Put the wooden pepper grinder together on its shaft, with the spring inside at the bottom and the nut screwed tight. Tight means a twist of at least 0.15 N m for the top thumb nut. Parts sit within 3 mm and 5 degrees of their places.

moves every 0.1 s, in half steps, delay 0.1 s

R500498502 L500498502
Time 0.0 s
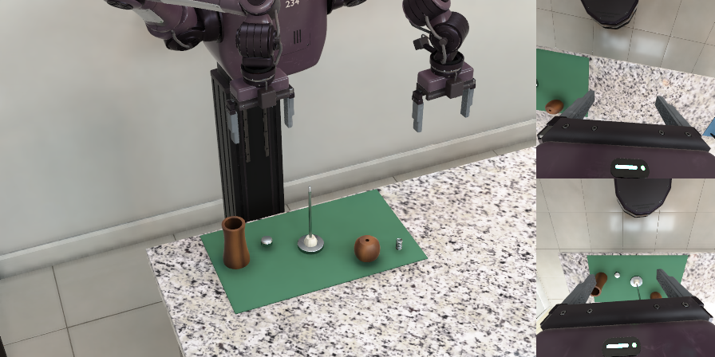C538 R487765632500600500591500542110e421693667 L583776653500600500591500542110e586697729

B503498500
B511494500
B522488500
R499504494 B532483500
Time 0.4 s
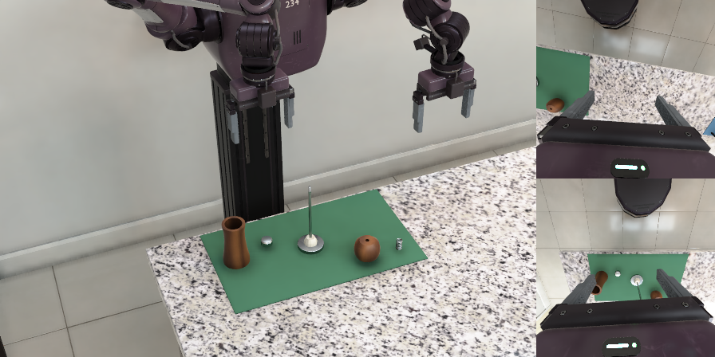C538 R487764630500600500591500542110e421693664 L583776650500600500591500542110e585698726

L497504492 B538480500
B540480499
B537480499
B532483500
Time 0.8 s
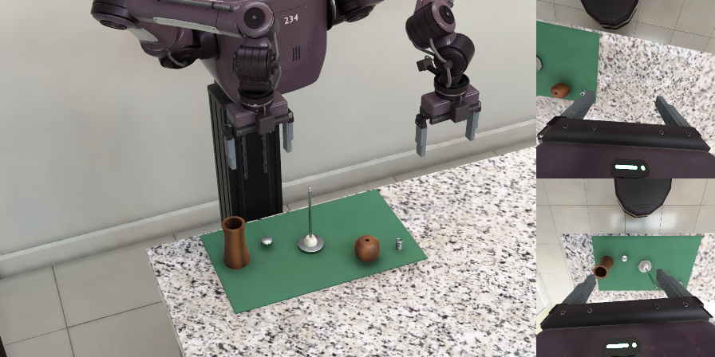C538 R486766606500600501591500542110e420693642 L582777627500600501591500542110e584698704

B524487500
B513493500
hold
hold
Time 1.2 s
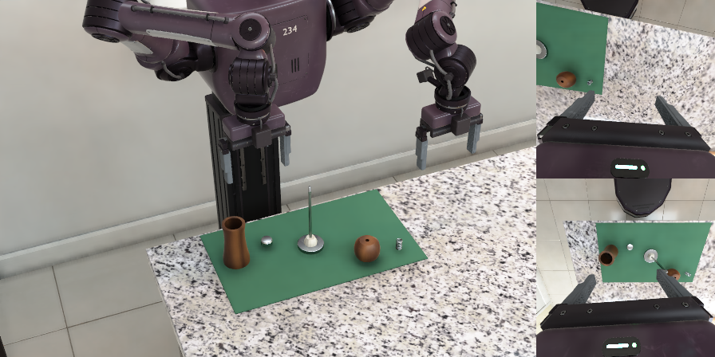C538 R485765599500600500591500542110e419693635 L581776620500600501591500542110e584697697

hold
hold
hold
hold
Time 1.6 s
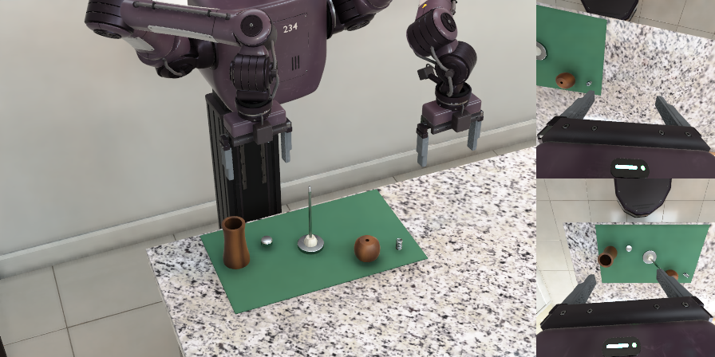C538 R486765600500600500591500542110e419693635 L582776621500600500591500542110e584697697

hold
hold
hold
hold
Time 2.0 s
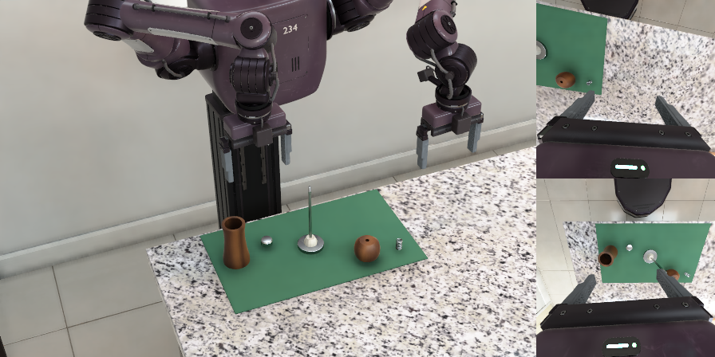C538 R486765600500600500591500542110e419693635 L582776621500600500591500542110e584697697

hold
R498498500
R494494498
R488490495498500498500
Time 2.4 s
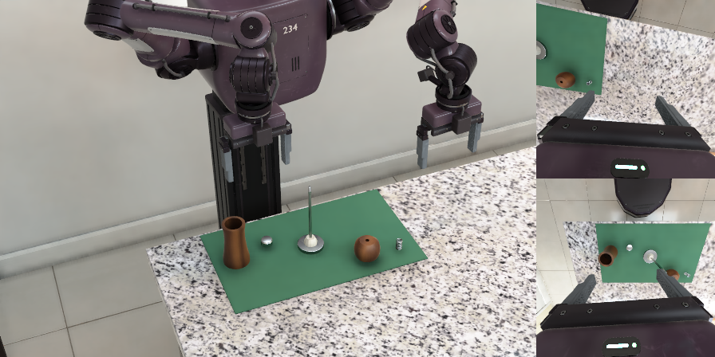C538 R486765600500600500591500542110e419693635 L582776621500600500591500542110e584698696

R485486493496500496500
R481484488494500496500
R475480486494502496500e487492515
R471478484494502496500e484490519
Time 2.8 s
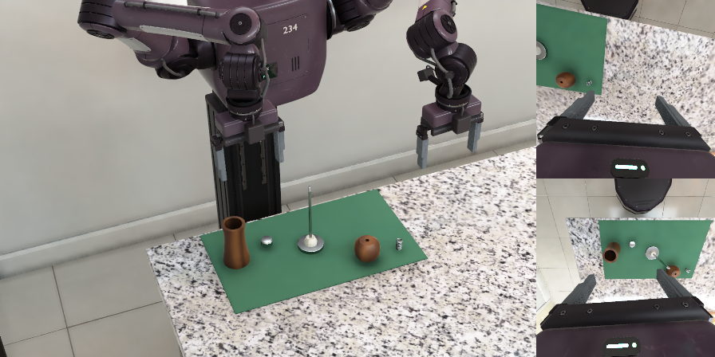C538 R482762597503600497591499542110e416693636 L582776621500600500591500542110e584697697

R469474483494500496500e478494518
R465472483493500493500e474496518
R459468481493500491500e468498521
R455466480493500491500e466500523
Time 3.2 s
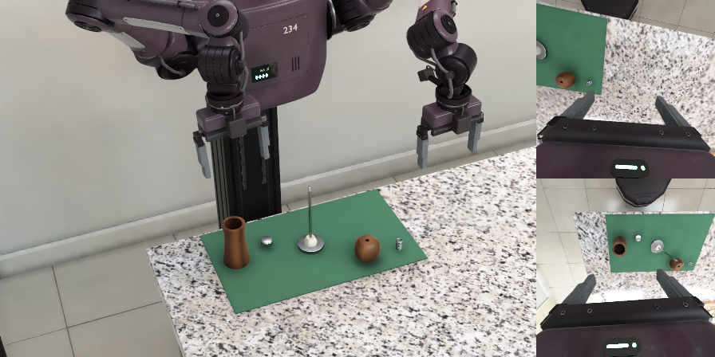C538 R475756592508599493591496542110e410692641 L582776621500600500591500542110e584698697

R453466482491500491500e464502525
R451466482491500489500e461504529
R447468484491498487500e459508529
R445468485491498487500e457512531
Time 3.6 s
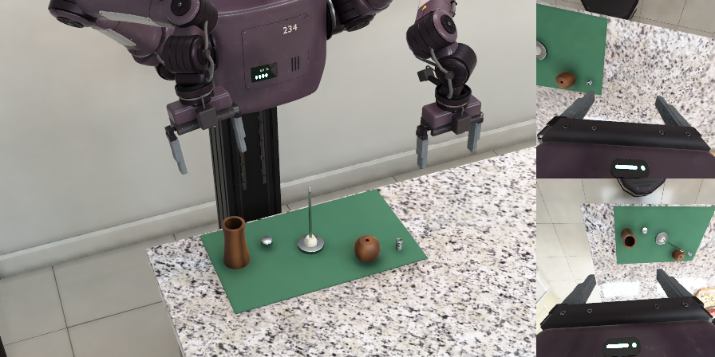C538 R463748587517597486590490543110e397693649 L582776621500600500591500542110e584698696

R445470487489496487500e455516530
R447472492489496485500e455522530
R446476494489494485500e455526528
R448478494489492483500e456532526
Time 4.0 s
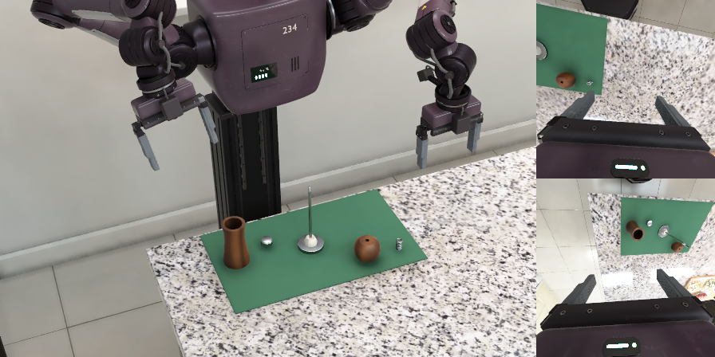C538 R452743585528594480587484546110e389697655 L581776621500600500591500542110e584698696

R452482494488492481500e456536524
R458488497488490481500e458542523
R466492499488486481500e462546517
R474496500488484481500e467550513
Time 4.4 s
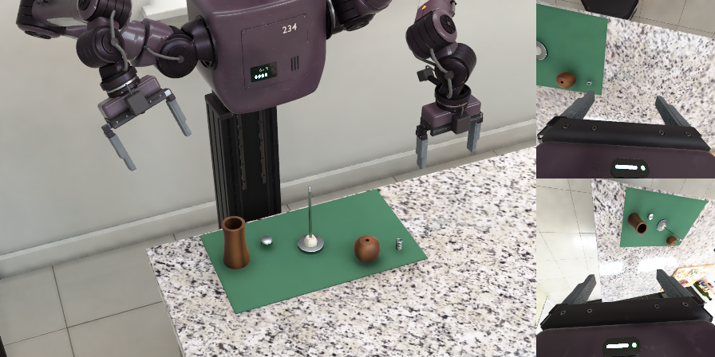C538 R441740583545585474579475556110e376709662 L581776621500600500591500542110e584698696

R482498501486484481500e469554507
R492500499484480481500e472560502
R502500500482476480500e478560494
R512502499482476480500
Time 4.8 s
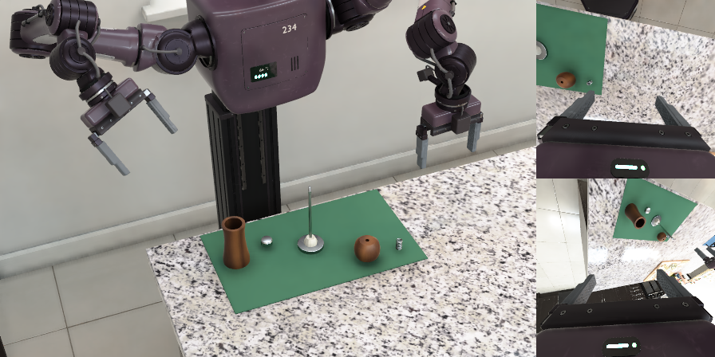C538 R438740582560575473567472569110e371719664 L581776621500600500591500542110e584698696

R524500500481474482500e492554481
R536498501479470482500e496550480
R546494504477468482500e500552472
R556488507473466484500e509550461
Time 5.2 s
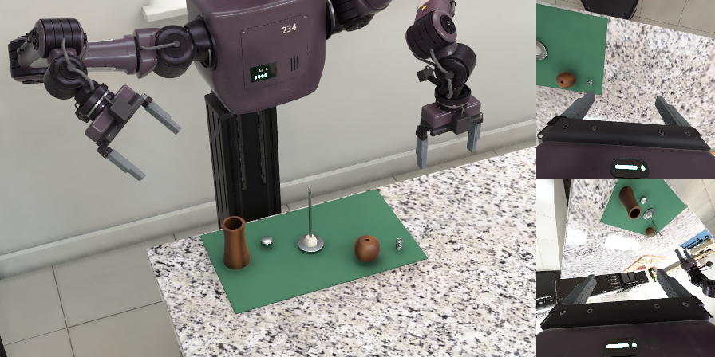C538 R444740581575562477546475585110e368732660 L581776621500600500591500542110e584698696

R565486509471466486500e516544453
R573488514471464488500e522540450
R579494519473462492500e529536446
R581510521476460496500e533526441
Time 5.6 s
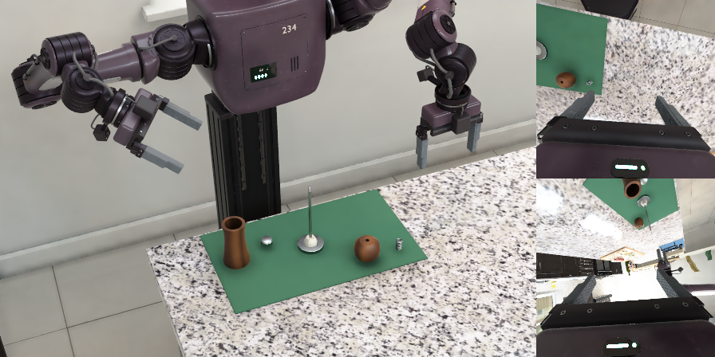C538 R459737583586550488519492598110e371741651 L581776621500600500591500542110e584698696

R582526523478456500500e537512439
R580538527478456504500e541506441
R578540531477458506500e545498448
R573538534477458508500e546488450
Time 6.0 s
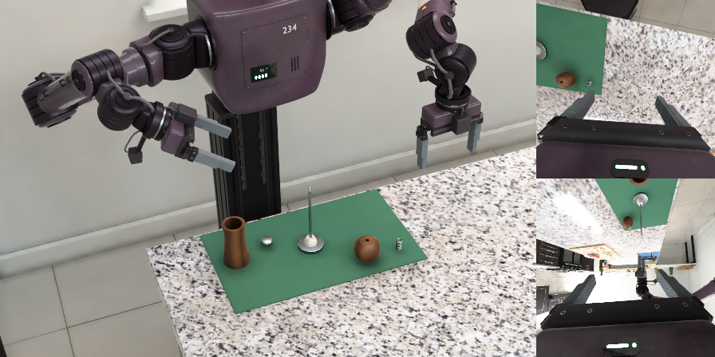C538 R477744587586550508486509599110e379745639 L582776621500600500591500542110e584698696

R567538536477458510500e548476454
R559536535475460512500e552470458
R551534534475460514500e549464460
R543536534475462516500e549460466
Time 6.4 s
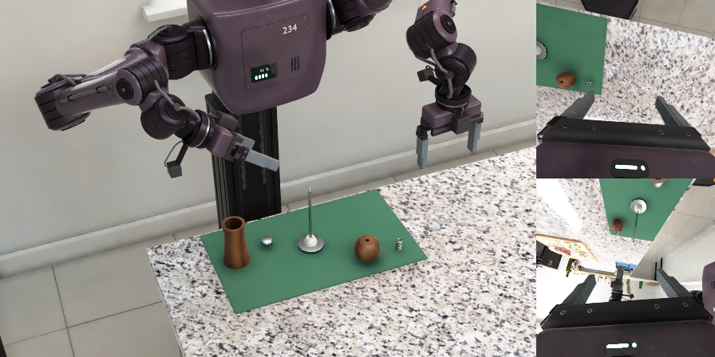C538 R491752594576560524454524586110e388740630 L582776621500600500591500542110e584698697

R534536529475464516500e546454474
R524532524475464516500e544450480
R515530517474466518500e546446484
R505528510476470518500e545444490
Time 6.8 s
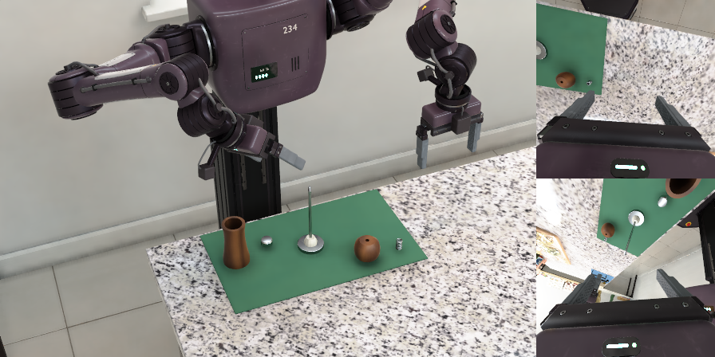C538 R498760600560574531429531563110e397731624 L582776621500600500591500542110e584697697

R498524506476472518500e541444495
R490520501476474520500e538444501
R482516495478476520500e538444505
R477512490478478520500e533446511
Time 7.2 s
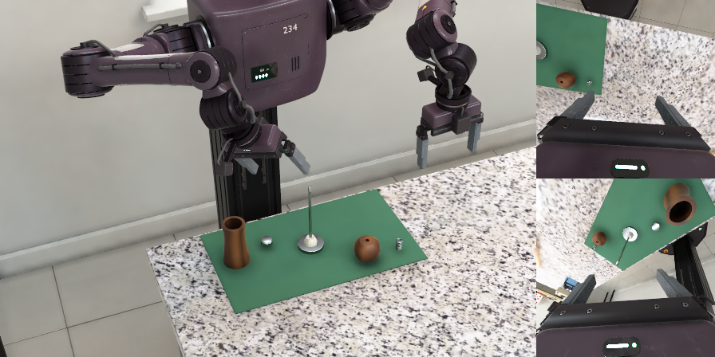C538 R497765600542586528413529541110e405718624 L582776621500600500591500542110e584697697

R471506488480480518500e531448513
R467502485482482519500e529452514
R463498481482486519500e527454518
R461494481482488519500e524456520
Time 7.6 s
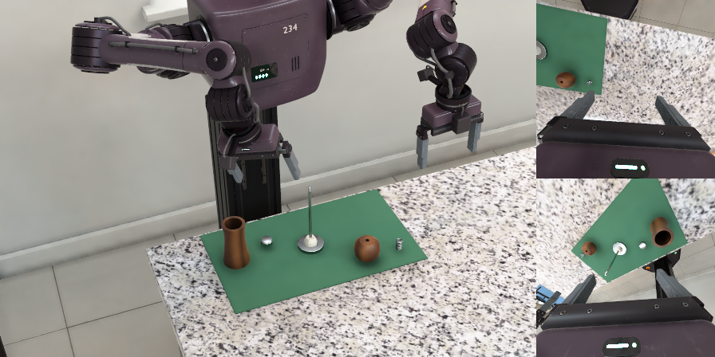C538 R489767595524595518405520522110e412705628 L582776621500600500591500542110e584697697

R461490481485488517500e524460520
R463488481487490515500e522464520
R463486483487492515500e520468520
R463484483489494513500e518470520
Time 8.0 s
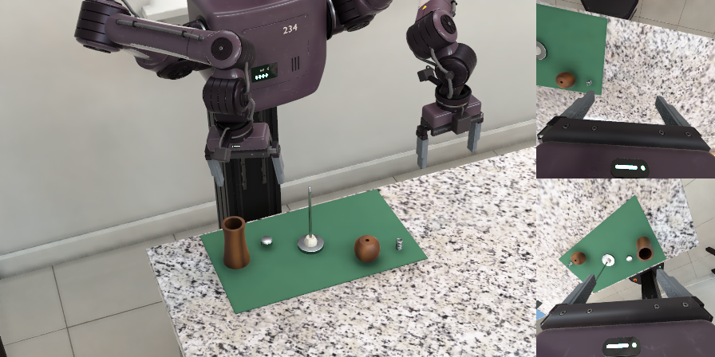C538 R480765590511599509401510513110e415697633 L582776621500600500591500542110e584698697

R465484485491496511500e517474517
R471484488491496509500e515478515
R475484492491496509500e515482513
R476486494493498507500e513486511
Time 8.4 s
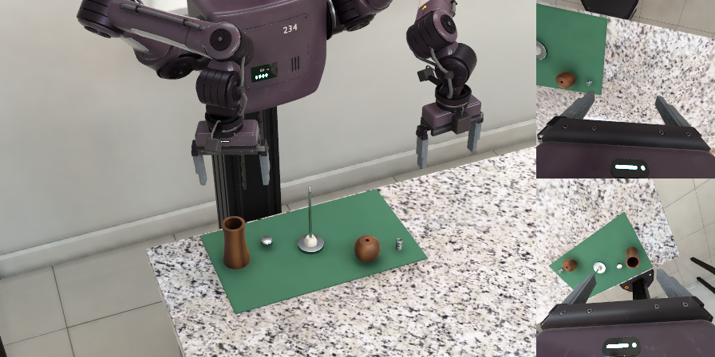C538 R474762587505600504401504510110e416693637 L582776621500600500591500542110e584697697

R480488494496498506500
R486490497496498504500
R492494499498500504500
hold
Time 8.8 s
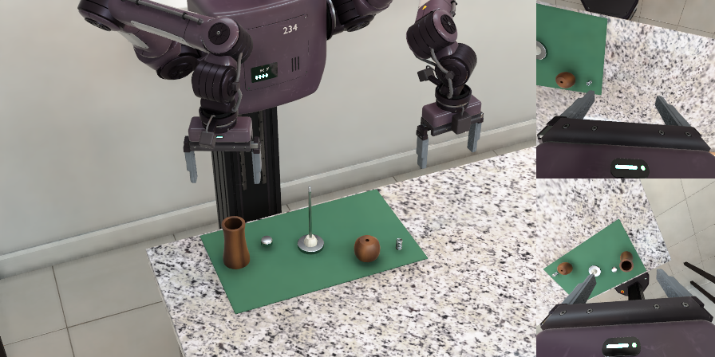C538 R471759586501600500400501508110e417690639 L582776621500600500591500542110e584698697

hold
hold
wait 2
R498498506
hold
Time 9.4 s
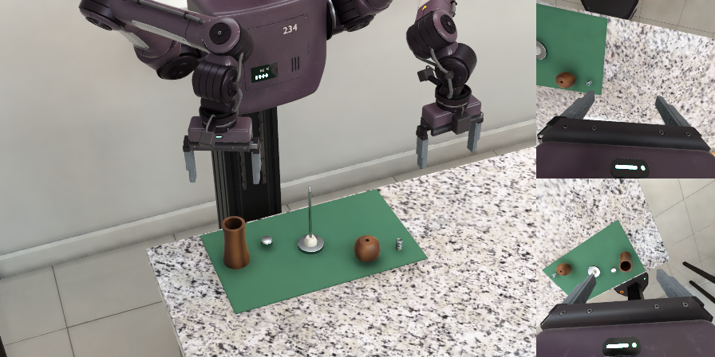C538 R470759586500600500400500509110e417690639 L582776621500600500591500542110e584698697

hold
hold
R489498493500500500468e510492505 L496506500504518502460
R477498482e511488509 L490512497508538503460
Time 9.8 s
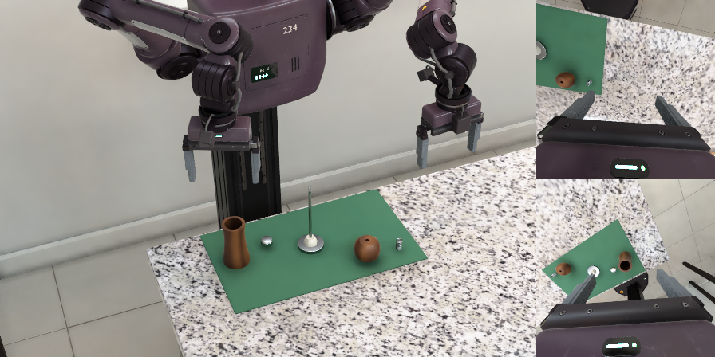C538 R469759585500600500400500509110e417689640 L581777621499600502593500537110e583698696

R464498471 L484520495512558501460
R459500466500498500500 L480524494516572501460
R464500471 L479526492518580499460
R476502480498500500500 L481526490518584498468e420502445
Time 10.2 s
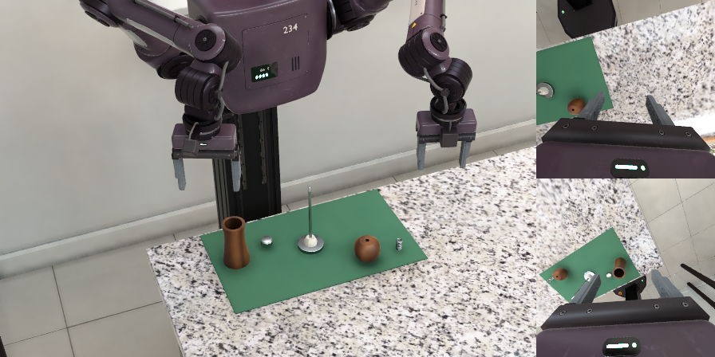C538 R463759579500600500400500508085e418689640 L578781619501599511600500495070e576698689

R489502493 L485528491519584494500e424508452
R498498502498500500500 L487526491515584489500e437518457
L487526491513584489500e453518466
L489528489513586487500e458514474
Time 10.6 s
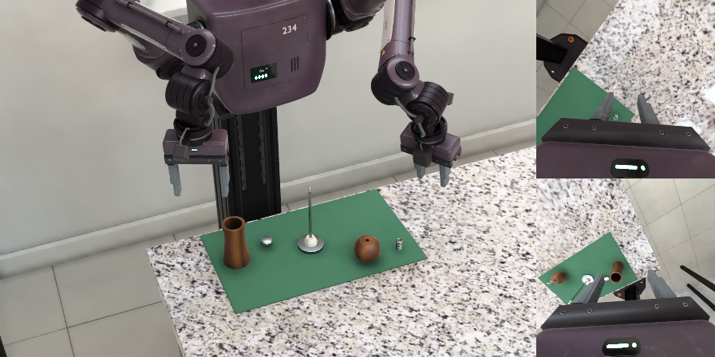C538 R460760577500600500400500508078e416690639 L574787616517597519576499436042e562699679

L487528485511586483500e469510481
L485528483507584483500e487510489
L486526481503584482500e504506496
L486526481502584480500e516506501
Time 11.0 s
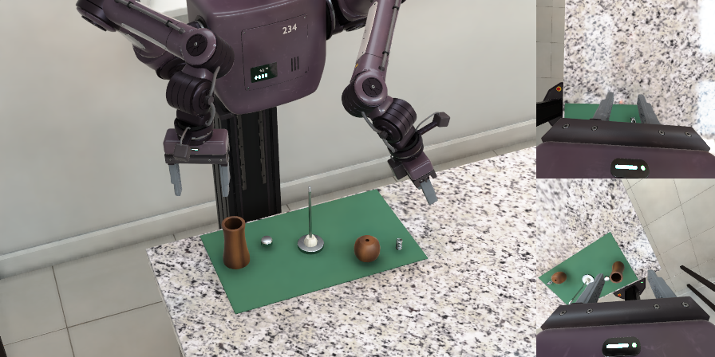C538 R460760576500600500400500508078e417690639 L571794612538592509521500402042e556700676

L486526481498584482500e532510503
L482526476496584482500e546514506
L480524474491584483500e553516510
L476526476489584483500e567524516
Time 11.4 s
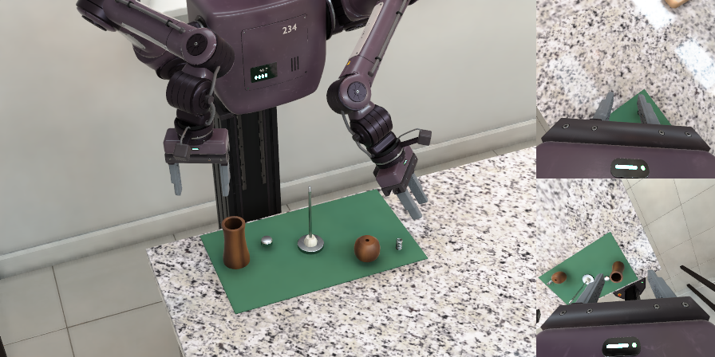C538 R460759577500600499400500508078e417690639 L567800606547585478458500409042e563701678

L474526476487584487500e589540521
L474524476485584489500e598548532
L474522478483580491500e605562543
L473520482482574495500e598568550
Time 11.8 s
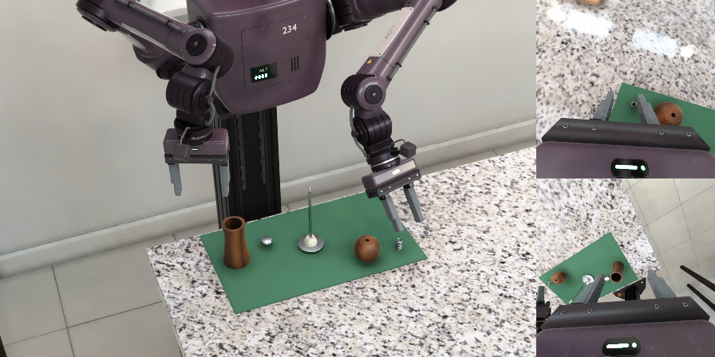C538 R460760577500600499400500508078e417690639 L561806600530577444412500453042e580708683

L479516486486558497500e576558548
L485512491488542499500e551546536
L492504495494522500500e526524520
L498500502498508500500e509512507
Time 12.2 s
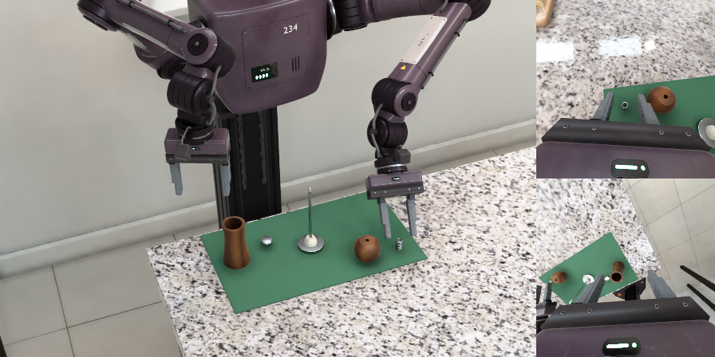C538 R461759577500600499400500508078e417690639 L557809597507571430401500490042e597720693

hold
hold
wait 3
L502498504
hold
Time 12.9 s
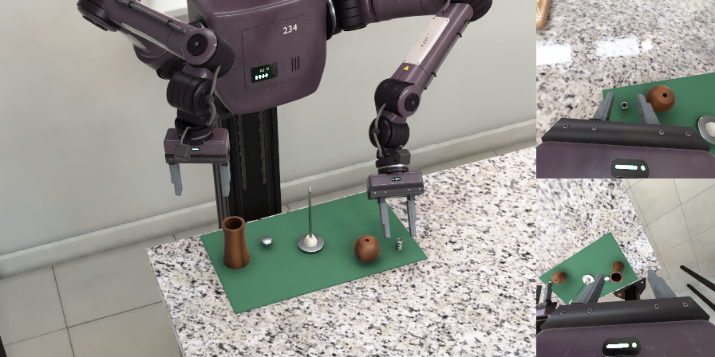C538 R461760577500600499400500508078e417690639 L557809597506571430400500491042e598721694

hold
hold
L502516502
L502532500500498500460e503528488
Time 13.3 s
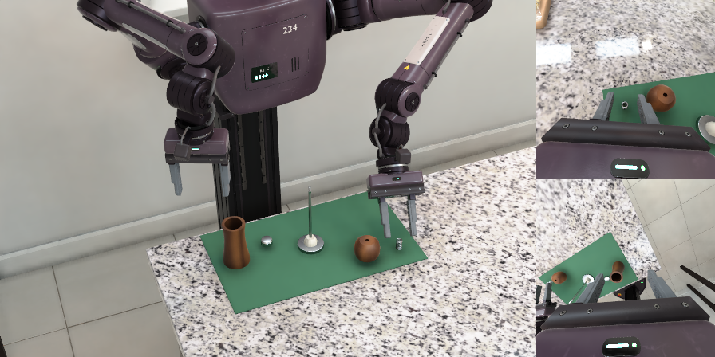C538 R460760577500600499400500508078e417690639 L557809597506571430400500491042e598721694

L502534500500498500460e503532488
L500526502500500500460e503524492
L500516504e499508494
L500504504498500500460e498502496
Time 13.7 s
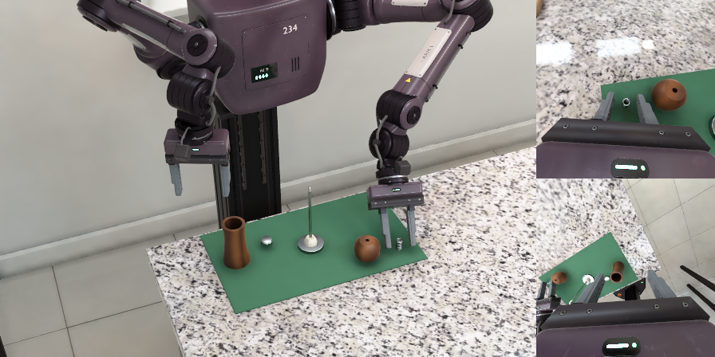C538 R461760577500600500400500508078e417690639 L557817597507571430400500491025e599726692

hold
hold
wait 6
L500496502
hold
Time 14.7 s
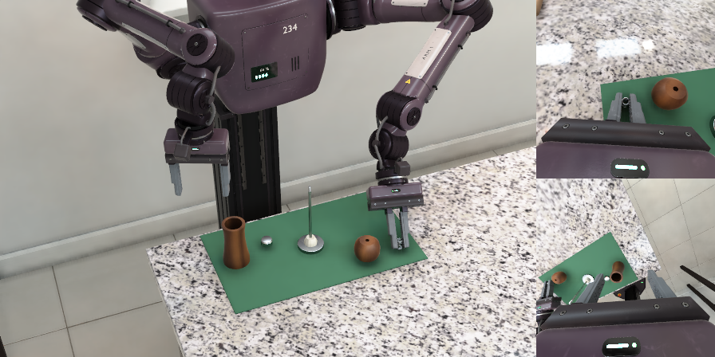C538 R460760577500600499400500508078e416690639 L557817597507571429400500491012e599726692

hold
hold
L498480502
L492460503
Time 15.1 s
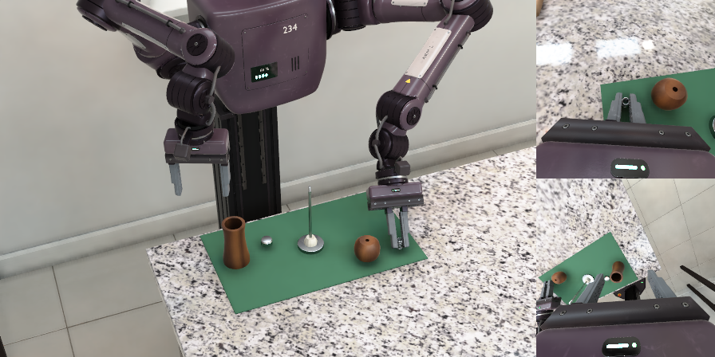C538 R461760577500600499400500508078e416690639 L557816597507571430400500491012e599726692

L477442506
L459432511
L447428512
L439428513e467454485
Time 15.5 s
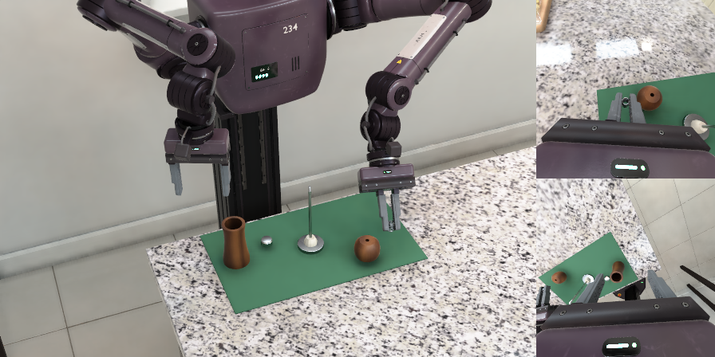C538 R461759577500600499400500508078e416690639 L549801599507570429400500491012e596719693

L437428515
L437426515
L439428515
L441430513
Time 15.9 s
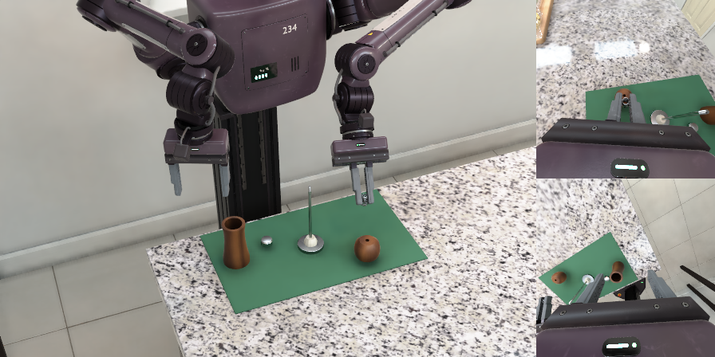C538 R460760577500600499400500508078e417690639 L537787601507570429400500491012e590711690

L443434513
L451442512
L465466509
L479490506e482488495
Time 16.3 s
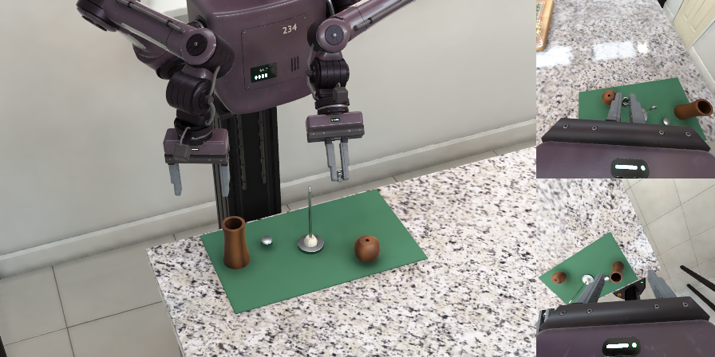C538 R460760577500600499400500508078e417690639 L525774603507570429400500491012e582704688

L492500503
hold
hold
hold
hold
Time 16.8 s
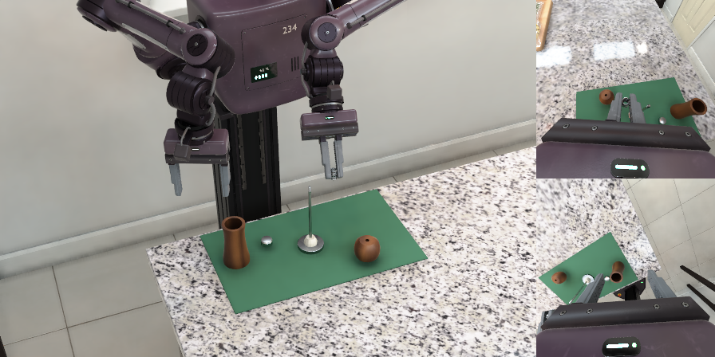C538 R460760577500600499400500508078e417690639 L523774603507571429400500491012e579702688

R500498504
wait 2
L484500501
L464500499
L454500496
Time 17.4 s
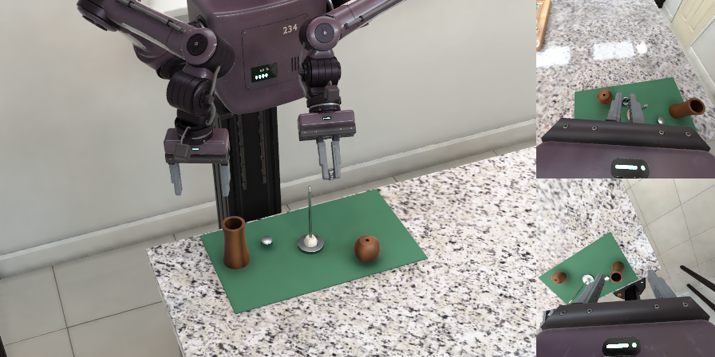C538 R461759577500600499400500508078e417690639 L521774603507571429400500491012e578702687

L452502496500502502500
L464506497
L478510500
L492514501500500500500
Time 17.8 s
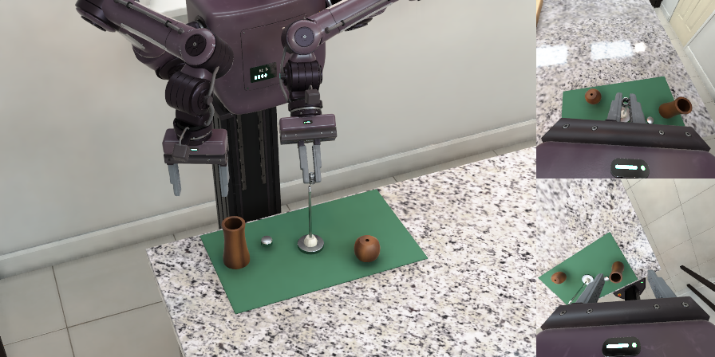C538 R460760577500600499400500508078e417690639 L512775601506571430400500491012e571702681

L500518504
L500528504
L500538504
L500556502
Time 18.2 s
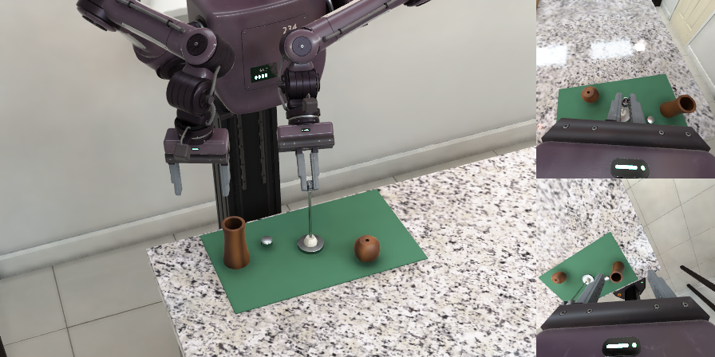C538 R460760577500600499400500508078e417690639 L511781602506571430400500491012e570704679

L502570502e492530475
L502578504e490534473
L502580504e490540473
L502572504
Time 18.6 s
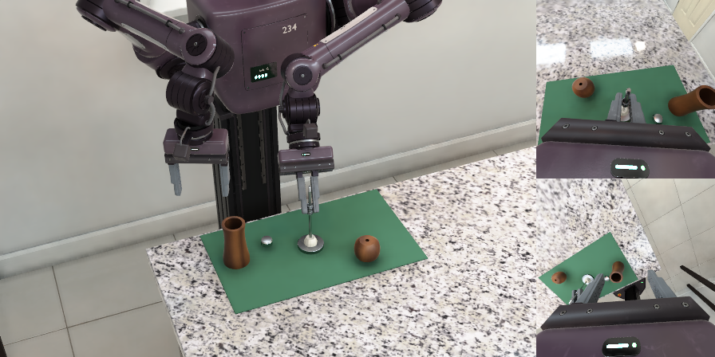C538 R460760577500600499400500508078e417690639 L511799601506571430400500491012e567712673

L500562504500500500520
L502544504
L500528504
L502514504
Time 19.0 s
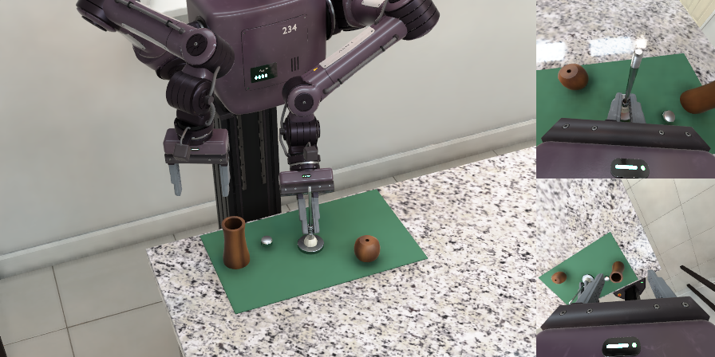C538 R460760577500600499400500508078e417690639 L511809601506571430400500491013e566717670

hold
hold
hold
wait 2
L499480512
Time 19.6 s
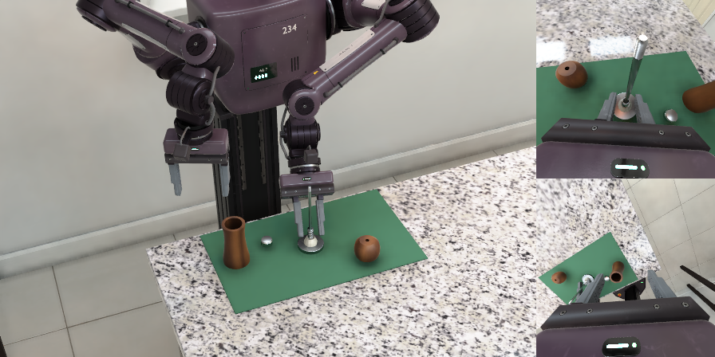C538 R460760577500600499400500508078e417690639 L511811602506571430400500491032e566718669

L498460522500500500540
L500442528498502500540
L498430530496504500540e514460527
L498416520494508500540e519454536
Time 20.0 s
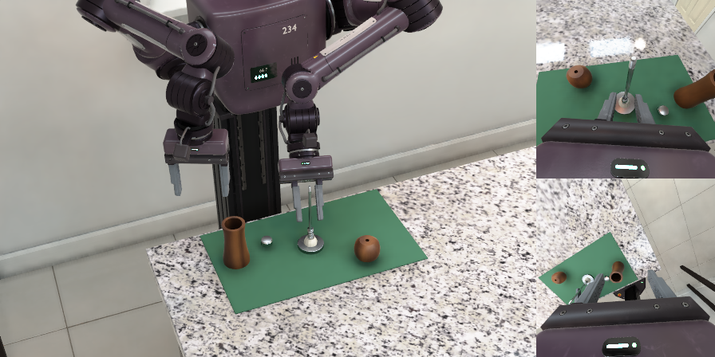C538 R460760577500600500400500508078e417690639 L511801606505570429400500492032e568714672

L495406508490512499540e529456541
L488400497486518501527e531464543
L475402490482522501500
L448422478478526502500
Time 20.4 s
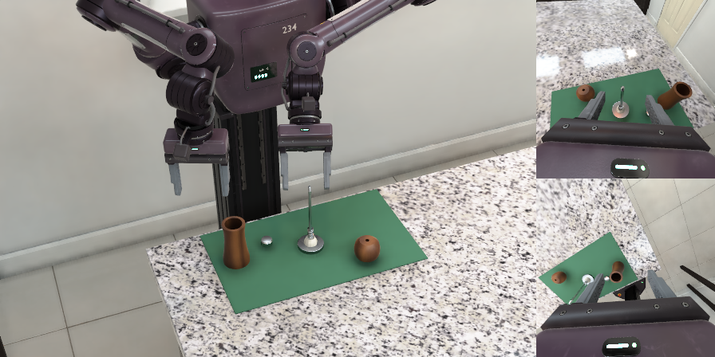C538 R460760577500600500400500508078e417690639 L508780606497564423400500503074e573704681

L420450467476528504500
L407480462476528504500e476516472
L403502460478526504500e467524463
L411526464479524506500e467536457
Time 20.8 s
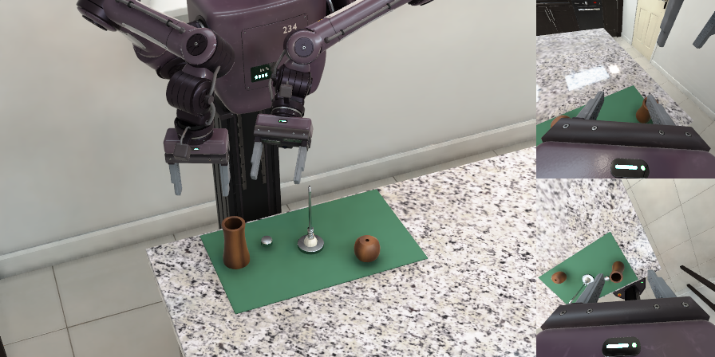C538 R460760577500600499400500508078e417690639 L491772599479549416403500524076e572704680

L420546471481522506500e465542457
L436560477485518507500
L449566482488514505500
L465556489492510503500
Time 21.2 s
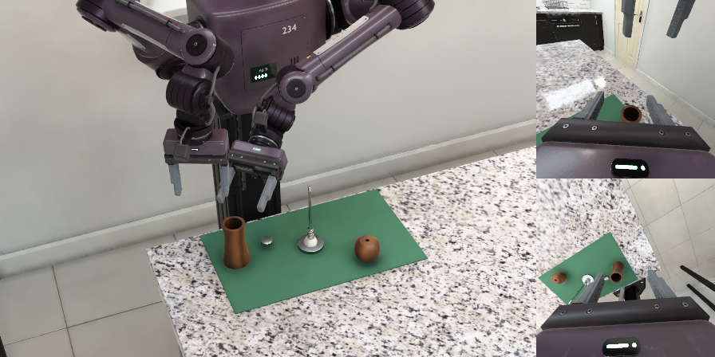C538 R460760577500600499400500508078e417690639 L474782592465538414407500538076e564712671

L476540494494508503500
L488520499
hold
L502500504
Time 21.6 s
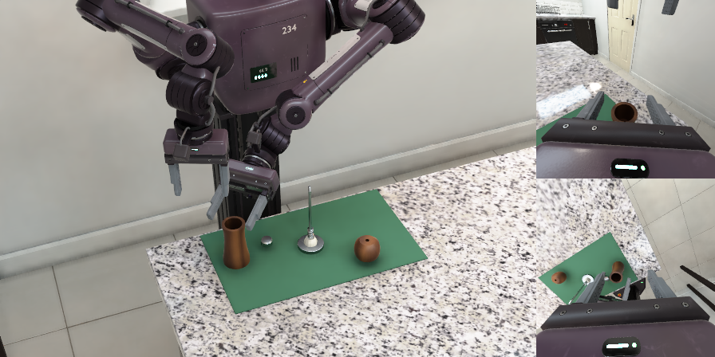C538 R460760577500600499400500508078e417690639 L470789590460534415409500542076e558717667

hold
hold
hold
L502516504
L503534506
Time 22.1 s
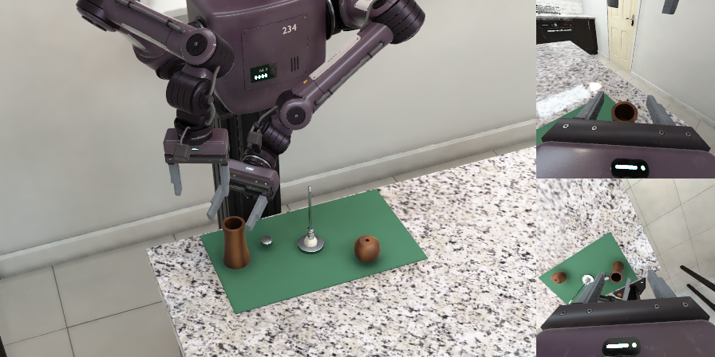C538 R460760577500600499400500508078e417690639 L470790590460534415409500542076e558718666

L502548504
L502552502500500498460
L502544504500500498460e491532487
L502530504500500500460e503534490
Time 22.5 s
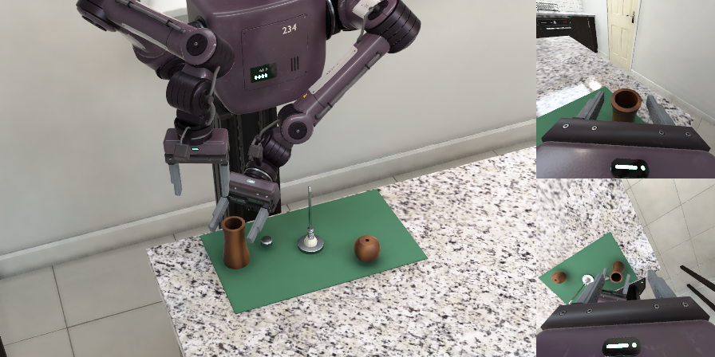C538 R460760577500600499400500508078e417690639 L470800590460535415409500542076e556722664

L502514504e504524494
L502502502500500500460
L502498502500500500460
L500498504500500500460
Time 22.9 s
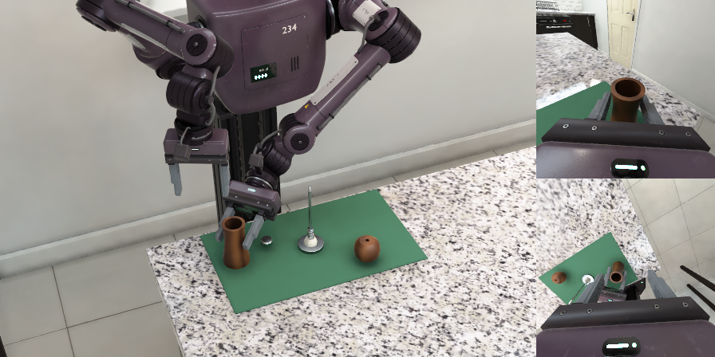C538 R460760577500600499400500508078e417690639 L470804590461535415409500542045e556726663

L500498504500500500490
L500498504500500502490
L502498502500500502490
L502498502
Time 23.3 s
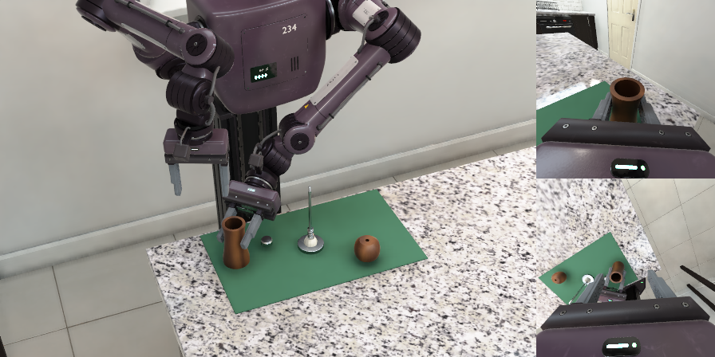C538 R460760577500600499400500508078e417690639 L470804590460535415409500542043e556727663

hold
hold
L502478502
L506454504
L517430507
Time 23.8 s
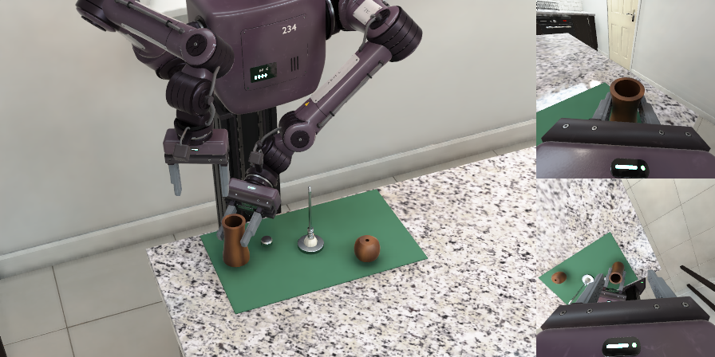C538 R460760577500600500400500508078e417690639 L470801590460535415409500542043e557726663

L527416510500504500500
L537408513500506500500
L541406513498506500500e548444546
L541406513498504500500e544446552
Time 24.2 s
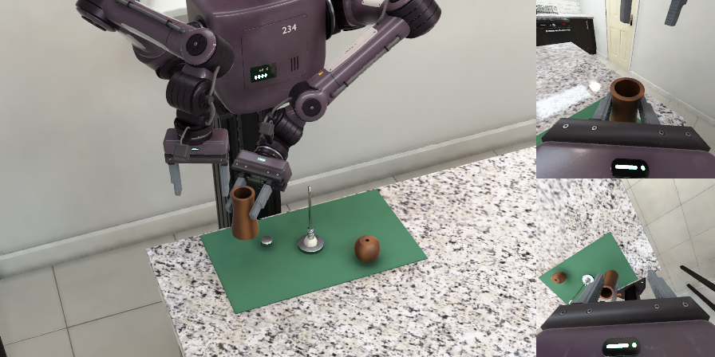C538 R460760577500600500400500508078e417690639 L477783592458535416411500545043e567716670

L539408513500506500500e546454554
L543410514500506500500e547460558
L551414514500506500500
L567442520500508500500
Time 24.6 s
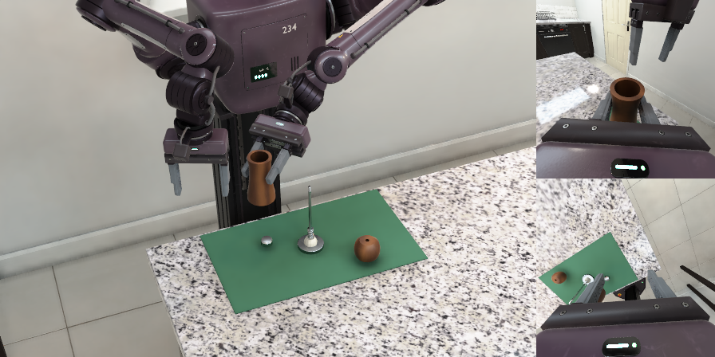C538 R460760577500600500400500508078e417690639 L486763595455535418412500548043e577705683

L580468523500512500500
L584494523500512500500
L577512520500510500500e556526553
L551524516e532522529
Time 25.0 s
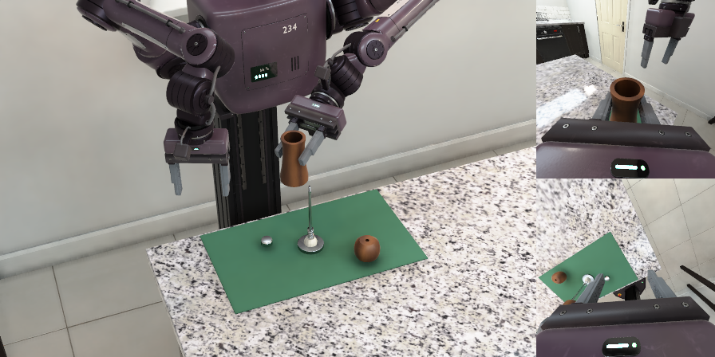C538 R461759577500600499400500508078e417690639 L503758599448535422417500555043e592705698

L525522510498504500500e517518509
L508514505
L500504502500500500500
L500500502
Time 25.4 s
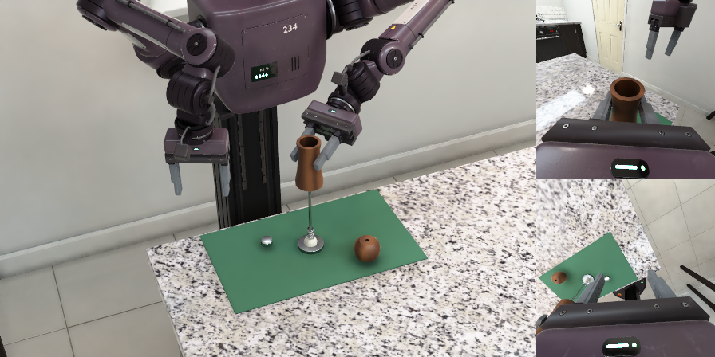C538 R460760577500600499400500508078e416690639 L508762601446534423418501557043e597709703

hold
R504498504 L502502502
R519496508 L502518502
R543496512 L502540502500500502500
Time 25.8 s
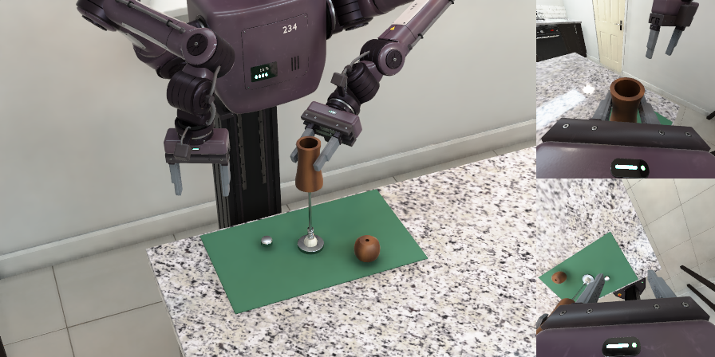C538 R461759577500600499400500508078e416690639 L508763600447535423418500557043e597709702

R571498518e551492494 L504564502
R591498522e565490495 L504580502e509556469
R598498524e567494490 L504588504e511570467
R600500524 L502588504e512580471
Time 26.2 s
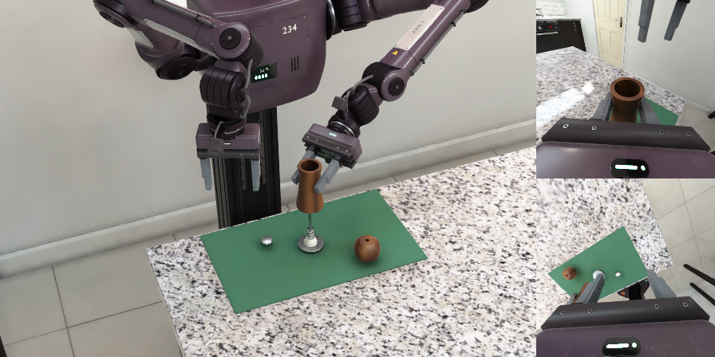C538 R480759581500600500400500508078e428688638 L509781600446534423418500557043e599721696

R600508524 L500580504e510578479
R596522524 L500566504e501560482
R588538523 L500548502
R583552521 L500534502
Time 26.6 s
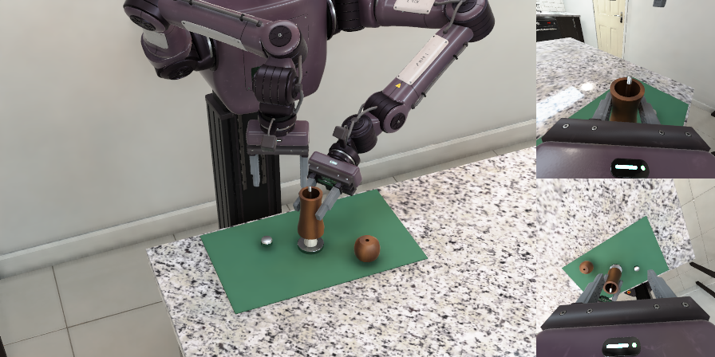C538 R499763585500600499400500508078e439689636 L509795600446534423418499557043e601732693

R575564518 L500526504
R569572518 L500520502e502528498
R567576518 L500518502e504530500
R565576515 L500516504e502524500
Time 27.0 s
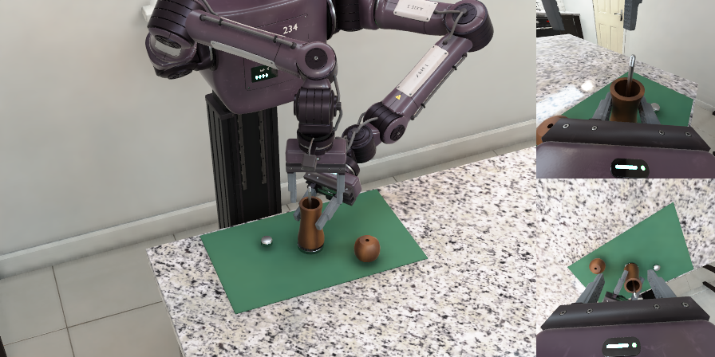C538 R516778589500600500400500508078e450696631 L509801600446534423418499557043e601738691

R565576517 L500508502e502514500
R565574517
R563572515
R557568513
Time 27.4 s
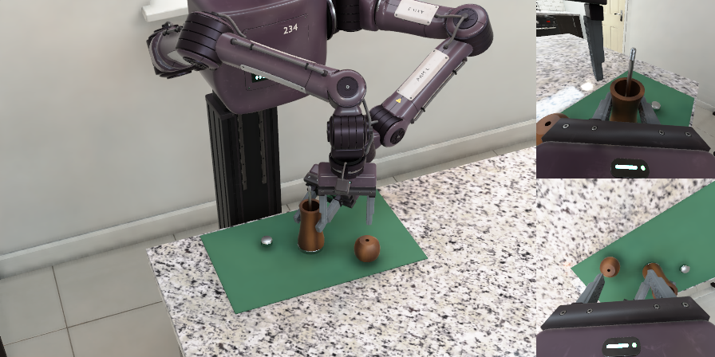C538 R531795592500600500400500508078e462706627 L509802600446534423418500557043e601741692

R543552510
R528534506
R514516505
hold
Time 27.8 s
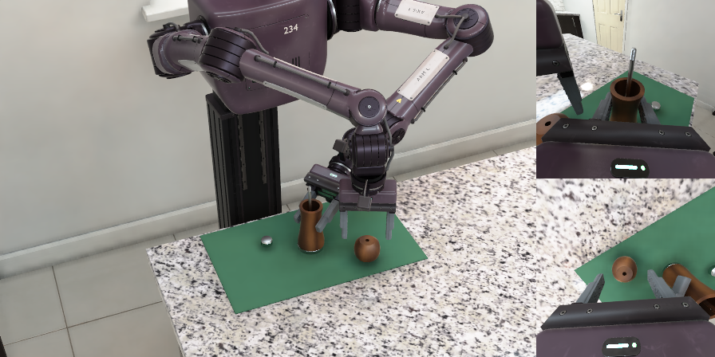C538 R540805594500600500400500508078e472714627 L509802600446534423418499557043e601741692

hold
hold
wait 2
R496500500
R494500498
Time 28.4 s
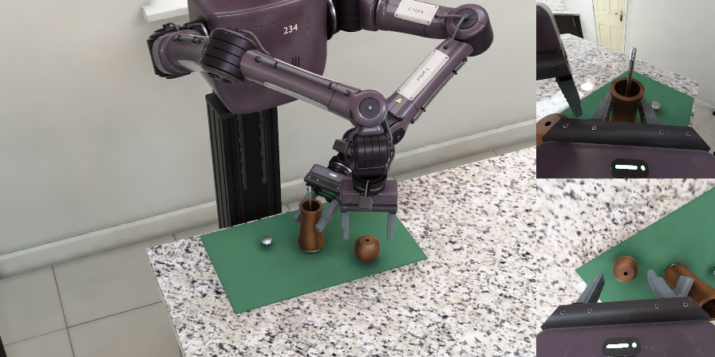C538 R540805594500600499400500508078e473715627 L509802600446534423418500557043e601741692

hold
R498498502
hold
R498500502
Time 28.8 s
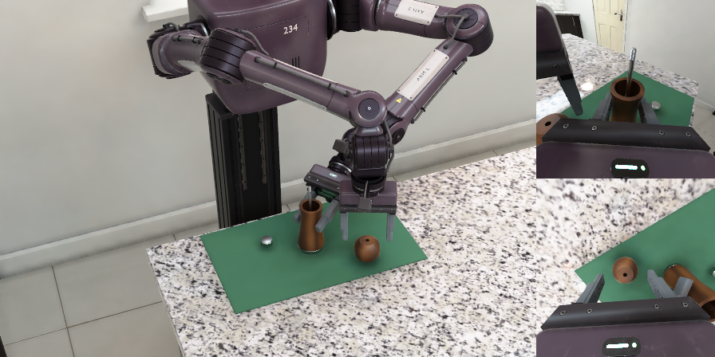C538 R540805594500600499400500508078e473715627 L509802600446534423418500557043e601741692

R498512502502500500500
R498526502
R498534502
R498536502500502500460
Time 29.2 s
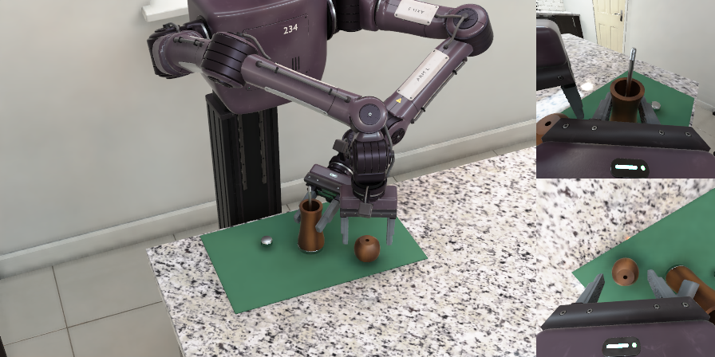C538 R540810594500600500400500508078e473718626 L509802600446534423418500557043e601741692

R498532502500502500460
R498524502500500500460
R498512502
R498502502500500500460
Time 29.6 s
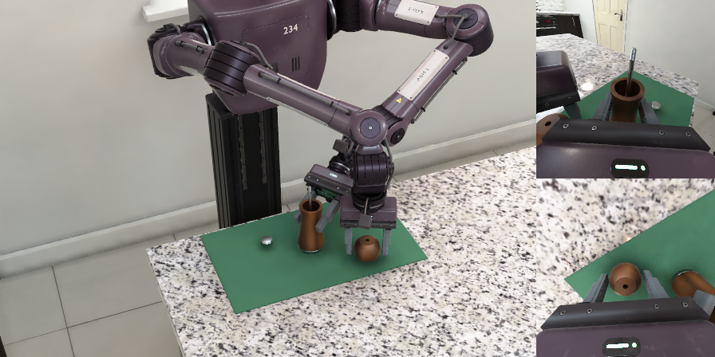C538 R540816594500600501400500508055e474721625 L509802600446534423418500557043e601741692

R498498502500500500460
R498498502500500500490
R498498502500500500490
R498498502500500500490
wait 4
R496478502
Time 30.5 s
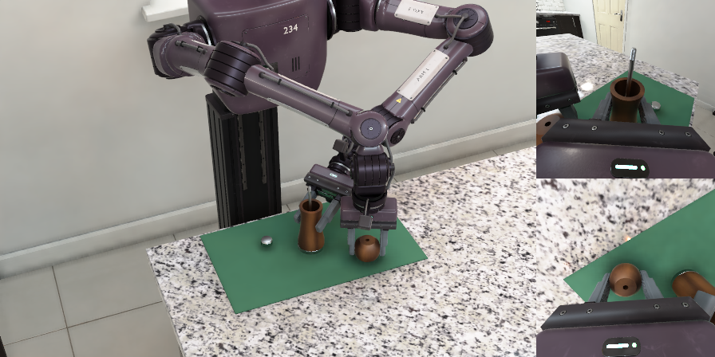C538 R540816594499600501400499508051e474721625 L509802600446534423418500557043e601741692

R494452501
R490426505500506500500
R483410511500510500500
R481400514500510500500
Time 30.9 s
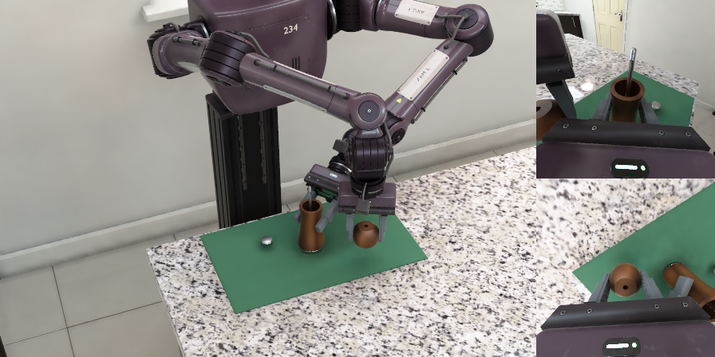C538 R538804594500600500401500511051e472716627 L509802600446534423418500557043e601741692

R477398514500512500500
R475398516500514500500
R470404518502516500500e479442532
R453420530502526500500e459438531
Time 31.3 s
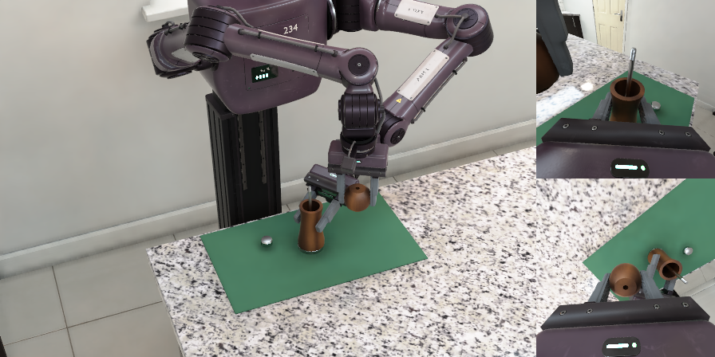C538 R534781597500600500402500521051e466704630 L509802600446534423418500557043e601741692

R434442543500538500500e432448516
R424470548500544500500e419462507
R426492544502542500500e426480500
R447508532502530500500
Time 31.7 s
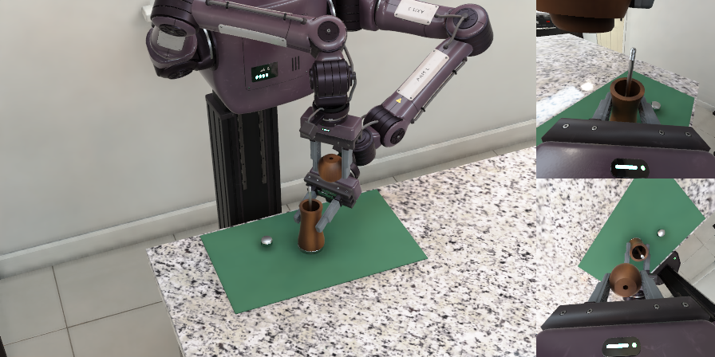C538 R520771606501600500412501548051e451692634 L509802600446534423418500557043e601741692

R472516520502516502500 L500504502
R489514509500506502500
hold
hold
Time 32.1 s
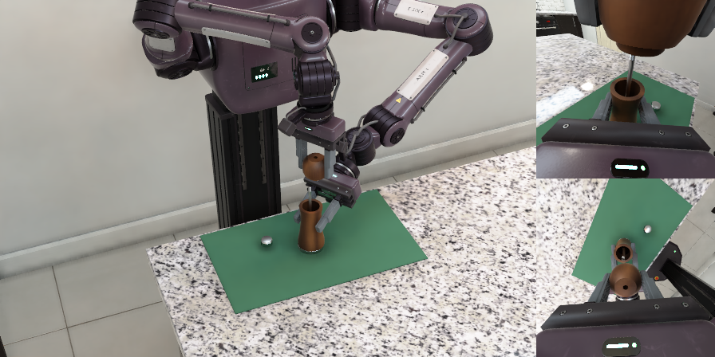C538 R514774609500600500418500557051e442692633 L509802600446534423418500557043e601741692

hold
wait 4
R491500487
R484502475
R482506474
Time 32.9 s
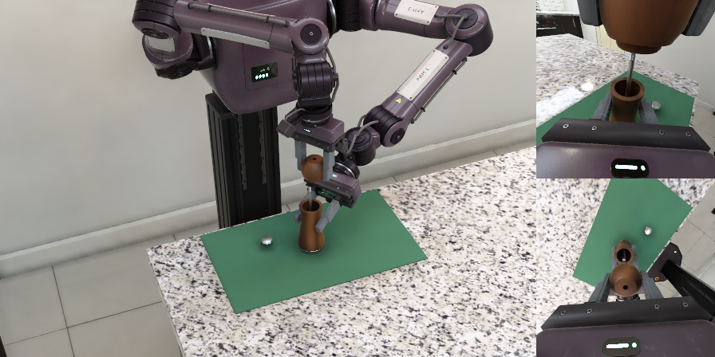C538 R513774607500600500418500557051e442692633 L509802600446534423418500557043e601741692

R486508481
R493512491
R498514500
hold
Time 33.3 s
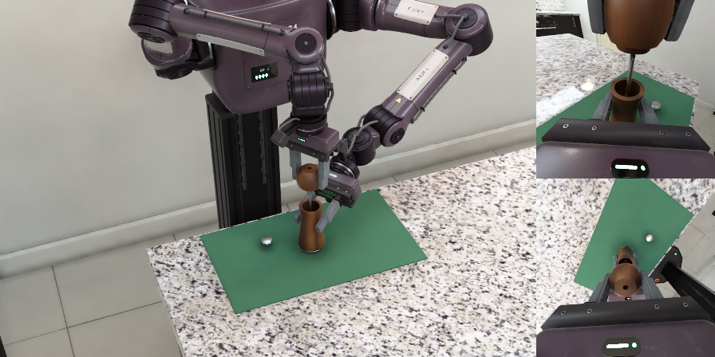C538 R511776604500600500418500557051e441694631 L509802600446534423418500557043e601741692

R498502502
hold
hold
R500520502
R500540502
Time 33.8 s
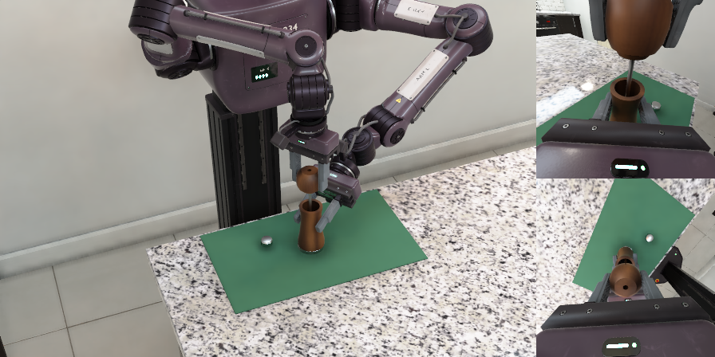C538 R511777604500600500418500557051e441694631 L509802600446534423418500557043e601741692

R500546502
R500542502
R500532502
R500522502
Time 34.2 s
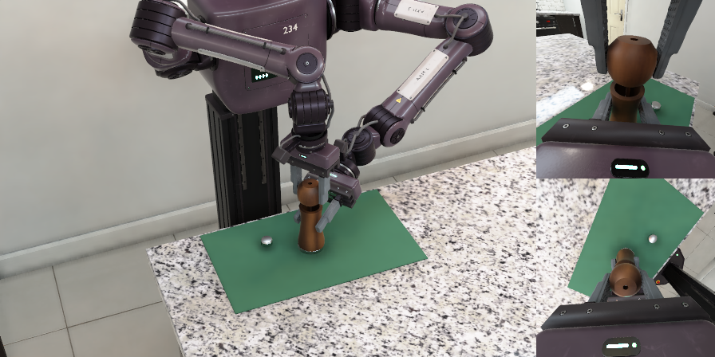C538 R511787604500600500418500557051e441698627 L509802600446534423418500557043e601741692

R500512502
hold
hold
R500508500502486500500
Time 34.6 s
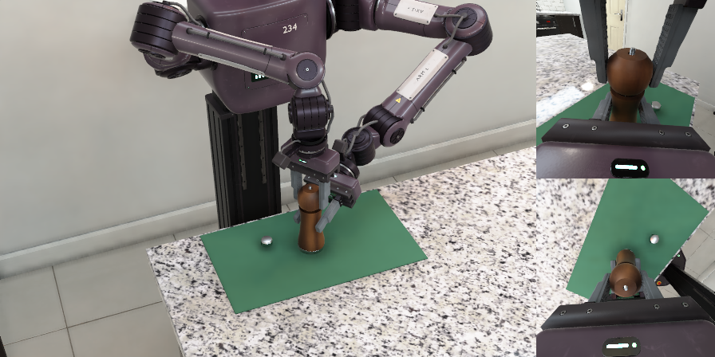C538 R511789604500600499418500557051e441700627 L509802600446534423418500557043e601741692

R500506500502470500500e510494505
R500506500502462500500
R500506502500466500500
R500506504500494500500
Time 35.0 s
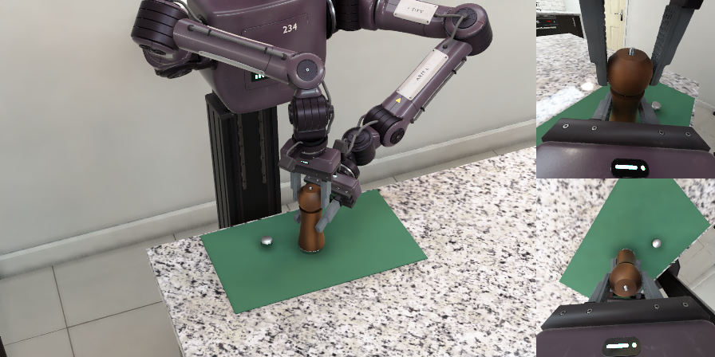C538 R512789604500600500409500541051e442698628 L509802600446534423418500557043e601741692

R498506504500522500500
R496506502500534500500
R496506502502536500500
R496506500502538500500
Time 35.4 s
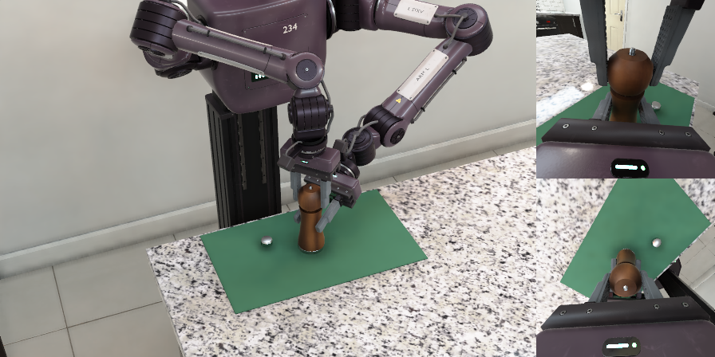C538 R511789604501600500413501549051e441699627 L509802600446534423418500557043e601741692

R496506500502538502500
R498506500500538502500
R500506500500532502500
R498506500500506500500e508502501
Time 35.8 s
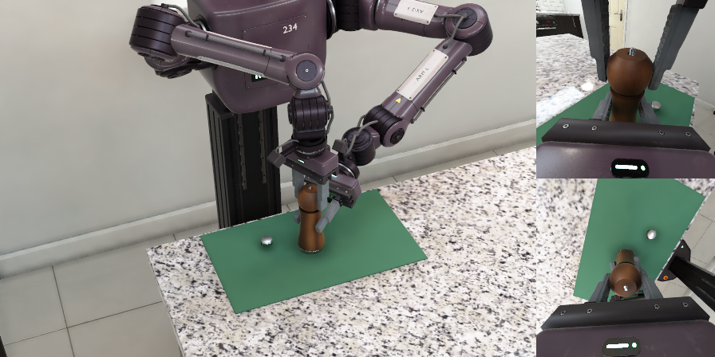C538 R512789604501600500430500571051e441701625 L509802600446534423418500557043e601741692

R498506502500482500500e506496504
R498506502500482500500
hold
hold
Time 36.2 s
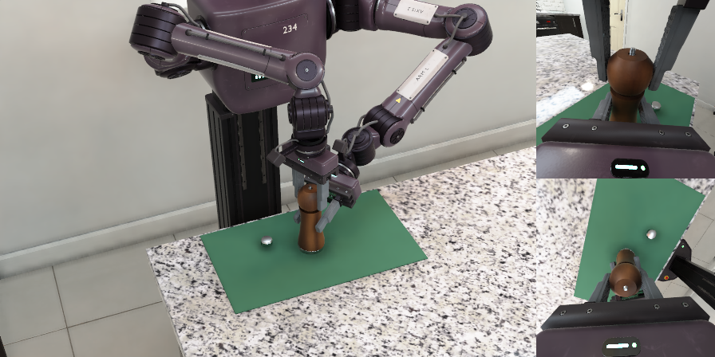C538 R511789604501600500427501568051e441700626 L509802600446534423418500557043e601741692

R500506498502468500500
R500506498502440500500
R502506500500442500500
R502506502498460500500
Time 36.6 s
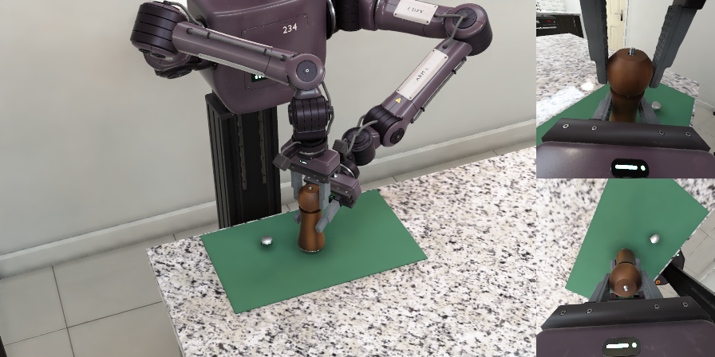C538 R511789604500600501411500546051e442699627 L509802600446534423418499557043e601741692

R502506504498492500500
R498504506500520500500
R494498503500534500500e496502496
R494498501500536500500
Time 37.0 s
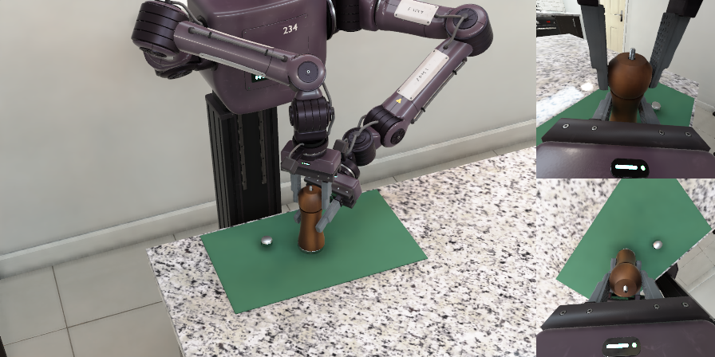C538 R512790604500600500411500546051e441699627 L509802600446533423418500557043e601741692

R494498500500536500500
R496498496500538500500
R498498496500538502500
R500498496500532502500
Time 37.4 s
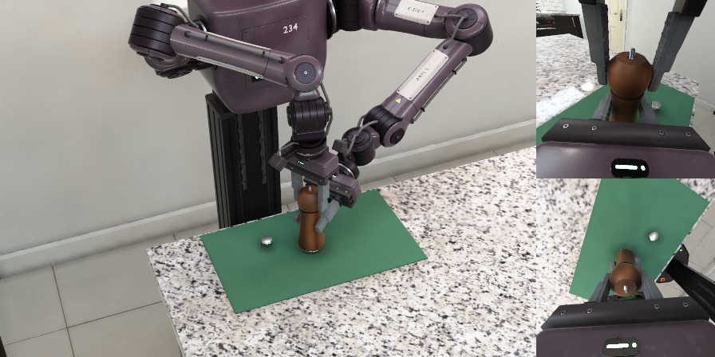C538 R511790604501600501425500566051e440701625 L509802600446534423418500557043e601741691

R500500500498506502500
R498500502498482500500
R498498502498482500500
hold
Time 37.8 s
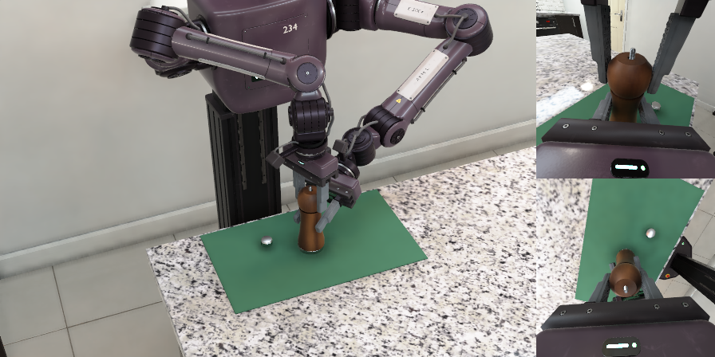C538 R511790604500600501429500570051e441701625 L509802600446533423418500557043e601741692

hold
R498502502
R498504502500498500515
R498504502
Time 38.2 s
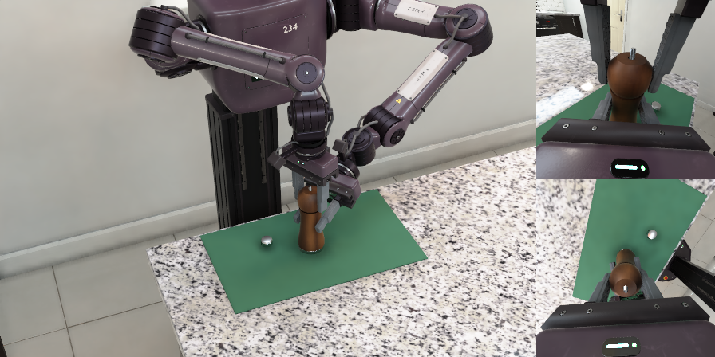C538 R511790604501600500427500568051e441701625 L509802600446533423418500557043e601741691

hold
R500502502
R500496502
R500478502e507488511
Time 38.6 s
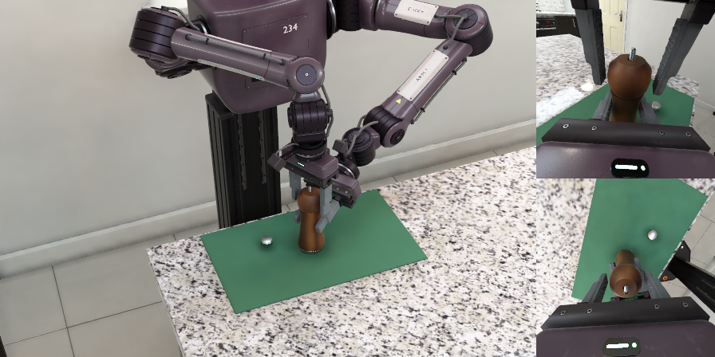C538 R511791604501600501426500568066e441701625 L509802600446533423418500557043e601741692

R498456502500502500480
R490438503
R478432504500504500500
R445456505500512500500
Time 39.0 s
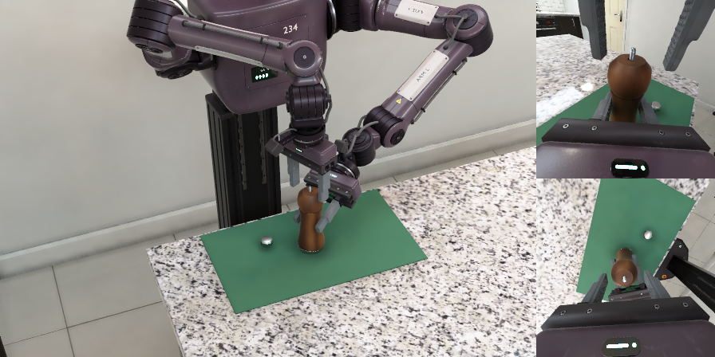C538 R509779604501600500428500569066e438696629 L509802600446533423418500557043e601741692

R417494507500518500500
R419538505500514500500e434518493
R442572503500508502500e457528484
R464590503500504502500e480538476
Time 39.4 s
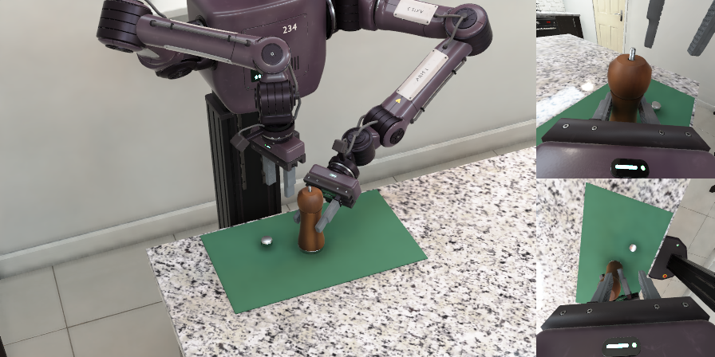C538 R495783604501600500435500576046e425697629 L509802600446534423418500557043e601741692

R478598504e490542473
R482596504e498540474
R482588504e496548472
R486566503e494548473
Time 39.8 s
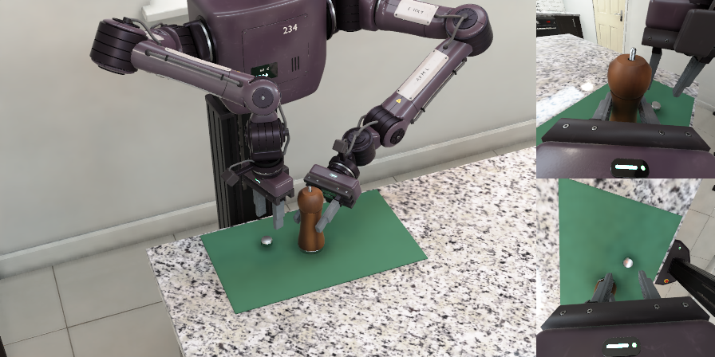C538 R489804605500600500436500576046e422706624 L509802600446533423418500557043e601741692

R490544503e498536482
R496522502
hold
hold
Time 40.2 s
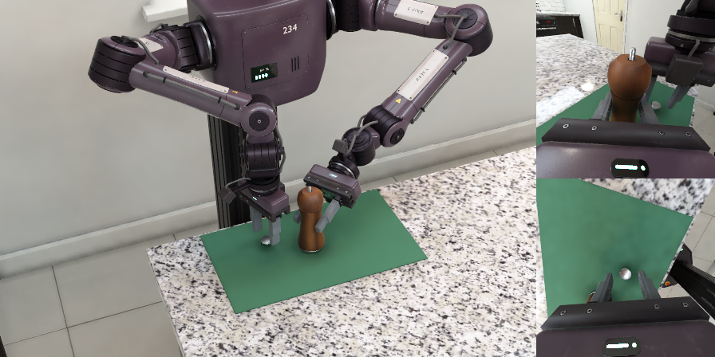C538 R488813605500600500436500576046e421713620 L509802600446533423418500557043e601741692

R500498502
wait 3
R502500502
hold
hold
R500498502
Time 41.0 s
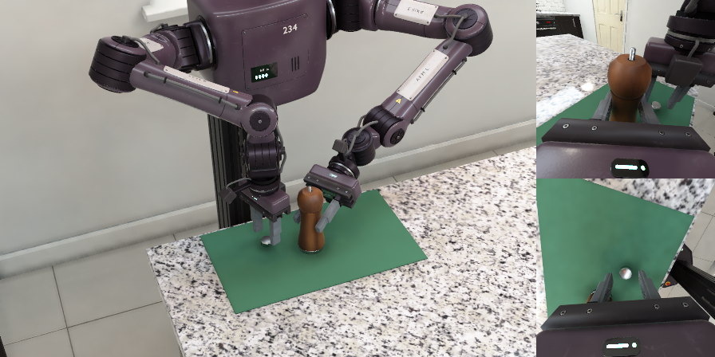C538 R488813605500600500436500576046e421713620 L509802600446533423418500557043e601741692

hold
R500504502
R500518504
R500526504500500500460
R500524504500500500460
R500516502500500500460e503518490
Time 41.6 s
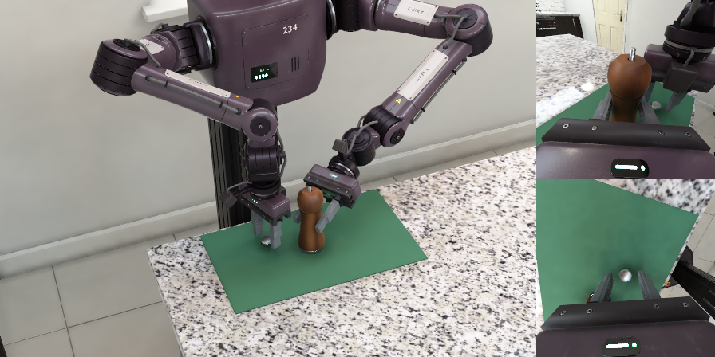C538 R488817605500600500436500576046e422716619 L509802600446533423418500557043e601741692

R500506502500500500460
R500502502500500500471
hold
hold
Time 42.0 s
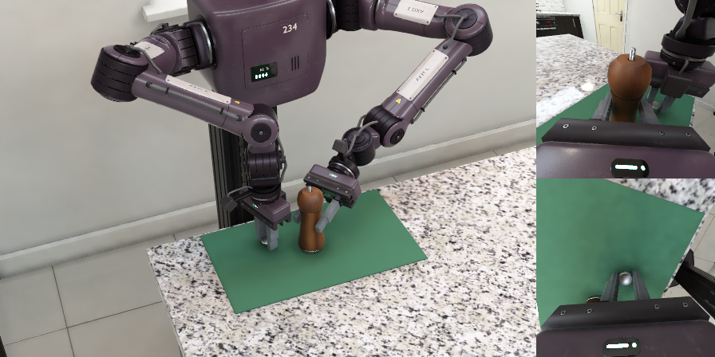C538 R488818605500600500436500577024e422717618 L509802600446533423418500557043e601741692

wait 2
R500478502500496500500
R502450502500488500500
R508422501500462500500
R512406499500436500500
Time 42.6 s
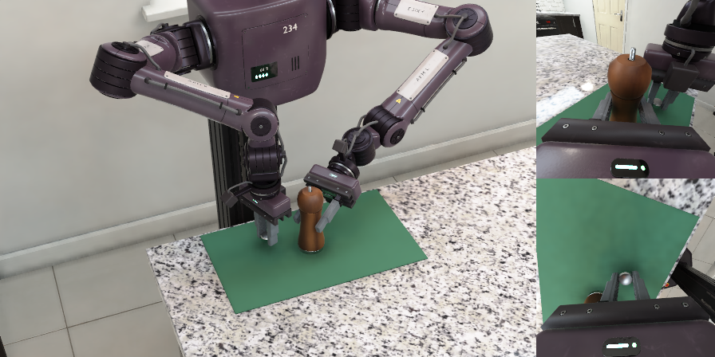C538 R488813605500600500432500574024e421715619 L509802600446533423418500557043e601741692

R516398497500420500500e513442531
R518398498500412500500e519438534
R518404496500410500500e521446532
R518416496500410500500e526454530
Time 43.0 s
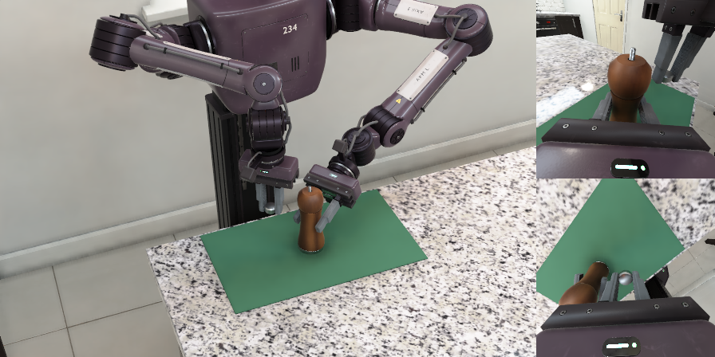C538 R491792604500600500403500525024e422703626 L509802600446533423418500557043e601741692

R518436498500408500500e528460526
R518452498500408500500e528466522
R518468498500408500500e528474520
R518478498500410500500e529478518
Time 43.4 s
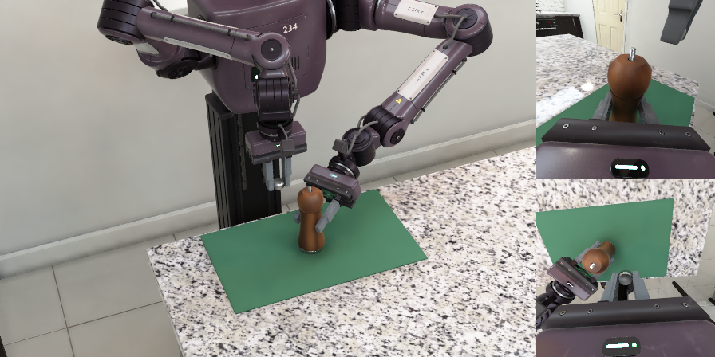C538 R496777603500600500410500457024e427694632 L509802600446533423418500557043e601741692

R518486496500410500500e529482514
R518492496500410498500
R516498497500410500500e522498500
R518498498498408500500
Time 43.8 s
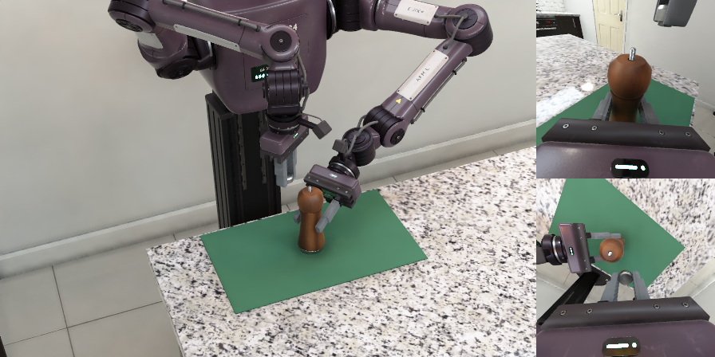C538 R500774602500600501457500410024e432689636 L509802600446533423418500557043e601741692

R518500498500408500500e524502496
R518498498500410500500e522502498
R518500498500410498500e522504496
R516498497500410500500e522502498
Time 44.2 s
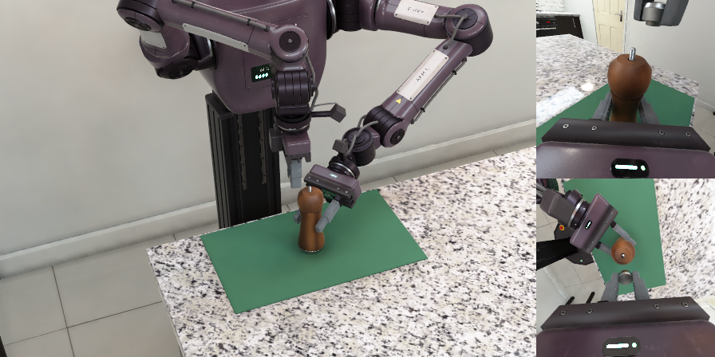C538 R504774601499600500525500403024e436689636 L509802600446533423418500557043e601741692

R516498497500410500500e525504494
R518498498500410500500e524502498
R516500497500412500500
R514502499500420500500
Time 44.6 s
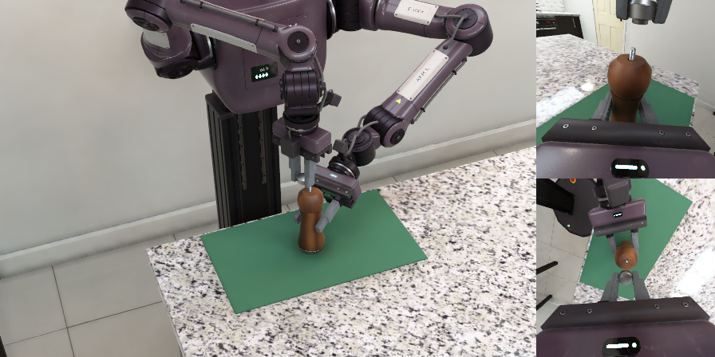C538 R509774600500600500586500449024e442689636 L509802600446533423418500557043e601741692

R510508501500442500500
R506514500500466500500
R502512500500484498500
hold
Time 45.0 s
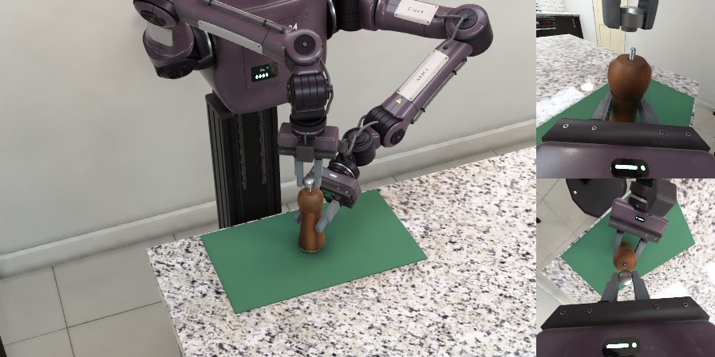C538 R511776600499600500599501483024e444688637 L509802600446533423418500557043e601741692

hold
hold
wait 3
R500498504
R499500508500498502500
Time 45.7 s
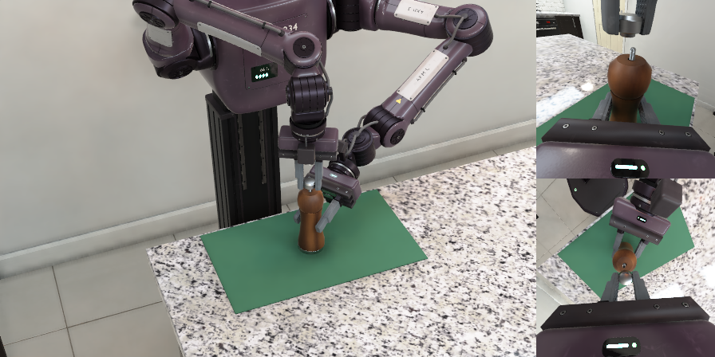C538 R511776600500600500599500485024e443688637 L509802600446533423418500557043e601741692

R499500512
R499500512
R499502512
R499504510
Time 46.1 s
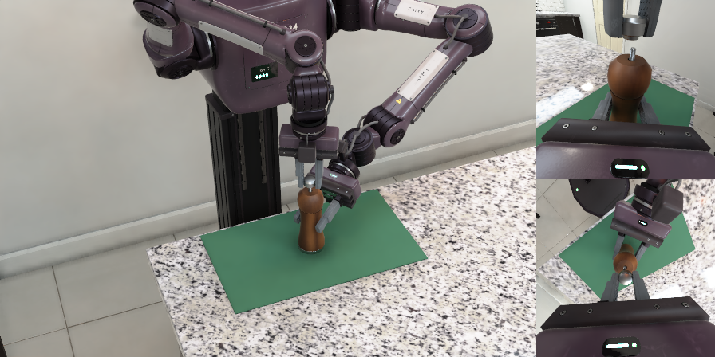C538 R511776602499600500599501486024e444688637 L509802600446533423418500557043e601741692

R499506508
R500508506
R500510504
R498510502
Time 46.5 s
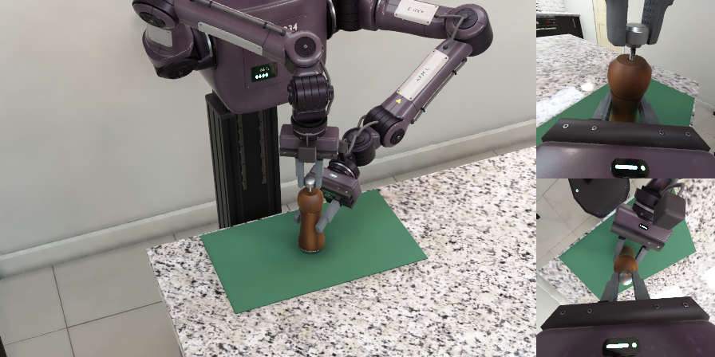C538 R511778603499600500599501486024e443689637 L509802600446533423418500557043e601741692

R498510502
R498508502
R498506502
hold
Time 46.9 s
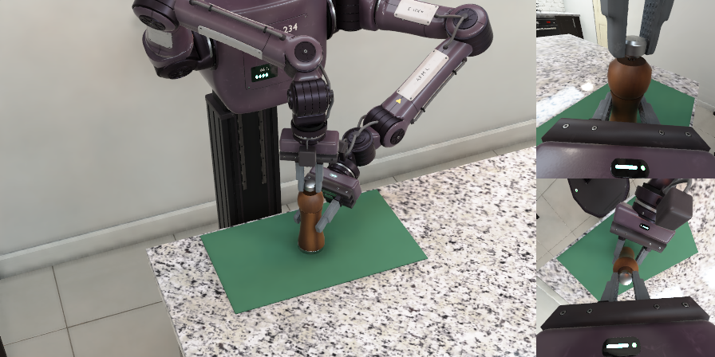C538 R511780603500600500599500486024e443689636 L509802600446533423418500557043e601741692

hold
R500504502500546500500
R500504502500592500500
R500504502500610500500
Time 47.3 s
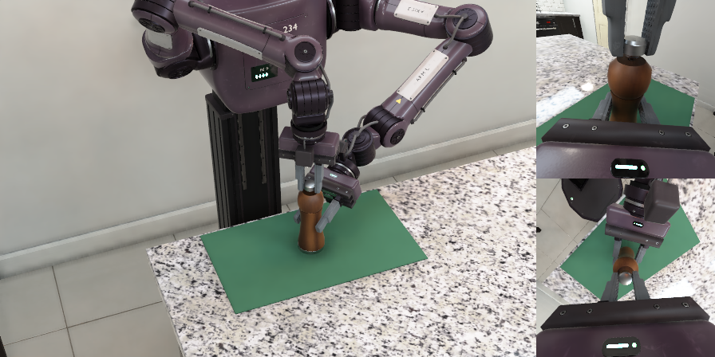C538 R511780603500600500593500463024e443690635 L509802600446533423418500557043e601741692

R500504502500610500500
R500504502500610500500
R500504500500612500500
R500504500500612500500e501520484
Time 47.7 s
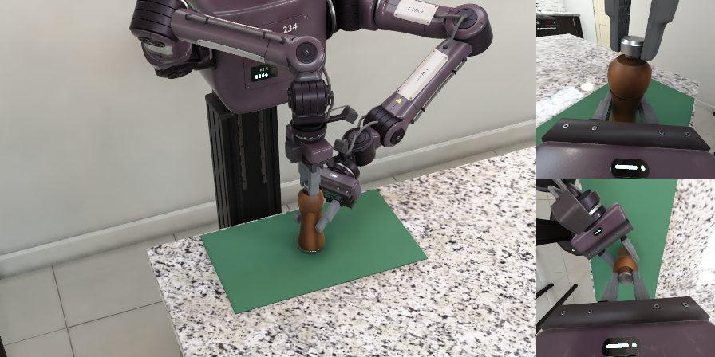C538 R511780603499600500535501407024e441695630 L509802600446533423418500557043e601741692

R500504500500612500500e502506496
R500504500498612500500e504500500
R500504500498610500500e502504496
R500504500500610500500e502504496
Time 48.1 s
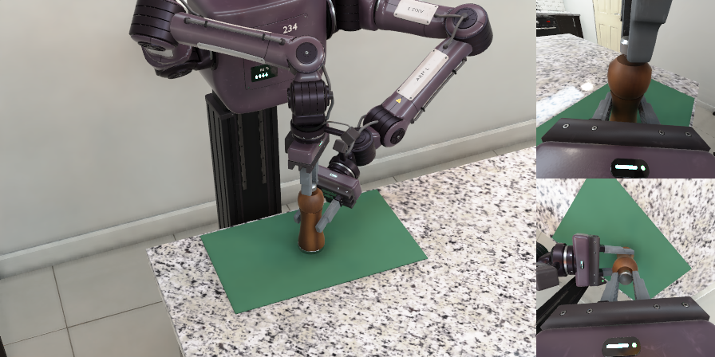C538 R511780603500600501454500411024e441697629 L509802600446533423418500557043e601741692

R500504500500612500500e502506496
R500504500498612500500e502504496
R500504500498612500500e502506496
R500504498500612500500e502502500
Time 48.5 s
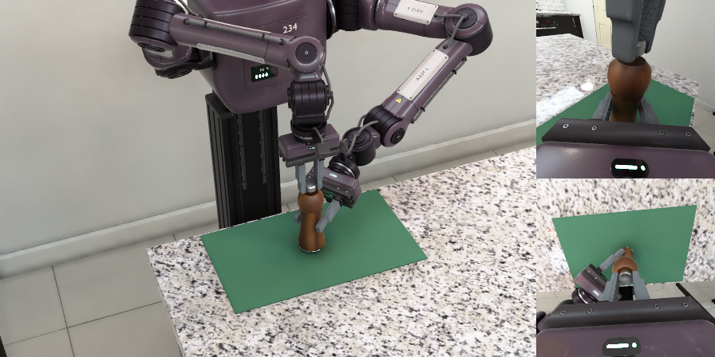C538 R511780603500600500403500475024e441697628 L509802600446534423418500557043e601741692

R498504498500610500500e502504496
R498504498500610500500e502502496
R498504500500612500500e500506496
R498504500498612500500e502504498
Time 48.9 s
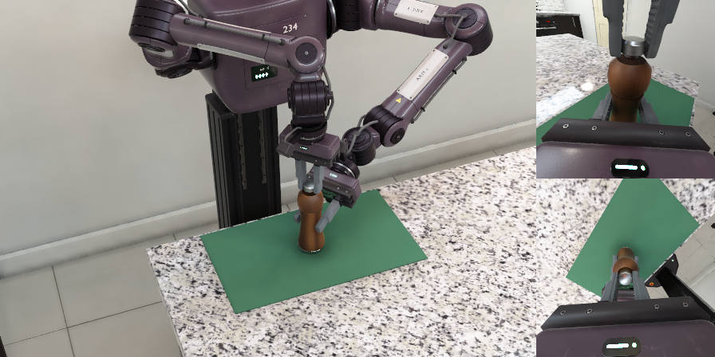C538 R511780603500600501416500555024e441697628 L509802600446534423418500557043e601741691

R498504500498612500500e502502498
R498504498500612500500e504500500
R496504498500612500500e504504496
R496502500498610500500e502504496
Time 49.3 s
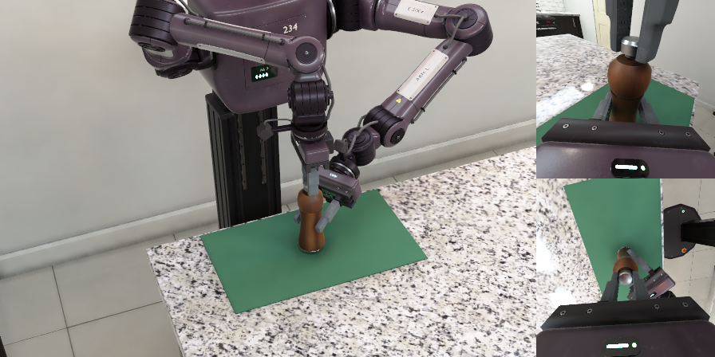C538 R511780603500600500496500600024e441697628 L509802600446533423418500557043e601741691

R496502500498610500500e504506496
R496502500500612500500e506502499
R496502500500604500511
R496502500500564500500
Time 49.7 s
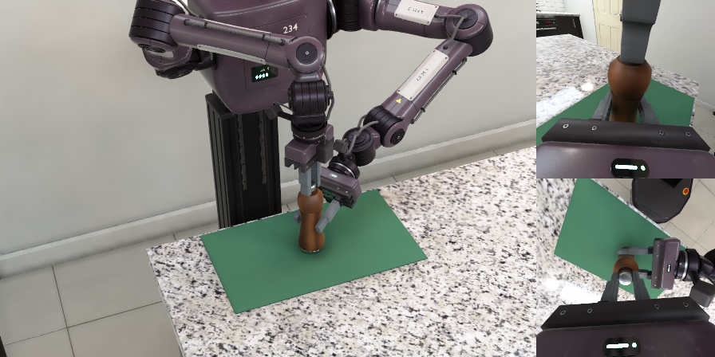C538 R511780603500600500563500578024e441697628 L509802600446533423418500557043e601741692

R496502500500524500500
hold
R498502502
hold
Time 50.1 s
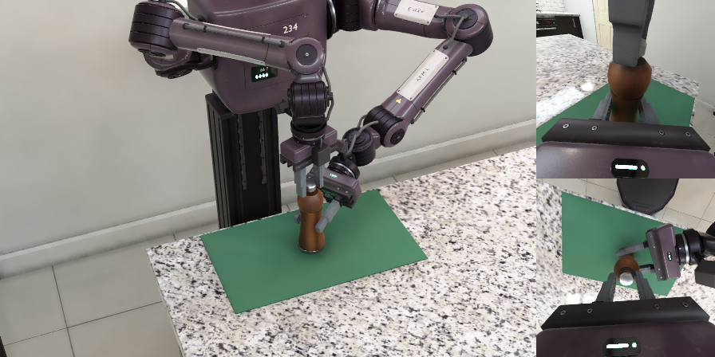C538 R511781603500600500577500564035e440699627 L509802600446533423418500557043e601741692

R500500502500492500500
R498500502500454500500e507488511
R498498502500412500500
R500496502498394500500
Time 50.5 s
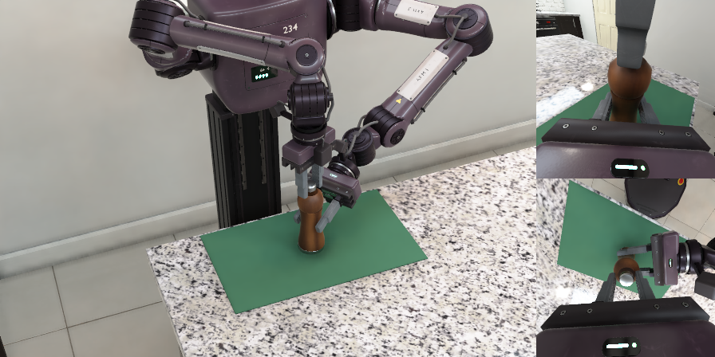C538 R511781603500600500559500581035e441698628 L509802600446533423418500557043e601741692

R500498502500390500500e508480519
R500500502500390500500
R498500502500390500500e505492508
R498500502500392500500
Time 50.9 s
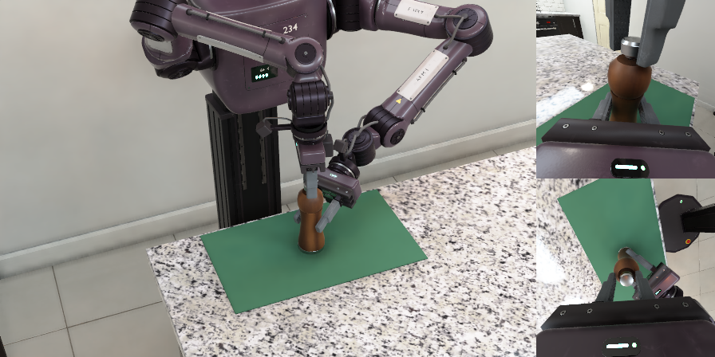C538 R511781603500600500469500595035e442693632 L509802600446533423418500557043e601741692

R498498502500392498500e504500498
R500498502500390500500e502506494
R500500502500390500500
R500500502500390500500e504502498
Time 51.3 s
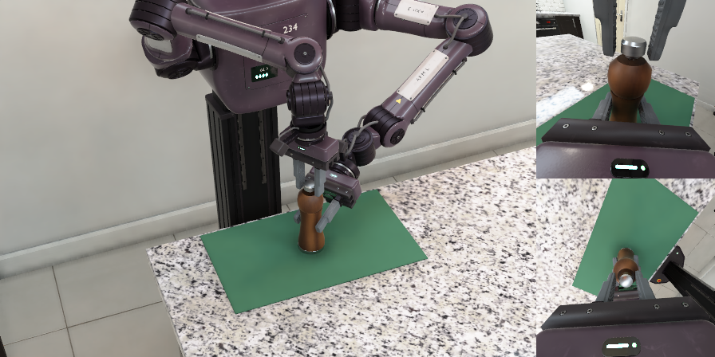C538 R511781603500600500413500550035e441693632 L509802600446533423418500557043e601741692

R498498502500390500500
R498500502500392500500e504504498
R500498502500390498500e502508494
R498498502500390498500
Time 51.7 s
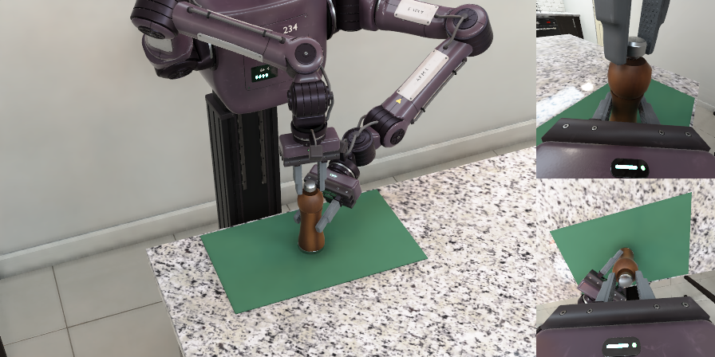C538 R511781603500600501409500459035e442693633 L509802600446533423418500557043e601741692

R498498502500390500500e506500499
R498500502498392500500
R500500500500392500500e506504499
R500498502500390500500e506506495
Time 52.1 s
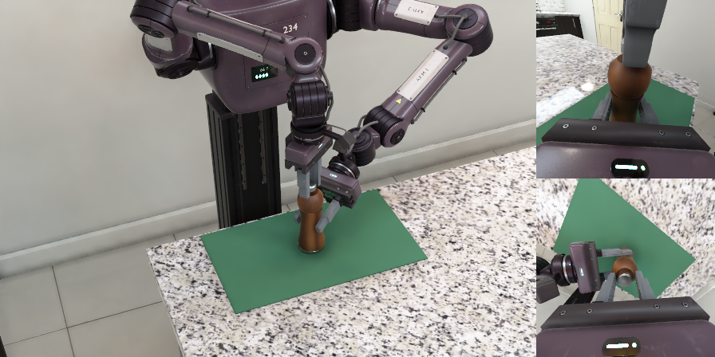C538 R511781603500600500459500409035e442692633 L509802600446533423418500557043e601741692

R500500502500390500500
R498500502500390500500e506502499
R498498502500390500500
R498498502500390500500e504502498
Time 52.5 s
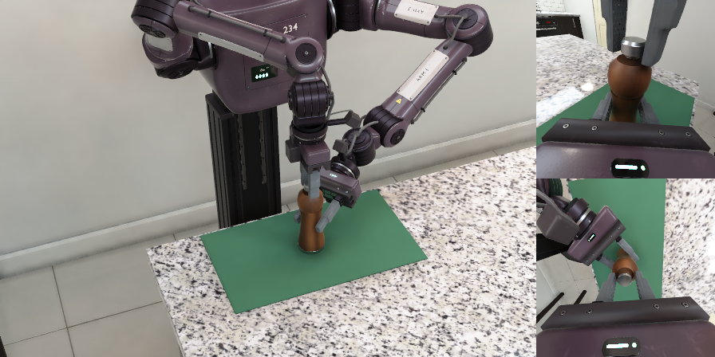C538 R511781603499600500550500413035e442692634 L509802600446533423418500557043e601741692

R498498502500392500465
R500500502500392500500
R500500502500398500500
R498500502500436500500
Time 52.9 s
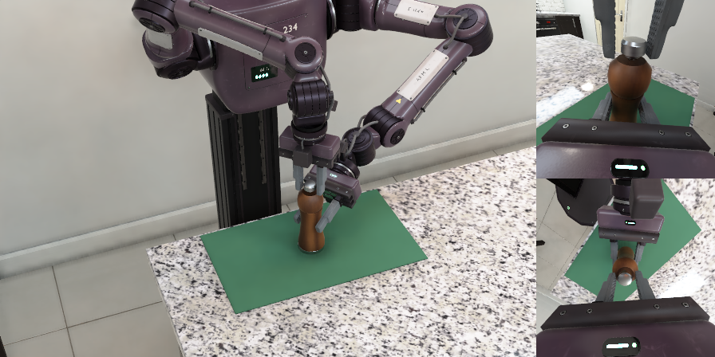C538 R511781603499600500595500468034e443690635 L509802600446533423418500557043e601741692

hold
hold
R498498500500500500500
hold
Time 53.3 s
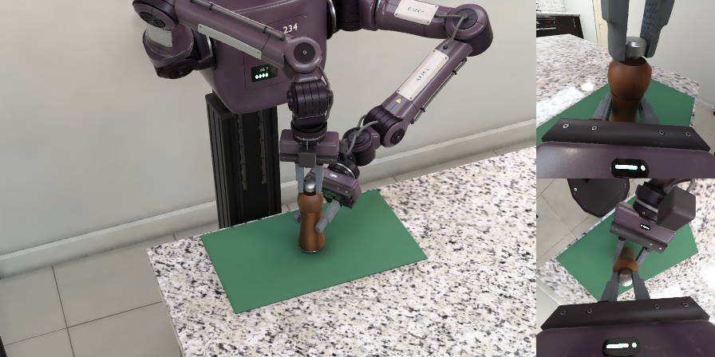C538 R511781603500600500599500486024e443689637 L509802600446533423418500557043e601741692

hold
R498498502500548500500
R498498502500594500500
R500498502500608500500
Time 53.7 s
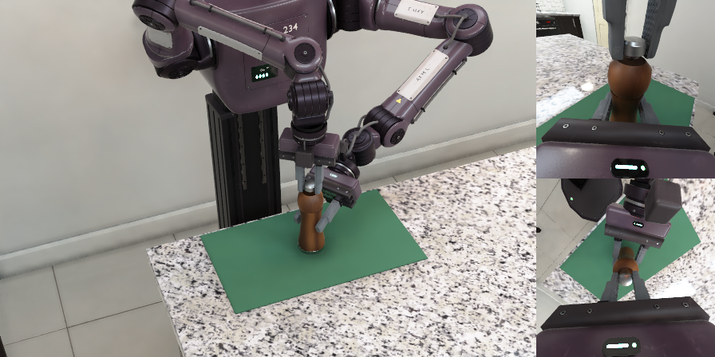C538 R511781603500600500593500462024e443689636 L509802600446533423418500557043e601741692

R500498502500608500500
R500498502500610500500
R500498502500610500500
R500498502498610500500
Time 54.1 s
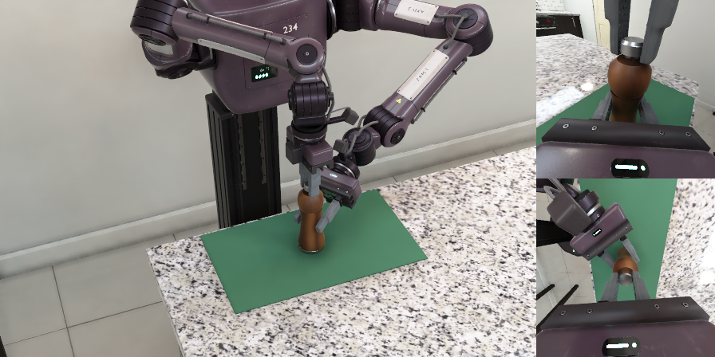C538 R511781603499600501534501406024e442695631 L509802600446534423418500557043e601741692

R500498500498610500500e501510492
R500498500500610498500e502502498
R500498500498608500500e502502500
R500498502498608500500e502504498
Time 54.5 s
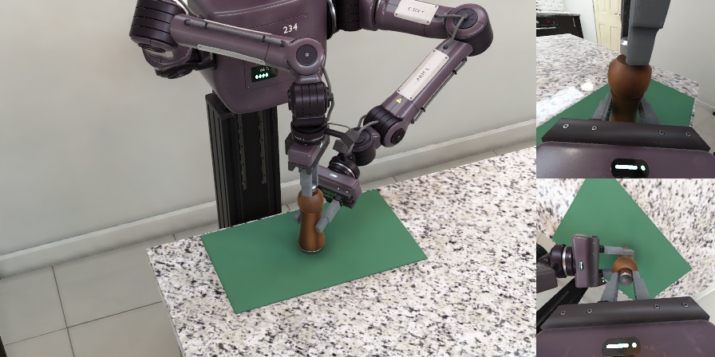C538 R511781603500600501445501417024e441697628 L509802600446534423418499557043e601741692

R500498502498610500500e502502498
R498498500500610500500e502502498
R498498500500610500500e504498502
R498498500500610500500e502502498
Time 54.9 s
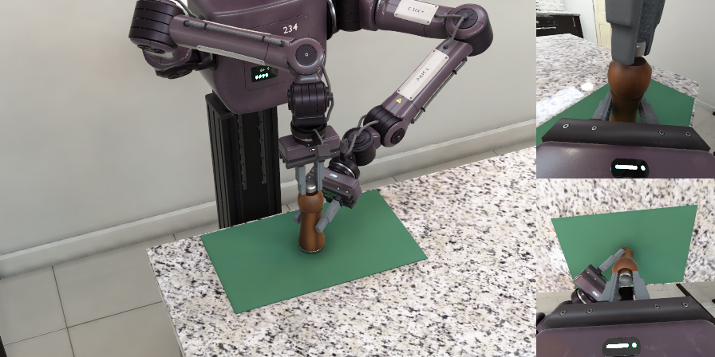C538 R511781603500600501403500475024e441698628 L509802600446534423418499557043e601741692

R500498500498610500500e504500500
R500498500498610500500e504504496
R498498502500610500500e502502498
R498498500500610500500e502500500
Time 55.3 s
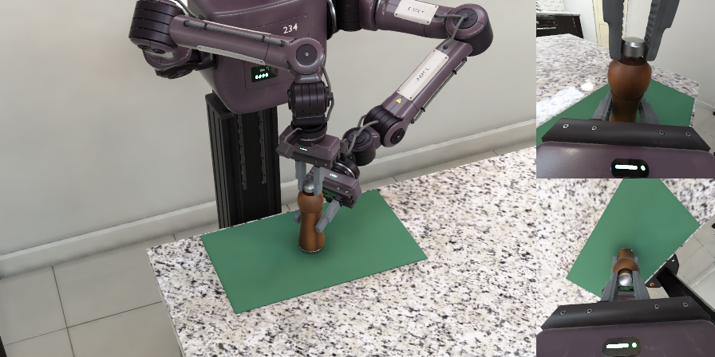C538 R511781603500600500417500555024e441698628 L509802600446534423418500557043e601741692

R498498500500610500500e504498502
R498498500498610500500e504502498
R498498502498610500500e504502500
R498498500500610500500e504502498
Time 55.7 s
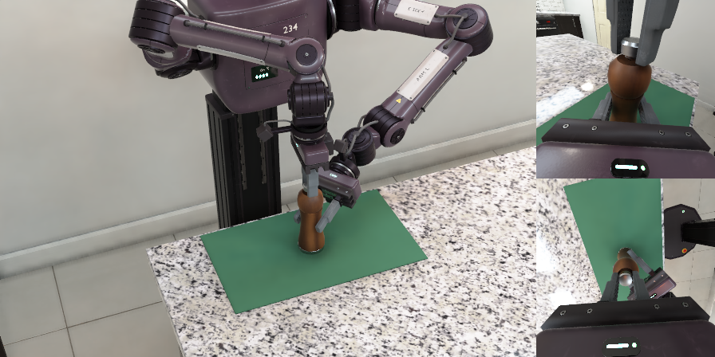C538 R511781603500600500485500599024e441698628 L509802600446534423418500557043e601741692

R498498500500610500500e504500498
R498498502498610500500e506498502
R498498502498602500511e504500502
R498498502500564500500
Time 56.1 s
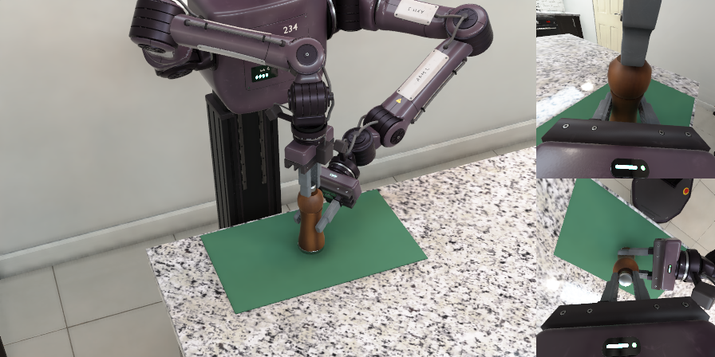C538 R511781603500600500570500572024e441697628 L509802600446533423418500557043e601741692

R498498500500522500500
hold
hold
hold
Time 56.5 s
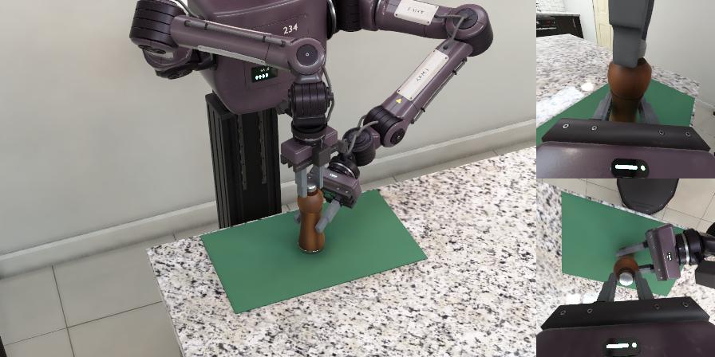C538 R511781603500600500577500564035e441698628 L509802600446533423418500557043e601741692

R498498504500492500500
R498498504500454500500
R500500502500412500500e507482515
R500500502500394500500
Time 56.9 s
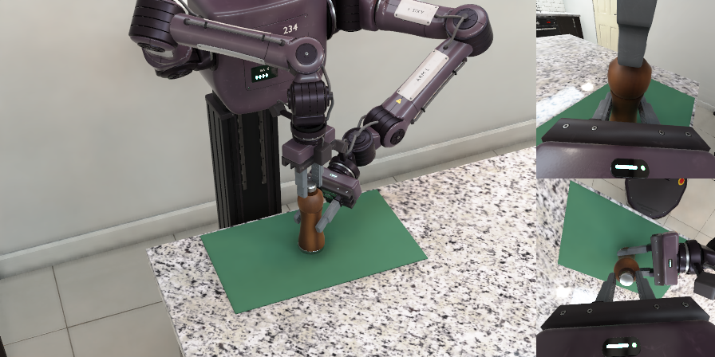C538 R511781603500600500559500581035e441697629 L509802600446533423418500557043e601741692

R500498502500390500500
R498498502500390498500
R498500502500390498500
R498498502500392500500e506502500
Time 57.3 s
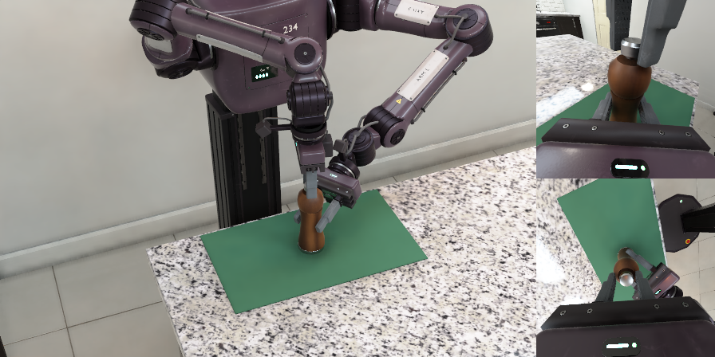C538 R511781603501600500469500595035e441692633 L509802600446533423418500557043e601741692

R500498502498392500500
R500500500500390500500e504504496
R500498502500390500500e506506495
R500500502500390500500e504504496
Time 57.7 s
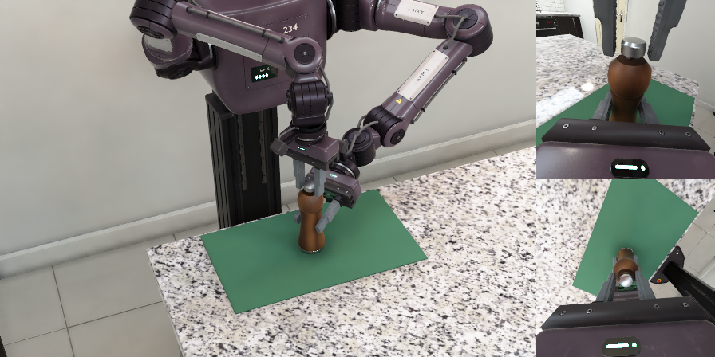C538 R511781603500600500414500550035e442692633 L509802600446533423418500557043e601741692

R498500502500390500500e504504496
R498500502500390500500e504504496
R498498502500390500500
R500498502500390500500e504502498
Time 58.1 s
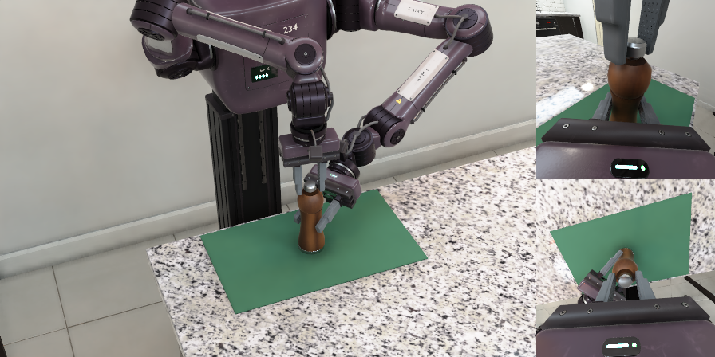C538 R511781603500600501405500469035e442693632 L509802600446533423418500557043e601741692

R500498502500390498500
R498500502500392498500e504502498
R498498502500392500500e504504496
R498500502500390500500e506502499
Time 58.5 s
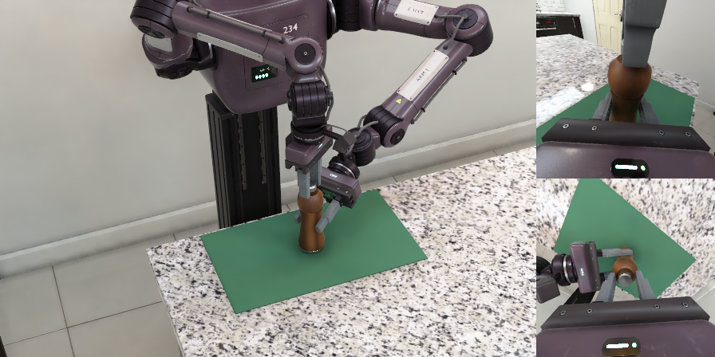C538 R511781603500600501468501405035e442692633 L509802600446533423418500557043e601741692

R498500502500390500500e506502499
R498498502500390500500e506502500
R500498502500390500500e506502500
R500500502500390500500e506502499
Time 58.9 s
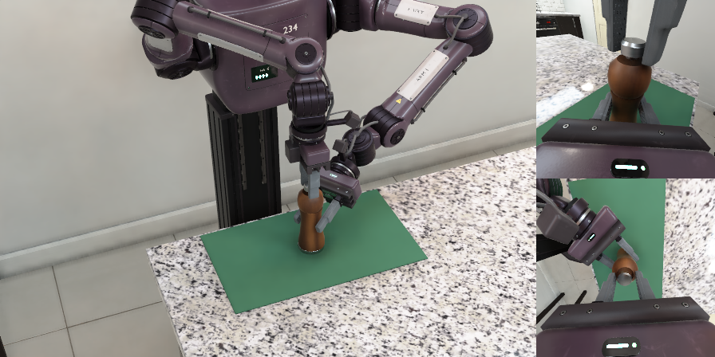C538 R511781603499600500540501408035e442692633 L509802600446533423418500557043e601741692

R498500502500390500465e506498500
R498500502500390500500
R500498502500398500500
R500498502500438500500
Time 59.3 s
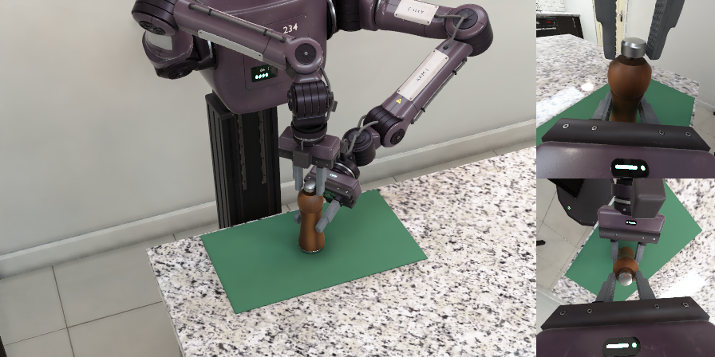C538 R511781603499600500595501468034e443691634 L509802600446533423418500557043e601741692

R498498502500478500500
hold
hold
hold
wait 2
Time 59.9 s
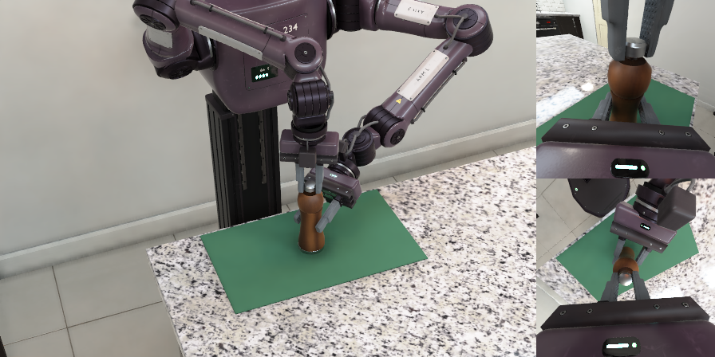C538 R511781603499600500599501486024e443689636 L509802600446533423418500557043e601741692

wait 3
R498498502500546500500
R498498502500594500500
R498498502500608500500
R498498502500608500500
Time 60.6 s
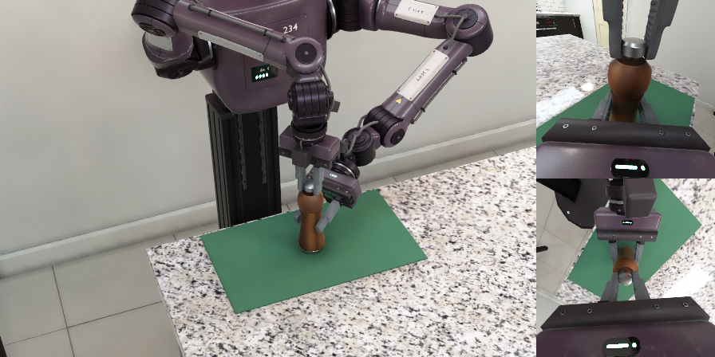C538 R511781603499600500583501444024e443691634 L509802600446533423418500557043e601741692

R498498502500610500500
R498498502498610500500
R500498502498610500500e499516486
R500498500498610500500e502504496
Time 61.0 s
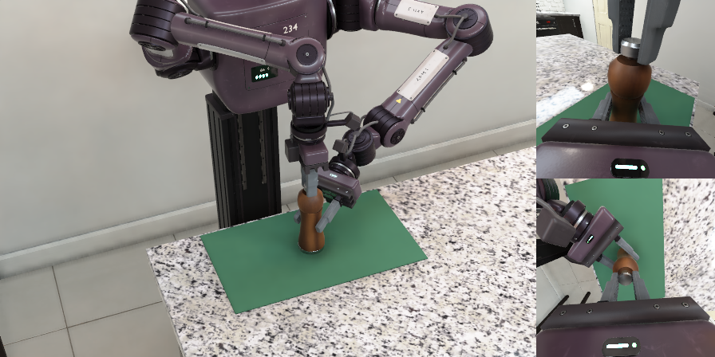C538 R511781603499600501514501401024e441697629 L509802600446533423418500557043e601741692

R500498500498610500500e502504498
R500498500498610500500e502502500
R498498500498610500500e500504498
R498498500498610500500e502502498
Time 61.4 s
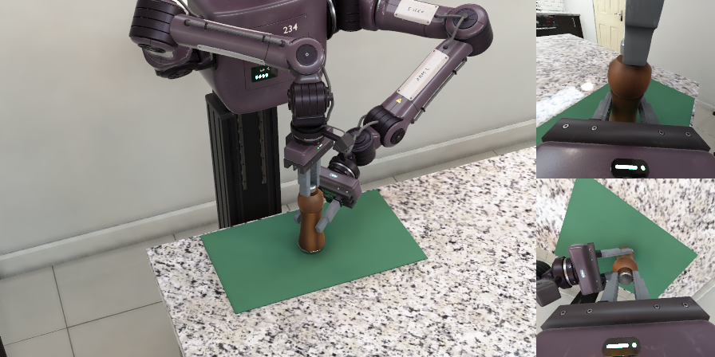C538 R511781603500600501436501423024e441697628 L509802600446534423418500557043e601741692

R498498500498610500500e504498502
R498498500498610500500e504500500
R498498500500610500500e504500500
R498498500500610500500e504502498
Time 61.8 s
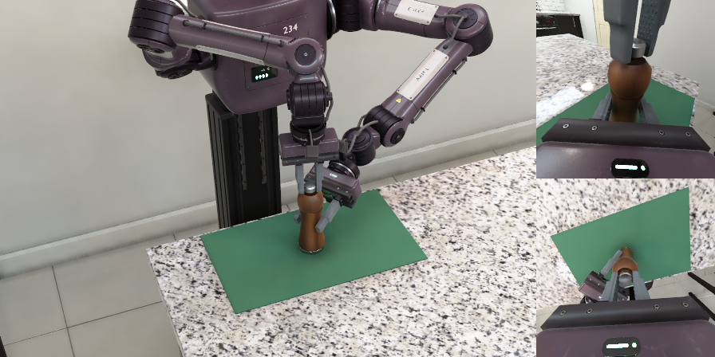C538 R511781603500600501400500496024e440698628 L509802600446534423418500557043e601741692

R498498500498610500500e504502498
R498498500498610500500e504502498
R498498500500608500500e506496502
R498498500500610500500
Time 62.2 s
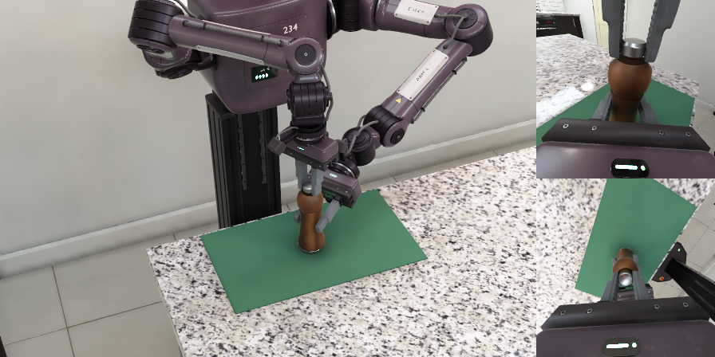C538 R511781603500600500430500571024e440698628 L509802600446534423418500557043e601741692

R498498502498610500500e504500500
R498498502498610500500e504500500
R498498500498610500500e506498502
R498498500500610500500e506498500
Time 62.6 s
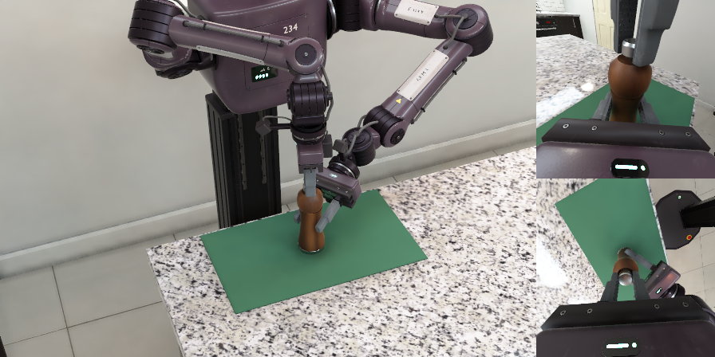C538 R511781603500600500506500600024e440698628 L509802600446533423418500557043e601741692

R496498500500610500500e506498502
R498498502500602500511
R498498502498564500500
R498498502498522500500
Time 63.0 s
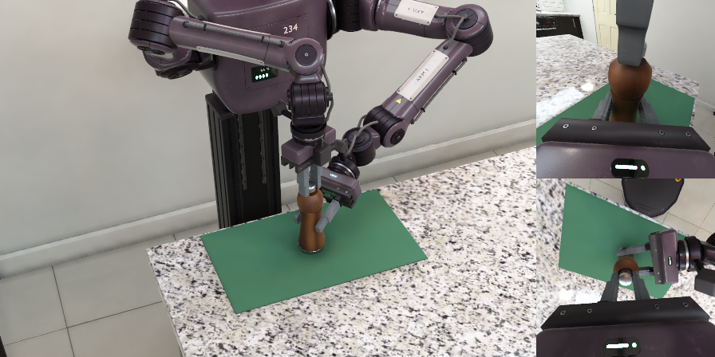C538 R511781603500600500574500567025e440698628 L509802600446533423418500557043e601741692

hold
R498498504500492500500
R498498502500454500500e509488509
R500498502500412500500
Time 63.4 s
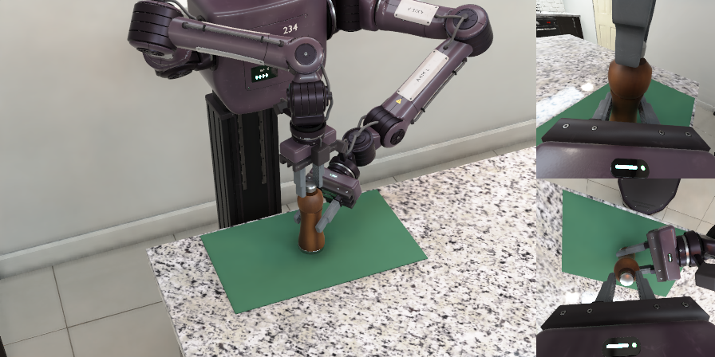C538 R511781603500600499572500569035e440698627 L509802600446533423418500557043e601741692

R500500502500392500500
R498500502500390500500e512480519
R498500502500390500500
R498498502500390500500e509492509
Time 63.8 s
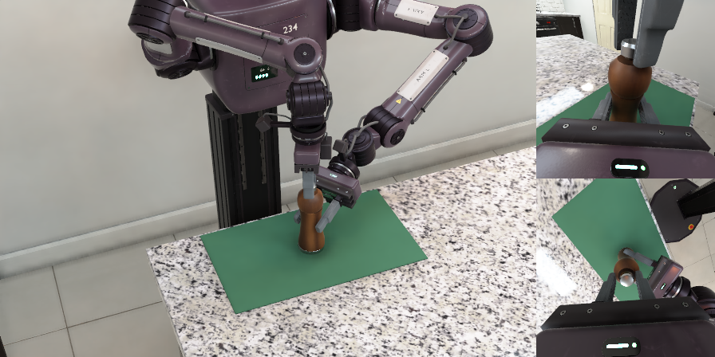C538 R511781603500600500500500600035e441694631 L509802600446533423418500557043e601741692

R500498502500390500500
R500500502500392500500e506500500
R500498502498392500500e502506494
R498498502500390500500e502506494
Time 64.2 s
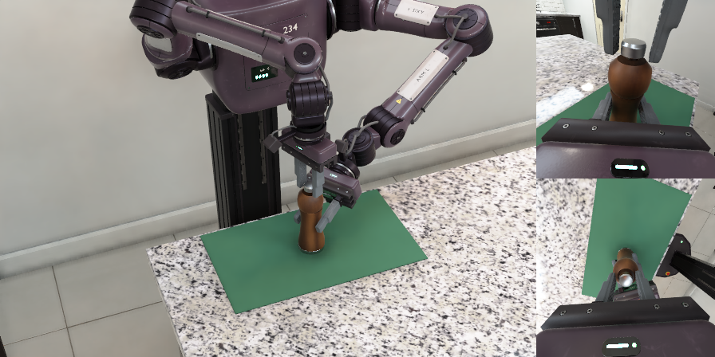C538 R511781603500600500420500559035e441692633 L509802600446533423418500557043e601741692

R498500502500390500500e504504496
R498500502500390500500e504504496
R500498502500390500500
R500498502500390500500e506502499
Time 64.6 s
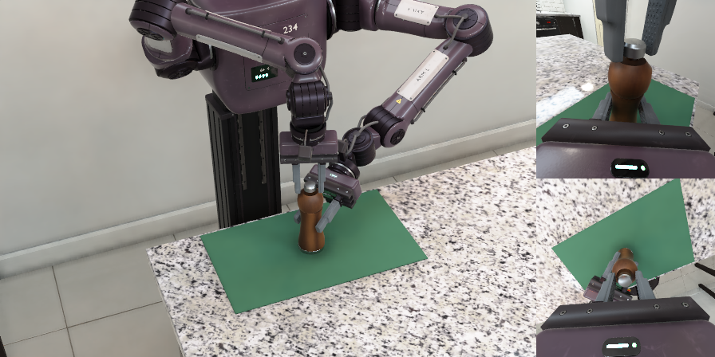C538 R511781603500600501401500490035e441693632 L509802600446533423418500557043e601741692

R498500502500390500500
R498500502500392500500e504504498
R498498502500390498500e502506494
R498498502500390498500e504502498
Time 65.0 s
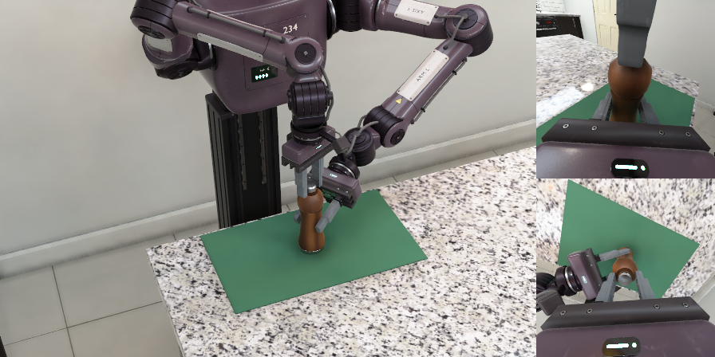C538 R511781603500600500441500419035e442692633 L509802600446533423418500557043e601741692

R498498502500390500500e508502499
R500500502500390500500
R500500502500392500500e508500499
R498498502500392500500e504504494
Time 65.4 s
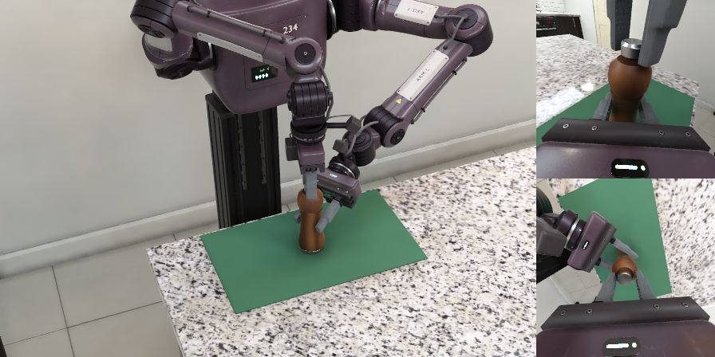C538 R511781603499600500530501405035e442692633 L509802600446533423418500557043e601741692

R498498502500390500500e506502500
R498500502500390500465
R500500502500390500500
R500498502500398500500
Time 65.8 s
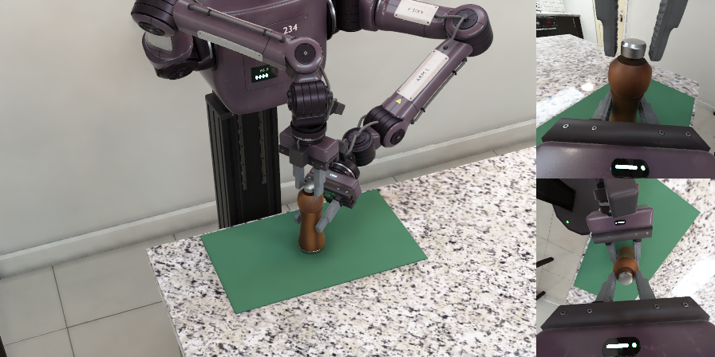C538 R511781603499600500586501450035e442691634 L509802600446533423418500557043e601741692

R498498502500438500500
R498498502500478500500
hold
hold
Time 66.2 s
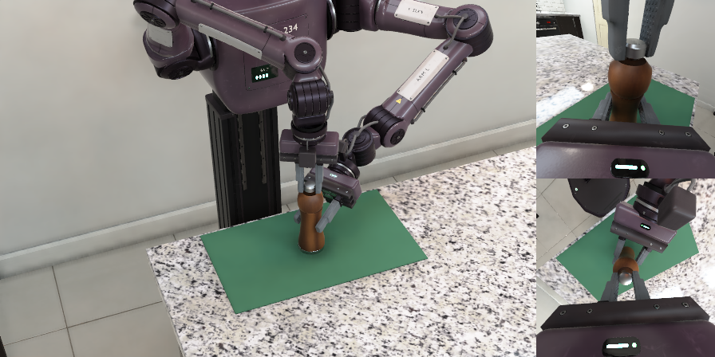C538 R511781603499600500599501487024e444688637 L509802600446533423418500557043e601741692

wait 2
R498498502500548500500
R498498502500594500500
R498498502500608500500
R498498502500608498500
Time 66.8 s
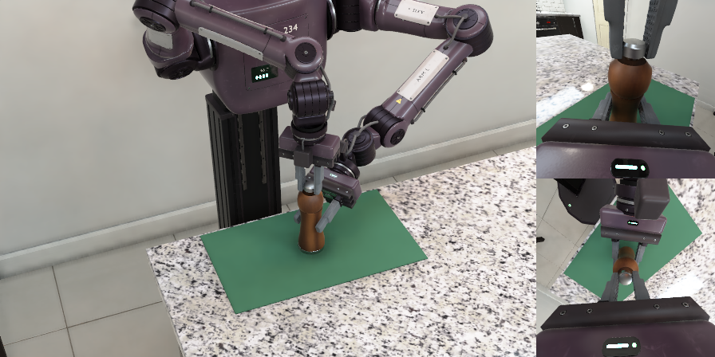C538 R511781603499600500588501453024e443690635 L509802600446533423418500557043e601741692

R500498502500610498500
R500498502500610500500
R500498502498610500500e501518482
R500498502498610500500
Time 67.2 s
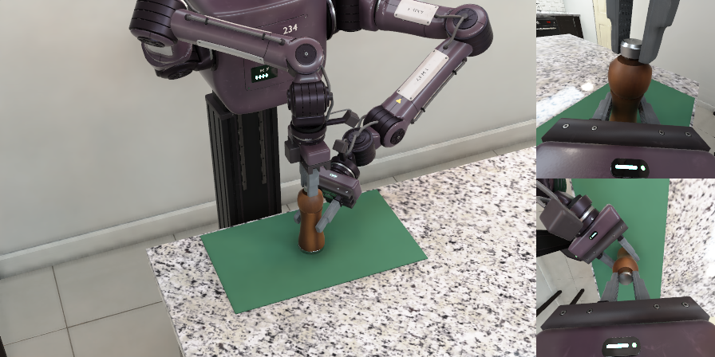C538 R511781603499600501515501401024e441697629 L509802600446533423418500557043e601741692

R500498500500610500500e502506494
R498498500500610500500e504502500
R498498500498610500500e502500500
R500498500498610500500e504498502
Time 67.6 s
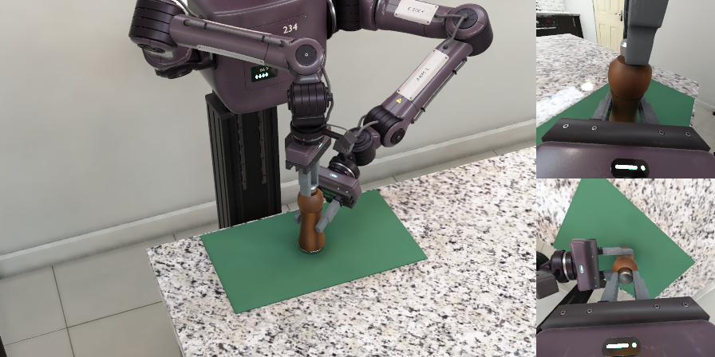C538 R511781603500600501445501417024e440697628 L509802600446534423418500557043e601741692

R498498500498610500500e504500500
R498498500498610500500e504502500
R498498500500610500500e504502498
R498498500500610500500e506502499
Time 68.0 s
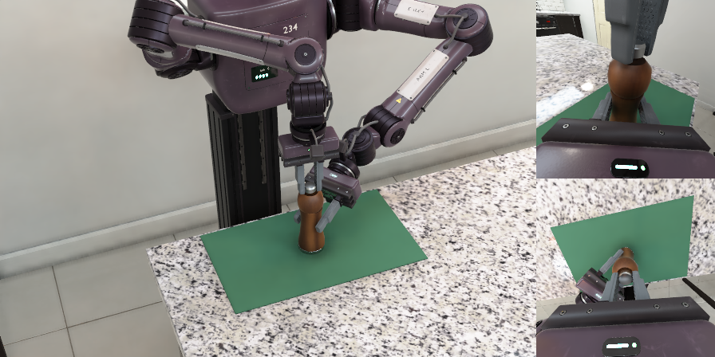C538 R511781603500600500401501486024e440697628 L509802600446534423418500557043e601741692

R498498500500610500500e504502498
R498498500500610500500e506498502
R498498500498610500500
R498498502498610500500e504500498
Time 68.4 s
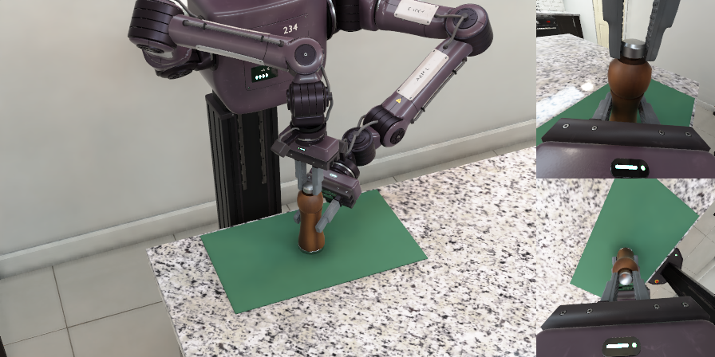C538 R511781603500600501423500564024e440697628 L509802600446534423418500557043e601741692

R498498500500610500500e506500500
R498498500500610500500e506498502
R498498502498610500500e506500500
R496498502498610502500e506498500
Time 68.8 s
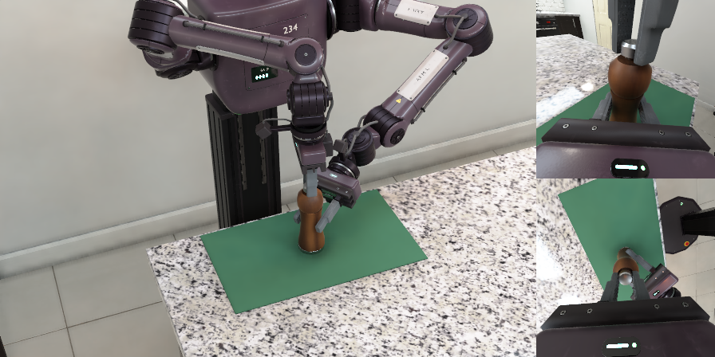C538 R511781603501600500496500600024e440698628 L509802600446533423418500557043e601741692

R496498500500610500500e506502499
R496498500500602500511e508498503
R496498502500564500500
hold
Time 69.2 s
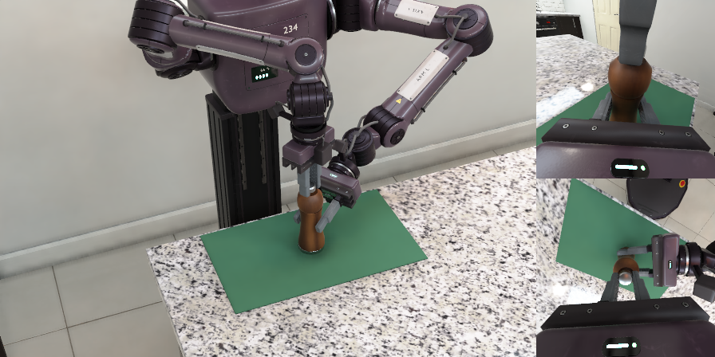C538 R511781603500600500570500572024e440697628 L509802600446533423418500557043e601741692

hold
R498498502500500502500
hold
R500500502500492500500
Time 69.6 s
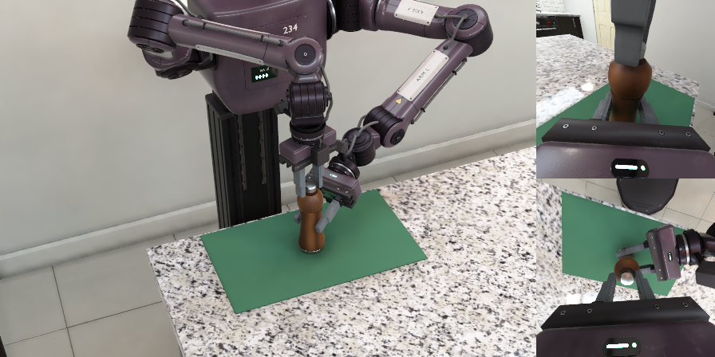C538 R511781603500600500577500564035e440697628 L509802600446533423418500557043e601741692

R500500504500454500500
R498498504500412500500e507482515
R498498502500392500500
R500498502500390498500
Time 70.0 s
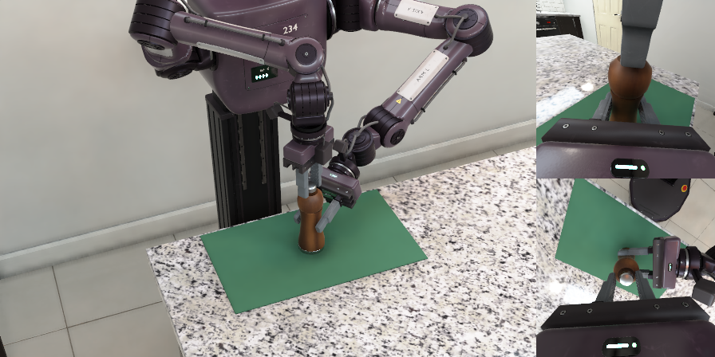C538 R511781603500600500550500586035e441695630 L509802600446533423418500557043e601741692

R500500502500390498500
R498500502498390500500e507494507
R498498502498392500500e506502499
R500498502500390500500e504506496
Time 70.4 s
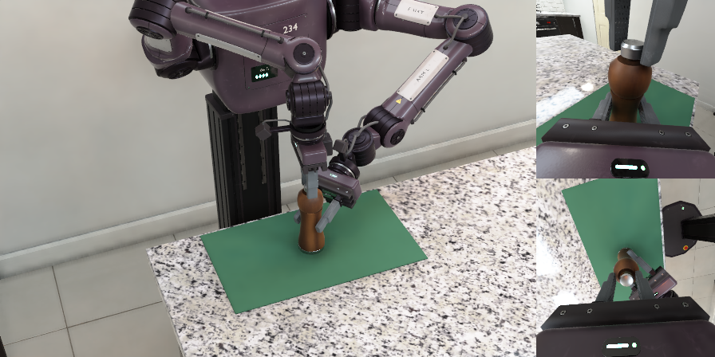C538 R511781603500600500469500595035e441692633 L509802600446533423418500557043e601741692

R500500502500390500500
R500500502500390500500e506502499
R498498502500390500500
R498498502500390500500e504502496
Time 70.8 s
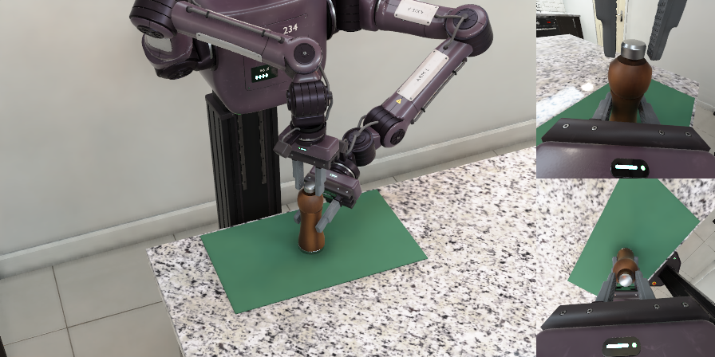C538 R511781603500600500405500531035e442692633 L509802600446533423418500557043e601741692

R498498502500390500500e504506494
R498500500500392498500
R500500502500392500500e506502499
R500498502500390500500e505508492
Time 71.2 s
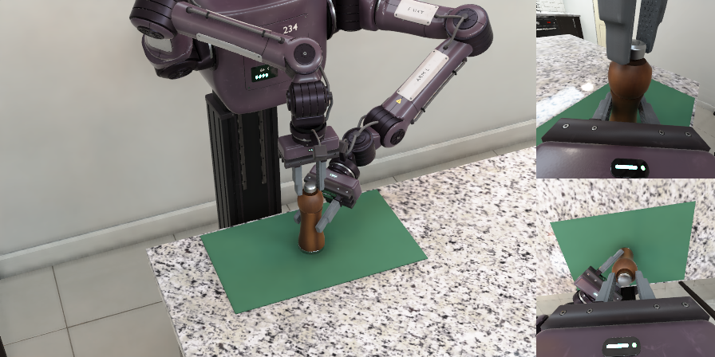C538 R511781603500600501408501460035e442692633 L509802600446533423418500557043e601741692

R498500502500390500500e504504496
R498500502500390500500e504502498
R500498502500390500500e506500500
R500498502500390500500e506502500
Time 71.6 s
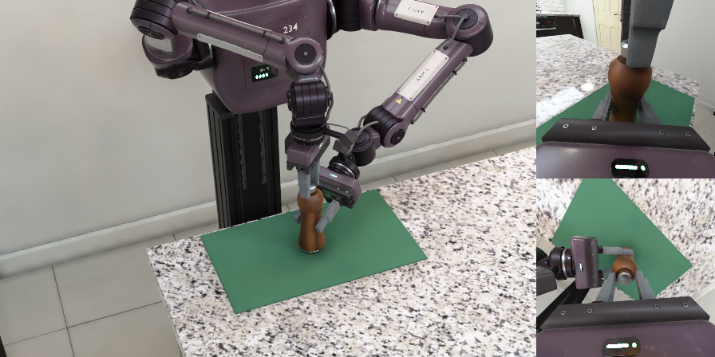C538 R511781603499600501469500405035e442692633 L509802600446533423418500557043e601741692

R498498502500390500500e504502498
R498500502500390500500
R498500502500390500500e504502498
R498498502500390500465
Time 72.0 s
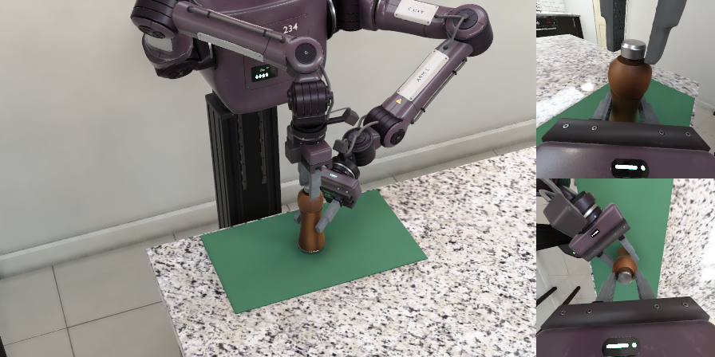C538 R511781603499600500550500413035e442691633 L509802600446533423418500557043e601741692

R500498500500392500500
R500498502500398500500
R498500504500436500500
R498500502500478500500
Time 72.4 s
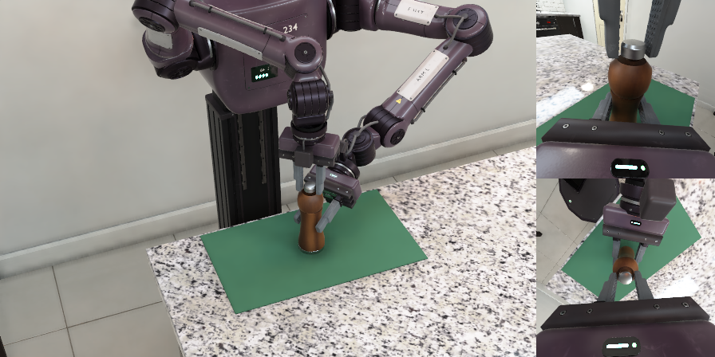C538 R511781603499600499597500476024e443689636 L509802600446533423418500557043e601741692

hold
hold
hold
hold
R498500502500546500500
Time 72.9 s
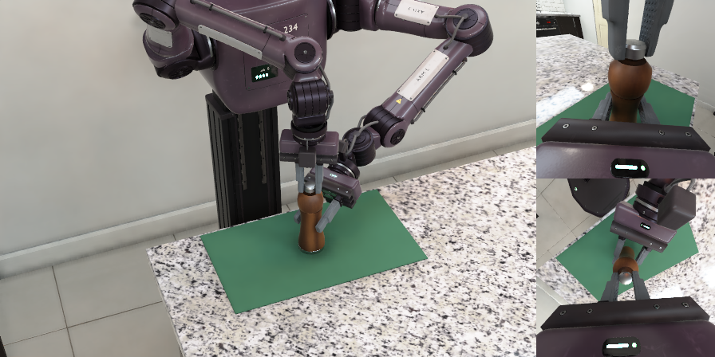C538 R511781603499600499599500486024e443689637 L509802600446533423418500557043e601741692

R498500502500592500500
R498500502500608500500
R498500502500608498500
R500500502500608498500
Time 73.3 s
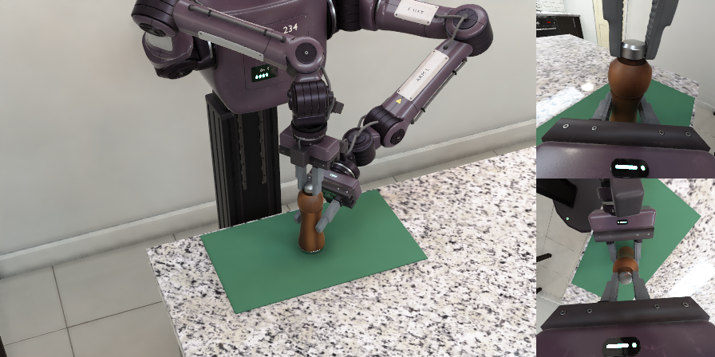C538 R511781603499600500570501429024e442693632 L509802600446533423418500557043e601741692

R500500502500610500500
R500500502500610500500
R500500500500608500500e500508494
R500500500498608500500
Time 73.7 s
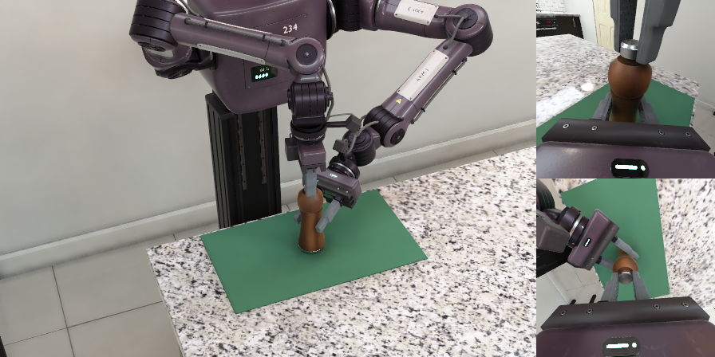C538 R511781603499600501505501400024e441697628 L509802600446533423418500557043e601741692

R500500500498608500500e502500500
R500500500498608500500
R498500500498608500500e504500500
R498500498498608500500e504498502
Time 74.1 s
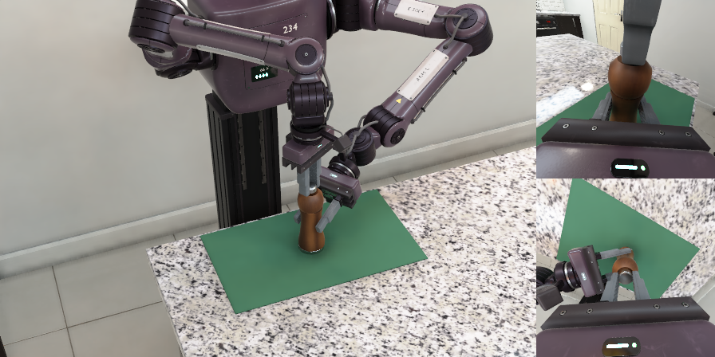C538 R511781603500600501430501429024e440698628 L509802600446533423418500557043e601741692

R498500498500610500500e506498502
R498500498500610500500e504502498
R498500500498608500500e504500498
R498500500498608502500e504502498
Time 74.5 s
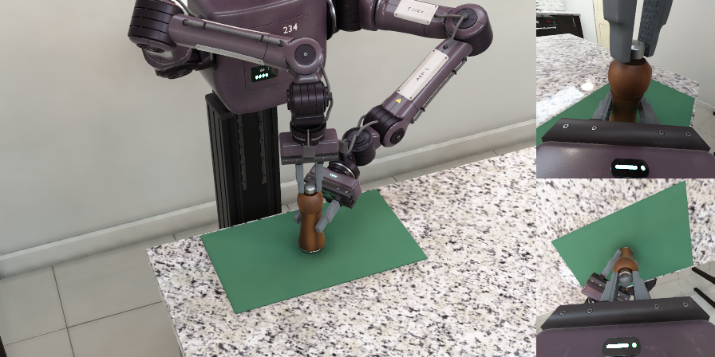C538 R511781603501600501400501503024e440697628 L509802600446534423418500557043e601741691

R498500500500610500500e506502500
R496498498500610500500e504504498
R496498500498610500500e504502498
R496498500498610500500e506496502
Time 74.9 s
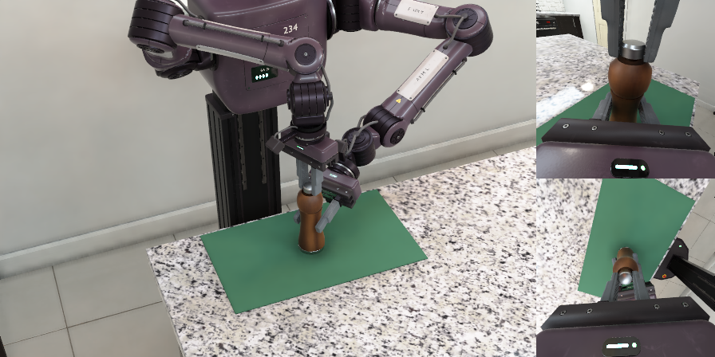C538 R511781603501600501434500576024e440698628 L509802600446534423418500557043e601741691

R496498500500610502500e508498501
R496498500500610502500e508500501 L502504504502498500500
R496498502500610500500e506502499
R498498502498610500500e506500500
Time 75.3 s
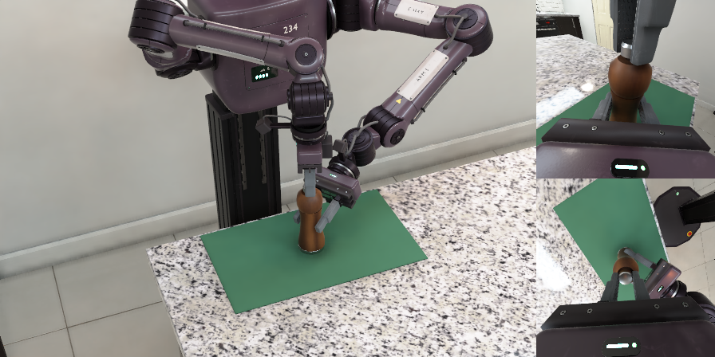C538 R511781603500600500521500598025e440697628 L509802600446533423418500558043e601741692

R498498500498610500500e506502499 L500504504
R498498500500610500500
R498498500500604500500e505512490
R496500500500566500500
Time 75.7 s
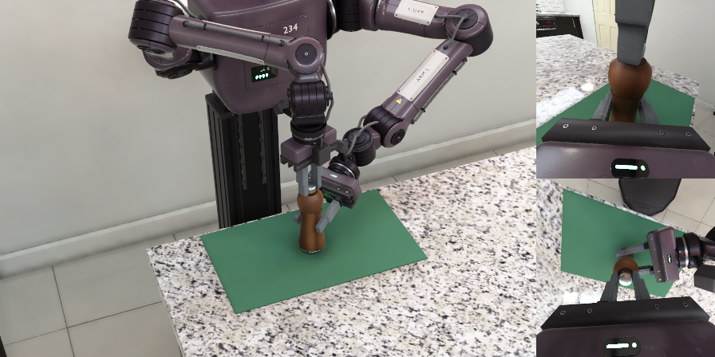C538 R511781603500600500586500551025e440699627 L509802600446533423418500557043e601741692

hold
hold
R498500502
L498498502500500500500
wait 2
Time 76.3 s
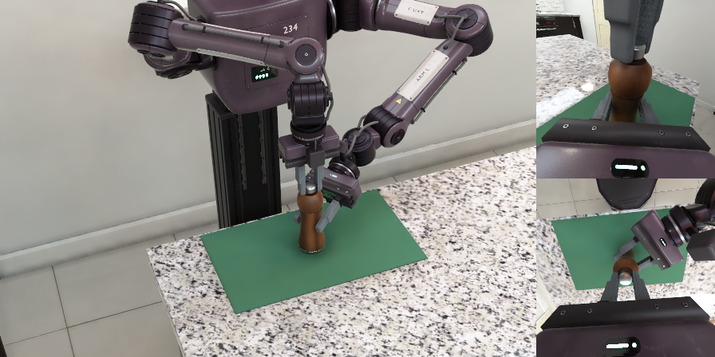C538 R511781603500600500594500534024e440699627 L509802600446533423418500557043e601741692

hold
R498500502498500502520 L498498502500500500527
hold
hold
R496500502500502500500
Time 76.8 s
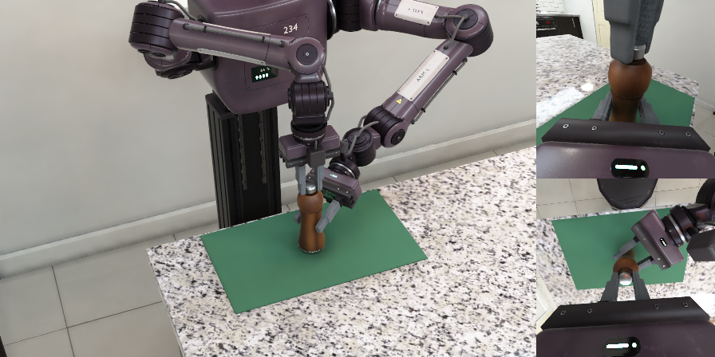C538 R511781603500600499594500534024e440699627 L509802600446533423418500558050e601741692

hold
R498498502500500500500
L500500502
R500484502 L509498515502498500500
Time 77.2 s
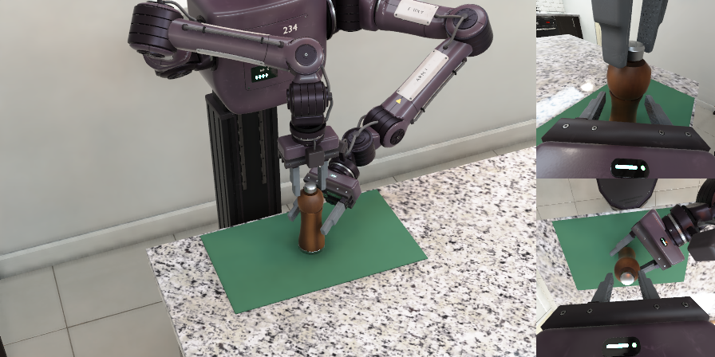C538 R511781603500600500594500533044e440699627 L508802600446533423418500558070e601741692

R500468502e509482515 L518496530
R494450501500496500500e508466529 L525488540
R486440499500492500500e501464532 L530480547e531506557
R475438492500486500500e495462538 L532470549e534506569
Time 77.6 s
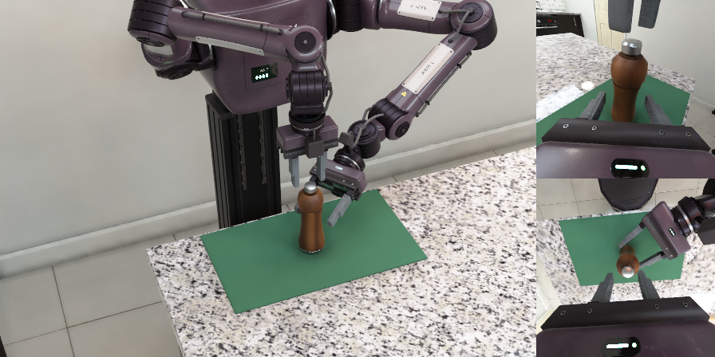C538 R510773602500600500594500535044e440695630 L513800606447534423418500557070e604740697

R461444485500480500500e491462539 L530466549
R461456485500480500500e490474529 L525468538
R471470490500486500500 L516476527
R483484493500492500500 L507486515
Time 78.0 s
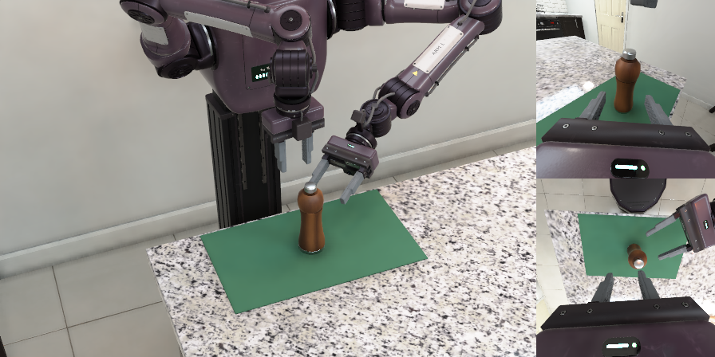C538 R502761599500600500588500548044e436687639 L520793617447534423418500557070e611738714

hold
hold
hold
hold
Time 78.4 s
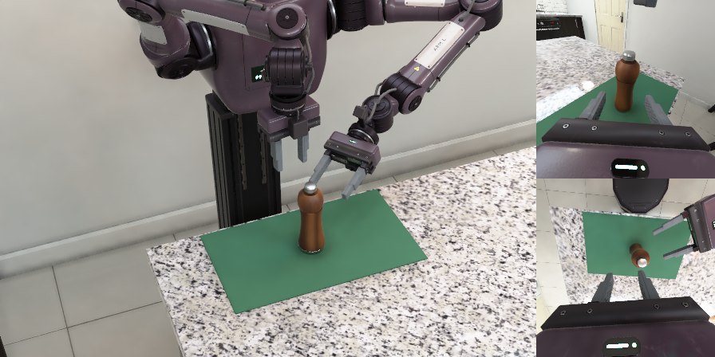C538 R502761598500600500587500549044e436686639 L520792617446534423418500557070e612738715

hold
hold
L498500502
R498500504
hold
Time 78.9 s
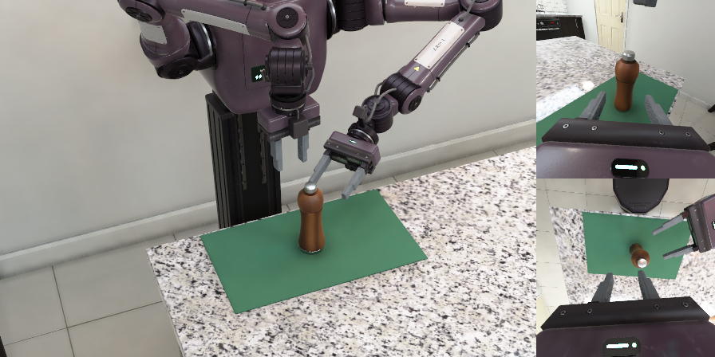C538 R502761599500600500587500549044e436686639 L520792617446534423418500557070e612738715

hold
hold
hold
hold
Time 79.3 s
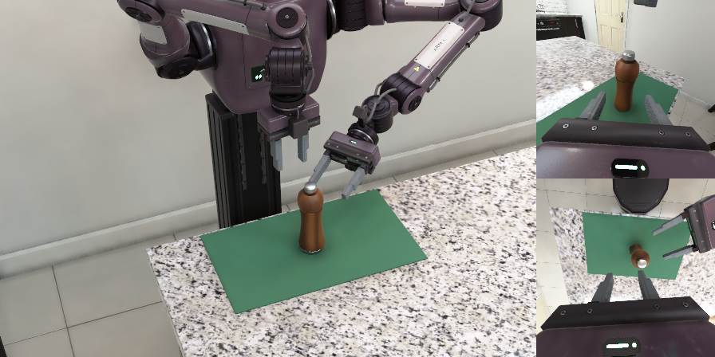C538 R502761599500600500587500549044e436686639 L520793617446534423418500557070e612738715

hold
hold
hold
hold
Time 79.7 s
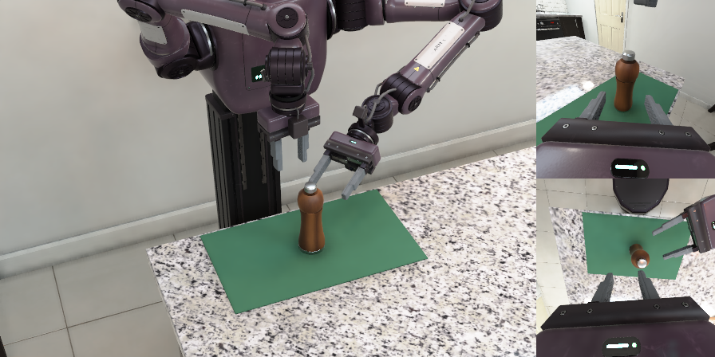C538 R502761599500600500587500549044e436686639 L520793617446534423418500557070e612738715

done
